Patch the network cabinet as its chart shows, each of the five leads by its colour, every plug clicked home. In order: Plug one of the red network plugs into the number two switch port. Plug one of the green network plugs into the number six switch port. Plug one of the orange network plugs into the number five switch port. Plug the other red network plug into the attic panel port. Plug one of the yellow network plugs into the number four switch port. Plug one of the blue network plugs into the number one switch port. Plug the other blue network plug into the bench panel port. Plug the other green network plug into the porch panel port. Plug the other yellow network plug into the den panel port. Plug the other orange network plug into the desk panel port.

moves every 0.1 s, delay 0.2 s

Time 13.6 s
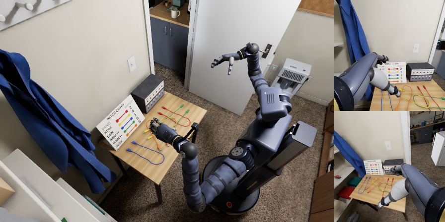C552 R585688482450560438419494558096t515488623i521606624m504606625r487607622l472604602e665730521 L496691378490567573587541474096t515512623i521394624m504394625r487393622l472396602e534740298

hold
B501500497
B505500488
B510500476
L499501503 B514500464
R500501503 L499501504 B518499454
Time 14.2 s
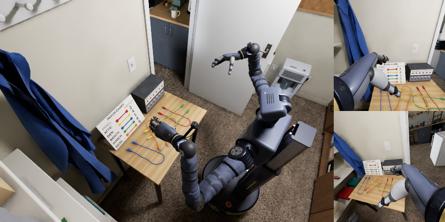C552 R587688484448560440421493561096t515488623i521606624m504606625r487607622l472604602e668730522 L495691383492567574586542471096t515512623i521394624m504394625r487393622l472396602e529740304

B522499444
B525499437
L500499502 B528498431
R501500501 L500500502 B530498425
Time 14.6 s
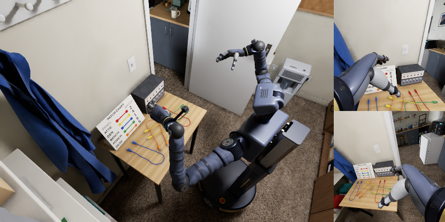C552 R597688499439560449432493573096t515488623i521606624m504606625r487607622l472604602e683730522 L490691415504567574581542458096t515512623i521394624m504394625r487393622l472396602e511740330

B531498423
B531498423
R501500500 B531498423
B530498426
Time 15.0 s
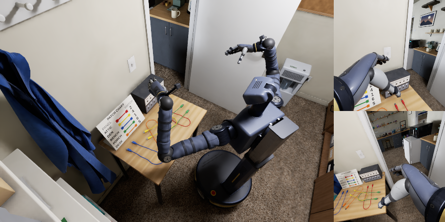C552 R616688517429560464451494587096t515488623i521606624m504606625r487607622l472604602e705730520 L492692460521567571569541440096t515512623i521394624m504394625r487393622l472396602e493740371

B528498431
B525498438
B522499447
B518499456
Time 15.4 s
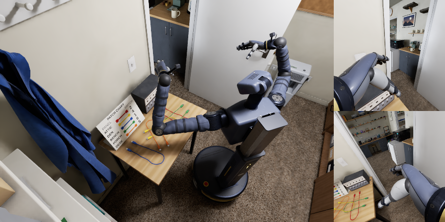C552 R636688529423560480470494595096t515488623i521606624m504606625r487607622l472604602e724730513 L502692499535568565555541427096t515512623i521394624m504394625r487393622l472396602e485740412

R499499498 L499499497 B514499466
B509499477
R499500499 B504499489
R498499498 L499500497
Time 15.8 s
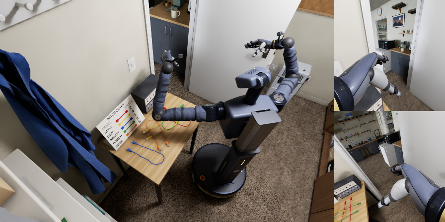C552 R647688533421560488480494598096t515488623i521606624m504606625r487607622l472604602e731730508 L511691517542568561547541422096t515512623i521394624m504394625r487393622l472396602e485740431

R498499498
hold
hold
hold
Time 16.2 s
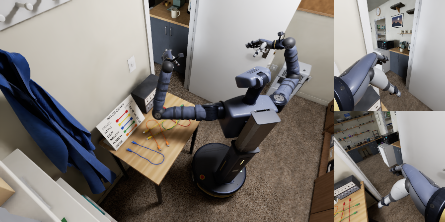C552 R647688533421560489481493598096t515488623i521606624m504606625r487607622l472604602e733730508 L511691518542567561546541422096t515512623i521394624m504394625r487393622l472396602e485740435

hold
hold
B500500500
R500497500 L500497500
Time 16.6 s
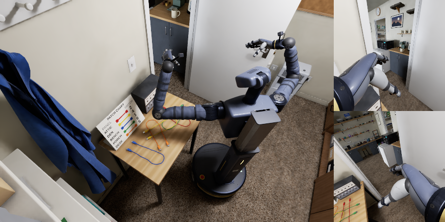C552 R647688533421560489481494598096t515488623i521606624m504606625r487607622l472604602e733730508 L511692518542567560546541422096t515512623i521394624m504394625r487393622l472396602e485740435

R500493500e500493500 L500493500e500493500
R500488500e501488499 L500488500e500489501
R500484499e500485500 L500484499e500484500
R500481499e499482501 L500480500e500480498
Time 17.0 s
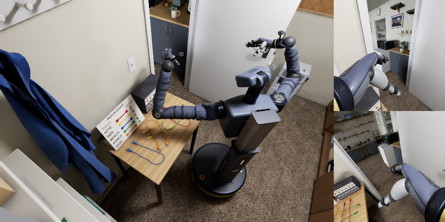C552 R647685534421560489481494598096t515488623i521606624m504606625r487607622l472604602e732727508 L511689518542567561546541422096t515512623i521394624m504394625r487393622l472396602e485737435

R500477500e499478501 L501477500e500475498
R501475500e499476501 L501475500e500474498
R501476500e500477500 L500476500e500476500
R500477500e500477500 L500477500e500478501
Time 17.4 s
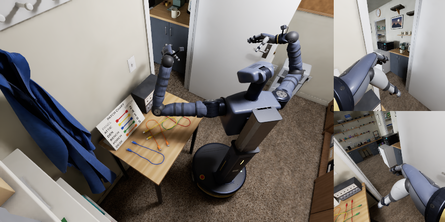C552 R647675533421560489481494598096t515488623i521606624m504606625r487607622l472604602e732717508 L511679518542567560546541422096t515512623i521394624m504394625r487393622l472396602e485727434

R500479500e500479500 L500479500e500479500
R500479500e500479500 L500479500e500479499
R500479500e500479500 L500479500e500479500
R500480500e500480500 L500479500e500480501
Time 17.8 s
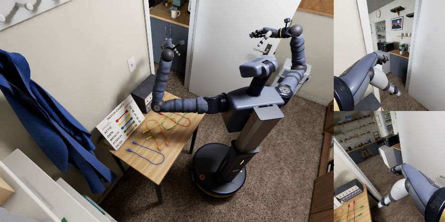C552 R647666533421560489481494598096t515488623i521606624m504606625r487607622l472604602e732708508 L511669518542567560546541421096t515512623i521394624m504394625r487393622l472396602e485718434

R500481500e500481500 L500481500e500482501
R500481500e500481500 L500482500e500482500
R500481500e500481500 L500481500e500481499
R500479499e500479500 L500479500e500479499
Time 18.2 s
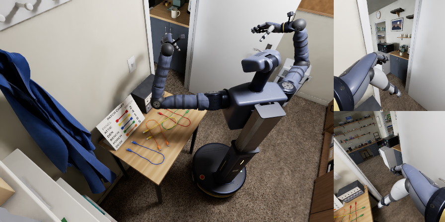C552 R647657534421560489481494598096t515488623i521606624m504606625r487607622l472604602e732699508 L511661518542567560546541422096t515512623i521394624m504394625r487393622l472396602e485709434

R500478499e500478500 L500478499e500478500
R500479500e500479500 L500479499e500479500
R500481500e500481500 L500480500e500480500
R500481500e501481499 L500481501e500481501
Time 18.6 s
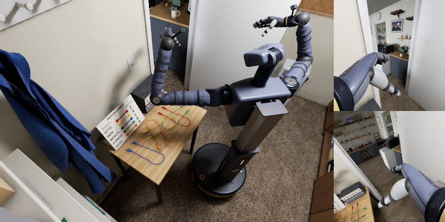C552 R647648533421560489481494598096t515488623i521606624m504606625r487607622l472604602e732690508 L511651518542567560546541422096t515512623i521394624m504394625r487393622l472396602e484700434

R500483500e501483499 L500483500e500484501
R501485500e500485500 L500485500e500486500
R500485500e500485500 L500484500e500485500
R500483500e500484500 L501483500e500483500
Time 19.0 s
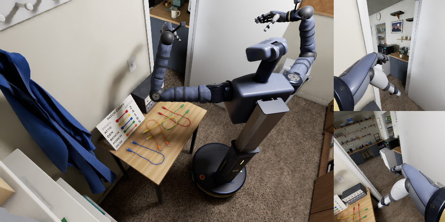C552 R647640533421560489481494598096t515488623i521606624m504606625r487607622l472604602e732683508 L511644518542567560546541422096t515512623i521394624m504394625r487393622l472396602e484692434

R500483500e500483500 L500483500e500483500
R500483500e500484500 L500483499e500484500
R500484499e500485500 L500484499e500485500
R500485499e500485500 L500485500e500485500
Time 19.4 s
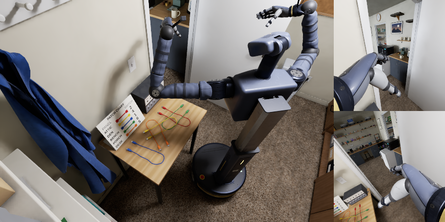C552 R647633534421560489481494598096t515488623i521606624m504606625r487607622l472604602e732675508 L511637518542567560546541422096t515512623i521394624m504394625r487393622l472396602e484685434

R500486500e500486500 L500486500e501485499
R500483500e500483500 L500482500e500483500
R500481500e500481500 L500481500e500481501
R501482500e500483500 L500483500e500483500
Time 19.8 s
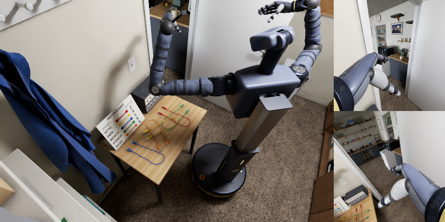C552 R647626533421560488481494598096t515488623i521606624m504606625r487607622l472604602e732669508 L511630518542567561546541422096t515512623i521394624m504394625r487393622l472396602e485678434

R501484500e501484499 L500485500e500485500
R500487500e502486499 L500486500e501488502
R500491500e502489498 L501491500e501493503
R500495500e502494498 L501495500e501496503
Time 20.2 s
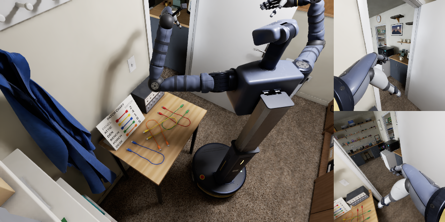C552 R647619533421560489481494598096t515488623i521606624m504606625r487607622l472604602e732661508 L511623518542567561546541422096t515512623i521394624m504394625r487393622l472396602e485672434

Le500500500
hold
hold
hold
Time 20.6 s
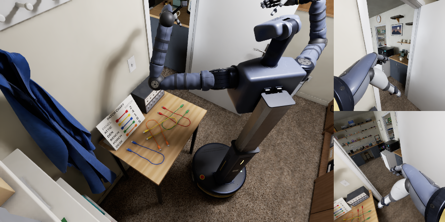C552 R647618534421560489481494598096t515488623i521606624m504606625r487607622l472604602e733660507 L511622518542567560546541422096t515512623i521394624m504394625r487393622l472396602e485671435

hold
Lm500502500
Li498500500m500519499r500511501l500502501
Li496500500m500544485r500542494l502524507
Li495500500m502554462r502563467l506554496
Lm502539457r503549448l507560468
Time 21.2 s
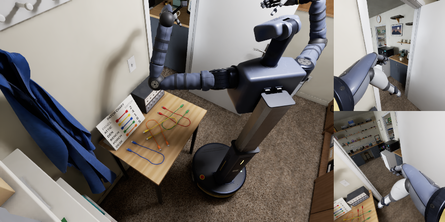C552 R647618533421560489481494598096t515488623i521606624m504606625r487607622l472604602e733660507 L511622518542567561546542422096t515512623i520394624m504408625r487402622l472398604e485671435

Li498500500m502516471r502521458l505536455
Ll501510466
Lm500501494l500499485
L500500500t500499500i500501500m500500495r500499495
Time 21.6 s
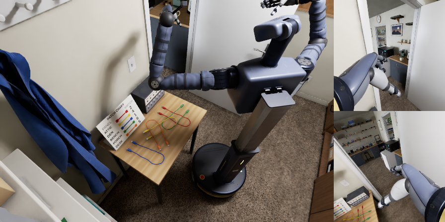C552 R647618533421560489481494598096t515488623i521606624m504606625r487607622l472604602e733660507 L511622518542567561546542422071t515512623i515395624m506456579r490461571l479462566e485671435

L498509502497497499500t500491501i500509501r500499496l501499497
L495522506493491497500t500486501i500512501
L493536510490486496500t500485501i500515501l500500499
L491548513489483497500t500487500i500514500
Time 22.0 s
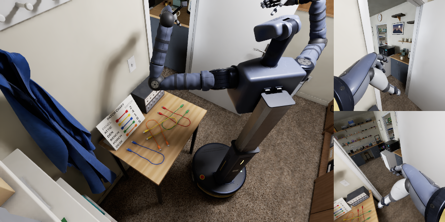C552 R647618533421560489481494598096t515488623i521606624m504606625r487607622l472604602e733660507 L510626519540569560552537423058t515503624i515404625m506456574r490460566l479461560e485672434

L491555513490481497500t500487500i500513500
L490558511491480497500t500487500i500512500
L489559508492480497500t500488500i500512500
L489559504494480496500t500491500i500505500
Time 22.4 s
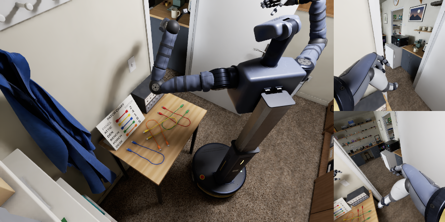C552 R647618533421560489481494598096t515488623i521606624m504606625r487607622l472604602e733660507 L506646524530575559570524433036t515489624i515419625m506456574r490460566l478461560e486677433

L488559500495479495500t500498500i500504500
L488558496496478495500t500498500
L488558493497478496500t500498499i500504499
L489558490498478496500t501489498i501512498m500500498r500500498l501500498
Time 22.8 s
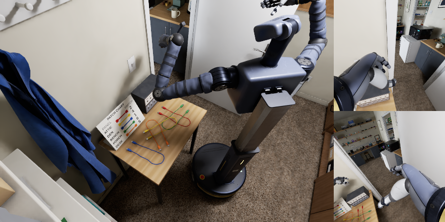C552 R647618533421560489481494598096t515488623i521606624m504606625r487607622l472604602e733660508 L500675525515579559591512460022t515479624i516428625m506457574r490460566l478461560e491694431

L491558486498478496500t500497500i500503500m500500499r500500499l501500500
L492558483499478497500t500492499i500507499m500500498r500500498l500499498e518527481
L493557481499478498500t499505501i499494501m500500502r500500501l500500501e518524480
L494557480500479499500m500500502e521524480
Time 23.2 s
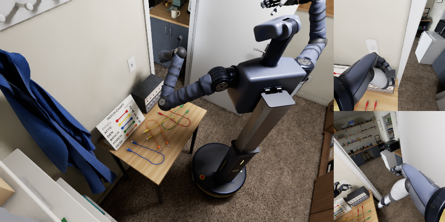C552 R647618534421560489481494598096t515488623i521606624m504606625r487607622l472604602e733660508 L495701519500580561599506492012t516472624i516435625m506457573r490460565l479461558e499708423

L495557479501480500500e524525479
L495557478501480500500e526524480
L495556478501480500500e527522483
L495556478502480500500e528520485
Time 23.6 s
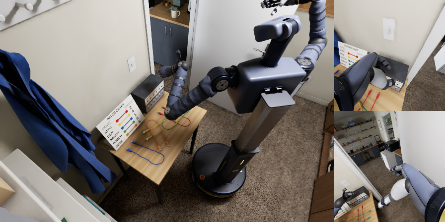C552 R647618533421560489481494598096t515488623i521606624m504606625r487607622l472604602e733660508 L492725510482579559597505523019t515477624i515430625m506457574r490460566l479461559e509719414

L495556478503480501500e528519486
L495556477503481501500e529519489
L496556476502481500500e529518492
L496555476502481500500e529516495
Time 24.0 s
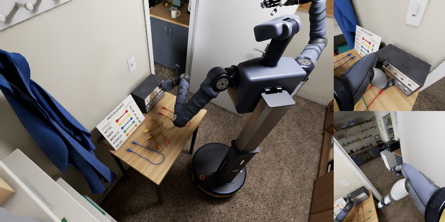C552 R647618533421560489481494598096t515488623i521606624m504606625r487607622l472604602e733660508 L489750500465576554586504550019t515477624i515430625m506457574r490460566l479461559e522727408

L496554475502481500500e528514498
L498554473502481500500e526513500
L499548474502483500500e527513502
L500541476502485500500e533514503
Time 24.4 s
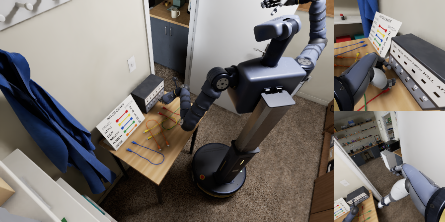C552 R647618533421560489481494598096t515488623i521606624m504606625r487607622l472604602e733660507 L487774489451575545569502573019t515477624i515430625m506457574r490460566l479461559e534733407

L501532481501488499500e527511505
L501523487500492499500
L500513493500495500500
L500506496
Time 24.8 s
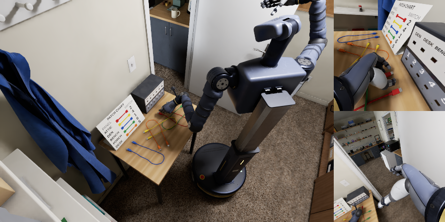C552 R647618533421560489481494598096t515488623i521606624m504606625r487607622l472604602e733660508 L487788480444574537555500584019t515477624i515430625m506457574r490460566l479461559e544738408

hold
hold
L500500499t500499500
L498505496500498500500t500497500i500502500e508503502
L495510493500496500500t501492499i501507499m500500498r500500499l500500499e514505505
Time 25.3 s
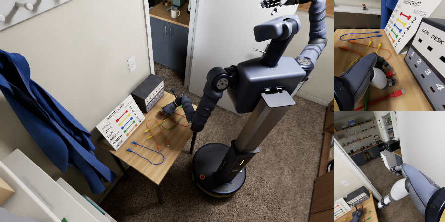C552 R647618533421560489481494598096t515488623i521606624m504606625r487607622l472604602e733660508 L487790479443574536553500585019t515477624i515430625m506457574r490460566l479461559e545738408

L496515494500496499500t500498500i500501500m500500499r500499500l501500500e512504507
L498517497t500494499i500506499m500500499r500500499l500500499e505502507
L499515499500499500500t500499500i499501500m500500501r500500501l500500501e502502505
L500510499t500497500i500503500e501501504
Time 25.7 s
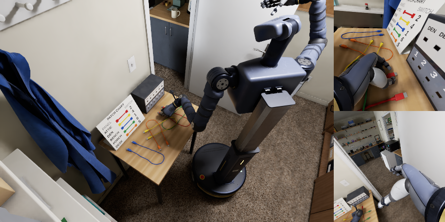C552 R647618533421560489481494598096t515488623i521606624m504606625r487607622l472604602e733660507 L485795477442575533549500587013t515472624i516433625m506457573r490460566l479461559e549740411

L500505499t500498501i500502501e500500502
hold
Lt499496500i500504500
Lt499494500i500506500
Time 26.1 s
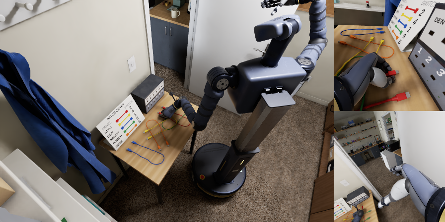C552 R648618533421560489481494598096t515488623i521606624m504606625r487607622l472604602e733660507 L485798476441574533548500588008t516470624i516436626m506457574r490460566l478461560e549740412

Li500506500
L500504501t498495500i500507500
Lt498495498i500506498
Lt500487496i502514495m500500498r500500498l500500498
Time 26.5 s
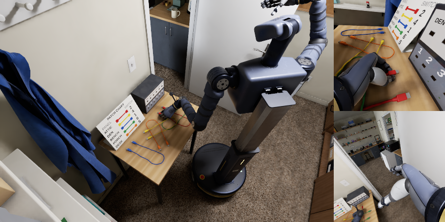C552 R648618533421560489481493598096t515488623i521606624m504606625r487607622l472604602e733660507 L485798476441574532548500588003t517466625i516439627m506457574r490460566l478461560e549740412

Lt500481493i503521492m500500497r500500497l501500497
Lt500480493i503521492m500500497r500500497
L499502501m500500497r500500497l501499497
L495495506500501500500t501480493m500500497r500500497
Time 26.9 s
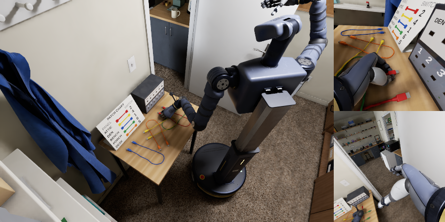C552 R648618533421560489481494598096t515488623i521606624m504606625r487607622l472604602e733660507 L485798476441574532548500588001t516465625i516441626m506456572r490460564l479461558e549740412

L488487512500503500500m500500497r500500497l500500498
L481480519501504501500t501483494i503518494m500500497r500500497l500500498
L479479521501505501500t500488496i502513496m500500497l500500498
L482484517t500490497i502511497m500500497r500499497l500499498
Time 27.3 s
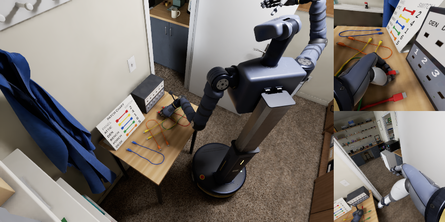C552 R647618534421560489481494598096t515488623i521606624m504606625r487607622l472604602e733660507 L481794480442574534551500586001t516464625i516441626m506456568r490460561l479460555e546740414

L487490512501502500500m500500497l500499498
L494496506m500499498
Li502512496r499499499l500499499
L500500500
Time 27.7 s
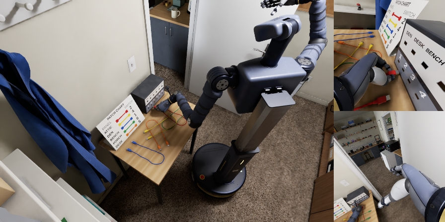C552 R647618533421560489481494598096t515488623i521606624m504606625r487607622l472604602e733660507 L475789486443573537554500584002t515465625i516440626m506456565r490459558l478459552e543739417

hold
hold
hold
L497497501500498501500
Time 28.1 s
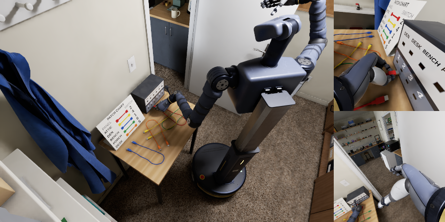C552 R647618533421560489481494598096t515488623i521606624m504606625r487607622l472604602e733660507 L475788487443573538554499584002t515465625i516441626m506455564r490458557l478458551e542739417

L495495502500497500500
L496496502499497500500
L497499501t502489497r500499500e495499503
L497500502500500500500
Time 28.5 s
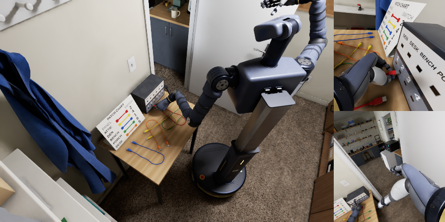C552 R647618533421560489481494598096t515488623i521606624m504606625r487607622l472604602e733660507 L473787487441573535552500586002t515465625i516441626m506455564r490458557l478458551e542739419

L496500502
L497499502
L497499502
hold
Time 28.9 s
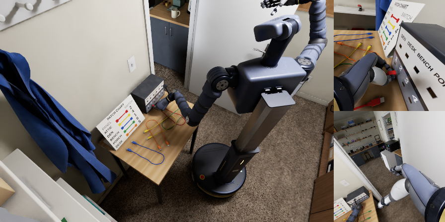C552 R647618533421560489481494598096t515488623i521606624m504606625r487607622l472604602e733660507 L472787488441573535552500586002t516465625i516441626m506455564r490458557l478458551e540739420

Lt502488496
Lt503486496i502513496m500500499r500499499
Lt503484495i502515495
Lt503483495i502517494
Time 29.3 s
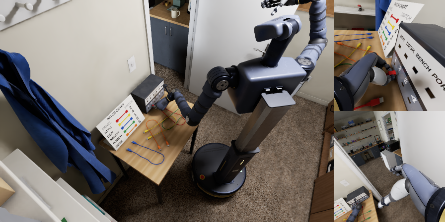C552 R647618533421560489481494598096t515488623i521606624m504606625r487607622l472604602e733660507 L472787488441573535552500586002t515465625i516441626m506455564r490458557l478458551e540739420

L499500501t504475490i505526489
L499501502500499500500t506464482i508536481m500500501
L499501503t506463481i508537480m500500501
L498500504500499500500i508537479m500500499
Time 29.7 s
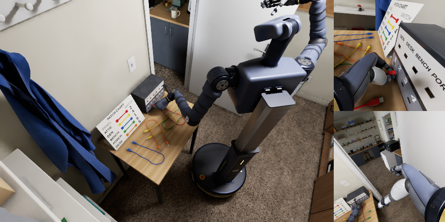C552 R647618533421560489481494598096t515488623i521606624m504606625r487607622l472604602e733660507 L472787489441573535551500586001t515464625i515441626m507455563r490457556l478458551e540739421

L498500504500499500500m500500499
L497501504
L496501505
L495500506
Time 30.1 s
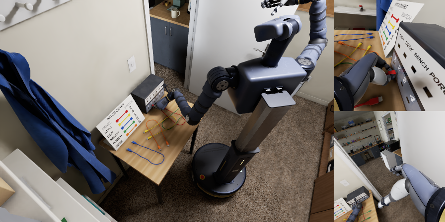C552 R648618533421560489481493598096t515488623i521606624m504606625r487607622l472604602e733660508 L471787489441573534550500587000t516463624i516441626m507455563r490457556l478458551e540739422

L495500506501499500500
L493499507
L492500508
L492501509
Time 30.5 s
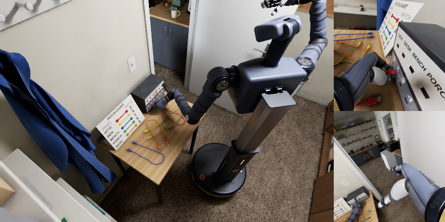C552 R648618533421560489481493598096t515488623i521606624m504606625r487607622l472604602e733660508 L470787490440573533548500588000t515463624i515440626m507455563r490457556l478458551e540739424

L492502508
hold
L495501506
hold
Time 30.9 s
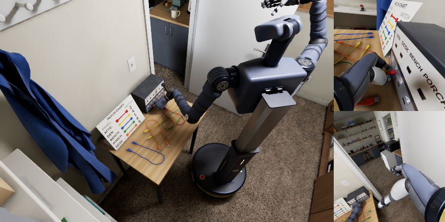C552 R648618533421560489481493598096t515488623i521606624m504606625r487607622l472604602e733660508 L469787491440573533548500588000t514462624i515440626m507455563r490457556l478458551e540739425

hold
L496501503t504482493i504521492
L498501500t500501500i500501500
L498501499t500501500i500499500
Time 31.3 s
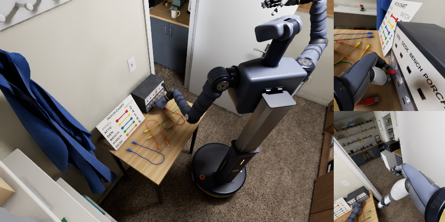C552 R648618533421560489481493598096t515488623i521606624m504606625r487607622l472604602e733660507 L469787491440573533548500587000t514462624i516440626m507455563r490457556l478458551e540739425

L498501498t500502500i499497500
L500501497t500503500i499497500
L502498497499501500500t500507500i499494499m500500502r500501502l500501501
L507489497499505500500t500508500m500500504r500500504l500501504
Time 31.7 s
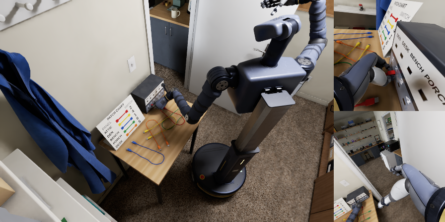C552 R647618534421560489481494598096t515488623i521606624m504606625r487607622l472604602e733660507 L469787490440573534549500587006t514467624i515437627m507455563r490457556l478458551e540739424

L512479497498511499500t501503500i500500499m500501504r500502505l500501503
L516477498497519497500t501506500i500496500m500503505r500501503l501501505e491492464
L518482500497524496500m500502505r500500502e486487460
L521490503498527495500m500500503r500500502l501501504e486484461
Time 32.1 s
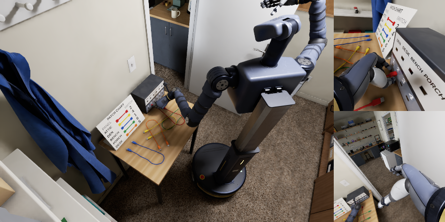C552 R647618534421560489481494598096t515488623i521606624m504606625r487607622l472604602e733660508 L474780489448575541563501578014t515473624i515432626m507457568r490459561l478460555e538737414

L523497505498528494500m500500502r500500502l500500502e486482465
L526504505499528494500m500500502r500500502e486481468
L529508505500528494500r500500502l500500501e485479471
L532512504501528494500m500499502e485479474
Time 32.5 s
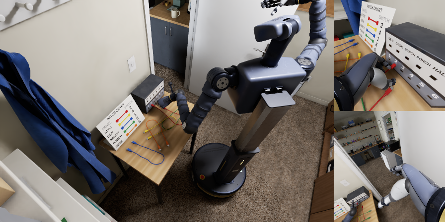C552 R647618533421560489481494598096t515488623i521606624m504606625r487607622l472604602e733660508 L483778491471579553586498551019t515477624i515429626m507458571r490459563l478461559e534732402

L533513504501528496500r500501501e485479479
L533512504502528498500r500501501e486481483
L534510505503528500500m499499501e487483487
L534508505503528502500e488485490
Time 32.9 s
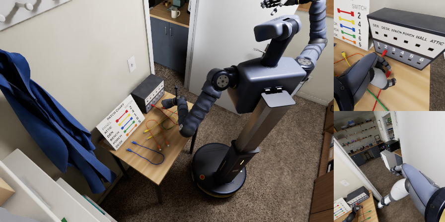C552 R647618533421560489481494598096t515488623i521606624m504606625r487607622l472604602e733660507 L500783494503580560599491506019t515477624i515429626m507457573r490459565l478461560e526721389

L533505504504528503500e489487493
L532504503505527503500e490488494
L531504501505527503500
L528504498504524502500
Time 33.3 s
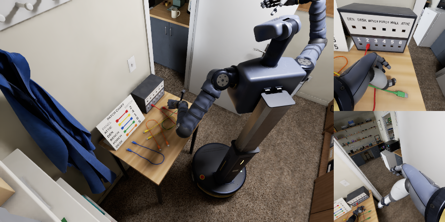C552 R647618533421560489481494598096t515488623i521606624m504606625r487607622l472604602e733660508 L516786496525577559594496465020t515477624i515429626m506456574r490460566l478461560e522716386

L523505496503520501500
L517505496502515500500
L511506496501511500500
L506504498501506500500
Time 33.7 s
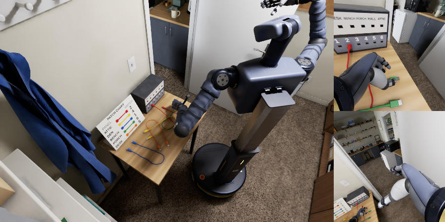C552 R647618533421560489481494598096t515488623i521606624m504606625r487607622l472604602e733660508 L526788495539575553580500440020t515477624i515429626m506456574r490460566l478461560e520713385

hold
hold
hold
L498509503500502499500t500498500i500504499
L496519506500504499500t500493499i501509498m500500499r500500499l501500499
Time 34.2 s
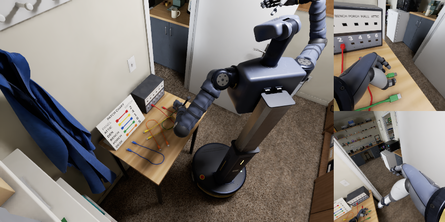C552 R647618533421560489481494598096t515488623i521606624m504606625r487607622l472604602e733660508 L529789494543575550575501434020t515477624i515429626m506456574r490460566l478461560e519713385

L497521506500503499500t500495500i500506500m500500501r500500501l501500500
L499517502t500496500m500500501r500500501
L500510500t500497500i500503500
Lt500496500i501505500
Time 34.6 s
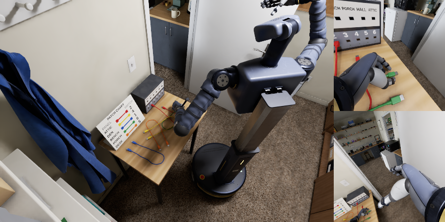C552 R647618534421560489481494598096t515488623i521606624m504606625r487607622l472604602e733660508 L528796496546574549573499431011t515472624i515435625m506456574r490460566l479461559e521718389

Li500505500
Lt499496500i500504500
Lt499496500i500505500
Lt499498500i500502500
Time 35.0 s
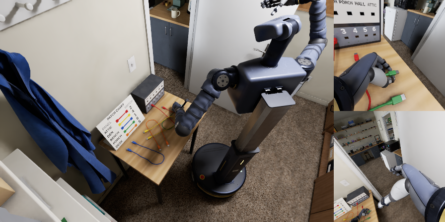C552 R647618533421560489481494598096t515488623i521606624m504606625r487607622l472604602e733660508 L528798495546574549573500431006t516469624i516439626m506456574r490460566l479461560e522718389

Lt500494498i501506498m500500499r500500499l500500499
Lt501488496i502512495m500500497r500500497l500500497
hold
L500500500t500493498i501506498m500500497r500500497l501500497
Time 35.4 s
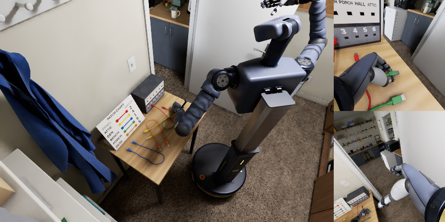C552 R647618533421560489481494598096t515488623i521606624m504606625r487607622l472604602e733660508 L528798495546574549573499431003t516467624i516442625m506456574r490460566l479461559e522718389

L500499500m500500497r500500497
L498494501500495500500m500500497r500500497l500500498
L495489503500488500500m500500497r500500497l500500498
L492487507500481500500e514507495
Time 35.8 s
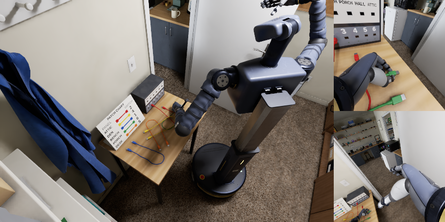C552 R647618533421560489481494598096t515488623i521606624m504606625r487607622l472604602e733660508 L528797496546574549573499432003t515467624i516442625m506456570r490460562l479461556e522718389

L489487511500477500500m500500497r500499497l500499498e520513499
L486488513500474499500i501507498m500500497e528519503
L485490514500472499500t501492498m500500497e534524509
L484492515500472500500t501491497i501509497m500500497r500499499l500499499e538527515
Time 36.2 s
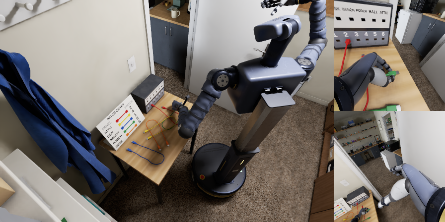C552 R647618533421560489481494598096t515488623i521606624m504606625r487607622l472604602e733660508 L523792499530574560590499456003t515467624i516442625m506456567r490459558l479460553e531723388

L484493515500472500500t502489496i502511496m500499498e540528522
L484493515501471500500t501488496i502513495r499499499l500499499e540527528
L485494514501471501500t502486496i503514495m500500499r499499499l500499499e536524535
L486496514500471501500t502484495i503515494e521519539
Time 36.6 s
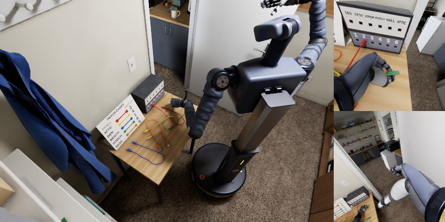C552 R647618533421560489481494598096t515488623i521606624m504606625r487607622l472604602e733660507 L515788506504574568600498497003t515466624i516442625m506455563r490458557l478459552e547734397

L486497514500471501500r500499499e506514543
L486498514501472501500t502485495e500511546
L486500513501472501500e495507549
L486501513500472501500t502487496i501513495e496504552
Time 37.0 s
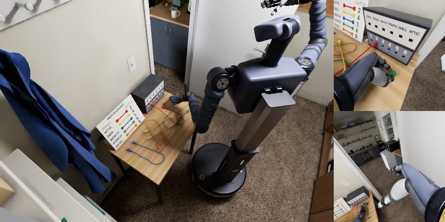C552 R647618533421560489481494598096t515488623i521606624m504606625r487607622l472604602e733660508 L507786511474573563592499539002t515466624i517442625m506455563r490457556l478458551e552741414

L486500514500473501500t502486495i501514494e504502553
L488501513500477501500t502485495i502515494e509500549
L489501511499481501500e507497543
L489501509499486500500t502487496i502513496
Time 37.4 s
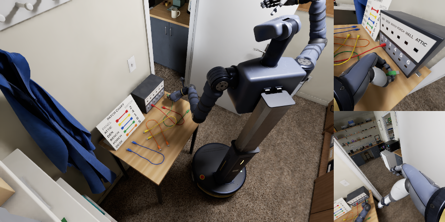C552 R647618533421560489481494598096t515488623i521606624m504606625r487607622l472604602e733660508 L500787516450572549569499572002t515466624i516442625m506455563r490457556l478458551e553742436

L490501508500491500500t502493498i501508498
L494501504t501495499i500506498
L498500501500499500500
Lm500500501
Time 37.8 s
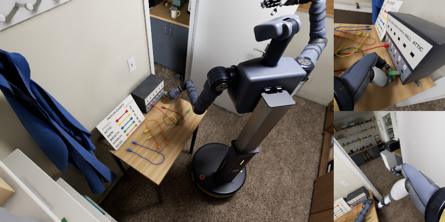C552 R647618534421560489481494598096t515488623i521606624m504606625r487607622l472604602e733660507 L496787520442572538555500584003t516466624i516442626m506455563r490457556l478458551e553741446

L501499500t502493498
hold
hold
hold
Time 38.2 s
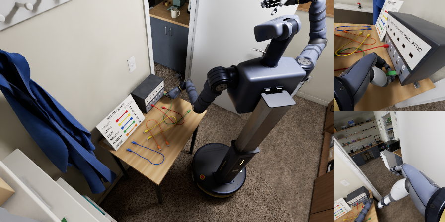C552 R647618533421560489481494598096t515488623i521606624m504606625r487607622l472604602e733660507 L496787520441572538554500584003t516467624i516441625m506455563r490457556l478458551e553740447

hold
hold
L498500501
L497500502500499499500
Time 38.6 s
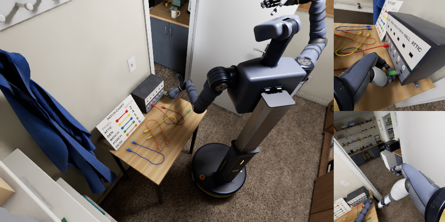C552 R647618533421560489481494598096t515488623i521606624m504606625r487607622l472604602e733660507 L496787520441572538554500584003t516466624i516441625m506455563r490457556l478458551e553740447

L496499503
L497500502
L497500502t500494499i501507498r500500501
L497500502
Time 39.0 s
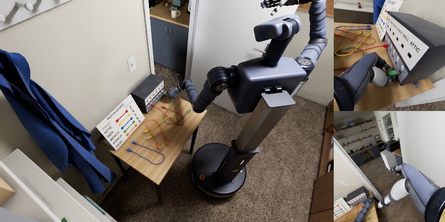C552 R647618534421560489481494598096t515488623i521606624m504606625r487607622l472604602e733660507 L494787521442572537554500584003t516466624i516441625m506455563r490457556l478458551e553740448

L497499502
L497499502
hold
Lt501493498i501508498
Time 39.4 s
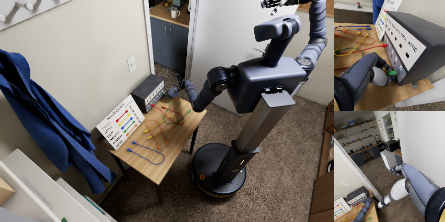C552 R647618533421560489481494598096t515488623i521606624m504606625r487607622l472604602e733660507 L493787522442572537554500584003t515466624i516441625m506455563r490457557l478458551e552740449

Lt502492497i502510497r500500499
Lt502490497i502512496
Lt503486495i503516494
L499500502t504476490i505526488r500500501l501501501
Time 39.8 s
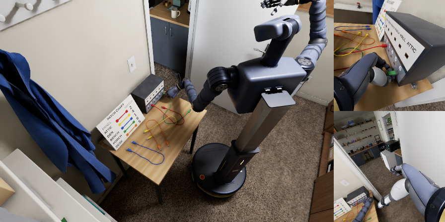C552 R647618533421560489481494598096t515488623i521606624m504606625r487607622l472604602e733660507 L493787522442572537554500584003t515466624i516441626m506455563r490457557l478458551e552740449

L499500503500499500500t505468485i507533482
L499499504500498500500t505468485r500499500
L499499504t505468484i507534481l500499499
L498500504m500500499r500500499
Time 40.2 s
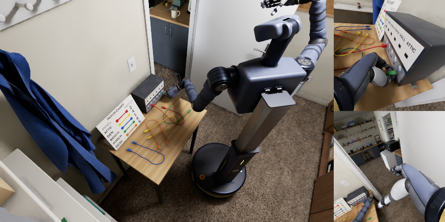C552 R647618533421560489481494598096t515488623i521606624m504606625r487607622l472604602e733660507 L493787522441572537553500585001t515465623i516442625m506455563r490457557l478459552e552739450

L497501505500500500500
L496501506
L495500506
L494499507501500500500
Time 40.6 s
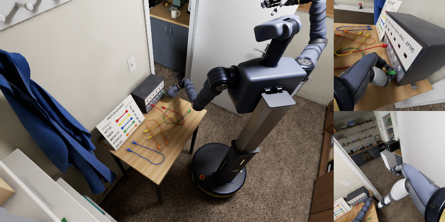C552 R647618533421560489481493598096t515488623i521606624m504606625r487607622l472604602e733660508 L493787523441572535551500586001t515464623i516441625m506455563r490457556l478458551e552739452

L493499508
L493501508501500500500
L492502509
Lt507470485
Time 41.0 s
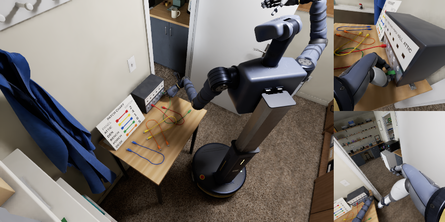C552 R648618533421560489481493598096t515488623i521606624m504606625r487607622l472604602e733660507 L492787523441573535551500586000t514463623i516441625m506455563r490457556l478458551e551738454

hold
hold
hold
L497501504t503484494i503519493
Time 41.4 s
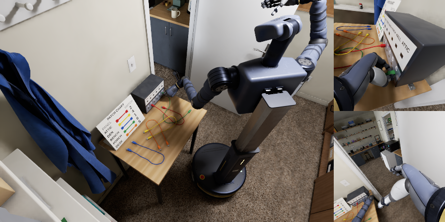C552 R648618533421560489481493598096t515488623i521606624m504606625r487607622l472604602e733660507 L491787524441573535550500586000t514463623i516441625m506455563r490457556l478458551e551738455

L499501501t499500500i500501500
L499501500t500501500i500499500
L500501499500500500500t500502500i500498500
L501501498t500503499i500497499
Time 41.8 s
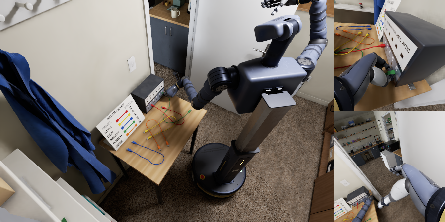C552 R648618533421560489481494598096t515488623i521606624m504606625r487607622l472604602e733660507 L491787524440572535551500586002t514465623i515439626m506455563r490457556l478458551e551738454

L502499498499501500500t500506500i499495499m500500502r500501502l500501501
L504494497497507501500t500506501m500503504r500502504l501503503
L506488495494514501500t501504501i500498500m500501507r500501503l500501504
L508486495490519501500m500500504r500501506l500501503
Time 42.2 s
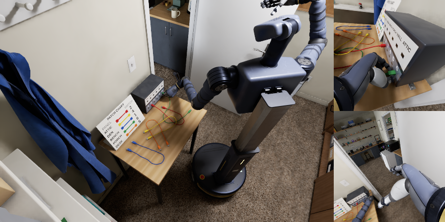C552 R647618534421560489481494598096t515488623i521606624m504606625r487607622l472604602e733660507 L492787524441573536552501585009t514469623i515435625m506456564r490458557l478459551e551739451

L510487497488523501500t500505500i500496500m500500503l500501505
L512489498487524501500m500500502r500501505e485501472
L512491498486523500500m500500502r500500502l501500503e483499475
L512493499486522500500m500500502r500500502l501500502e484498479
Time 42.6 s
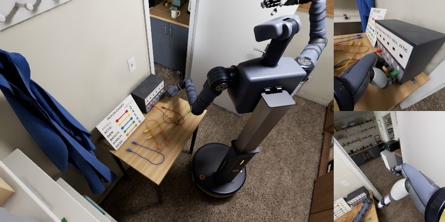C552 R647618533421560489481494598096t515488623i521606624m504606625r487607622l472604602e733660508 L496781522452578540575513565015t515474624i515431625m506457569r490460564l478461557e547741439

L511495499486522500500m500500502e484497482
L510496499486521500500m500500502e484495485
L510497499486520500500m500500502e483494487
L509498499486519500500
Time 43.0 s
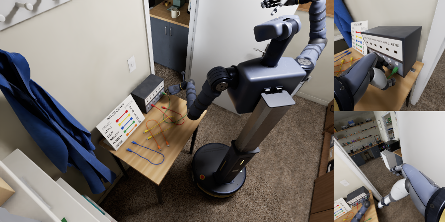C552 R647618534421560489481494598096t515488623i521606624m504606625r487607622l472604602e733660508 L502779521465586536592524532018t514477624i515429625m507457572r490460566l479461560e540739430

L507499499486519500500m500499502
L505498499486519499500
L504499499486519499500
L503500499486519499500
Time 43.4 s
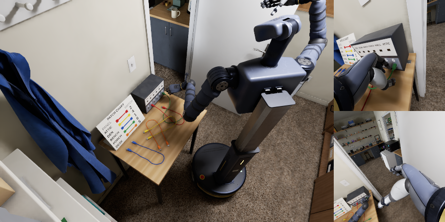C552 R647618533421560489481494598096t515488623i521606624m504606625r487607622l472604602e733660507 L505778521473592528596527503019t514477624i515429625m507457573r490460566l479461560e535737427

L502501498486520500500
L500501497486520499500e474485496
L498500496486521499500
L497499496485522498500
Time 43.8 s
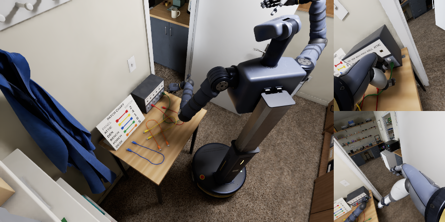C552 R647618533421560489481494598096t515488623i521606624m504606625r487607622l472604602e733660507 L507779519480597512591523466019t514477624i515429625m507456574r490460566l479461560e523731424

L496500494484522498500
L494499493485523497500
L494499490485525496500
L494498487485526496500
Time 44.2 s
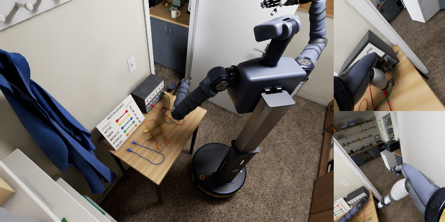C552 R647618533421560489481494598096t515488623i521606624m504606625r487607622l472604602e733660507 L506779516484599495575509434019t514477624i515429625m507456574r490460566l479461560e512723423

L495497484485526495500
L496496481486526493500
L496496478487525492500
L498496476488524492500
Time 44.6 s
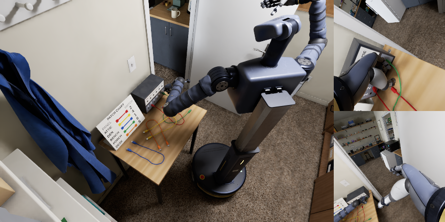C552 R647618533421560489481494598096t515488623i521606624m504606625r487607622l472604602e733660507 L504778510486597479544487411019t514477624i515429625m507456574r490460566l479461560e500709421

L499496474489523492500
L500496472489522491500
L501498470490521490500
L501499469491519490500
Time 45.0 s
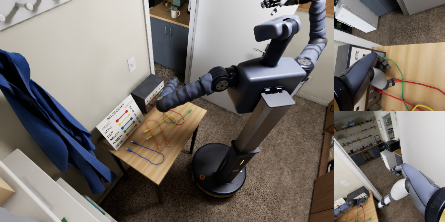C552 R647618533421560489481494598096t515488623i521606624m504606625r487607622l472604602e733660507 L503776500486594468512470405019t514477624i515429625m507456574r490460566l479461560e493697419

L501500468491518490500
L500501467491517490500
L499502466492516490500
L498503465492515490500
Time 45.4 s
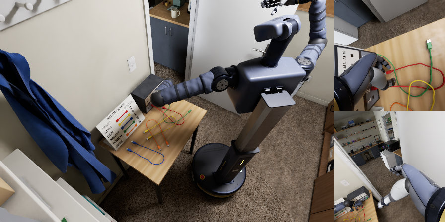C552 R647618533421560489481494598096t515488623i521606624m504606625r487607622l472604602e733660507 L504775485489590458475456413019t514477624i515429625m507456574r490460566l479461560e487680417

L497505463492514490500
L495507462492514490500
L493509460492513489500
L491510458492512488500
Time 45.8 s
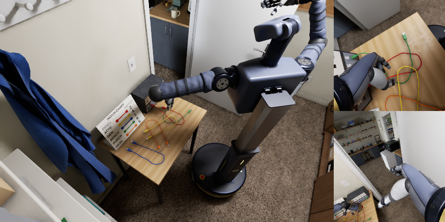C552 R647618533421560489481494598096t515488623i521606624m504606625r487607622l472604602e733660507 L503777469491586450451453427019t514477624i515429625m507456574r490460566l479461560e486672417

L489511455493512487500
L488512451493512485500
L487513448494511483500
L487513444496509479500
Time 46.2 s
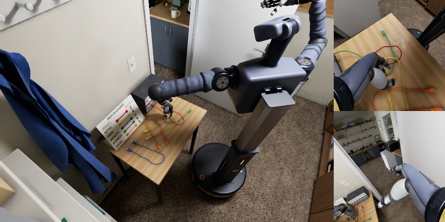C552 R647618534421560489481494598096t515488623i521606624m504606625r487607622l472604602e733660508 L499781449497581442430457443019t514477624i515429625m507456574r490460566l479461560e486673416

L489512441498507477500
L493511445501503477500
L496509452502500479500
L498506464502499484500
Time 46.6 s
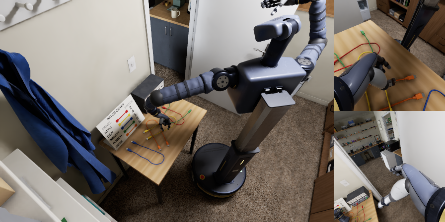C552 R647618533421560489481494598096t515488623i521606624m504606625r487607622l472604602e733660508 L494786425515577438414480454019t514477624i515429625m507456574r490460566l479461560e490684409

L498504475502499490500
L499502488
L500501497500500499500
hold
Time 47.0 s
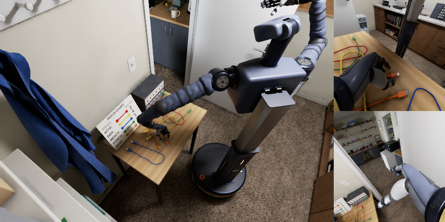C552 R647618533421560489481494598096t515488623i521606624m504606625r487607622l472604602e733660508 L494789412532575441412499452019t514477624i515429625m507456574r490460566l479461560e493692406

hold
L505505499500505500500t501497500i500503500
L509511499500508500500t501498500m500500499r500500499
L509515499500507501500t501493499i501508499m500500498r500500498l500499498
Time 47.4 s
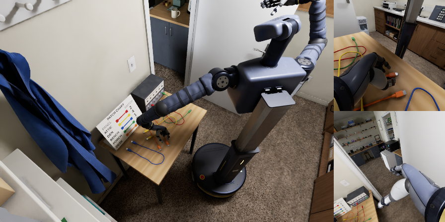C552 R647618533421560489481494598096t515488623i521606624m504606625r487607622l472604602e733660508 L494789411532574441412500452019t514477624i515429625m507456574r490460566l479461560e494693406

L505517500500504501500t500497500i500504500m499500500r499500500l500499500
L502515500t500498501i500503501r500500501l500500501
L501511500t500499501i500502501m500500501r500500501
L500506499t500497501i500505500
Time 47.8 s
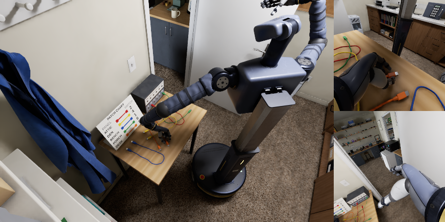C552 R647618533421560489481494598096t515488623i521606624m504606625r487607622l472604602e733660508 L497796410526574439408500460011t515471623i515435625m506457573r490460566l479460559e496699408

Lt500496500i501506500
Lt499495500i500507500
Lt499494500i500506500
Lt499497500i500505500
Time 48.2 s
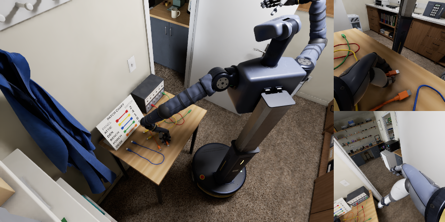C552 R647618533421560489481494598096t515488623i521606624m504606625r487607622l472604602e733660507 L497798410526574439408500460006t516469625i516440626m506457574r490460566l479461560e497701408

L500501500500500500500t499493498i501508497r500500499l500500499
Lt500487495i502514494m500500497r500500497l500500497
Lt501482493i503518492l501500497
L500501500i503516493m500500497r500500497
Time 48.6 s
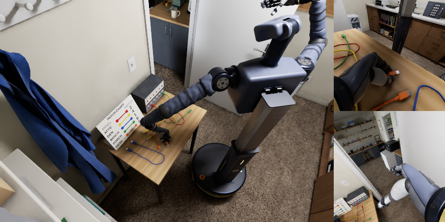C552 R647618533421560489481494598096t515488623i521606624m504606625r487607622l472604602e733660507 L497798410526574438408500460004t516468625i516442627m506456574r490460566l479461560e497701408

Lt500482494i503517494m500500497r500500497l501499497
L500499502m500500497r500500497
L502494510500502503500m500500497r500500497l500500498
L505487520499503506500t501484495i503515494m500500497r500500497l500500498e487476502
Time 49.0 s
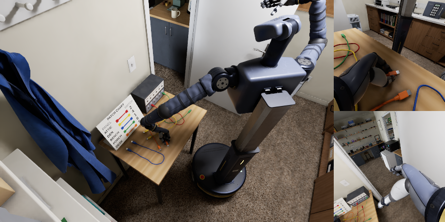C552 R647618533421560489481494598096t515488623i521606624m504606625r487607622l472604602e733660508 L497798410526574438408500460002t516467624i516444626m506456570r490460562l479460555e497701408

L512482533498501510500t501490497i502510496m500500497l500500498e483469506
L519480544497499513500i501509497m500500497r500499498l500499498
L524479550498495516500m500500497
L526479552499490518500t501489497i501511496m500499498r500499498l500499499
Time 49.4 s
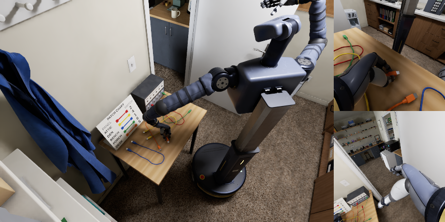C552 R647618533421560489481494598096t515488623i521606624m504606625r487607622l472604602e733660508 L499793419518575437408491463003t515467624i517443626m507456566r490460559l479460553e493692409

L526480550499485517500t501487496i502514495r499499499l500499499
L524482547500482515500t502485495i503515494m500499499r499499499
L520484543502481513500t502484495i503516494r500499499
L517486540503480511500t502482494i503518493r500498499
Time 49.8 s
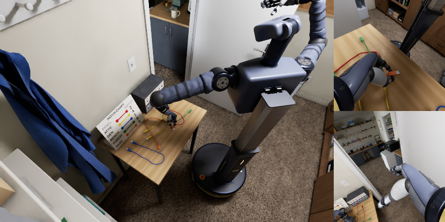C552 R647618534421560489481494598096t515488623i521606624m504606625r487607622l472604602e733660507 L511784443507576436421465450003t515467624i516443626m507455563r490459557l478459551e487679414

L514487537503479509500
L512488535502478508500t501487496i502513495
L510489535503478507500t501492498i501508497
L509489535503477505500t501491498i502509497
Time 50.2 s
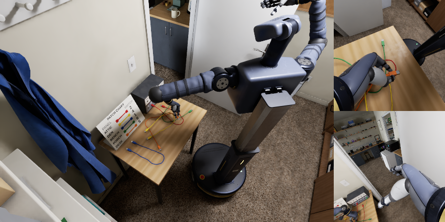C552 R647618533421560489481494598096t515488623i521606624m504606625r487607622l472604602e733660507 L517778458512579440443457431003t516467624i516443626m507455563r490457556l478458551e486675416

L507490536503476504500i501509497
L506491536504475503500
L506492536504474503500t501488496i502511496
L505493535503472502500t501490497i502510497
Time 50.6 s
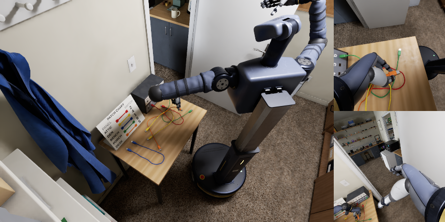C552 R647618533421560489481494598096t515488623i521606624m504606625r487607622l472604602e733660508 L522773476526584451478456413004t516467625i516443626m507455563r490457556l478458551e486676417

L505496534502471501500t501489496i502511496
L504499531502471501500t501487496i502513495
L503503527502472502500t501486496i502515495
L503506522501473503500t502484495i503516494
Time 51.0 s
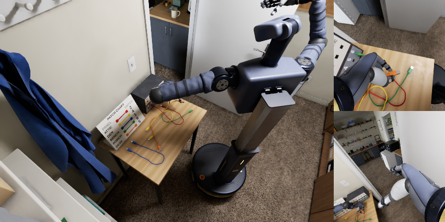C552 R647618533421560489481494598096t515488623i521606624m504606625r487607622l472604602e733660508 L525771492540586469516460410003t516467624i516443626m507455563r490457556l478458551e488683418

L503508519501473504500t502482494i503518493
L503509516501473505500
L501508512502473506500
L498507510503473507500
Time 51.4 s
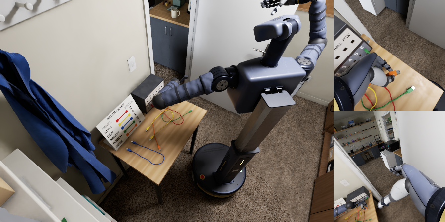C552 R647618533421560489481494598096t515488623i521606624m504606625r487607622l472604602e733660508 L526774502545588488552463423003t516467624i517443626m507455563r490457556l478458551e493696417

L495506508504473507500
L493504508505472508500
L490502506506471508500
L487501505507471508500
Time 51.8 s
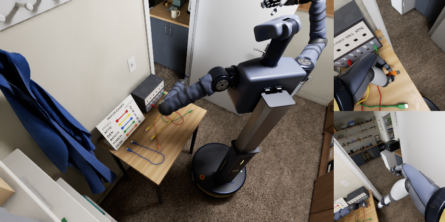C552 R647618533421560489481494598096t515488623i521606624m504606625r487607622l472604602e733660508 L524777508537593509582473450003t516467624i516443626m507455563r490457556l478458551e501709416

L485501503507471508500
L483500502508470507500e523524503
L481500501509470507500e522521504
L479502500508471507500t502485495i502515494e523521506
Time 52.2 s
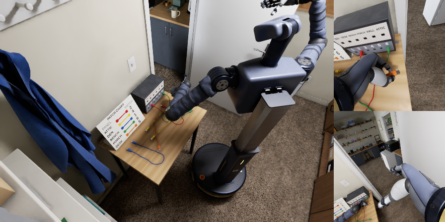C552 R647618533421560489481494598096t515488623i521606624m504606625r487607622l472604602e733660508 L518777511517593531598486488003t516467624i516443626m507455563r490457556l478458551e511721416

L479503499508472507500t502483494i503517493e524520508
L480504499509472507500t502482494i503518493e524519511
L480506498509472508500e524518514
L480509498508472508500e524517518
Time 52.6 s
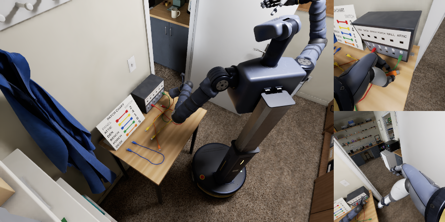C552 R647618533421560489481494598096t515488623i521606624m504606625r487607622l472604602e733660508 L507777511491589545595495529003t516467624i516443626m507455563r490457556l478458551e521729419

L481511499507472508500e526516522
L483513500507474508500e535518524
L485515501506477507500e541517524
L488515502505481506500e538513525
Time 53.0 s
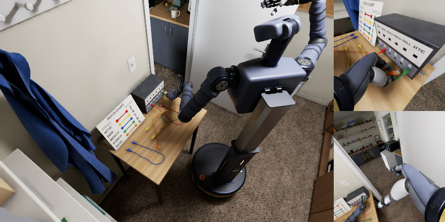C552 R647618533421560489481494598096t515488623i521606624m504606625r487607622l472604602e733660508 L498781510461580546576499566003t516467624i516443626m507455563r490457556l478458551e533737428

L490512503503486505500e526507523
L492508504501492503500e514503519
L495504503501496501500t502485495i503515494
Lt502490497i502510496
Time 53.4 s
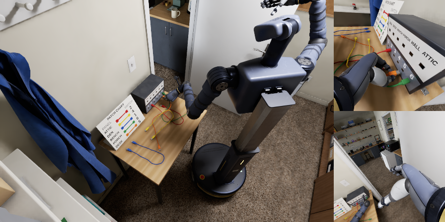C552 R647618534421560489481494598096t515488623i521606624m504606625r487607622l472604602e733660508 L492787511444574538557500582003t516467624i516443626m507455563r490457556l478458551e545740437

Lt501492498i501509497
L500500500
Lm500500501
L499500500r500500501
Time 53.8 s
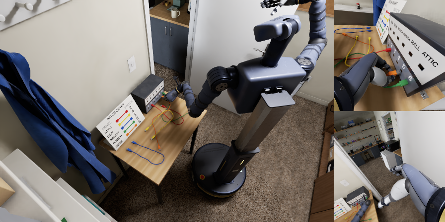C552 R647618533421560489481494598096t515488623i521606624m504606625r487607622l472604602e733660508 L491787512443573538555500584004t516467624i516442626m507455563r490457556l478458551e545740438

L496499500499499499500
L494499500498498498500
L494499501498498498500
L496500502
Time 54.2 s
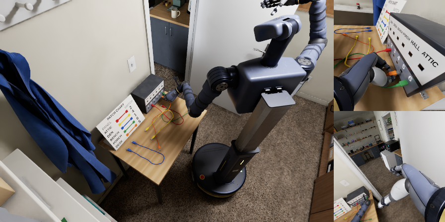C552 R647618533421560489481494598096t515488623i521606624m504606625r487607622l472604602e733660508 L490787512443574536554500584004t516467624i516442626m507455564r490457557l478458551e545740439

L497500502
L497500502
L497500502
L497500502
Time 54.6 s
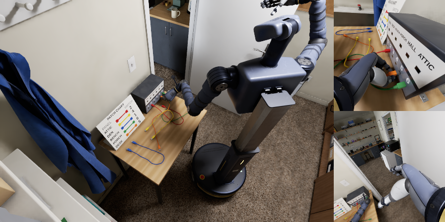C552 R647618534421560489481494598096t515488623i521606624m504606625r487607622l472604602e733660508 L488787512444575534553501585004t516467624i516442626m507455564r490457557l478458551e544739441

hold
Lt502490497i502511496
Lt503488497i502512496m500500499r500500499
Lt503486496i503514495
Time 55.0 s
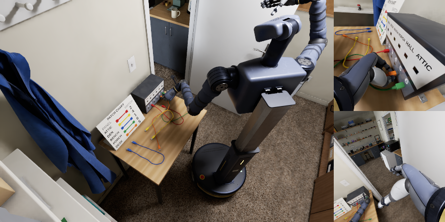C552 R647618533421560489481494598096t515488623i521606624m504606625r487607622l472604602e733660507 L488787513444575534553501585003t515467624i516443626m507455564r490457557l478458551e544739441

Lt503481494i503519493
L499499502501499500500t504471488i505529486m500501501r500501500
L499499503t505465483i507535481m500500501
L499499504500499500500t506465483i508535480
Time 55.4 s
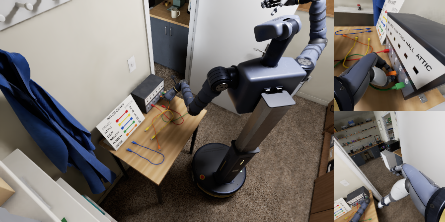C552 R647618533421560489481494598096t515488623i521606624m504606625r487607622l472604602e733660507 L488787513444575534553500585003t515467624i516443626m507455563r490457556l478458551e544739441

L498499504500499500500m500500499r500499500
L497500504500499500500i508536480
L497501504
L496501505
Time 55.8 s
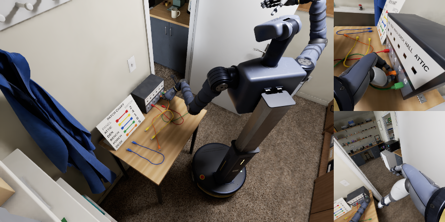C552 R648618533421560489481493598096t515488623i521606624m504606625r487607622l472604602e733660508 L487787514443575533551500586001t515465624i516443626m507455563r490457556l478458551e544739443

L495500506
L494499507501499501500
L492499507
L492500508
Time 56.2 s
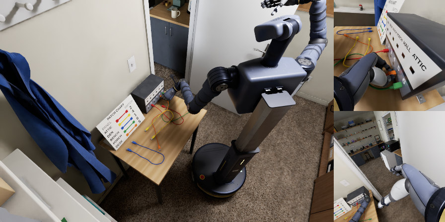C552 R648618533421560489481493598096t515488623i521606624m504606625r487607622l472604602e733660508 L487787514443576533550501586001t515465624i516442626m507455563r490457556l478458551e544739444

L491502509
hold
Lt505467483i508537479r499500499
hold
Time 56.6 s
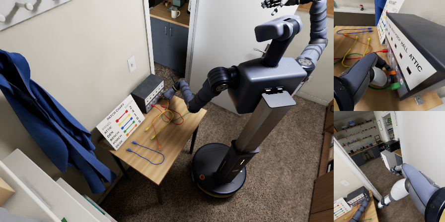C552 R648618533421560489481493598096t515488623i521606624m504606625r487607622l472604602e733660508 L486787515442575532549501587001t514464624i516442626m507455563r490457556l478458551e544738447

hold
L496501503t504474489i506529486
L498501501t502491498i502511497
L499501500t500501500i500499500
L499501499t500502500i500498500
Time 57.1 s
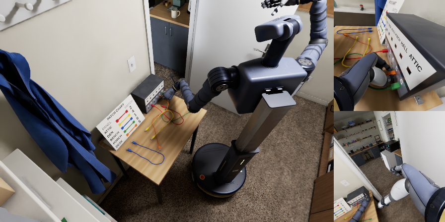C552 R648618533421560489481493598096t515488623i521606624m504606625r487607622l472604602e733660507 L486787515442575533550500587001t514465624i516442626m507455563r489457556l478458551e544738446

L500501499t500503499i500497499
L502499498t500503499i499496499
L505488495t500507500i499493499m500501505r500502504l501502502
L508478490499500499500t501506501m500501504r500501504l501503503e505504487
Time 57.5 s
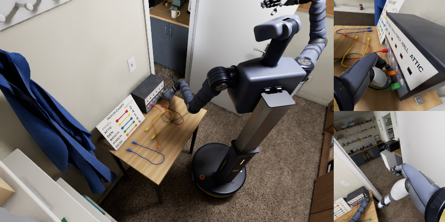C552 R647618534421560489481494598096t515488623i521606624m504606625r487607622l472604602e733660508 L486787515442575533550500587006t514468623i516439626m507455563r489457556l478458551e544739445

L508480477498499498500t501507501i500493500m500501508r500502507l500502505e510506478
L508490467498499497500e510506471
L508506468498499496500m499499504r500499503l501501503
L508520476497499496500m499500502r500500502l501500502
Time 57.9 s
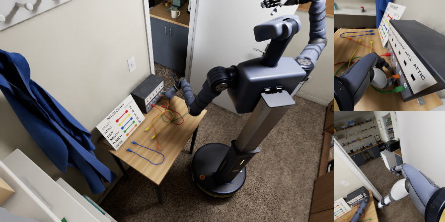C552 R647618534421560489481494598096t515488623i521606624m504606625r487607622l472604602e733660508 L489780510444576532550500587015t514475624i515432625m507457568r490459561l478461555e546740439

L505523487498499497500m500500502r500500502l501500502
L503518495499500498500i500501500m500500502
L502510499r500501501l500500501
hold
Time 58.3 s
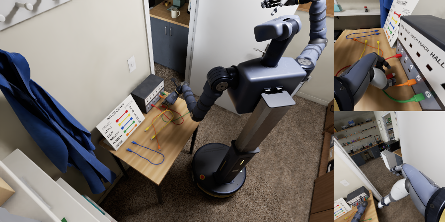C552 R647618533421560489481494598096t515488623i521606624m504606625r487607622l472604602e733660508 L492787499448580529549500587019t515477624i515428625m506457573r490459565l479462558e550742431

Lm500500501l500499501
hold
L499502499500499500500t500497500i500504500
L498510495500497500500t500496499i500504499
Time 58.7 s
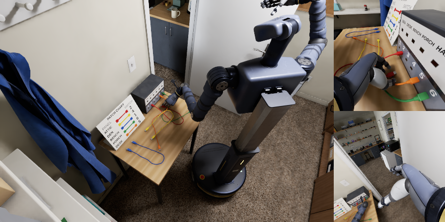C552 R647618533421560489481494598096t515488623i521606624m504606625r487607622l472604602e733660508 L492789499448581529549500587019t515477624i515429625m506457574r490460566l478461559e550742431

L497517492500495499500t500498500i500503500
L498520493500496499500t500497500i500504500
L499518497
L500511499t500497500i500505500
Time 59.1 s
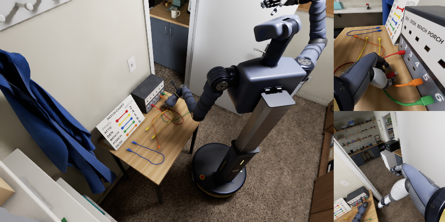C552 R647618534421560489481494598096t515488623i521606624m504606625r487607622l472604602e733660507 L491793497448581526545500589014t515474624i515432625m506457574r490460566l478461560e550742432

L500504499t499497500i500505500
L500501500t499497500i500505500
Lt499496500i500506500
Lt499496500i500506500
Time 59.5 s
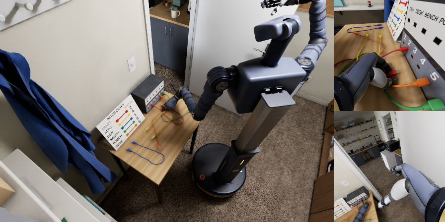C552 R647618533421560489481494598096t515488623i521606624m504606625r487607622l472604602e733660507 L491798496447581526544500590010t516471624i516437626m506457574r490460566l478461560e551742433

Lt499496500i501506500
Lt500499500i501504499
Lt500492498i502511497m500500499r500500499l501500499
Lt501485496i503517494m500500497r500500497l501500497
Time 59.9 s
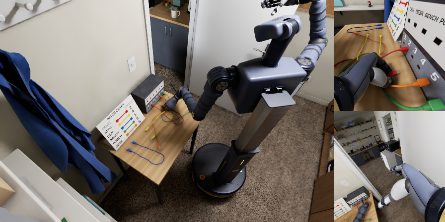C552 R647618533421560489481494598096t515488623i521606624m504606625r487607622l472604602e733660507 L491798496447581526544500590004t516468625i516442627m506457574r490460566l478461560e551742433

Lt501481494i503520492
Lm500500497r500500497l501500497
L498494499500500501500m500500497r500500497
L495482497500500502500m500500497l500500498e493499493
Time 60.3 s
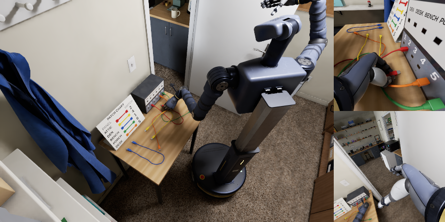C552 R648618533421560489481494598096t515488623i521606624m504606625r487607622l472604602e733660507 L491798496447581526544500590002t516468625i516444626m506457572r490460563l479461557e551742433

L495467501500501504500t501484495i503517494m500500497r500500497l500500498
L500456509502504506500t501489497i502511496m500500497l500500498
L508456524503507506500t501487496i502513495m500500497r500499497l500499498
L516465540502511503500t501485495i503515494m500500497l500499498
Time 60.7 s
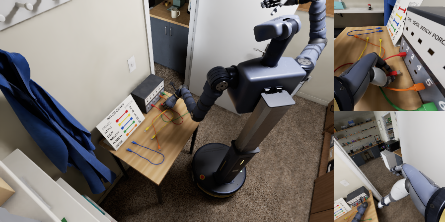C552 R647618533421560489481494598096t515488623i521606624m504606625r487607622l472604602e733660508 L490788496445579527545501589003t515468625i516444626m506456568r490460560l479460554e549742430

L518471546499510499500t501487496i502514495m500500497r500499498l500499498e497498529
L512471540496504494500t501491498i501510497m500499498r500499499e495495537
L504473529496499493500t502490497i501511496l500499499
L498481520498498494500t503488497i502513496m500499499r500498499
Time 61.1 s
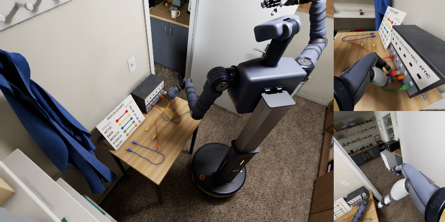C552 R647618533421560489481493598096t515488623i521606624m504606625r487607622l472604602e733660508 L496774510446577535556501583003t514468624i516444626m506456564r490459557l478459552e549741436

L496491511499499496500t503486496i502515495
L498496504t504484495i503516494
Lt503483495i503518493
Lt504481494i504519492
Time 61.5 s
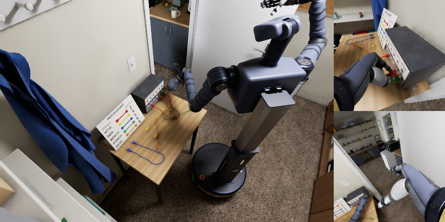C552 R647618534421560489481494598096t515488623i521606624m504606625r487607622l472604602e733660508 L496766520453583531555500584003t514468624i516444626m506455563r490457556l478458551e547739449

hold
hold
Lt505481494i497519492
hold
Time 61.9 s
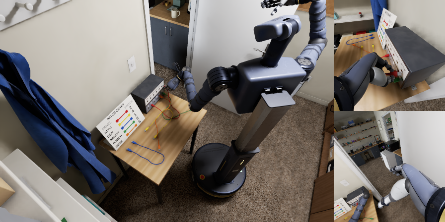C552 R647618533421560489481494598096t515488623i521606624m504606625r487607622l472604602e733660508 L496765520453582531555500584002t513467624i524446626m506455563r490457556l478458551e547739449

Lt508482494i496519491
hold
L499500500500498498500t509481494
L499500499501496494500
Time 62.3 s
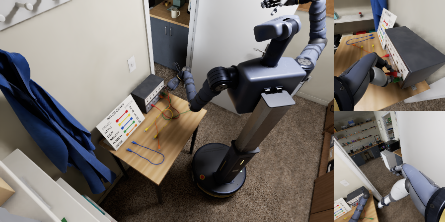C552 R647618533421560489481494598096t515488623i521606624m504606625r487607622l472604602e733660508 L496765520453582531555500584002t513467624i522445626m506455563r490457556l478458551e547739449

L498499498503494491500t509481493
L497499498504492489500
L497499497504491488500
L497499497504491488500t509481494i496520491
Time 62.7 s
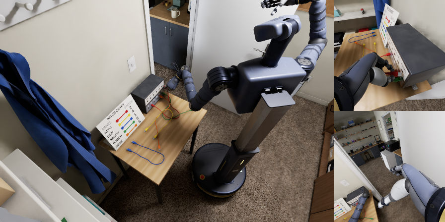C552 R647618534421560489481494598096t515488623i521606624m504606625r487607622l472604602e733660508 L495765519459586531548492587002t515467624i524445626m506455563r490457556l478458551e548738452

L497498497504492489500
L498499497503493490500
L498499498502495493500t505481493i499519491
hold
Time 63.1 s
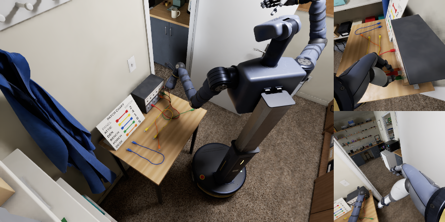C552 R647618534421560489481494598096t515488623i521606624m504606625r487607622l472604602e733660508 L494765518470590531535480592003t519468625i520444626m506455563r490457556l478458551e548737456

L499500500
Lt500486496i499514495
Lt498491498i499510497
Lt498491498
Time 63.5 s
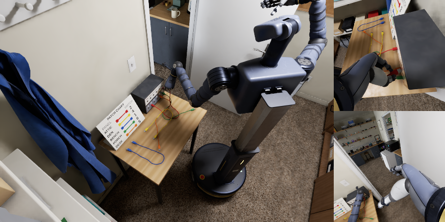C552 R647618533421560489481494598096t515488623i521606624m504606625r487607622l472604602e733660508 L494765518473591532531477592003t520467625i519444626m506455563r490457556l478458551e548736457

Li501510497
L500500500
hold
hold
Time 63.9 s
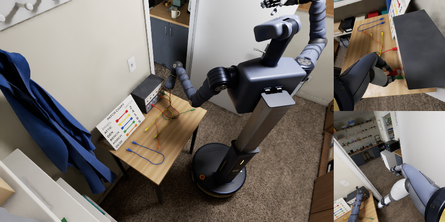C552 R647618533421560489481494598096t515488623i521606624m504606625r487607622l472604602e733660508 L494765518473591532531477592004t517468625i516443626m506455563r490457556l478458551e548736457

hold
hold
hold
L503500504490513507500
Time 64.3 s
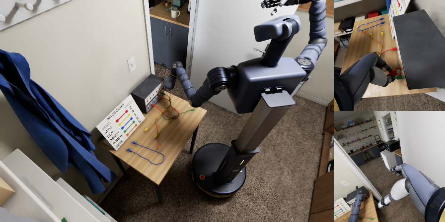C552 R647618533421560489481494598096t515488623i521606624m504606625r487607622l472604602e733660508 L494765518473591532531477592004t517468625i516444626m506455563r490457556l478458551e548736457

L505499508482524514500t501488496i502510496m500500501e486499492
L502500507487518511500
L499500504t500487496i502512496
L498500502499501500500t500489497i501511496m500500499
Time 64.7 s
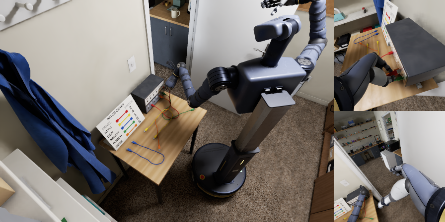C552 R647618533421560489481494598096t515488623i521606624m504606625r487607622l472604602e733660508 L495765520467592523553498585004t516468625i516443626m507455564r490457556l478458551e544736455

L497500502t500491498i501510497
L496500502t501490498
L497499502t502490497
L497499501t503489497i502511496
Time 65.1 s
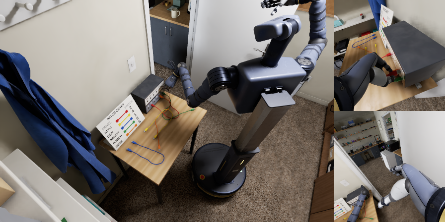C552 R647618534421560489481494598096t515488623i521606624m504606625r487607622l472604602e733660508 L494765521467592522554499584004t514468625i516443626m507455563r490457556l478458551e544736456

Lt503488496i502513495
Lt504486496i503515495
Lt504484495i503516494
Lt505482494i503517493
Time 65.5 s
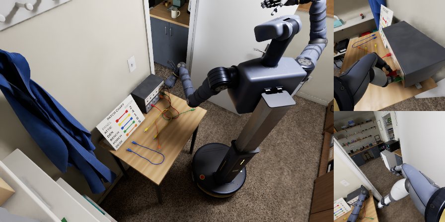C552 R648618533421560489481494598096t515488623i521606624m504606625r487607622l472604602e733660507 L494765521467592522554499584004t514468624i516444626m507455563r490457556l478458551e544735456

Lt505481494i503519492
hold
L500500501
L502500500
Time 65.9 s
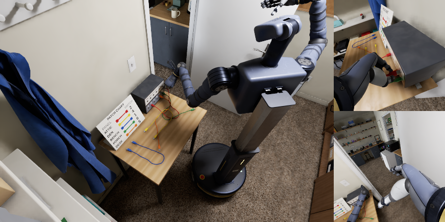C552 R648618533421560489481493598096t515488623i521606624m504606625r487607622l472604602e733660508 L494765521467592522554499584002t514467624i519444626m507455563r490457556l478458551e544735456

L503500498
L504500497t505486495i499515494
L504500497t505491497i498510496
L503500498t505493498i499508497
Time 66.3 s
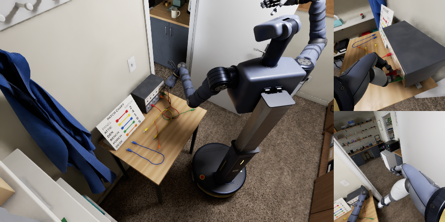C552 R647618534421560489481494598096t515488623i521606624m504606625r487607622l472604602e733660508 L495765520467592522554499584000t514466624i519445626m507455563r490457556l478458551e544736455

hold
Lt501492498i501507498m500500501
hold
hold
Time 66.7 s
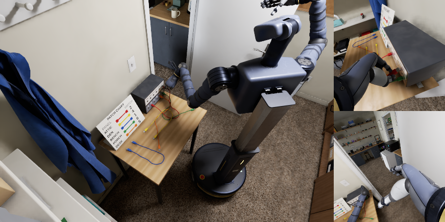C552 R647618533421560489481494598096t515488623i521606624m504606625r487607622l472604602e733660508 L496765520467592522554499584002t518467624i517445626m507455563r490457556l478458551e545736455

L500499500
hold
Lt500492498i501509497
hold
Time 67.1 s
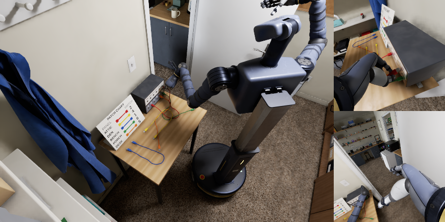C552 R647618533421560489481494598096t515488623i521606624m504606625r487607622l472604602e733660508 L496765520467592522554499584002t517467624i516444626m507455564r490457556l478458551e545736455

hold
hold
hold
hold
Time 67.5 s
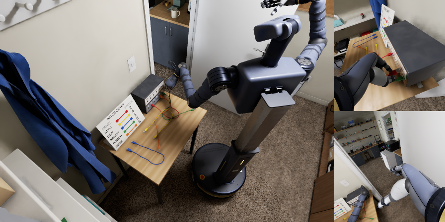C552 R647618533421560489481494598096t515488623i521606624m504606625r487607622l472604602e733660508 L495765520467592522554499584004t516468625i516443626m507455564r490457556l478458551e545736455

hold
hold
hold
hold
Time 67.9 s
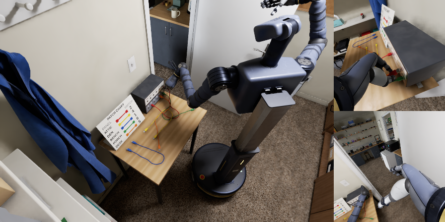C552 R647618533421560489481494598096t515488623i521606624m504606625r487607622l472604602e733660508 L495765520467592522554499584004t516468625i516443626m507455564r490457556l478458551e545736455

hold
hold
hold
Lt500490497
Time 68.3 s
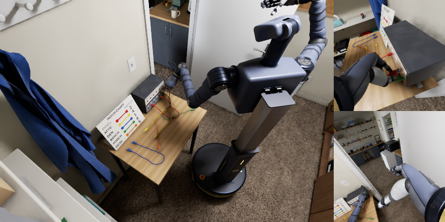C552 R647618533421560489481494598096t515488623i521606624m504606625r487607622l472604602e733660508 L495765520467592522554499584004t516468625i516443626m507455564r490457556l478458551e545736455

hold
hold
hold
hold
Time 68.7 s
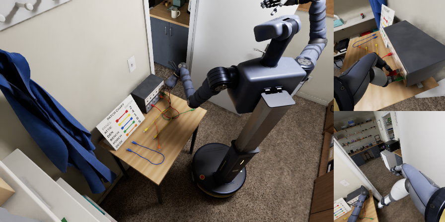C552 R647618533421560489481494598096t515488623i521606624m504606625r487607622l472604602e733660508 L495765520467592522554499584004t516468625i516443626m507455564r490457556l478458551e545736455

hold
hold
hold
hold
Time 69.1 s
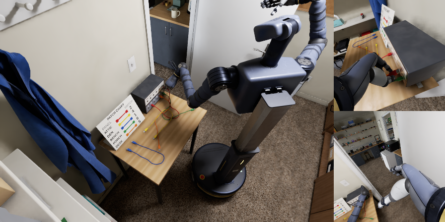C552 R647618533421560489481494598096t515488623i521606624m504606625r487607622l472604602e733660508 L495765520467592522554499584004t515468625i516443626m507455564r490457556l478458551e545736455

hold
hold
hold
hold
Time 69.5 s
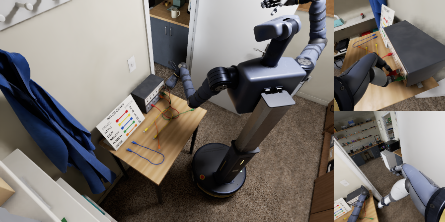C552 R647618533421560489481494598096t515488623i521606624m504606625r487607622l472604602e733660508 L495765520467592522554499584004t515468625i516443626m507455564r490457556l478458551e545736455

hold
hold
hold
hold
hold
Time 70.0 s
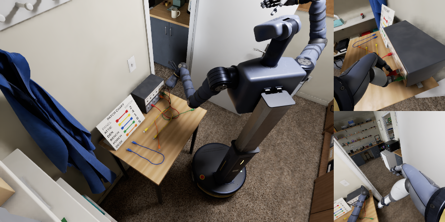C552 R647618533421560489481494598096t515488623i521606624m504606625r487607622l472604602e733660508 L495765520467592522554499584004t515468625i516443626m507455564r490457556l478458551e545736455

hold
hold
hold
hold
hold
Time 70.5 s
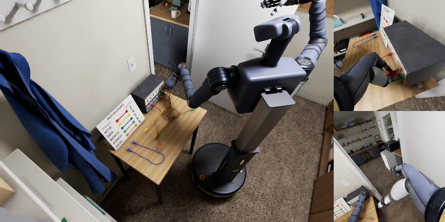C552 R647618533421560489481494598096t515488623i521606624m504606625r487607622l472604602e733660508 L495765520467592522554499584004t515468625i516443626m507455564r490457556l478458551e545736455

Lt500491497i502511496
hold
hold
hold
Lt502489497i501509497
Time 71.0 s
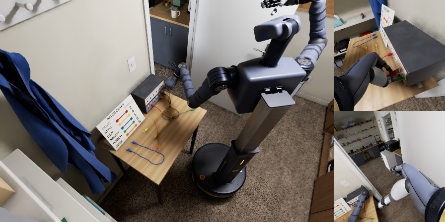C552 R647618533421560489481494598096t515488623i521606624m504606625r487607622l472604602e733660508 L495765520467592522554499584004t514469624i516444626m507455564r490457556l478458551e545736455

hold
hold
hold
hold
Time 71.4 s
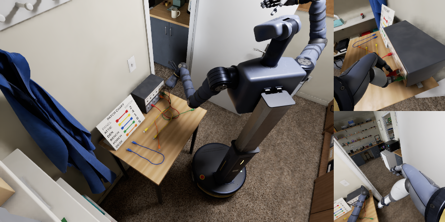C552 R647618533421560489481494598096t515488623i521606624m504606625r487607622l472604602e733660508 L495765520467592522554499584004t514469624i516444626m507455564r490457556l478458551e545736455

hold
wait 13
Lt503489498
hold
hold
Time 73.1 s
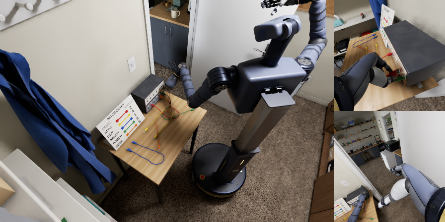C552 R647618533421560489481494598096t515488623i521606624m504606625r487607622l472604602e733660508 L495765520467592522554499584004t514469624i516444626m507455564r490457556l478458551e545736455

hold
hold
hold
hold
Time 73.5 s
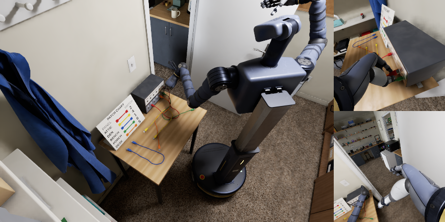C552 R647618533421560489481494598096t515488623i521606624m504606625r487607622l472604602e733660508 L495765520467592522554499584004t516468625i516444626m507455564r490457556l478458551e545736455

hold
hold
hold
hold
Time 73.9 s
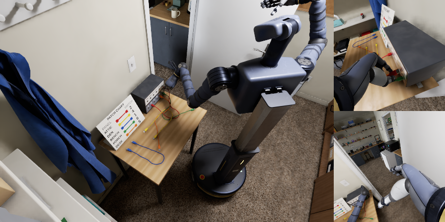C552 R647618533421560489481494598096t515488623i521606624m504606625r487607622l472604602e733660508 L495765520467592522554499584004t516468625i516444626m507455564r490457556l478458551e545736455

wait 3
L500502500
L500505500t500491497i501508497r500500501l501500501
L500505500m500501501
L500504500i501508498
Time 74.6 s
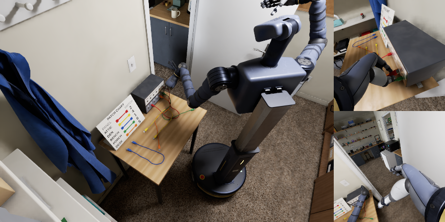C552 R647618533421560489481494598096t515488623i521606624m504606625r487607622l472604602e733660508 L495766520467592522554499584004t516468625i516444626m507455564r490457556l478458551e545736455

Lt501492498m500500501r500500501l500501501
L500501500m500500501
hold
Lm500500501r499501501l500500501
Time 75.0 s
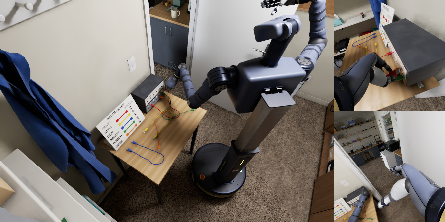C552 R647618533421560489481494598096t515488623i521606624m504606625r487607622l472604602e733660508 L495767520467592522554499584004t515468624i516443626m507456565r490457558l478459552e545736455

Li501508497
Lm500500501
hold
hold
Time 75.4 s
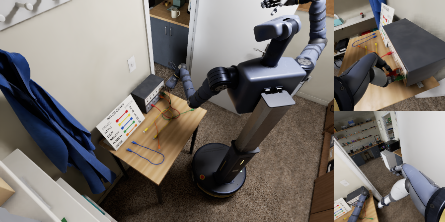C552 R647618533421560489481494598096t515488623i521606624m504606625r487607622l472604602e733660508 L495767520467592522554499584004t515468625i516443626m507456566r490458559l478459553e545736455

hold
hold
hold
hold
hold
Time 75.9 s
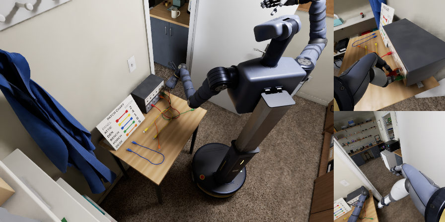C552 R647618533421560489481494598096t515488623i521606624m504606625r487607622l472604602e733660508 L495767520467592522554499584004t515468625i516443626m507456567r490458559l478459553e545736455

hold
hold
hold
hold
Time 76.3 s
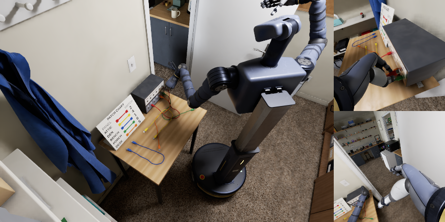C552 R647618533421560489481494598096t515488623i521606624m504606625r487607622l472604602e733660508 L495767520467592522554499584004t515468625i516443626m507456567r490458559l478459553e545736455

hold
hold
hold
hold
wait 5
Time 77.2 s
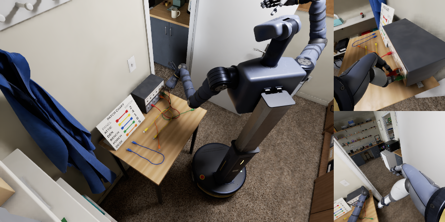C552 R647618533421560489481494598096t515488623i521606624m504606625r487607622l472604602e733660508 L495767520467592522554499584004t515468625i516443626m507456567r490458559l478459553e545736455

hold
hold
hold
hold
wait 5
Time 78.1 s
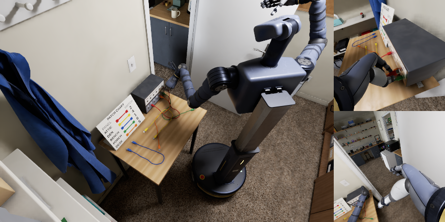C552 R647618533421560489481494598096t515488623i521606624m504606625r487607622l472604602e733660508 L495767520467592522554499584004t515468625i516443626m507456567r490458559l478459553e545736455

hold
hold
hold
hold
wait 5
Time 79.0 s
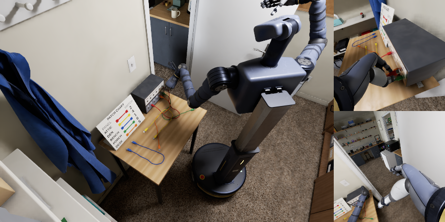C552 R647618533421560489481494598096t515488623i521606624m504606625r487607622l472604602e733660508 L495767520467592522554499584004t515468625i516443626m507456567r490458559l478459553e545736455

hold
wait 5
L499500500500496500500
L498499500500493500500
L498499501
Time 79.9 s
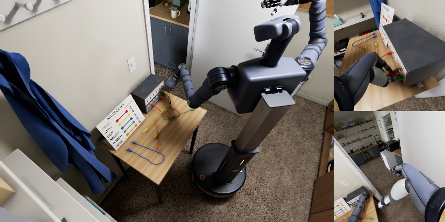C552 R647618533421560489481494598096t515488623i521606624m504606625r487607622l472604602e733660508 L495767520467592522553499585004t515468625i516443626m507456567r490458559l478459553e545736455

L498500501
L498500501
L497500501
L497500501
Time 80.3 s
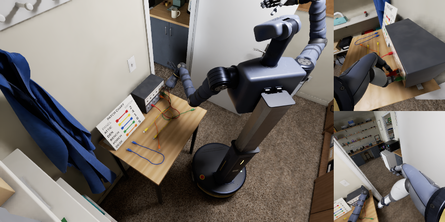C552 R647618534421560489481494598096t515488623i521606624m504606625r487607622l472604602e733660508 L494767520466592520548499588004t515469625i516444626m507456567r490458559l478459553e545735457

L498500501
L498500502
L497499502
L498499501
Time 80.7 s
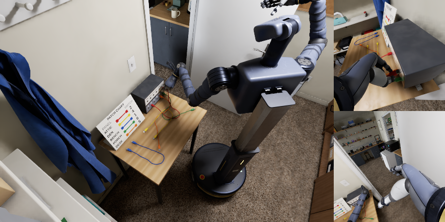C552 R647618533421560489481494598096t515488623i521606624m504606625r487607622l472604602e733660508 L493767521466592520548499588004t515469625i516444626m507456567r490458559l478459553e545735458

Lt503491498m500500499l501500500
Lt503489497i501510497r500499499l501500499
Lt504488497i502511497m500500498r500499498
Lt503487497i502513496m500500498l500499498
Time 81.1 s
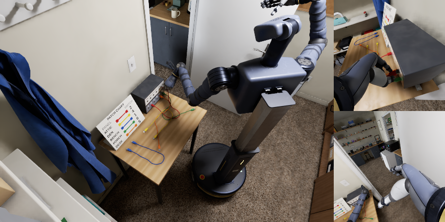C552 R647618533421560489481494598096t515488623i521606624m504606625r487607622l472604602e733660508 L493767521466592520548499588004t514468625i516443626m507456566r490458559l478459553e545735458

Lt503486496i502514495m500500498r500499498
Lt503488496i502513495
Lt503487496i502514495
Lt503486496m500500499
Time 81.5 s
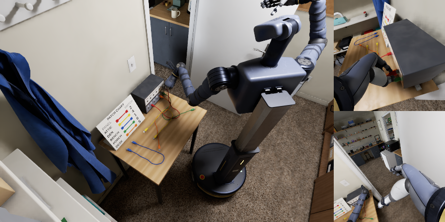C552 R647618533421560489481494598096t515488623i521606624m504606625r487607622l472604602e733660508 L493767521466592520548499588003t515468625i516444626m507455564r490457557l478458551e545735458

Lt503485496i502515495
L499500501
Li503515494
L498499502
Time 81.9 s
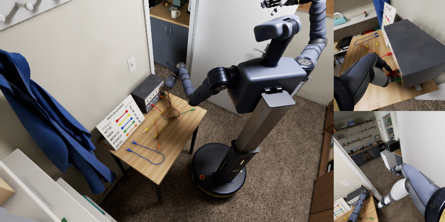C552 R647618533421560489481494598096t515488623i521606624m504606625r487607622l472604602e733660508 L493767521466592520548499588003t515468625i516444626m507455563r490457556l478458551e545735458

L497498502
L497497502
L497496502502500502500
L498496502504500505500
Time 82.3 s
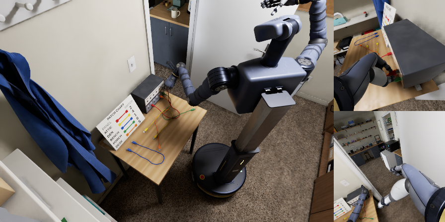C552 R648618533421560489481494598096t515488623i521606624m504606625r487607622l472604602e733660508 L493767521466592520548499588003t514467625i517443626m507455563r490457556l478458551e544735459

L499497501505500507500
L500498501506500509500t506486496
L500498501507500510500
L500499501506500509500
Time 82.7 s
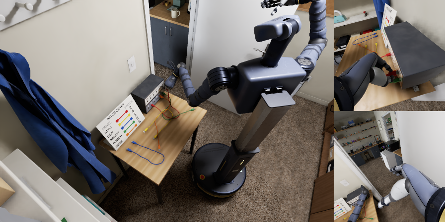C552 R647618533421560489481494598096t515488623i521606624m504606625r487607622l472604602e733660508 L492766521459588524548498588003t513467625i517443626m507455563r490457556l478458551e546736456

L499500501504500506500
L499500501
hold
hold
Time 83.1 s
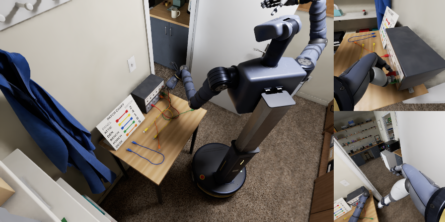C552 R648618533421560489481494598096t515488623i521606624m504606625r487607622l472604602e733660508 L492766521451582530548497587003t514467625i517443626m507455563r490457556l478458551e547737453

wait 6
Lt506486496
hold
hold
hold
L499499503500499500500t506482494i502518493
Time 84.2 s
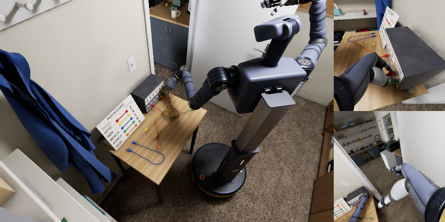C552 R647618533421560489481494598096t515488623i521606624m504606625r487607622l472604602e733660508 L492766521450582530548497587003t515467625i517443626m507455563r490457556l478458551e547737453

L499498504500498500500t508471488i505529486m500500501r500500501
L499498504501497500500t509464482i508535480
L498498504t508464482i508536480r500500499
L498499504500498500500m500500499r500500499
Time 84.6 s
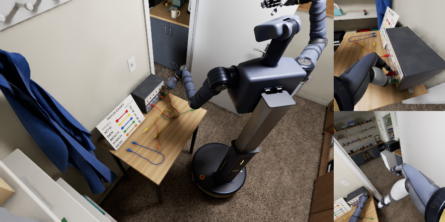C552 R647618533421560489481494598096t515488623i521606624m504606625r487607622l472604602e733660508 L492765522450582529547497588002t515467624i516443626m507455563r490457557l478458551e547737455

L497499504
L496500505
L494500506501499500500
L493499507
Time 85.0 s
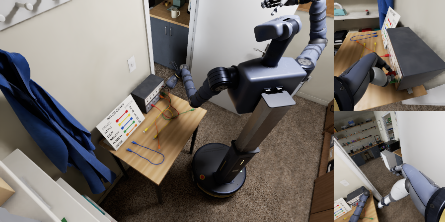C552 R648618533421560489481493598096t515488623i521606624m504606625r487607622l472604602e733660508 L492765523450582527545498589001t515465624i516443626m507455563r490457556l478458551e547736457

L492499508
L491500509501500501500
L491501509
hold
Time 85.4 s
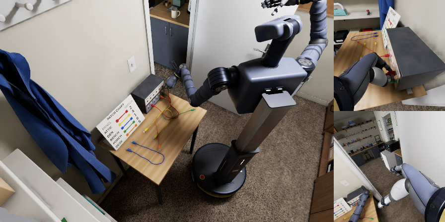C552 R648618533421560489481493598096t515488623i521606624m504606625r487607622l472604602e733660508 L491765523450582526543498590000t513464623i516442627m507455563r490457556l478458551e547735458

L494501506501500500500t506467484i508539478
L494501506
hold
Lt506475489i506531485
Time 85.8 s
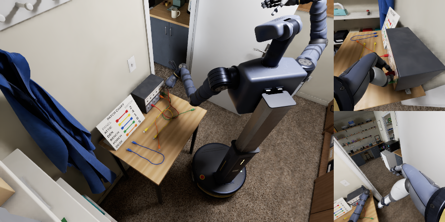C552 R648618533421560489481493598096t515488623i521606624m504606625r487607622l472604602e733660508 L490765524449582526543498590000t512464623i516441627m507455563r490457556l478458551e546735459

L497501503t502491498i502511497
L499501501t501501500i500499500
L499502500t501502500i500498500e497501495
L500502498t501503500i500498500
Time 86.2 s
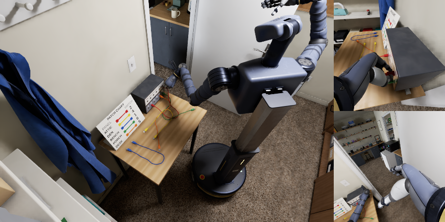C552 R648618533421560489481493598096t515488623i521606624m504606625r487607622l472604602e733660507 L490765524449582526543497590001t511464623i515441627m507455563r490457556l478458551e547735459

L501501497t501504500i500497499
L503498496t501505500i499496499m500501503r500501502l500501502
L504488490502499502500t502512501i499490499m500500504r500503504l501502503
L504479481505497504500t502508501m500502506r500502506l501502505
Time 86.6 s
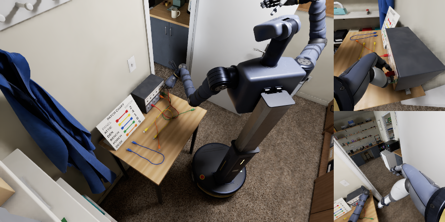C552 R647618534421560489481494598096t515488623i521606624m504606625r487607622l472604602e733660508 L490765524449582527543497590007t512468624i515437626m507455563r490457556l478458551e546736457

L497481465506493505500i500495499m499500507r500501503l500500504
L489488452506489506500t501501500r500500502l500500502
L483501446503486505500t501500500m500499504r500500502l500500502e497507464
L480512446501484504500i500501500r500501503e497504469
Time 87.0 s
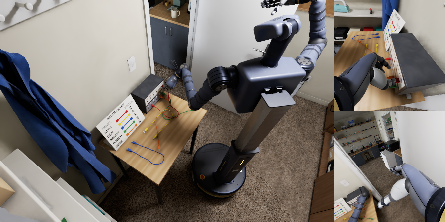C552 R647618534421560488481494598096t515488623i521606624m504606625r487607622l472604602e733660508 L490758512442577528537493593019t514477624i515429625m506457571r490460562l478460556e547739446

L479519448499482502500m500500502r500500502l500500502e500503476
L479522451499481501500r500500502e504503484
L478524452498481500500l501500501e510503493
L477525452498481500500
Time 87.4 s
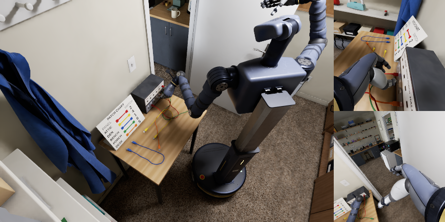C552 R647618533421560489481494598096t515488623i521606624m504606625r487607622l472604602e733660508 L482762491434573517517493598020t515477624i515429625m506456573r490460564l478460558e546741436

L476526453497480499500
L475527453497480499500
L474526455498480499500e492498508
L474525456498481499500e491497513
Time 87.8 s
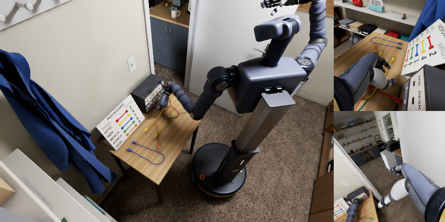C552 R648618533421560489481494598096t515488623i521606624m504606625r487607622l472604602e733660507 L471774467433574492484496599019t515477624i515429625m506457574r490460566l479460559e547741434

L477522461499483499500e491495519
L480518467499485499500e491494523
L486515477499489499500e491494522
L490512486499492500500e492495517
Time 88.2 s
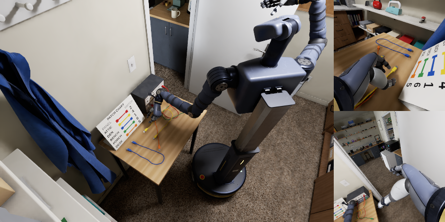C552 R647618533421560489481494598096t515488623i521606624m504606625r487607622l472604602e733660507 L461785448439574473458499591019t515477624i515429625m506457574r490460566l479460559e543739441

L495506493e495496510
L498501498500499500500e498498503
hold
hold
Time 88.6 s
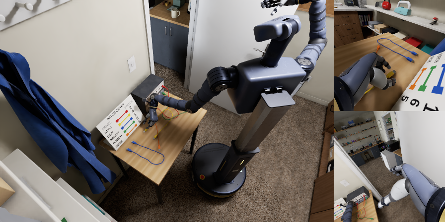C552 R647618534421560489481494598096t515488623i521606624m504606625r487607622l472604602e733660507 L457789442442574466449500586019t515477624i515429625m506457574r490460566l479460559e541737446

hold
hold
L502509496500495500500t500498500e496497508
L504519492500491500500t501494499i501505499m500500499r500500499e492494514
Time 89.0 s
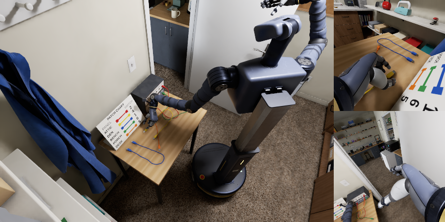C552 R647618533421560489481494598096t515488623i521606624m504606625r487607622l472604602e733660507 L457789442442574466449500586019t515477624i515429625m506457574r490460566l479460559e541737446

L503521494500493500500t500497500i500502500m500500501r500500501e491494512
L501518498500497500500t500496500i500503500m500500501r500500501e493495509
L501511500i500502501
Lt500496500i500503500
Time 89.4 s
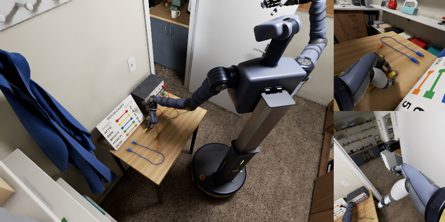C552 R647618534421560489481494598096t515488623i521606624m504606625r487607622l472604602e733660507 L458796439446574461441500581014t515473624i515431625m506457574r490460566l479460559e537735450

Lt499496500i500504500
Li500505500
Lt499496500
Lt499496500i500505500
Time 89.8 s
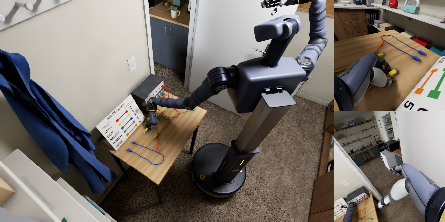C552 R647618533421560489481494598096t515488623i521606624m504606625r487607622l472604602e733660507 L459798439446574461441500581009t516469624i516435625m506457574r490460566l479460559e537735451

Lt499496500i500505500
Lt499495500i500506500
Lt499496498i500505498m500500499r500500499
Lt500490496i501510496m500500497r500500497l500500498
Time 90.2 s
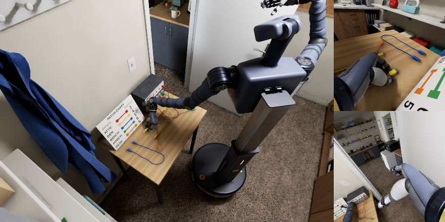C552 R647618533421560489481494598096t515488623i521606624m504606625r487607622l472604602e733660508 L459798439446574461441500581004t516467625i516439626m506457575r490460566l479460559e537735451

L500500500t501484494i503514494
L503492502501503498500m500500497r500500497l501500497
L508483504503508496500t501488496i502511496m500500497r500500497
L516477506506514494500t501493498i500507498m500500497r500500497l501500498
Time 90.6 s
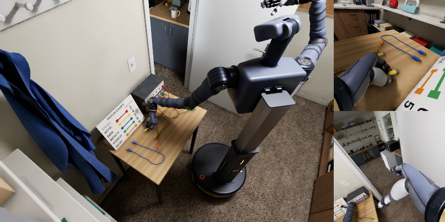C552 R647618534421560489481494598096t515488623i521606624m504606625r487607622l472604602e733660508 L459797439446575461442500581002t516465624i516441625m506456572r490460564l479460557e539736450

L522474507507519492500i500506498m500500497r500500497l500500498
L524472513507523490500t501492498i501508498m500500497r500500497l500500498
L524472521505525488500t501490497i501510497m500500497l500500498
L523476532500524487500t502489497i502511496m500500497r500499498l500499498
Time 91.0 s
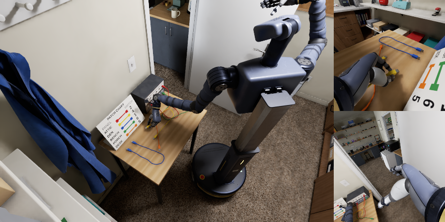C552 R647618533421560489481494598096t515488623i521606624m504606625r487607622l472604602e733660508 L466788443447583481462497592002t515465624i516440625m506456568r490460560l479460554e556742444

L521480543494523487500t501487496i502513495m500500497
L518485551490524492500t502486495i503514495r500499499l500499499
L516489555489524498500m500499498r500499499l500499499e502500504
L514497556493524506500e498502492
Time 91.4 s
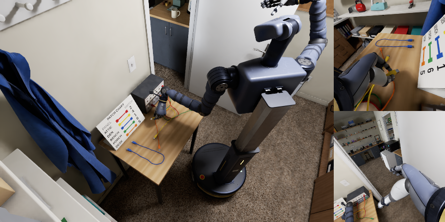C552 R647618533421560489481494598096t515488623i521606624m504606625r487607622l472604602e733660508 L476778459460591496497503600002t516465624i516441625m507456564r490460558l479459552e563742445

L511504554498525513500t502488497i501512496r499499499e502502488
L510513551505524516500t502487496i501514495r499499499e507502486
L511519547511522515500e498503480
L510521539514518511500t501486495i502515495r500498499e488502477
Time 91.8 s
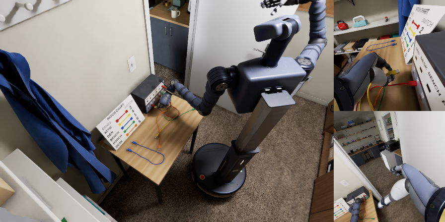C552 R647618534421560489481494598096t515488623i521606624m504606625r487607622l472604602e733660508 L481777481452587501528514595002t516465624i517440625m507455563r490459557l478458551e563742443

L508520530514513507500e488501482
L504515521512508503500
L501510514508505501500
L500505507t502488496i502513495
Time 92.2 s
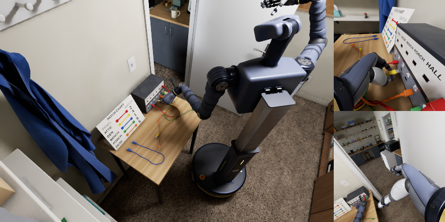C552 R647618533421560489481494598096t515488623i521606624m504606625r487607622l472604602e733660508 L485785500441574532551504586002t515464624i516440625m507455563r490457556l478458551e560743435

Lt501493498i501509497
Lt501494499i501507498
Lm500500501r500501501
Ll500500501
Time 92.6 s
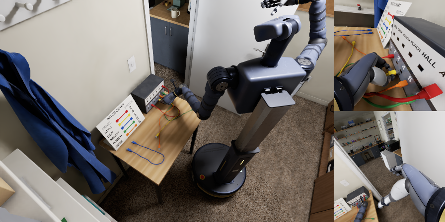C552 R647618534421560489481494598096t515488623i521606624m504606625r487607622l472604602e733660508 L485787503442572537554500584002t515465624i516440625m507455563r490457556l478458551e560743435

L498501501501502500500t501493498
L496501502501504500500
L496501502500504500500
L497501502
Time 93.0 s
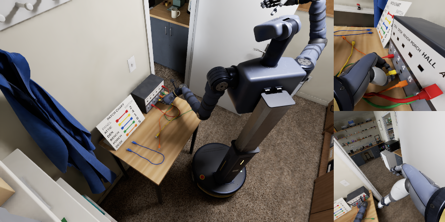C552 R647618533421560489481494598096t515488623i521606624m504606625r487607622l472604602e733660508 L485787504443572539556500583003t515465624i516440626m507455564r490458557l478458552e559743434

L497500502
L497500502
L497500502
L497500502
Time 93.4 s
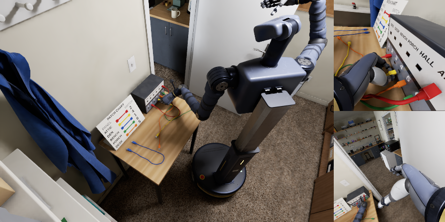C552 R647618533421560489481494598096t515488623i521606624m504606625r487607622l472604602e733660508 L483787505444572540558500581003t515465624i516440626m507455564r490458557l478458552e558743434

L497500502
Lt502492498i501509498m500500501
Lt502491497i501510497
Lt502489497i501512497m500500499l500500499
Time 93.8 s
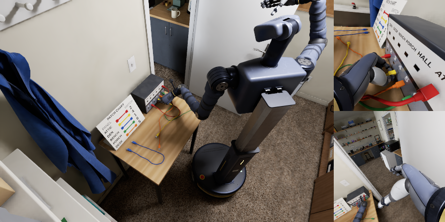C552 R648618533421560489481494598096t515488623i521606624m504606625r487607622l472604602e733660508 L483787505444572540558500582002t514465624i516440626m507455564r490458557l478458552e558743435

Lt502488496i502513495r500499499
L498499502t503479492i504522491m499500500r500499500l501500500
Lt505467485i506532484m500500501
L498499503t506465482i507534481
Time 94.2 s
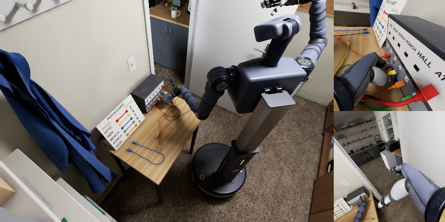C552 R647618533421560489481494598096t515488623i521606624m504606625r487607622l472604602e733660508 L482787505444572540558500582002t514465624i516440626m507455563r490458557l478458551e558743435

L498499504500499501500i507535481m500500499r500500499l500500499
L498499505
L498500506t506466483
L496500506
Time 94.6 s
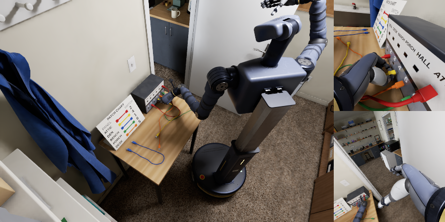C552 R647618533421560489481493598096t515488623i521606624m504606625r487607622l472604602e733660508 L482787505443572539557500582000t513463624i516440626m506455563r490457556l478458551e557743436

L495500506
L494499507
L493499508
L492500509501500500500
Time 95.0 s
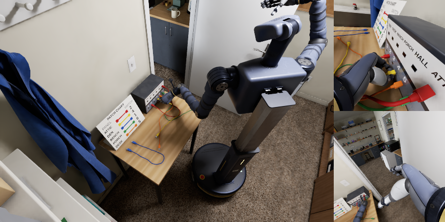C552 R648618533421560489481493598096t515488623i521606624m504606625r487607622l472604602e733660508 L481787506443572539556500583000t513463624i516440626m506455563r490457556l478458551e557743438

L492501510
L492501510
L492501510
hold
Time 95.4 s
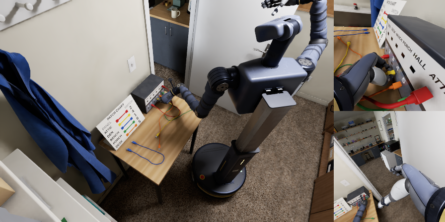C552 R648618533421560489481493598096t515488623i521606624m504606625r487607622l472604602e733660508 L481787506443573538556500583000t511462623i515440626m506455563r490457556l478458551e556742439

hold
L494501510501500501500
L495500511501499501500
L495500512
L494499511
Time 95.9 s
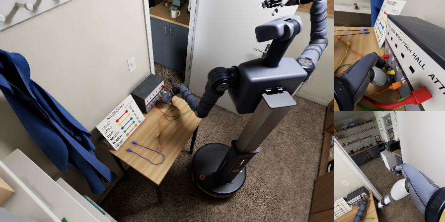C552 R648618532421560489481493598096t515488623i521606624m504606625r487607622l472604602e733660508 L481787507442573537554500584000t511461623i515439626m506455563r490457556l478458551e556742440

L493500511
L493501510
L495502508
hold
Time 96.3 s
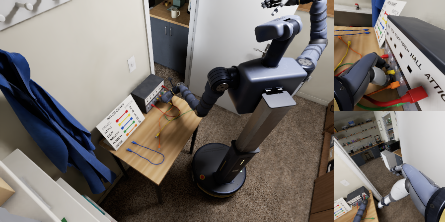C552 R648618533421560489481493598096t515488623i521606624m504606625r487607622l472604602e733660508 L480787508442573537554500584000t511461623i515438626m506455563r490457556l478458551e556742441

hold
L495501508
hold
hold
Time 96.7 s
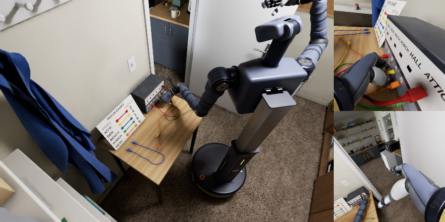C552 R648618533421560489481493598096t515488623i521606624m504606625r487607622l472604602e733660508 L480787508442572537554500584000t511461623i515438626m506455563r490457556l478458551e556742441

hold
L496501505t508469485
L497501502t506478490i505529487m500500502r500501502l500501501
L498501500t504496498i502511496m500500504r500501504l501501503
L498501499t503510501i499497499m500502508r500503507l501502507
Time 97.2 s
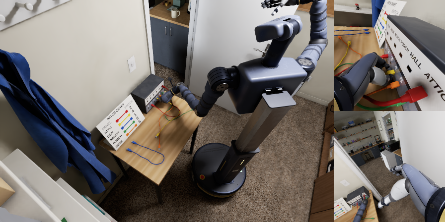C552 R648618533421560489481493598096t515488623i521606624m504606625r487607622l472604602e733660508 L480787508442572537554500584000t511461623i515438626m506455563r490457556l478458551e556742441

L499501500500501500500t503511501i499494499m500501509r500502507l500501505
L500499498t503510501i499494500m500500506l500501503
L502489490501500501500t500505500m500500502l500501504
L502480480502499501500t500504500i500496500m500500501r500500502l500500503e496501475
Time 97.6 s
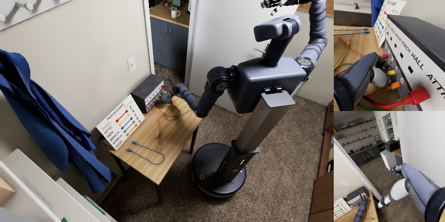C552 R647618533421560489481494598096t515488623i521606624m504606625r487607622l472604602e733660508 L480787507442572538555500584010t515471624i515435625m506457572r490460564l479460557e557742439

L496477465502498501500t500504500i500496500l500500502e483499460
L489481454502498501500t500503500e489498455
L483491448l500500499
L478499447499499500500
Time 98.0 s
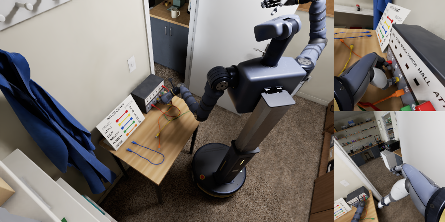C552 R648618534421560489481494598096t515488623i521606624m504606625r487607622l472604602e733660507 L479779496440570538553499585018t515476624i515430625m506457574r490460566l479461560e554742424

L475505448
L474509449e492490462
L472510449499499499500e490488464
L471509449e491488469
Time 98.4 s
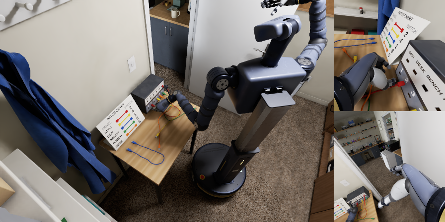C552 R647618533421560489481494598096t515488623i521606624m504606625r487607622l472604602e733660507 L471779476440571538552499585019t515477624i515429625m506457574r490460566l478461559e553740411

L471507449499499500500e493487471
L472506448e493486472
L473504449500499500500e492484473
L474504448e492484475
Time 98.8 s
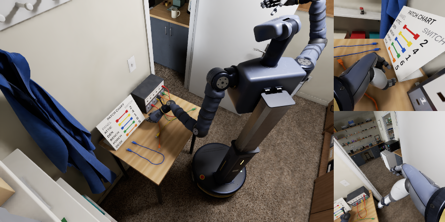C552 R647618533421560489481494598096t515488623i521606624m504606625r487607622l472604602e733660508 L457783451440571536551500586019t515477624i515429625m506457574r490460566l478461559e549733393

L474504448499499499500e492484477
L476506449498499499500e491484480
L480508455498499499500e492486484
L484508462499499498500
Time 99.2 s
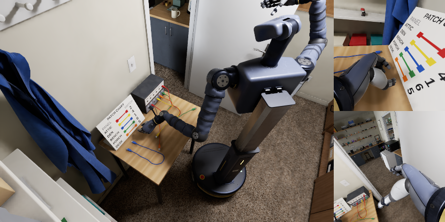C552 R647618533421560489481494598096t515488623i521606624m504606625r487607622l472604602e733660508 L446785428440572535550500586019t515477624i515429625m506457574r490460566l478461559e545726383

L489508473
L493506482500499499500
L497504491
L499501497
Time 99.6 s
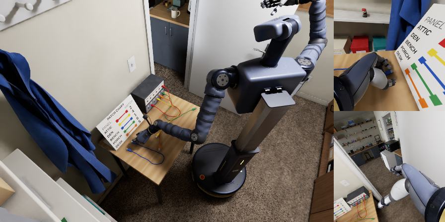C552 R647618533421560489481494598096t515488623i521606624m504606625r487607622l472604602e733660508 L440789414442574534550500587019t515477624i515429625m506457574r490460566l478461559e543723380

hold
hold
L499509494499496500500t500499500
L498518489499493500500t500495499i500505499m500500499r500499499
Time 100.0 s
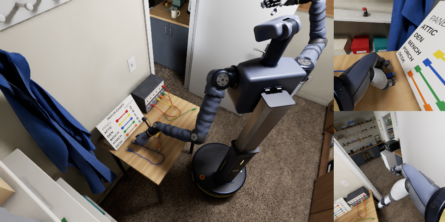C552 R647618533421560489481494598096t515488623i521606624m504606625r487607622l472604602e733660508 L439789412442574533549499587019t515477624i515429625m506457574r490460566l478461559e543723380

L499521492t500497500i500502500m500500501r500499500e498508513
L500518497500498500500t500497500i500503500m500500501e497506510
L500511500t500498501i500503501e498504506
Lt500497500
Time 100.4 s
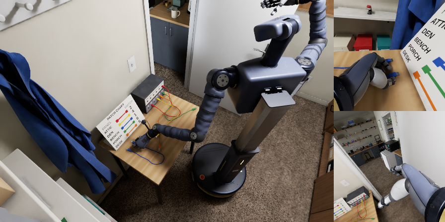C552 R647618534421560489481494598096t515488623i521606624m504606625r487607622l472604602e733660507 L439797409440574529543500590014t515474624i515432625m507457574r490459566l478461559e542726385

Lt499497500i500504500
Lt499496500i500506500
Li500506499
Lt499496500i500506500
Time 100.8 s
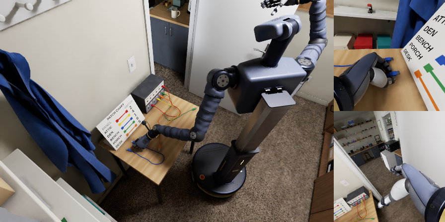C552 R648618533421560489481494598096t515488623i521606624m504606625r487607622l472604602e733660508 L439798409439574529543500590009t516470624i516436626m506457574r490459566l478461559e542727385

Lt499496500i500506500
Lt499496500i501505500
Lt499497499
Lt500492497i502509496m500500498r500500498l501500499
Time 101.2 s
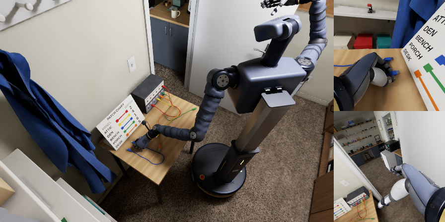C552 R648618533421560489481494598096t515488623i521606624m504606625r487607622l472604602e733660508 L439798409439574529543500590004t516468625i516441626m506457574r490459566l478461559e542727385

L500500500t500486495i502514494m500500497r500500497l501500497
L501489502t500484495i502514494m500500497
L502475506500500501500t500487496i501511496m500500497r499500497l501500497
L503462514500500503500t501492498i501506498m500500497r499500497e504493488
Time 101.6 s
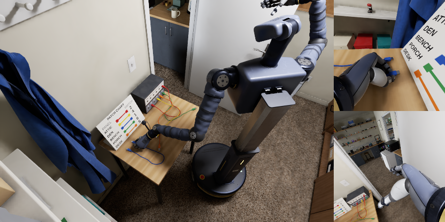C552 R647618534421560489481494598096t515488623i521606624m504606625r487607622l472604602e733660508 L439796409440574529543500590002t515467624i516443625m507457572r491459563l479461557e542726384

L505455522501500503500t501493498m500500497r500500497l500500498e503493490
L508452530501500503500t501491498i501508498m500500497r500500497l500500498e503496494
L511453535501500504500t501490497i501510497m500500497l500500498e502500499
L513455538501500505500t502488497i502511496m500500497r500499497l500499498e501504504
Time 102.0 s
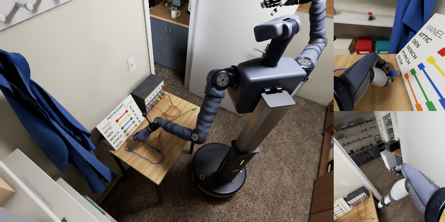C552 R647618533421560489481494598096t515488623i521606624m504606625r487607622l472604602e733660508 L441778418437572529543501590003t515467624i516442625m507456568r490460560l479461554e544724380

L516458540501501504500t502487496i502513495m500500497e500506508
L520466544501502503500t502486495i503514494m500500497l500499499e499509513
L523477547501503502500i502514495m500499498r500499499l500499499e499511517
L526500546500504500500m500499498e501513520
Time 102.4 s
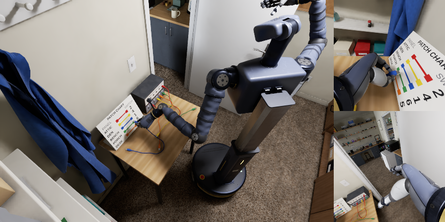C552 R647618533421560489481494598096t515488623i521606624m504606625r487607622l472604602e733660508 L448760435433568531544502590002t516467624i516443625m507456564r490459557l479460552e544726383

L527522543499505497500r499499499l500499499e503514522
L526536539499504495500t501489497i502512496r499499499e506515523
L524542535499503495500t501493498i501508497e507514525
L522542536499503495500t501495499i501506498m500500501e506513527
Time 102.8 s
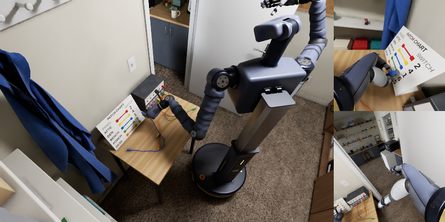C552 R647618533421560489481494598096t515488623i521606624m504606625r487607622l472604602e733660508 L460766454437570534549501587003t516466624i516442625m507455563r490458556l478458551e545732393

L520539537499503496500r500500501l501500501e505513529
L516531536499503498500t501493498i501507498e503511529
L511523532499503499500t501494498i501506498
L504514525m500500501
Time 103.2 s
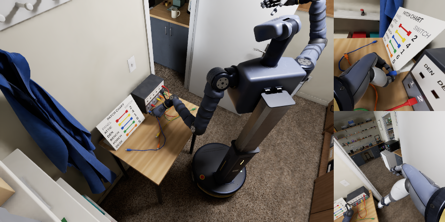C552 R647618533421560489481494598096t515488623i521606624m504606625r487607622l472604602e733660508 L468783470442574535553500585004t516467624i516442625m507455563r490458557l478458552e547738405

L499508517l500501500
L498503508500501500500t501494499
hold
hold
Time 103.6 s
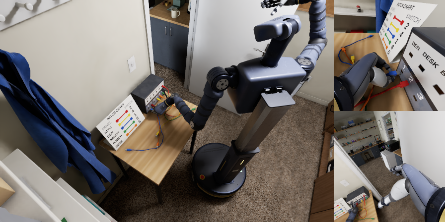C552 R647618534421560489481494598096t515488623i521606624m504606625r487607622l472604602e733660508 L469787478443574536554501584004t516467624i516442625m507455564r490458557l478459552e547740413

hold
hold
hold
hold
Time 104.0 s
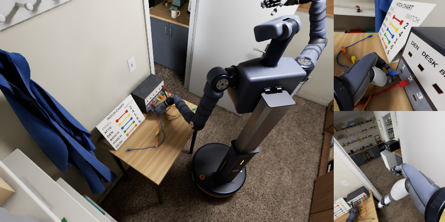C552 R647618533421560489481494598096t515488623i521606624m504606625r487607622l472604602e733660508 L469787478443574536554501584004t516467624i516442625m507455564r490458557l478459552e547740412

hold
hold
hold
L498499501500498499500
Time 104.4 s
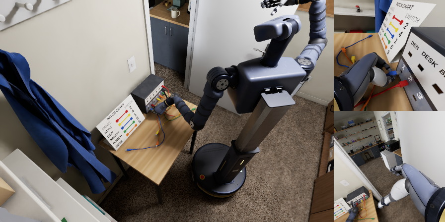C552 R647618533421560489481494598096t515488623i521606624m504606625r487607622l472604602e733660508 L469787478443574536554501584004t516467624i516442625m507455564r490458557l478459552e547739412

L497499502499496498500
L497499502
L497499502
L497500502
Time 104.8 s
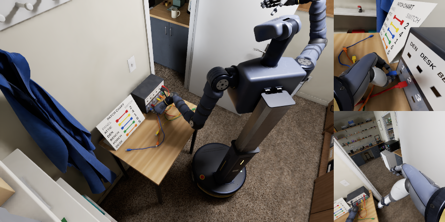C552 R647618534421560489481494598096t515488623i521606624m504606625r487607622l472604602e733660508 L468787479443575534552500586004t516467624i516442625m507455564r490458557l478459552e546740415

L497500502
L497500502
L496500502
Lt503494498l501500501
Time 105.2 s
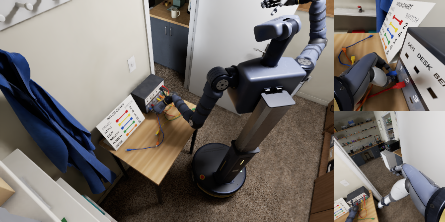C552 R647618533421560489481494598096t515488623i521606624m504606625r487607622l472604602e733660508 L466787479443575534551501586004t515467624i516442625m507455564r490458557l478459552e545740416

Lt503493498i501507498
Lt503492498i501509497l500499500
Lt503491498i501510497m500500499r500500499l500499499
Lt503489497i502512496
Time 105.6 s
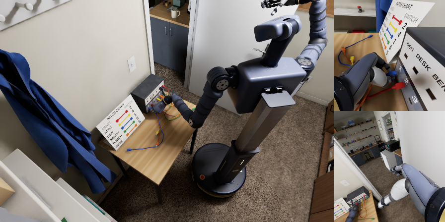C552 R647618533421560489481494598096t515488623i521606624m504606625r487607622l472604602e733660508 L466787479443575533551501586003t515467624i516442625m507455564r490457557l478458552e545740416

Lt503488496i502513495r500499499
Lt504484495i503516494
L499499502500499500500t505474489i505526488
L499499503500498500500t506467484i507532482
L499499504500498500500i507533482
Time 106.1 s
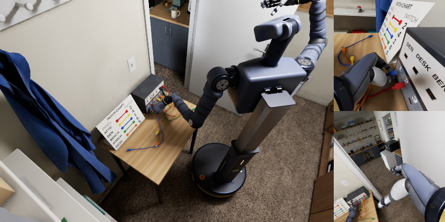C552 R647618533421560489481494598096t515488623i521606624m504606625r487607622l472604602e733660508 L466787479443575533551501586002t516466624i516442625m507455563r490457556l478458551e545740417

L499499504500498500500t506467484
L498500504t506468484
L497501505i507534481
L496500506501499500500
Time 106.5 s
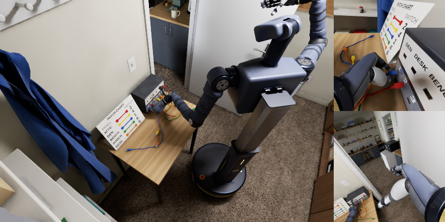C552 R647618533421560489481493598096t515488623i521606624m504606625r487607622l472604602e733660508 L466786480443576531549501587001t516465623i516442625m507455563r490457556l478458551e545740419

L495499506
L494499507
L492499508500500501500
L492500508
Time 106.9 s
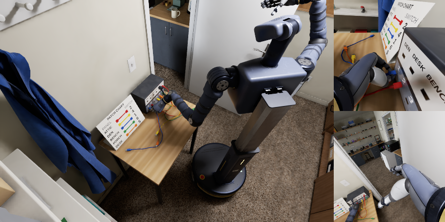C552 R648618533421560489481493598096t515488623i521606624m504606625r487607622l472604602e733660508 L465787481442576531547500588001t515464623i516442625m507455563r490457556l478458551e545740421

L492501509501500501500
L492501509
Lt505469485m500500499r500500499
hold
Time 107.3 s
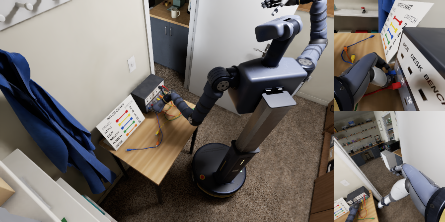C552 R648618533421560489481493598096t515488623i521606624m504606625r487607622l472604602e733660508 L465787481442576530546501589001t515464623i516441625m507455563r490457556l478458551e544740422

hold
L497500503t504475489i506529486
L498500501t501490497i502512496
L499500500t500501500i500499500
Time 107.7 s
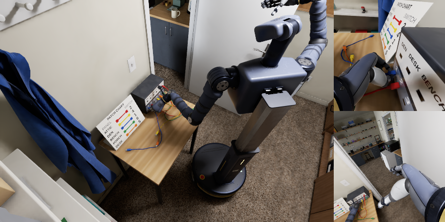C552 R648618533421560489481493598096t515488623i521606624m504606625r487607622l472604602e733660508 L464787482442575530546501589001t514464623i516441625m507455562r490457556l478458551e544740422

L500500499t500502500i500498500
L500500498t500503500i500497500
L501498497t500503500i499497500e498499496
L504488492501498500500t501506500i500495499m500499503r500501502l500500502e500499491
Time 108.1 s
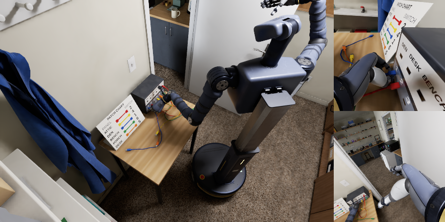C552 R647618534421560489481494598096t515488623i521606624m504606625r487607622l472604602e733660507 L464787482442575531547501588004t514466623i516439626m507455562r490457556l478458551e544740421

L505479484501495501500i500496500m500501504r500502506l501502505e504500487
L499479469501491501500t501507501i500493500m499501508r500501504l500501503e505499482
L491486456501489501500m499501504r500503504l501503504e503497479
L483498450500489500500t500504501r500502504l501502503e500496479
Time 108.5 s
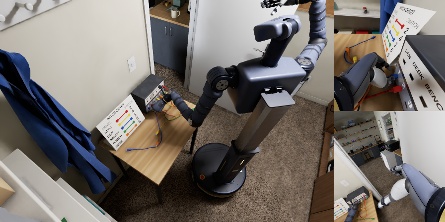C552 R647618534421560489481494598096t515488623i521606624m504606625r487607622l472604602e733660508 L465781476439574529543500591013t515472623i515433625m507456566r490459560l478459555e545740416

L478509449499490500500m500500502l501501504e497495482
L476515450499491500500l500500502e495495484
L476516451499491499500m500500502r500499502e494494486
L475514450499491499500m500500502e493494488
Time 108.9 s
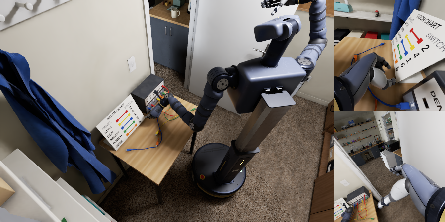C552 R647618533421560489481494598096t515488623i521606624m504606625r487607622l472604602e733660508 L458781454436574519528500596020t514477625i515429625m506456570r490461564l479461559e545738407

L475510450499491500500m500500502e491494490
L474506449500490501500m500500502e489493490
L473502450500489501500m500500502e487492492
L474500450500490501500e486492493
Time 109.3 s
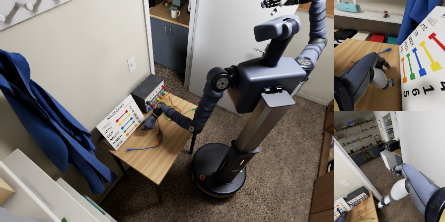C552 R647618533421560489481494598096t515488623i521606624m504606625r487607622l472604602e733660508 L448786435434575510516501599020t514477625i515429626m506457572r490460566l479462559e542736403

L475500451500491500500e486492493
L479501456500492500500e486492495
L484503463501493500500e488493496
L489505472501495500500
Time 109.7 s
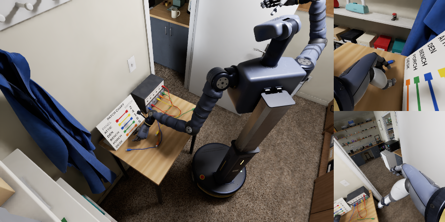C552 R647618533421560489481494598096t515488623i521606624m504606625r487607622l472604602e733660508 L436787413433574501502500600020t514477625i515429626m506457574r490460566l479461559e536732400

L494506481500496499500
L497504492
hold
L501500500
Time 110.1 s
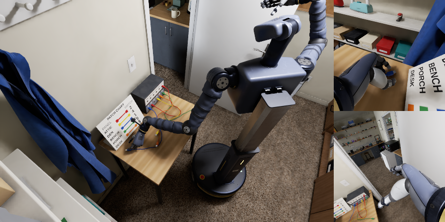C552 R647618533421560489481494598096t515488623i521606624m504606625r487607622l472604602e733660508 L431789399433574496493500600020t514477625i515429626m506457574r490460566l479461559e532730399

hold
L501501499t501496500i500504500
L500509495500498500500t501495499i500504499l500499500
L500517492500496500500i500503500
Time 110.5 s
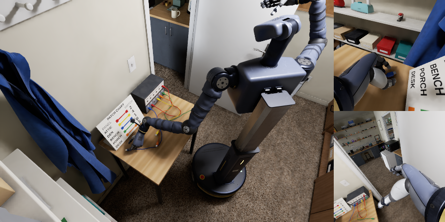C552 R647618534421560489481494598096t515488623i521606624m504606625r487607622l472604602e733660508 L431789399433574495493500600020t514477625i515429626m506457574r490460566l479461559e532730399

L500519494t500495500i500504500
L500517498t500497500
L500510499t500497500i500505500
L500503500t500497500i500505500
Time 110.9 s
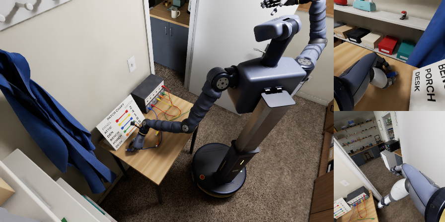C552 R647618533421560489481494598096t515488623i521606624m504606625r487607622l472604602e733660508 L431795397434574493489500599012t515472624i515433625m506457574r490460566l478461559e531730402

L501501500i500505500
Lt499497500i500505500
Lt499496500i500506500
Lt499496500i500506500
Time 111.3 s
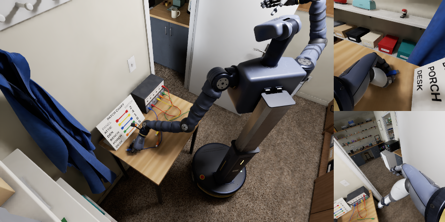C552 R647618533421560489481494598096t515488623i521606624m504606625r487607622l472604602e733660508 L431798396433574493489500599005t516468624i516439626m506457574r490460566l478461559e530731403

Lt500498499i501504498
Lt501492497i502509496m500500498r500500498l501500499
Lt501486495i503514494m500500497r500500497l501500497
Lt500485495i502514495m500500497r500500497
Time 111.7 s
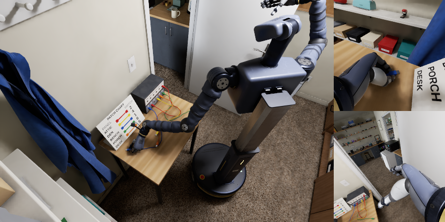C552 R647618533421560489481494598096t515488623i521606624m504606625r487607622l472604602e733660508 L431798396433574493489500599003t516467625i516441626m506457574r490460566l478461559e530731403

L501499499m500500497r500500497l501500498
L507490496m500500497r500500497l501500498
L514478495500501501500t500491497i501510497m500500497r500500497l500500498
L520465502500503503500t501492498i501508498m500500497r500500497l500500498e526499471
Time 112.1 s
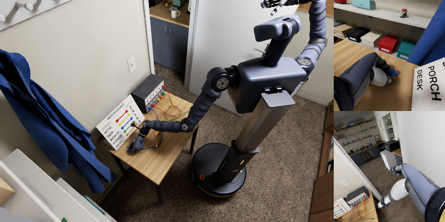C552 R647618534421560489481494598096t515488623i521606624m504606625r487607622l472604602e733660507 L432797396434575493489500599002t515466624i516442625m506456570r490460562l479461556e532731402

L525456513499504503500t501491498i502510497m500500497r500499497l500500498e527499473
L527454525499504503500t501489497i502512496m500500497l500499498e526500481
L528456533500505504500t501487496i502513495m500500497r500499498l500499498e523501488
L531460538500506503500t501486495i502514494m500500497e521502492
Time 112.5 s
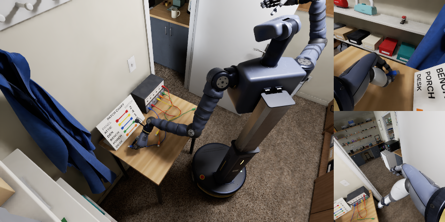C552 R647618533421560489481493598096t515488623i521606624m504606625r487607622l472604602e733660508 L441781399431572495494500600003t515467624i516442626m506456567r490459558l479460553e543731391

L534464538499507502500t502486495m500499498r499499499l500499499e519502494
L538468537499508502500e519502495
L543472536499509501500m500499499r500499499e520501495
L547478536499509499500e519501497
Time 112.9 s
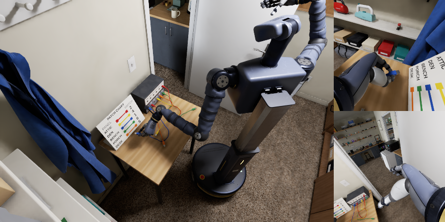C552 R647618534421560489481494598096t515488623i521606624m504606625r487607622l472604602e733660508 L455764415428570502503501600002t516466624i516442625m507455563r490458557l478459551e552731388

L547485537499510497500e517502499
L542496542499511497500e512505506
L535506549500511497500e506509514
L524512555500511497500e498512523
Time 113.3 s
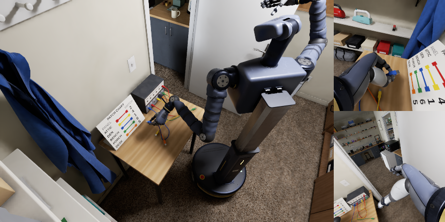C552 R647618533421560489481494598096t515488623i521606624m504606625r487607622l472604602e733660508 L475756431431571511517502599003t516466624i516442625m507455563r490458556l478459551e559733388

L514514559501511498500e492513530
L505514561501511499500t501489496i502511496r499499499e488513534
L500512561501511500500t501487496i502513496e486511536
L498509561501512500500t502488496i502511496e485509537
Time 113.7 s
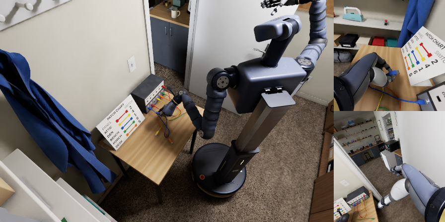C552 R647618533421560489481494598096t515488623i521606624m504606625r487607622l472604602e733660508 L484760453435573520531501595003t516466624i516442625m507455563r490458556l478459551e558737396

L496506559501512500500t502487496i502513495e485506537
L494504552500510500500t502486496i502514495e485504534
L493502543500508500500e487501529
L492501530500506499500
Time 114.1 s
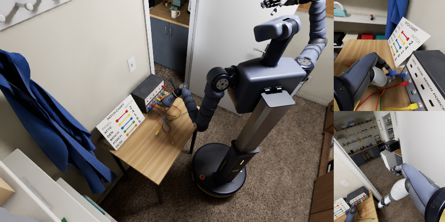C552 R647618533421560489481494598096t515488623i521606624m504606625r487607622l472604602e733660508 L483765482440573533548500588003t516466624i516442625m507455563r490457556l478459551e550741416

L493501519500504499500
L496501509t501489497i502512496
Lt501494498i501508497
Lt501495498i501506498m500500501r500500501
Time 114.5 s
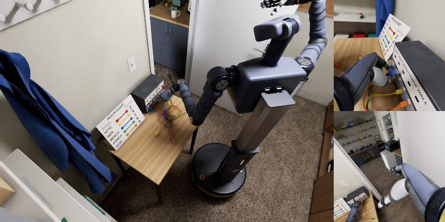C552 R647618534421560489481494598096t515488623i521606624m504606625r487607622l472604602e733660507 L480766494443574536554500584003t516466624i516441625m507455563r490457556l478459551e547741423

Lm500501501
Lm500501501l500500501
Lr500500501
L498500501499500499500
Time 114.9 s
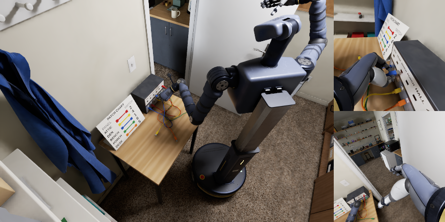C552 R647618533421560489481494598096t515488623i521606624m504606625r487607622l472604602e733660507 L480766495443574537554500584003t515467624i516441625m507455564r490457557l478459551e547741423

L495500502499499497500
L495500502
L496500502
L497500502499500500500
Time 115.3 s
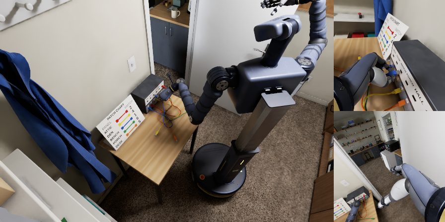C552 R647618533421560489481494598096t515488623i521606624m504606625r487607622l472604602e733660507 L479766495444575536554500584003t515467624i516441625m507456564r490457557l478459552e546741425

L497500502
L497500502
L497500502
hold
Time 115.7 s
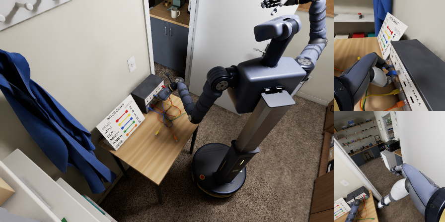C552 R647618533421560489481494598096t515488623i521606624m504606625r487607622l472604602e733660507 L477766496445576535554500584003t515467624i516441625m507456564r490457557l478459552e545741426

hold
Lt503493499i501508498l501500500
Lt503491498i501509497r500500499
Lt503490497i502511496l501500499
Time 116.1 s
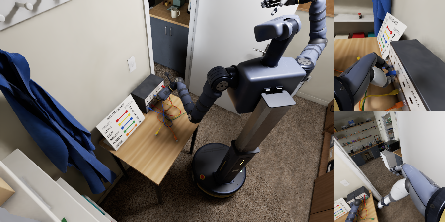C552 R647618533421560489481494598096t515488623i521606624m504606625r487607622l472604602e733660507 L477766496445576535554500584003t515466624i516441625m507456564r490457557l478459552e545741427

Lt503489497i502512496m500499499l500500499
Lt503486496i502515495
L499500502500499500500t504476490i504524489m500500501
L499500503500498500500t506467484i507533482m500500501
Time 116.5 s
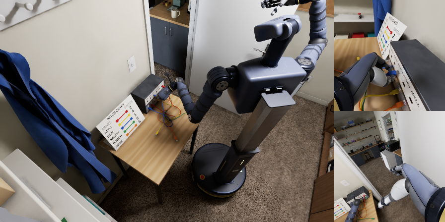C552 R647618533421560489481494598096t515488623i521606624m504606625r487607622l472604602e733660507 L477766496445576535554500584003t515466624i516441625m507455563r490457557l478459551e545741427

L499500504501498500500
L499499504501498500500i506534481m500500499
L498500504
L497501504r500499499
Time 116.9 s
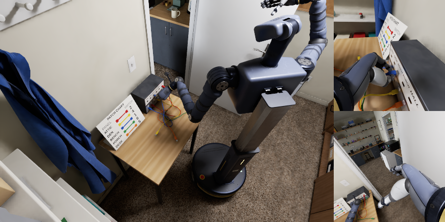C552 R647618533421560489481493598096t515488623i521606624m504606625r487607622l472604602e733660508 L477766497444576534552500586001t515464623i516442625m507455564r490457556l478459551e545741429

L496501505500500500500
L496500505500499500500
L494499506
L493500507
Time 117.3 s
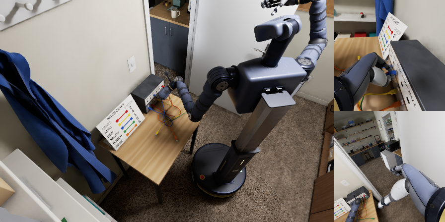C552 R648618533421560489481493598096t515488623i521606624m504606625r487607622l472604602e733660508 L476766498444576533550500586001t516464623i516442625m507455563r490457556l478459551e545741430

L492501508500500500500
L492502509
hold
L495502506
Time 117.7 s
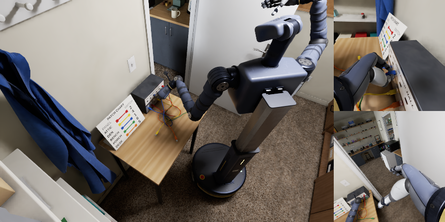C552 R648618533421560489481493598096t515488623i521606624m504606625r487607622l472604602e733660507 L475765498443576532549500587001t515464623i516441625m507455563r490457556l478459551e544740433

Lt505469485
hold
Lt504473488i506531485
L497502504t502488496i502514495
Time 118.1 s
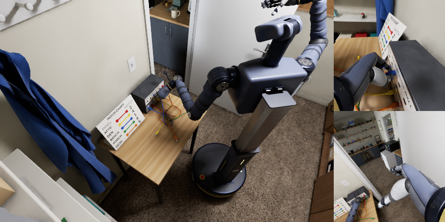C552 R648618533421560489481493598096t515488623i521606624m504606625r487607622l472604602e733660507 L475766499443576532549500587000t514463623i516441625m507455563r490457556l478459551e544740433

L498502501t501501500i500499500
L499502499t501502500i500499500
L500502498500500500500t501503500i500498500
Lt500503500i499497500
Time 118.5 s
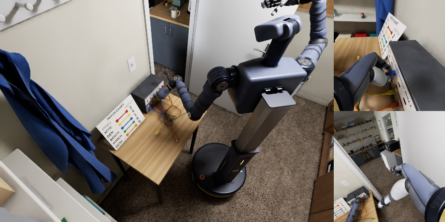C552 R648618533421560489481494598096t515488623i521606624m504606625r487607622l472604602e733660507 L475766499443576532550500587004t514465623i515439626m507455563r490457556l478459551e544740432

L502500498t500506500i499495499m500502503r500502503l500501503
L505492496499505498500t500505501m500502505r500501503e495499489
L508482494498511495500i500498500m500501507r500502506l501502506
L511478494497517491500t501506501i500495500r500501504
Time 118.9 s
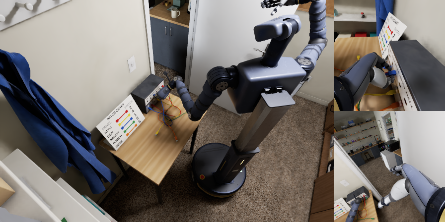C552 R647618534421560489481494598096t515488623i521606624m504606625r487607622l472604602e733660507 L476765498445576533552500586010t514471623i515434625m507457566r490458558l478459553e544740430

L513481495496523488500l500500503
L515486496495526487500i500497500m499500502r500500502l500500502
L516491498496527487500m499500502r500500502e485492474
L518497499497527487500m500500502r500500502e485490474
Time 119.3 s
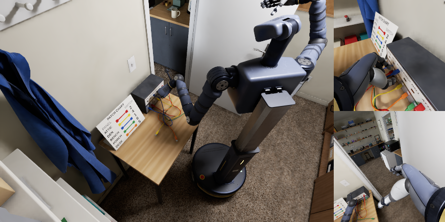C552 R647618533421560489481494598096t515488623i521606624m504606625r487607622l472604602e733660508 L482757496470586542575494565018t515476624i515430625m507457571r490459563l478461558e540739419

L519501500498528486500m500500502r500500502l501500501
L520505500499528486500
L521508500501527486500m500499502r500501501
L521510499502525487500m500499501
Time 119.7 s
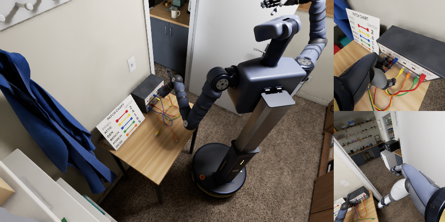C552 R647618533421560489481494598096t515488623i521606624m504606625r487607622l472604602e733660508 L492758496507589544593478530019t515477624i515429625m506457573r490459565l479461559e535735408

L520511499504524488500
L518512499505523489500
L517512498506521490500
L517512498507520492500e498491482
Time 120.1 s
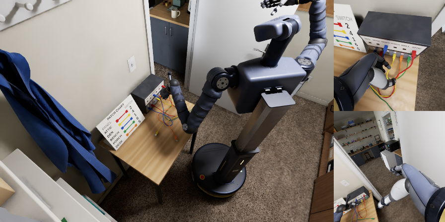C552 R647618533421560489481494598096t515488623i521606624m504606625r487607622l472604602e733660508 L502762496538583540592461494019t515477624i515429625m506456574r490460566l479461559e533731400

L517512497508519494500e499491482
L517513496509518496500e502492483
L518513495510518498500e504493484
L521514494511518500500e506494484
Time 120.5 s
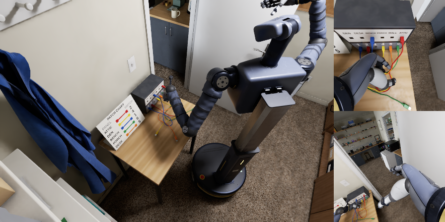C552 R647618533421560489481494598096t515488623i521606624m504606625r487607622l472604602e733660507 L510767494557575535582455463019t515477624i515429625m506456574r490460566l479461559e533727393

L523516493512518502500
L527518491513520504500
L532521489513521506500
L539523488514521508500
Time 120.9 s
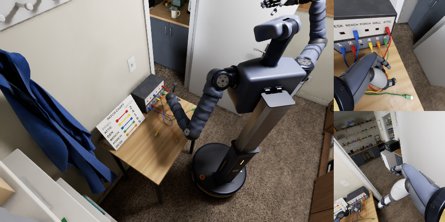C552 R647618533421560489481494598096t515488623i521606624m504606625r487607622l472604602e733660508 L519773492564571531570464438019t515477624i515429625m506456574r490460566l479461559e535725387

L545525487515521510500
L545522488514518509500
L542519490511515508500
L533515493508511506500
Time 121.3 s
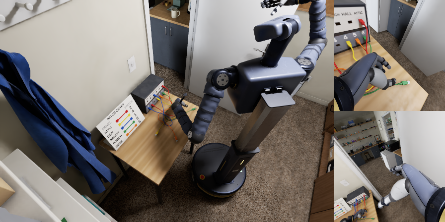C552 R647618533421560489481494598096t515488623i521606624m504606625r487607622l472604602e733660508 L539784486563573526547490413019t515477624i515429625m506456574r490460566l479461559e541722379

L523511496505507503500
L512506498
L504502500501501500500
hold
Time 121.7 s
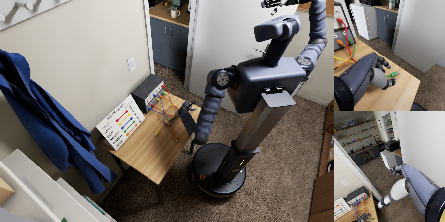C552 R647618533421560489481494598096t515488623i521606624m504606625r487607622l472604602e733660508 L550789484562574525538500407019t515477624i515429625m506456574r490460566l479461559e545723378

hold
L502505505500498500500t500497500i500502500
L505510510500495500500i500503500
L506515509499495500500t500492498i501508498m500500498r500499499l500500499
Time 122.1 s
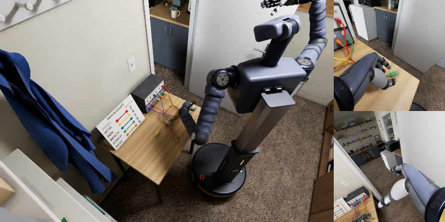C552 R647618533421560489481494598096t515488623i521606624m504606625r487607622l472604602e733660508 L550790485562574526538500408018t515476624i515429625m506456574r490460566l479461559e546724379

L504517506499497500500t500495500i500505500m500500501r500500501l500500501
L501516503500498500500m500500501r500500501l500500501
L500512500t500499501i500502501
L499506500t500497500i500504500
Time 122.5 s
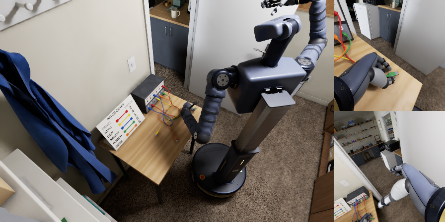C552 R647618534421560489481494598096t515488623i521606624m504606625r487607622l472604602e733660508 L552797488560574529543500410009t515470624i515435625m506457574r490460566l479461560e549727382

L500502500t500496500i500505500
Lt499495500i500505500
Lt499495500i501506500
Lt499497500
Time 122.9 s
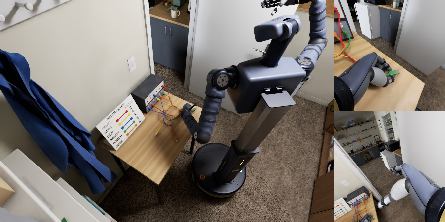C552 R647618533421560489481494598096t515488623i521606624m504606625r487607622l472604602e733660508 L552798488560574529544500410004t516467625i516439626m506456574r490460566l479461560e550728383

Lt499494498i501506498m500500499r500500499l500500499
Lt499489496i501511496m500500497r500500497l500500497
Lt500485494i502515494l501500497
Lm500500497r500500497
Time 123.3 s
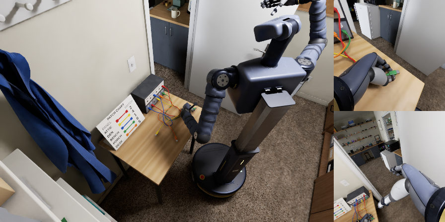C552 R647618533421560489481494598096t515488623i521606624m504606625r487607622l472604602e733660508 L552798488560574529544500410002t517466625i516441626m506456573r490460565l478461559e550728383

Lt500484495i502516494m500500497r500500497l501499497
Lt500485495m500500497r500500497
Lm500500497r500500497l500500498e483495499
Lm500500497r500500497l500500498e463488500
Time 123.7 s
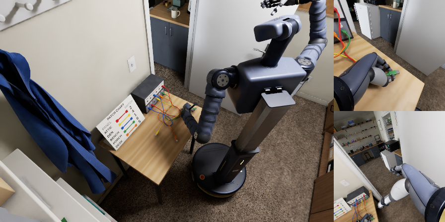C552 R647618533421560489481494598096t515488623i521606624m504606625r487607622l472604602e733660508 L552798488560574529544500410002t516465624i516441625m506456570r490460562l479460556e550728383

Le454484503
Lm500500497r500499498l500499498e454482508
Le455482512
Lm500500497r500499498l500499498e459483515
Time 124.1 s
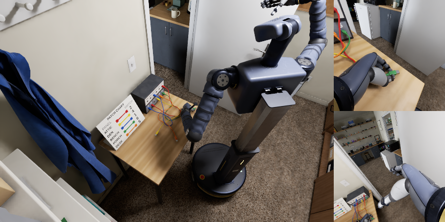C552 R647618533421560489481494598096t515488623i521606624m504606625r487607622l472604602e733660508 L552798488560574529544500410002t516465624i516442625m507456566r490460558l479460553e532722384

Le468486515
Le479491511
Li503515495m500499499r499498499
hold
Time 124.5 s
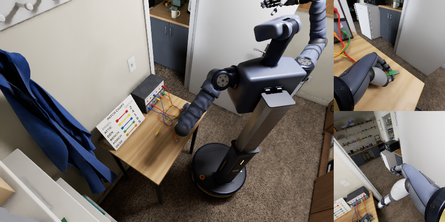C552 R647618533421560489481494598096t515488623i521606624m504606625r487607622l472604602e733660507 L552798488560574529544500410002t516466624i516442625m507456563r490459556l478459551e519716390

hold
Le496498502
hold
hold
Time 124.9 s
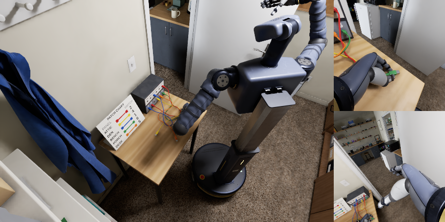C552 R647618533421560489481494598096t515488623i521606624m504606625r487607622l472604602e733660508 L552798488560574529544500410002t517465624i517441626m507455563r490457556l478459551e518715390

hold
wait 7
L497488500500496500500e502497491
L494474502500490500500t501485495e509494480
L484455505500480500500t502487496i501514495l500499500e524493466
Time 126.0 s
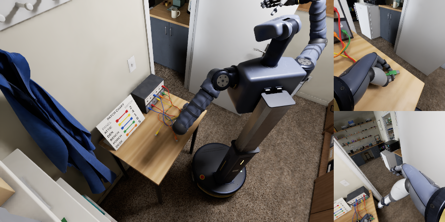C552 R647618533421560489481494598096t515488623i521606624m504606625r487607622l472604602e733660507 L552798488560574529544500410002t516465624i517441626m507455563r490457556l478459551e518715390

L471440509501469501500t502492498i500509497
L458435512501460502500t501493498i500508497m500500501
L453443511501459502500t501492498r500500501l501501501
L461462508501465501500t501490497i501510497
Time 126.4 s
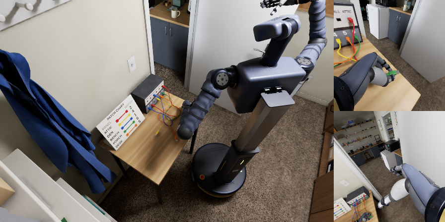C552 R647618534421560488481494598096t515488623i521606624m504606625r487607622l472604602e733660507 L543780491549574546570499428003t516466624i516441626m507455563r490457556l478458551e531715377

L466475510500468500500t501489497i502511497e560529507
L466481510500469500500t501487496i502513496m500500499r500500499l500500499e545527517
L467485509500469500500t501486496i502514495e528524524
L468490508500469500500t502485495i503516494e515523529
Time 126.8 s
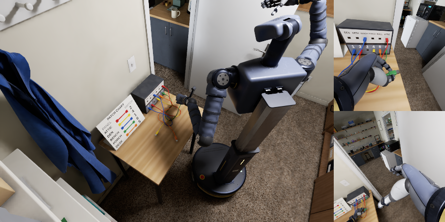C552 R648618533421560489481494598096t515488623i521606624m504606625r487607622l472604602e733660507 L526766495520574564595500470002t517465624i516441626m507455563r490457557l478459552e555725378

L469495508500469500500r500499500e505523534
L470499508500469500500t501485495e497521537
L470501508500470500500e490518540
L471504508500470500500e483516542
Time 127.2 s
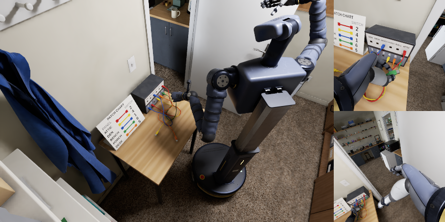C552 R647618533421560489481493598096t515488623i521606624m504606625r487607622l472604602e733660508 L511763498490574567599499516002t517465624i517441626m507455563r490457556l478459551e557734391

L471505507499469500500e484514547
L471504507499469500500e486512550
L472503507500471501500e493510551
L475503507500474500500e495507547
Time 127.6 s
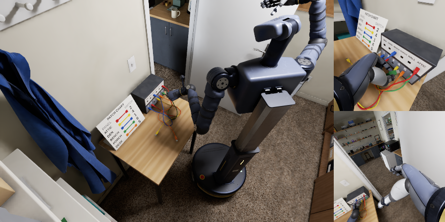C552 R647618533421560489481494598096t515488623i521606624m504606625r487607622l472604602e733660508 L497765500461573555581500558002t517465624i517441626m507455563r490457556l478459551e551740410

L479502507500478500500e494503542
L482500507499484500500t501487496i501513495
L486500506499490500500t501492498i501509497
L493500503500495500500t501493498i501507497m500500501l500500501
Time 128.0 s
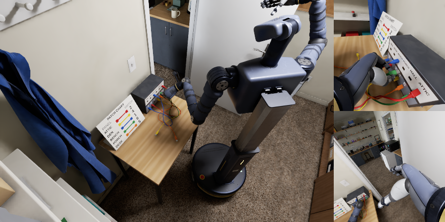C552 R647618534421560489481494598096t515488623i521606624m504606625r487607622l472604602e733660508 L487766503444573540558500581002t517465624i516441626m507455563r490457556l478459551e549742428

Li501507498r500501501
Lt500493498l501500501
Li501508498m500501501
hold
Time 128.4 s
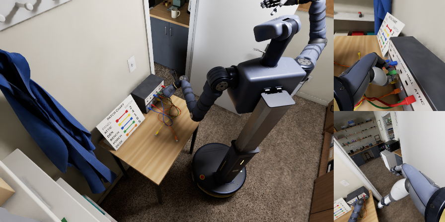C552 R647618533421560489481494598096t515488623i521606624m504606625r487607622l472604602e733660508 L485766503443573537554500584003t517466624i516440626m507455563r490458557l478459552e549742431

hold
hold
hold
hold
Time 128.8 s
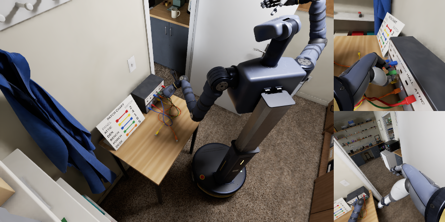C552 R647618534421560489481494598096t515488623i521606624m504606625r487607622l472604602e733660508 L485766503443573537554500584002t517466624i516441626m507456564r490458557l479459552e549742431

hold
hold
hold
hold
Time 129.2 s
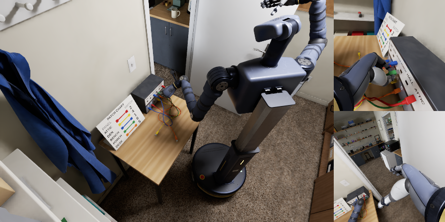C552 R647618533421560489481494598096t515488623i521606624m504606625r487607622l472604602e733660508 L485766503443573537555500584002t517466624i516441626m507456564r490458557l479459552e549742431

L498499502498500498500
L497498503496501496500
L497498503
L497500502
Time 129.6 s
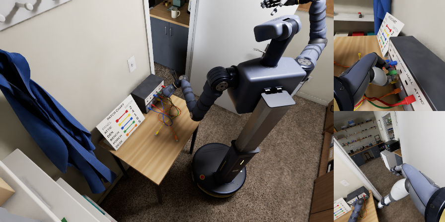C552 R647618533421560489481494598096t515488623i521606624m504606625r487607622l472604602e733660508 L484765504445576535555501583002t517466624i516441626m507456564r490458557l479459552e548741433

L497500502
L497499502
L497500502
L497500502
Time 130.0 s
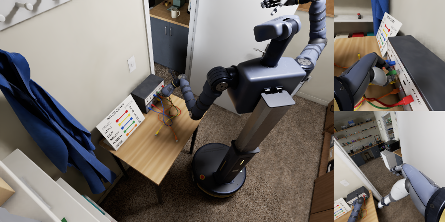C552 R647618533421560489481494598096t515488623i521606624m504606625r487607622l472604602e733660508 L483765505446576535555501583002t517466624i516441626m507456564r490458557l479459552e547741434

hold
Lt501492498i502510497
Lt501490497i502512496
Lt501489497i502513496m500499499r500499499
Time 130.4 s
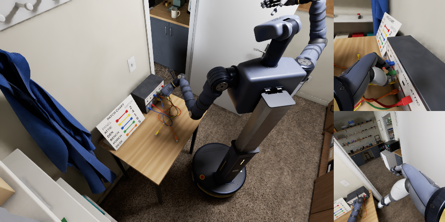C552 R647618533421560489481494598096t515488623i521606624m504606625r487607622l472604602e733660508 L483765505446576535555501583002t516466624i516441626m507456564r490458557l479459552e547741434

Lt502484495i503517494
L499501502t503474489i505527487m499500500
L499501503500499500500t504466483i507535481
L499501504i507535480
L499501505t505466483m500499499l500500499
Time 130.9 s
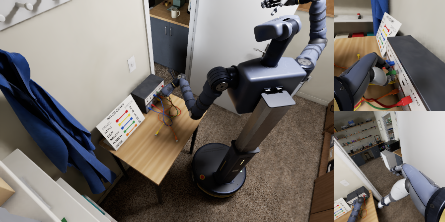C552 R647618533421560489481493598096t515488623i521606624m504606625r487607622l472604602e733660508 L483765505446577534555501584001t516464624i516441626m506456564r490457557l479459552e547741435

L498501505
L497501505
L496501505
L495501506500500500500
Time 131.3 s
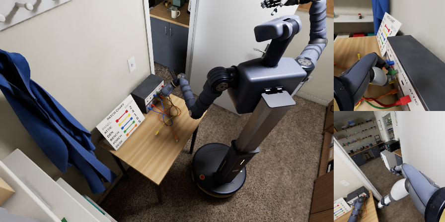C552 R648618533421560489481493598096t515488623i521606624m504606625r487607622l472604602e733660508 L482766506445577534554501584001t517464624i516441626m506455563r490457556l478459551e547741436

L494500507
L493499508
L492501508
L491502509
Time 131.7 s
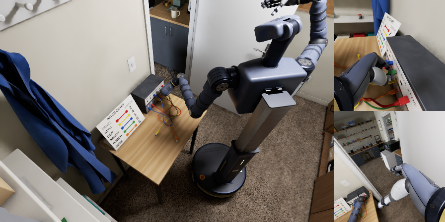C552 R648618533421560489481493598096t515488623i521606624m504606625r487607622l472604602e733660508 L482765507445577533553502585001t516463624i516441626m506455563r490457556l478459551e546741438

hold
L495502507t504467483l500499500
hold
hold
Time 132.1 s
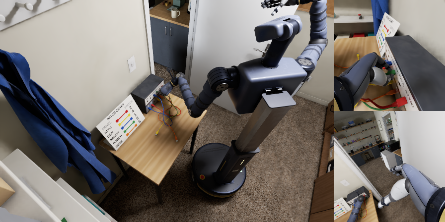C552 R648618533421560489481493598096t515488623i521606624m504606625r487607622l472604602e733660508 L480766507445577533553502585000t515463623i515440626m506455563r490457556l478459551e546740438

L497502504t504475489i506529487
L498502501t501491497i502510497
L499502499t500501500i500499500
L499502498t500502500i500498500
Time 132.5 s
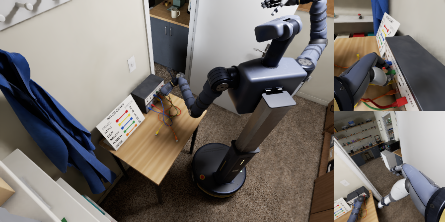C552 R648618533421560489481493598096t515488623i521606624m504606625r487607622l472604602e733660508 L481766507445577533553502584001t515463623i515440626m506455563r490457556l478458551e546740438

L500501498t500503500i500497500
L502499498500501500500t500503500i500496500
L507488496501506501500t500507500i500495500m500502504r500502503l500501501e497500484
L512478494503513502500t500505500i499498499m500501504r500501503l501503503e495500470
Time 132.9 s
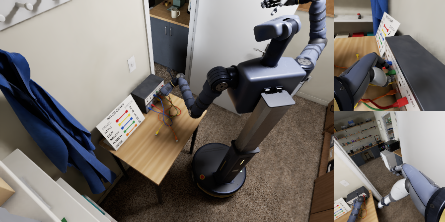C552 R647618534421560489481494598096t515488623i521606624m504606625r487607622l472604602e733660508 L481766507445576534554501584007t515467624i516436626m506455563r490457556l478458551e546741436

L516475493504521501500t500508500i499495499m500501507r500502506l501502506e494498458
L520479495504527500500r500501504l500500504e492495451
L524485496504529500500m500500502r500500504l500501503e490491449
L526490498504530499500m500500502r500500502l501501503e488486449
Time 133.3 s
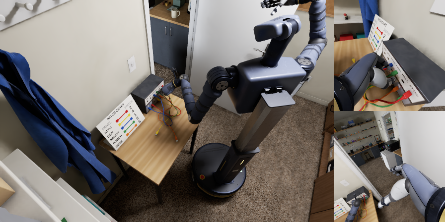C552 R647618533421560488481494598096t515488623i521606624m504606625r487607622l472604602e733660508 L488756505457574552576499565017t515475624i515430625m506456570r490459562l478460556e543740420

L528490499504530500500m500500502r500500502e485482451
L529489500504530501500r500500502e482477455
L530488501504530501500m500500502r500500502l500500501e479474459
L529487502505530502500m500500502r500501501e477471464
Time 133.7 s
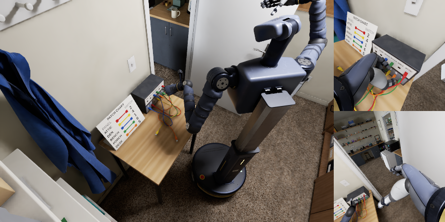C552 R647618533421560489481494598096t515488623i521606624m504606625r487607622l472604602e733660508 L501752505484570569597496525019t515477624i515429625m506457572r490459565l479461559e537732399

L528488500505528502500m500500502e476469468
L527489498504525501500e477468474
L525489496503519500500e482473480
L521488495502514501500
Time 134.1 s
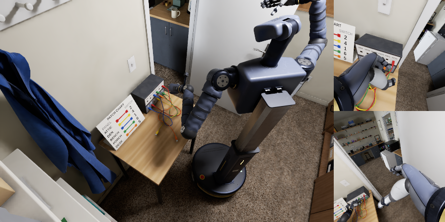C552 R647618533421560489481494598096t515488623i521606624m504606625r487607622l472604602e733660508 L515746505513566574599498484019t515477624i515429625m506457574r490460566l479461559e528720385

L512491496
L504497499501502500500
L500500500
L499501500500500500500
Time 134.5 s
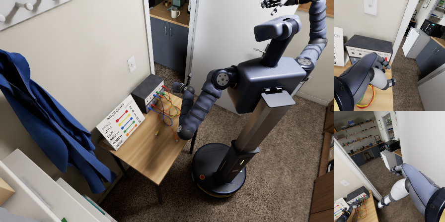C552 R647618533421560489481494598096t515488623i521606624m504606625r487607622l472604602e733660508 L521742504522564573596500472019t515477624i515429625m506457574r490460566l479461559e525714381

hold
hold
hold
L499500500
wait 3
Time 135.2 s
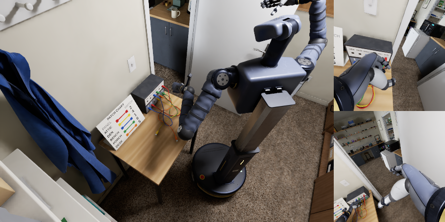C552 R647618533421560489481494598096t515488623i521606624m504606625r487607622l472604602e733660508 L521743504522564573596500472019t515477624i515429625m506457574r490460566l479461559e525714381

B500500502
B500500506
B500500513
B500500521
L499500499 B500500528
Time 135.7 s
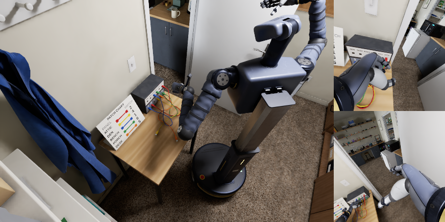C552 R646618534421560488480494598096t515488623i521606624m504606625r487607622l472604602e731660509 L520743503521564574596500473019t515477624i515429625m506457574r490460566l479461559e525714380

R498500500 B500500534
B500500541
B500500547
B500500552
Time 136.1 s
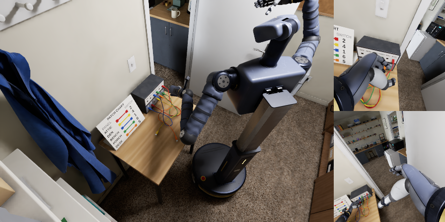C552 R636618535423560481471494596096t515488623i521606624m504606625r487607622l472604602e721660520 L513743493514564575598500481019t515477624i515429625m506457574r490460566l479461559e530714370

B500500557
L499500499 B500500563
B500500568
R499500499 B500500571
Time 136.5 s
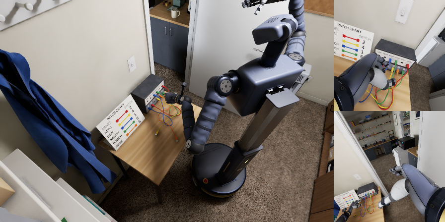C552 R617618535427560468456494590096t515488623i521606624m504606625r487607622l472604602e703660535 L503743474502564577600500498019t515477624i515429625m506457574r490460566l479461559e540714354

B500500574
B500500578
B500500581
B500500582
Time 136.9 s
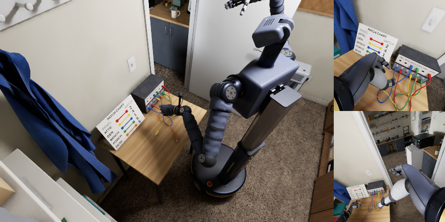C552 R591618531436560453437494578096t515488623i521606624m504606625r487607622l472604602e675660549 L494743445485564575598500519019t515477624i515429625m506457574r490460566l479461559e557714337

B500500583
B500500585
B500500585
B500500584
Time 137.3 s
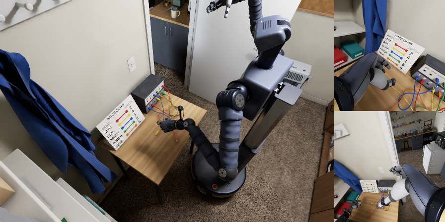C552 R565618519449560439420494560096t515488623i521606624m504606625r487607622l472604602e641660558 L491743412467564569590500543019t515477624i515429625m506457574r490460566l479461559e580714322

B499500583
B499500582
B500500580
B500500577
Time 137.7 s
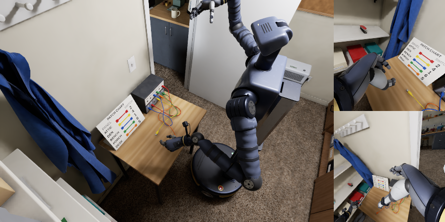C552 R542618501466560428408494538096t515488623i521606624m504606625r487607622l472604602e606660557 L498743379451564559576500564019t515477624i515429625m506457574r490460566l479461559e606714314

L500500500 B500500573
B500500569
B500500565
B500500560
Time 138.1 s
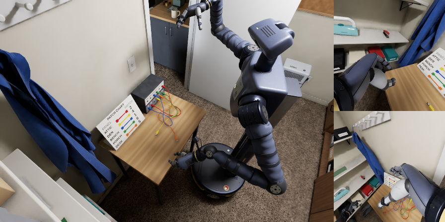C552 R527618482482560422402494518096t515488623i521606624m504606625r487607622l472604602e583660552 L509743354440564547562500579019t515477624i515429625m506457574r490460566l479461559e624714312

B500500555
B500500550
R500500501 L500500501 B500500544
B500500537
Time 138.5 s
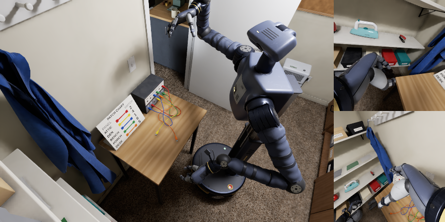C552 R517618461498560420400494498096t515488623i521606624m504606625r487607622l472604602e555660540 L525743331432564534545500590019t515477624i515429625m506457574r490460566l479461559e648714315

B500500530
L499499501 B500500524
B500500517
R500500502 L499500501 B500500510
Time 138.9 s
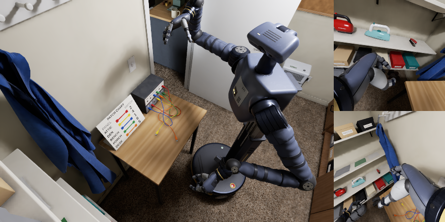C552 R513618449506560421401494487096t515488623i521606624m504606625r487607622l472604602e544660532 L535743321428564527535500594019t515477624i515429625m506457574r490460566l479461559e658714318

hold
hold
hold
Rm500497500
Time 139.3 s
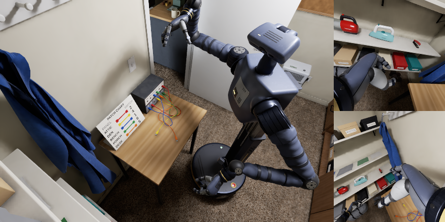C552 R512618447508560421401494485096t515488623i521606624m504606625r487607622l472604602e542660531 L537743319428564525532500595019t515477624i515429625m506457574r490460566l479461559e659714318

Ri498500500m500480498r500487501l500497502
Ri496500500m500453483r500460494l502476507
Ri495500500m502445459r502440468l506444494
Rm503463455r503451451l507441464
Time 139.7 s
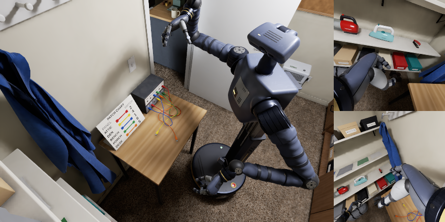C552 R512618447508560421401494485096t515488623i520606624m504591624r487597623l472602604e542660531 L537743319428564525532500595019t515477624i515429625m506457574r490460566l479461559e659714318

Ri498500500m502487469r502478455l504465454
Rr501496477l501493469
Rl500501487
R500500499t500501500i500498500r500501497
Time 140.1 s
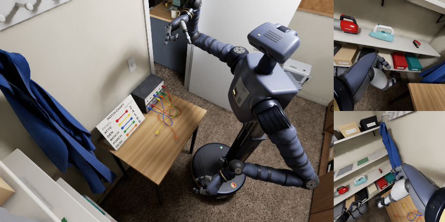C552 R512618447508560421401494485072t515488623i516605624m506544576r490540571l478538568e542660531 L537743319428564525532500595019t515477624i515429625m506457574r490460566l479461559e659714318

R496511497500501500500t500510501i500490501
R490526495500503499500t500514501i500487501r500500499
R486541493501504499500t500515501i500485501
R484552491502505499500t500513500i500486500
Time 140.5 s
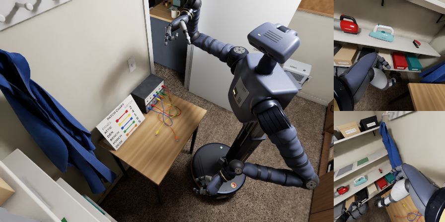C552 R511622446507560421401494486062t515494624i515598625m506544575r490541566l478539560e543663532 L537743319428564525532500595019t515477624i515429625m506457574r490460566l479461559e659714318

R483558490502505499500t500513500i500487500
R483560489502505500500t500513500i500488500
R483560490502506500500t500511500i500489500
R483560491501506499500t500509500i500495500
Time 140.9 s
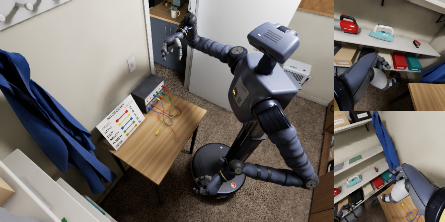C552 R504645442503562422400496493035t515512624i515580625m506544575r490540566l479539560e548675535 L537743319428564525532500595019t515477624i515429625m506457574r490460566l479461559e659714318

R482560493500506499500t500502500i500497500
R482561494500506498500t500502500
R484561495501506498500t500502499i500495499m500500499l500500499
R485561495502506498500t500501500i499500500m500499500
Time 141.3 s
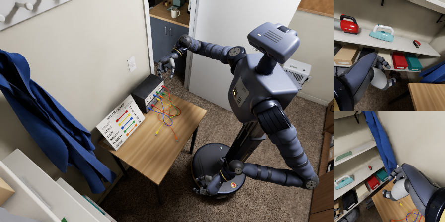C552 R496671438497563423400497501022t515521624i516572625m506544575r490540566l479539560e554687536 L537743319428564525532500595019t515477624i515429625m506457574r490460566l479461559e659714318

R487562496502506498500t500504499i500496499m500500499
R489562496502506498500t500499500i500501500m500500501
R491562496503506499500t500503500i500498500m500501500e510525492
R493562495503506499500t500507499i500493499m500500498r500501498l501501498e510525489
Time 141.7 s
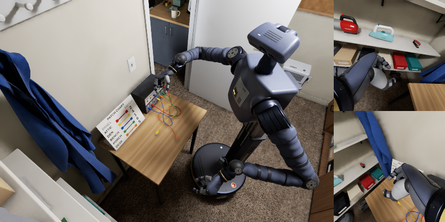C552 R489698436493565424400500510018t515524624i515569625m506543574r490540566l478539559e559699534 L537743319428564525532500595019t515477624i515429625m506457574r490460566l479461559e659714318

R493562494503507499500t501511498i501489498m500500497r500500497l501501497e510528485
R493563494503507499500t500497501i500504501m500500501r500500501l500500501
R492563494503508500500r500500502l500500502
R491562495503508500500
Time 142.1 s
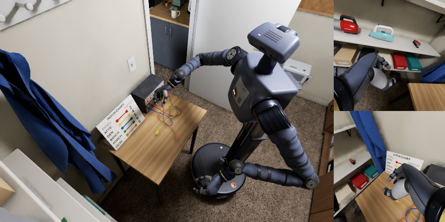C552 R486722435488568428402501518009t516530623i516563624m506544572r490540564l479540558e562707530 L537743319428564525532500595019t515477624i515429625m506457574r490460566l479461559e659714318

R491562496502509501500
R492562497502510501500e515530472
R494562498502509500500
R496562500503508500500
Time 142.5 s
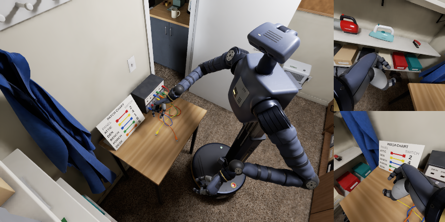C552 R482753432479571433405500530019t515523625i515571626m506544574r490540566l479539559e569724517 L537743319428564525532500595019t515477624i515429625m506457574r490460566l479461559e659714318

R500558501503508500500
R503550501502507499500e515517475
R504539502
R503528502501503499500
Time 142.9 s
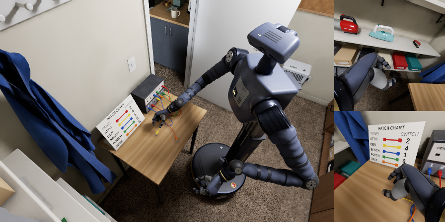C552 R481779432472573438409499541020t515523625i515571626m506544574r490540566l479539559e576733505 L537743319428564525532500595019t515477624i515429625m506457574r490460566l479461559e659714318

R502516501 L500500500
hold
R500500500
hold
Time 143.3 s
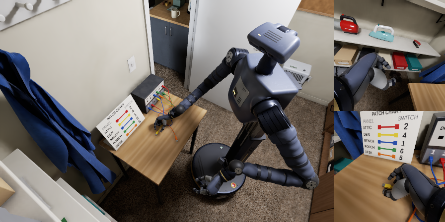C552 R482789433471574440410500544020t515523625i515571626m506544574r490540566l479539559e579736501 L537743319428564525532500595019t515477624i515429625m506457574r490460566l479461559e659714318

Rt500503500i500498500
R497507501t500505499i500496499
R493516503500499500500t500502500i500498500
R493520503t500505500i500495500
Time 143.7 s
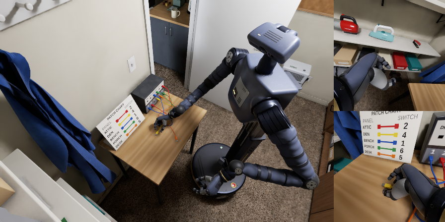C552 R481790433470574440410500544016t515525625i516569625m506544574r490540566l479539559e578736500 L537743319428564525532500595019t515477624i515429625m506457574r490460566l479461559e659714318

R496520502
R500514500t500505500i500495500
Rt500505500i500495500
Rt499505500i500495500
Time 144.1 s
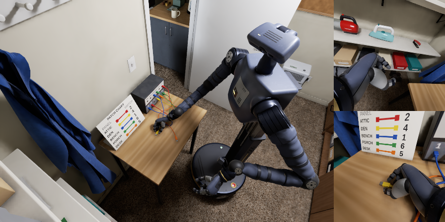C552 R479798433471574439410500543009t516530625i516564626m506544574r490540566l479539559e577737496 L537743319428564525532500595019t515477624i515429625m506457574r490460566l479461559e659714318

Rt498505500i500494500
Rt498505500i500494500
Rt499503499i500497499
Rt499509497i501492497m500500498r500500499l500500499
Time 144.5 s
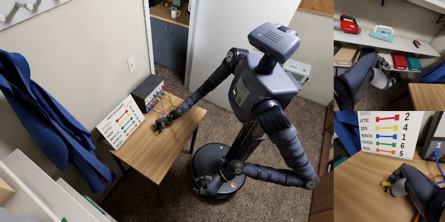C552 R479798433471574439410500543004t516533625i516560626m506544574r490540566l479539559e577737496 L537743319428564525532500595019t515477624i515429625m506457574r490460566l479461559e659714318

Rt500514495i502487495m500500497r500500497l500500497
Rt500516494i503485494m500500497l501500497
Rt500516494i503484494m500500497r500500497
Rm500500497r500500497l501501498
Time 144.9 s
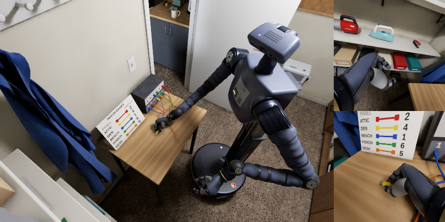C552 R479798433471574440410500543002t517535625i516559626m507544572r490540564l478540557e577737496 L537743319428564525532500595019t515477624i515429625m506457574r490460566l479461559e659714318

R501494502500506500500m500500497l500500498
R502483505500513500500m500500497r500500497l500500498e513506494
R504475509500521500500t501514496i502486496m500500497l500500498e519508488
R506475513500527499500t501515495i502485495m500500497r500501497l500501498
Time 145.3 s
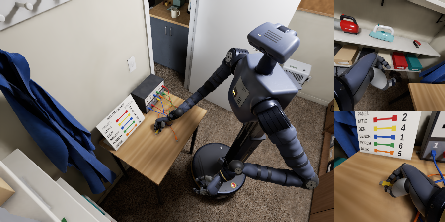C552 R479795435465574442414500551002t516535624i516559625m507544568r490540561l479540555e580738495 L537743319428564525532500595019t515477624i515429625m506457574r490460566l479461559e659714318

R509477515500530499500i502484494m500500497l500501498e521510473
R511479517500531499500m500500497r500501498l500501498e509505482
R510480518500531499500t502515495m500501498e496501491
R508480519500531500500e489499491
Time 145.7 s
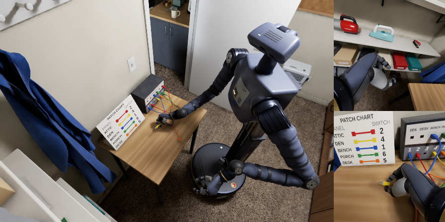C552 R483785442446575461443501582002t516535624i516559626m507544564r490541558l478541552e588742487 L537743319428564525532500595019t515477624i515429625m506457574r490460566l479461559e659714318

R505481521500531500500r499501499l500501499e490500483
R502481523500531501500e490500475
R497483526500531501500
R490483529501531501500
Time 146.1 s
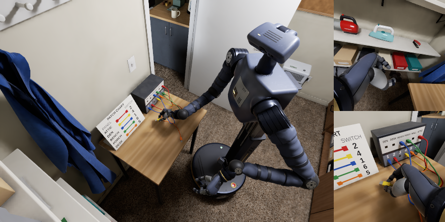C552 R484776452434574489485502599002t516535624i516559626m507545563r490542556l478542551e584741480 L537743319428564525532500595019t515477624i515429625m506457574r490460566l479461559e659714318

R484484532501530500500
R479484533501529500500
R476486533501526501500t501514495i502486495r500501499
R475488530501523501500t502515495i503485495
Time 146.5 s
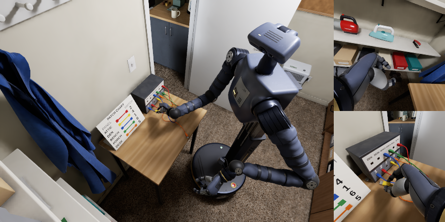C552 R478769467435574519529501596002t516535624i516559626m507545563r490542556l478542551e573738469 L537743319428564525532500595019t515477624i515429625m506457574r490460566l479461559e659714318

R479491523501517500500t501514495i502486495
R484494515501511500500t502515495i503485494
R491498508500506500500t501512496i502487495m500500499
R497499503t501508498i501492498
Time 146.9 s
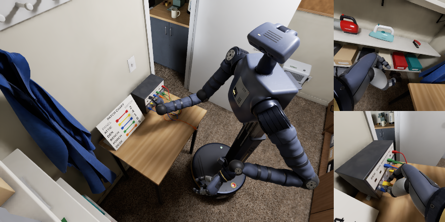C552 R470766477441573535552500586002t516535624i516559626m507545563r490543556l478542550e561732465 L537743319428564525532500595019t515477624i515429625m506457574r490460566l479461559e659714318

Rt501507498m500500501r500500501l501499501
hold
Rm500499502r500500501
Rr500500501l500500501
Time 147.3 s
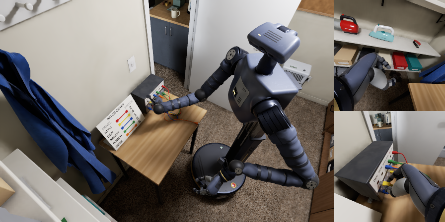C552 R468765478442573537555500584003t516535624i515560626m507545563r490543556l478541551e557730464 L537743319428564525532500595019t515477624i515429625m506457574r490460566l479461559e659714318

hold
hold
hold
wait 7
R498500502500501498500
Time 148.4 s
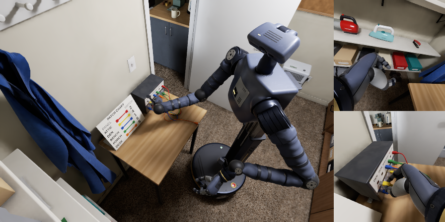C552 R468765478442573537554500584002t516535624i515560626m507544564r490543557l478541552e557730464 L537743319428564525532500595019t515477624i515429625m506457574r490460566l479461559e659714318

R496500503499502496500
R496499502
R497500502
R497500502
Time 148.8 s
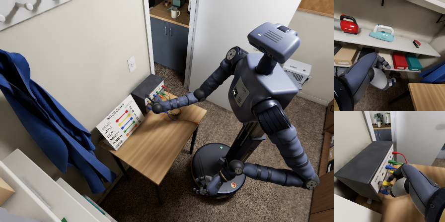C552 R467766479446575538556499583002t516535624i515560626m507544564r490543557l478541552e555728464 L537743319428564525532500595019t515477624i515429625m506457574r490460566l479461559e659714318

R497499502
R497499502
R497500502
hold
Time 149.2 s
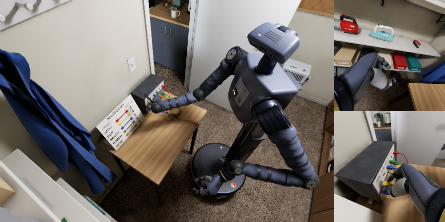C552 R466765480446575538556499583002t516535624i515560626m507544564r490543557l478541552e554728464 L537743319428564525532500595019t515477624i515429625m506457574r490460566l479461559e659714318

Rt502508498i502489496
Rt502510498i502488496m500501499r500500499
Rt502511497i502487496l500500499
Rt502514496i502486495
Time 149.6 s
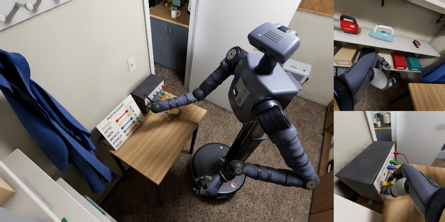C552 R466765480446575538556499583002t516535624i516559626m507544564r490543557l478541552e553727464 L537743319428564525532500595019t515477624i515429625m506457574r490460566l479461559e659714318

Rt503515495i503484494m500500499
Rt503518493i503481492
R498500501t504529487i505472486m500500501
R497500500500501500500t505535482i507466481m500500501
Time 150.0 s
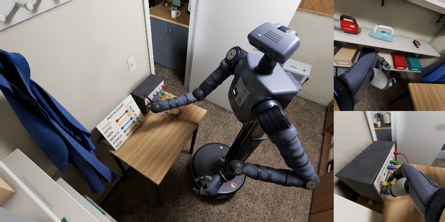C552 R466765480446575538556499583002t516535625i516559626m507545563r490543557l478541551e553727464 L537743319428564525532500595019t515477624i515429625m506457574r490460566l479461559e659714318

R496500500e492495502
R495500500500501500500i507465481m500500499e492495504
R495500501r500501499e493496503
R495501501500501500500
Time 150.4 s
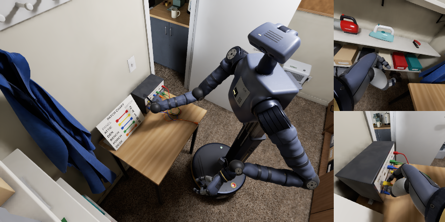C552 R465765480447575539557499582001t516536624i516559625m507545564r490543557l478541551e551726465 L537743319428564525532500595019t515477624i515429625m506457574r490460566l479461559e659714318

R493500502
R493500502
R492500503
R490500504
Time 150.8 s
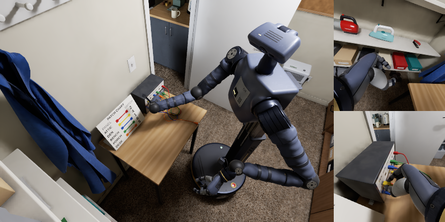C552 R464766480447575539558498581000t516537624i516559626m507545563r490543556l478541551e550725464 L537743319428564525532500595019t515477624i515429625m506457574r490460566l479461559e659714318

R489501504500500501500
R488502504
Rt507532484
R492501502t505533483
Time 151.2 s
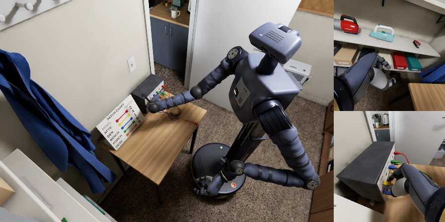C552 R463766481448575540559498581000t515538623i515560626m507545563r490543556l478541551e548723464 L537743319427564525532500595019t515477624i515429625m506457574r490460566l479461559e659714318

hold
hold
R496501502t504526488i506470486
R499501502t501510496i502488496
R500501502t500499500i500501500 L498500501
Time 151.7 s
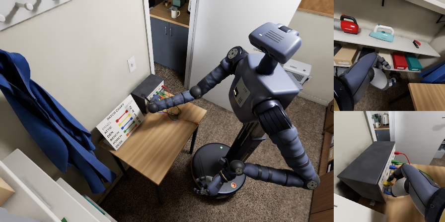C552 R463766481447575540559499581000t514538623i515561626m507545563r490543556l478541551e548723464 L537743319427564525532500595019t515477624i515429625m506457574r490460566l479461559e659714318

R501501502t500498500i500502500
R502501502t500498500i500503500
R503499501500499500500t500497500i499504500
R505492499497494497500t500493500i499505500m500501503r500500503l500499501
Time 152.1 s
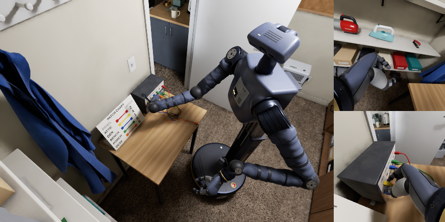C552 R463766481447575539559499581004t514535624i515563626m507545563r490543556l478541551e549724465 L537743319428564525532500595019t515477624i515429625m506457574r490460566l479461559e659714318

R508485497495488493500t501493500i500502499m500500504r500498506l501498505
R511482496493481490500t500490500i500505499m500497505r500499503l500499504
R512484496491477488500t500494501m499499504r500498505l501499503
R513489497490475487500i500503500r500499504l500500502
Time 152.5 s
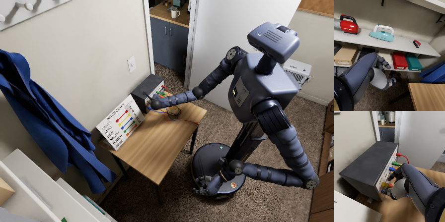C552 R467761480449582525544500590015t515526624i515568625m507544567r490542560l478540555e556730470 L537743319428564525532500595019t515477624i515429625m506457574r490460566l479461559e659714318

R514493498491474486500m500500502r500499504e516509526
R515496498491473487500m500500502l500500502e514507527
R516498497491473487500m500500502r500500502e513505524
R516500496491473488500m500500502l501500502e512503522
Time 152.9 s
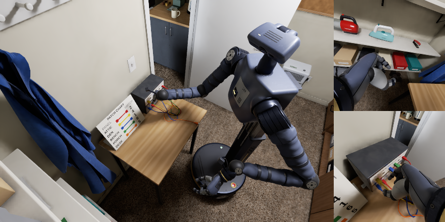C552 R473757477462592495507508599020t514523625i515571625m506543570r490541565l478540557e563734481 L537743319428564525532500595019t515477624i515429625m506457574r490460566l479461559e659714318

R516501496491473489500m500500502
R517503496491473489500m500500502
R517505496490473490500m500500502
R517507496489473491500m500500502
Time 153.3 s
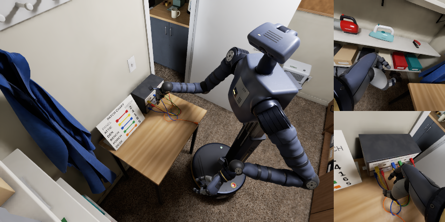C552 R482758474486595472470523593020t514523625i515571625m506543572r490541566l479539559e568735490 L537743319428564525532500595019t515477624i515429625m506457574r490460566l479461559e659714318

R517508496488472493500
R517508495488472495500
R518509495487473496500
R519510495486473497500
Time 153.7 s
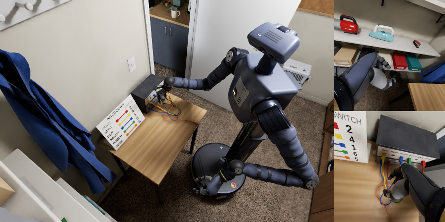C552 R489761472508590457443540572020t514523625i515571625m506543574r490541566l479539559e572735496 L537743319428564525532500595019t515477624i515429625m506457574r490460566l479461559e659714318

R521512494486473499500
R522512494486473501500
R524513493487473503500
R527515493487473505500
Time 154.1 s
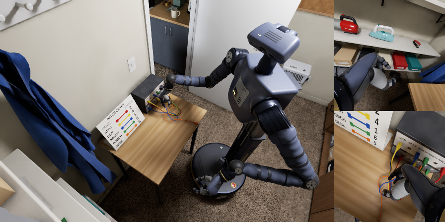C552 R500766469533578448420553528020t514523625i515571625m506543574r490541566l479539559e580735504 L537743319428564525532500595019t515477624i515429625m506457574r490460566l479461559e659714318

R529516492487473506500
R531517492488472507500
R534518491489472508500
R536519490490473509500
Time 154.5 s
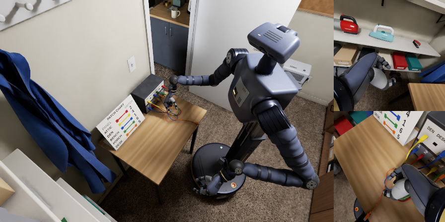C552 R513772466548572451413547484020t514523625i515571625m506543574r490541566l479539559e589735508 L537743319428564525532500595019t515477624i515429625m506457574r490460566l479461559e659714318

R538519490490473510500
R540518490490472509500
R541517490490472509500
R541516490489473508500
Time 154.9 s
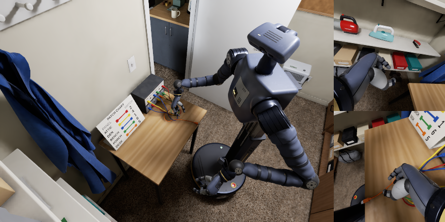C552 R527779462556573460421532448020t514523625i515571625m506543574r490541566l479539559e596735510 L537743319428564525532500595019t515477624i515429625m506457574r490460566l479461559e659714318

R541514491488474507500
R537512492489476507500
R532510493490479505500
R524508495492484503500
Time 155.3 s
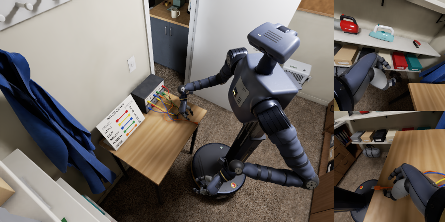C552 R547787458561575473449510414020t514523625i515571625m506543574r490541566l479539559e603734512 L537743319428564525532500595019t515477624i515429625m506457574r490460566l479461559e659714318

R516507497494490502500
R508504499497495501500
R503501500
hold
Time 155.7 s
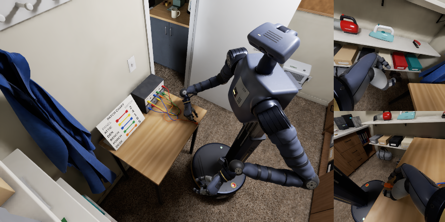C552 R555789457562575477464501407020t514523625i515571625m506543574r490541566l479539559e604734512 L537743319428564525532500595019t515477624i515429625m506457574r490460566l479461559e659714318

hold
R498510495499500500500t501504500i500496500
R497519491t501506499
R498521492t500504500
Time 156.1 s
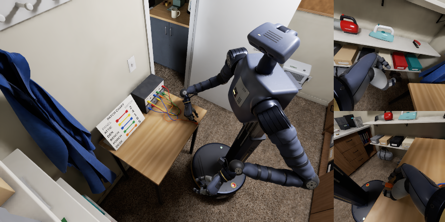C552 R555791456562574476465500406018t515524625i515570625m506543574r490541566l479539559e603735511 L537743319428564525532500595019t515477624i515429625m506457574r490460566l479461559e659714318

R499518497t500505500i500495500
R500511499
Rt500505500i500495500
Rt498505500i500495500
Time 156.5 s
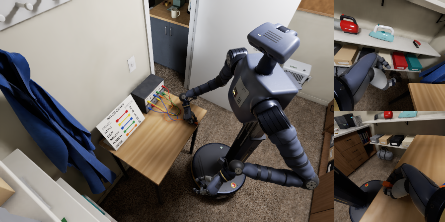C552 R554798454563574476465500406010t517529625i515565626m506543574r490541566l479539559e601736507 L537743319428564525532500595019t515477624i515429625m506457574r490460566l479461559e659714318

Rt498506500i500494500
Rt498506500i500493500
Rt498507499i500492499
Rt498503499i500494499
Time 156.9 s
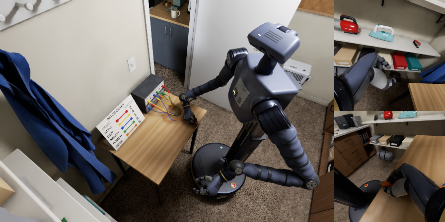C552 R554798454562574476464499407005t517534625i516563626m506543574r490541566l479539559e601736507 L537743319428564525532500595019t515477624i515429625m506457574r490460566l479461559e659714318

Rt499508497i501490497m500500499r500500499
Rt500513495i502485494m500500497r500500497l500500498
Rt501517494i503481493
Rm500500497r500500497l501500497
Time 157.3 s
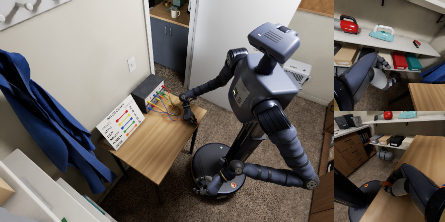C552 R554798454562574475464499407001t516536625i515560626m506544573r490541565l479540558e601737507 L537743319428564525532500595019t515477624i515429625m506457574r490460566l479461559e659714318

Ri503483494m500500497r500500497
R497493501501502500500m500500497r500500497l501501498
R491480501502505500500m500500497r500500497l500500498
R479467501505512500500t500513496i502486496m500500497r500500497l500500498
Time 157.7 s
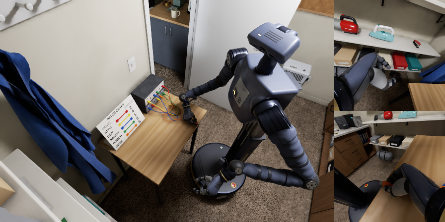C552 R554797454562574475464500407001t516536625i516560626m507544569r490541561l479540555e601736508 L537743319428564525532500595019t515477624i515429625m506457574r490460566l479461559e659714318

R467461502508520499500t500508497i501490497m500500497l500500498
R459459504510525498500t500508498i501491498m500500497r499501498l500501498e499498502
R455459505510528497500m500501498
R454459505509529496500t501510497i502490497l500501499
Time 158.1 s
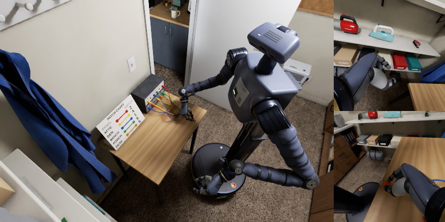C552 R540781455555577468440510420002t516535625i515560626m507544566r490541558l479540553e602735510 L537743319428564525532500595019t515477624i515429625m506457574r490460566l479461559e659714318

R456461506508529496500t501511496i502488496m500501499r500501499
R460464506508529496500t501513496i502487495m500500499
R464467506508529495500t501514495i502486495r500501499
R469471505509529495500t502516495i503485495m500500499r500501499e483504490
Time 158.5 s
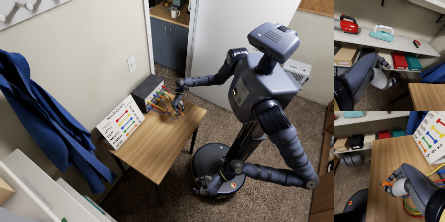C552 R521764456543579456414522455002t516535625i516559626m507545564r490542557l478541552e596735510 L537743319428564525532500595019t515477624i515429625m506457574r490460566l479461559e659714318

R473476504509529495500t502517494i503484494l500501499
R478481503510529496500
R482486504511529496500i502483494
R485491504511529498500
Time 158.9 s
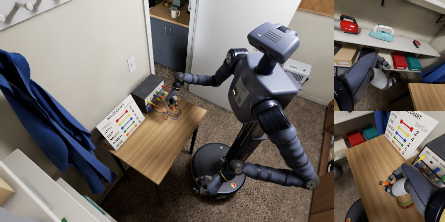C552 R508754458528583452405532499002t516536624i516560626m507545563r490543556l478542551e589736505 L537743319428564525532500595019t515477624i515429625m506457574r490460566l479461559e659714318

R488494504510529499500
R491496504510529501500
R492498505510529502500
R493499506509529503500
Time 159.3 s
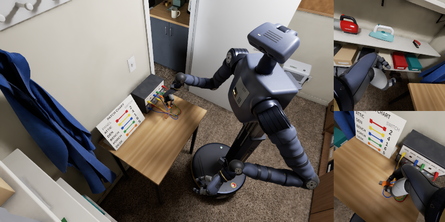C552 R502751460512589455413531539002t516536624i515560626m507545563r490543556l478542551e585738500 L537743319428564525532500595019t515477624i515429625m506457574r490460566l479461559e659714318

R493501507508529504500
R493503508507529505500
R493504508507529506500e495501489
R492505509506529507500e492499495
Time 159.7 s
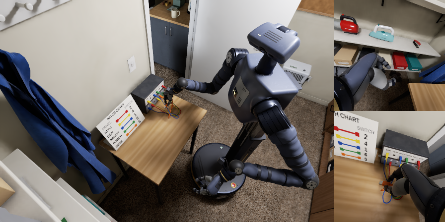C552 R498751464486594468442518579002t516536624i515560626m507545563r490543556l478542551e584740489 L537743319428564525532500595019t515477624i515429625m506457574r490460566l479461559e659714318

R490506512506529508500t501514496i502485495e493500489
R488508512505528509500t501511497i502488496m500500499r500501499e494501481
R487508512506528510500e493501479
R485509514506528511500t501509497i502491497e490499479
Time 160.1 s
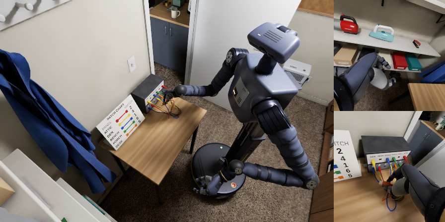C552 R493753469465593487479506598002t516536625i515560626m507545563r490543556l478542551e581740484 L537743319428564525532500595019t515477624i515429625m506457574r490460566l479461559e659714318

R483512515506528512500i502490497m500500501r500500501l500499501e487498480
R481514517505528512500t501509497i501491497e484496481
R479516518505527512500r500499501e480493481
R479516518504524512500m500500501e478491484
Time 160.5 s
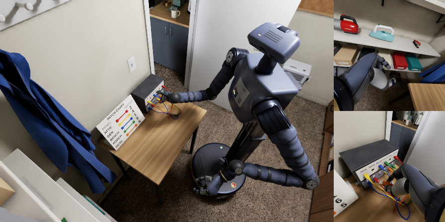C552 R485758477449585513521498598002t516535625i516560626m507545563r490543556l478541551e575740475 L537743319428564525532500595019t515477624i515429625m506457574r490460566l479461559e659714318

R481515517503521510500t501510497i502489497l501500500
R484512514502515508500t501511497i502487496
R487509511501510505500t501513496i502486495m500500499r500501499
R492506506500505502500i502486495
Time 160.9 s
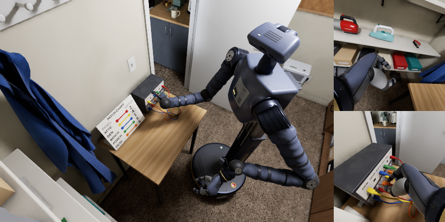C552 R476764485444576533550499586002t517536625i516560626m507545564r490542557l478541552e566735469 L537743319428564525532500595019t515477624i515429625m506457574r490460566l479461559e659714318

R497501502500502501500t500509497i501491497l500500499
Rt500508498l500501500
Rm500500501r499499501l500500501
hold
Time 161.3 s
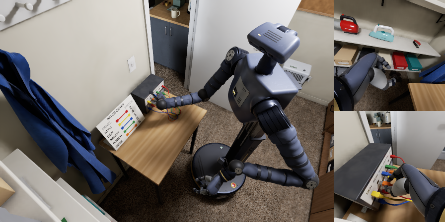C552 R474766487444575536555500584002t517535625i515560626m507545563r490543556l478541551e563734468 L537743319428564525532500595019t515477624i515429625m506457574r490460566l479461559e659714318

R499500501
R498500502501500499500
R498500502
R498499502
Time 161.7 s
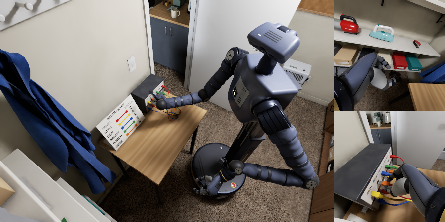C552 R473766487445575537555499584002t516535625i515560626m507545564r489542557l478541552e563734468 L537743319428564525532500595019t515477624i515429625m506457574r490460566l479461559e659714318

R497499502
R497500502
R497500502
R497500502
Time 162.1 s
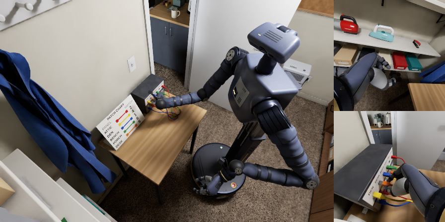C552 R472765488445575537555499584002t516535625i515560626m507545564r489542557l478541552e562733468 L537743319428564525532500595019t515477624i515429625m506457574r490460566l479461559e659714318

R498500502
Rt501509497m500500501
Rt502511497i502490497
Rt502512496i502488496m499500500r500501499l501500499
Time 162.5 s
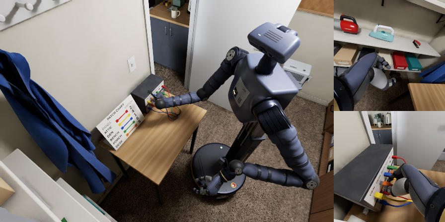C552 R472765488445575537555499584002t516535625i515560626m507545564r489542557l478541552e561733469 L537743319428564525532500595019t515477624i515429625m506457574r490460566l479461559e659714318

Rt502514495i502485495
R498501500t503523491i504477491l501500500
R497501500500501500500t505534484i507466483
R496500500t505536482i507464481
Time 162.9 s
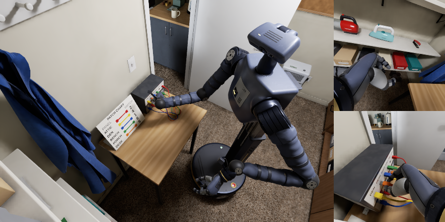C552 R472766488445575537555499584001t516536624i516560626m506545564r490543557l479541551e561733469 L537743319428564525532500595019t515477624i515429625m506457574r490460566l479461559e659714318

R496500500500501500500m500500499
R496501500l500500499
R495502501i507464480r500500499
R494502502500500500500
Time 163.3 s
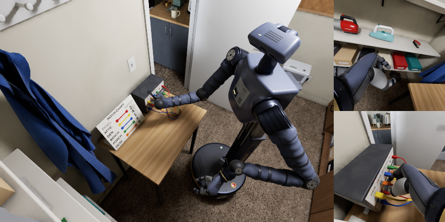C552 R471765488446575538556499583000t516537624i516560626m506545564r490543557l479541552e560732468 L537743319428564525532500595019t515477624i515429625m506457574r490460566l479461559e659714318

R493501503
R492500503
R490499504500500501500
R489500504
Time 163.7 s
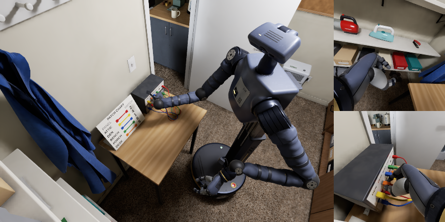C552 R470766488446575538557498582000t516538624i516560626m506545563r490543556l478541551e558731468 L537743319427564525532500595019t515477624i515429625m506457574r490460566l479461559e659714318

R489502504500500500500
R489503504
Rt507533483
Rt505534482
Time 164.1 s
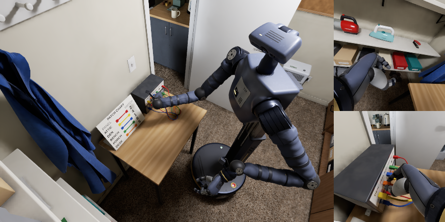C552 R469766489447575539558498582000t515538624i515561626m506545563r490543556l478541551e556730467 L537743319427564525532500595019t515477624i515429625m506457574r490460566l479461559e659714318

hold
Rt504531485i507466483
R495502502t502514495i503483495
R499502502t500499500i500499500
R501502503t501498500i500501500
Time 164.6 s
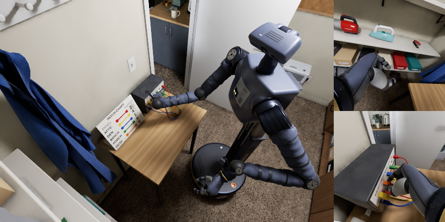C552 R469766489447575539557498582000t515538624i515561626m506545563r490543556l478541551e556730467 L537743319427564525532500595019t515477624i515429625m506457574r490460566l479461559e659714318

R502502503t501497500i500502499
R503501501t500497500i499504500
R503500501i500502500m500500502r500499502l500499501
R507490497500498501500t500489500i500508500m500501504l501498503
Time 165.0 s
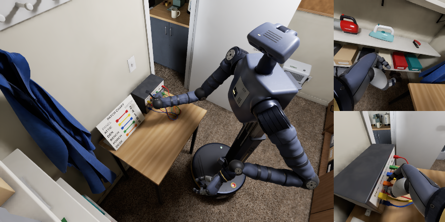C552 R469766490446575539557498582006t515533624i515564626m506545563r490543556l478541551e558731468 L537743319428564525532500595019t515477624i515429625m506457574r490460566l479461559e659714318

R513477492501496502500t500487499i500506499m500500505r500498506l501499505
R521465487502493502500t500491499m500498507r500499504l500499503
R528458482502489503500t500498500m500498505l500500502e528514510
R535458478502488504500m500499504r500500502l500500502e532515512
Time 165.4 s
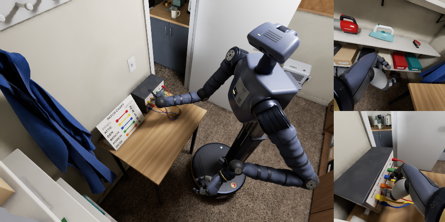C552 R475757487443573536552498586021t515522624i515571625m506544569r490541561l478540555e565735469 L537743319428564525532500595019t515477624i515429625m506457574r490460566l479461559e659714318

R541462476502488504500e533513509
R541466476501489503500m500500502r500500502e531510507
R538469477501489503500r500500502l501500502e525507505
R530475481501491502500r500500502e519505504
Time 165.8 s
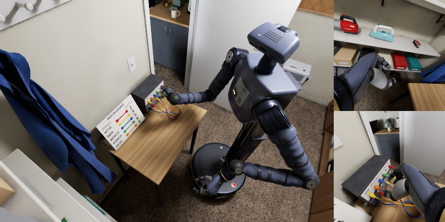C552 R491740476433569526536499593020t515522624i515571625m506543573r490541563l478540557e578740473 L537743319428564525532500595019t515477624i515429625m506457574r490460566l479461559e659714318

R523481486501494502500m500501501r500500502e515504497
R513488492500496501500l500500501e511502494
R505496496r500499501e505501496
hold
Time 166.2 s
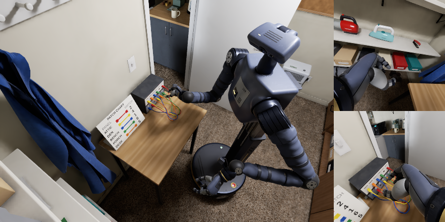C552 R501731470429567519525499597020t515522624i515571625m506543574r490541565l479539559e585742473 L537743319428564525532500595019t515477624i515429625m506457574r490460566l479461559e659714318

hold
hold
hold
hold
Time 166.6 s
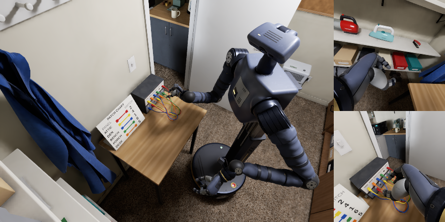C552 R501731469429567519525499597020t515522624i515571625m506544574r490540566l478539559e586742473 L537743319428564525532500595019t515477624i515429625m506457574r490460566l479461559e659714318

hold
hold
hold
hold
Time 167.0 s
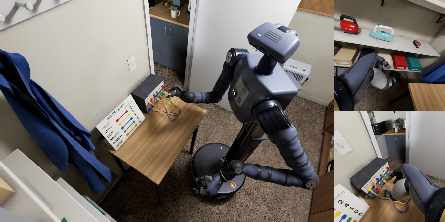C552 R501731469429567519525499597020t515522624i515571625m506544574r490540566l478539559e586742473 L537743319428564525532500595019t515477624i515429625m506457574r490460566l479461559e659714318

hold
hold
hold
hold
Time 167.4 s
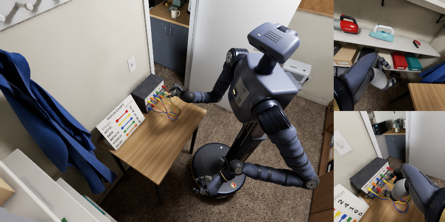C552 R501731469429567519525499597020t515522624i515571625m506544574r490540566l478539559e586742473 L537743319428564525532500595019t515477624i515429625m506457574r490460566l479461559e659714318

done
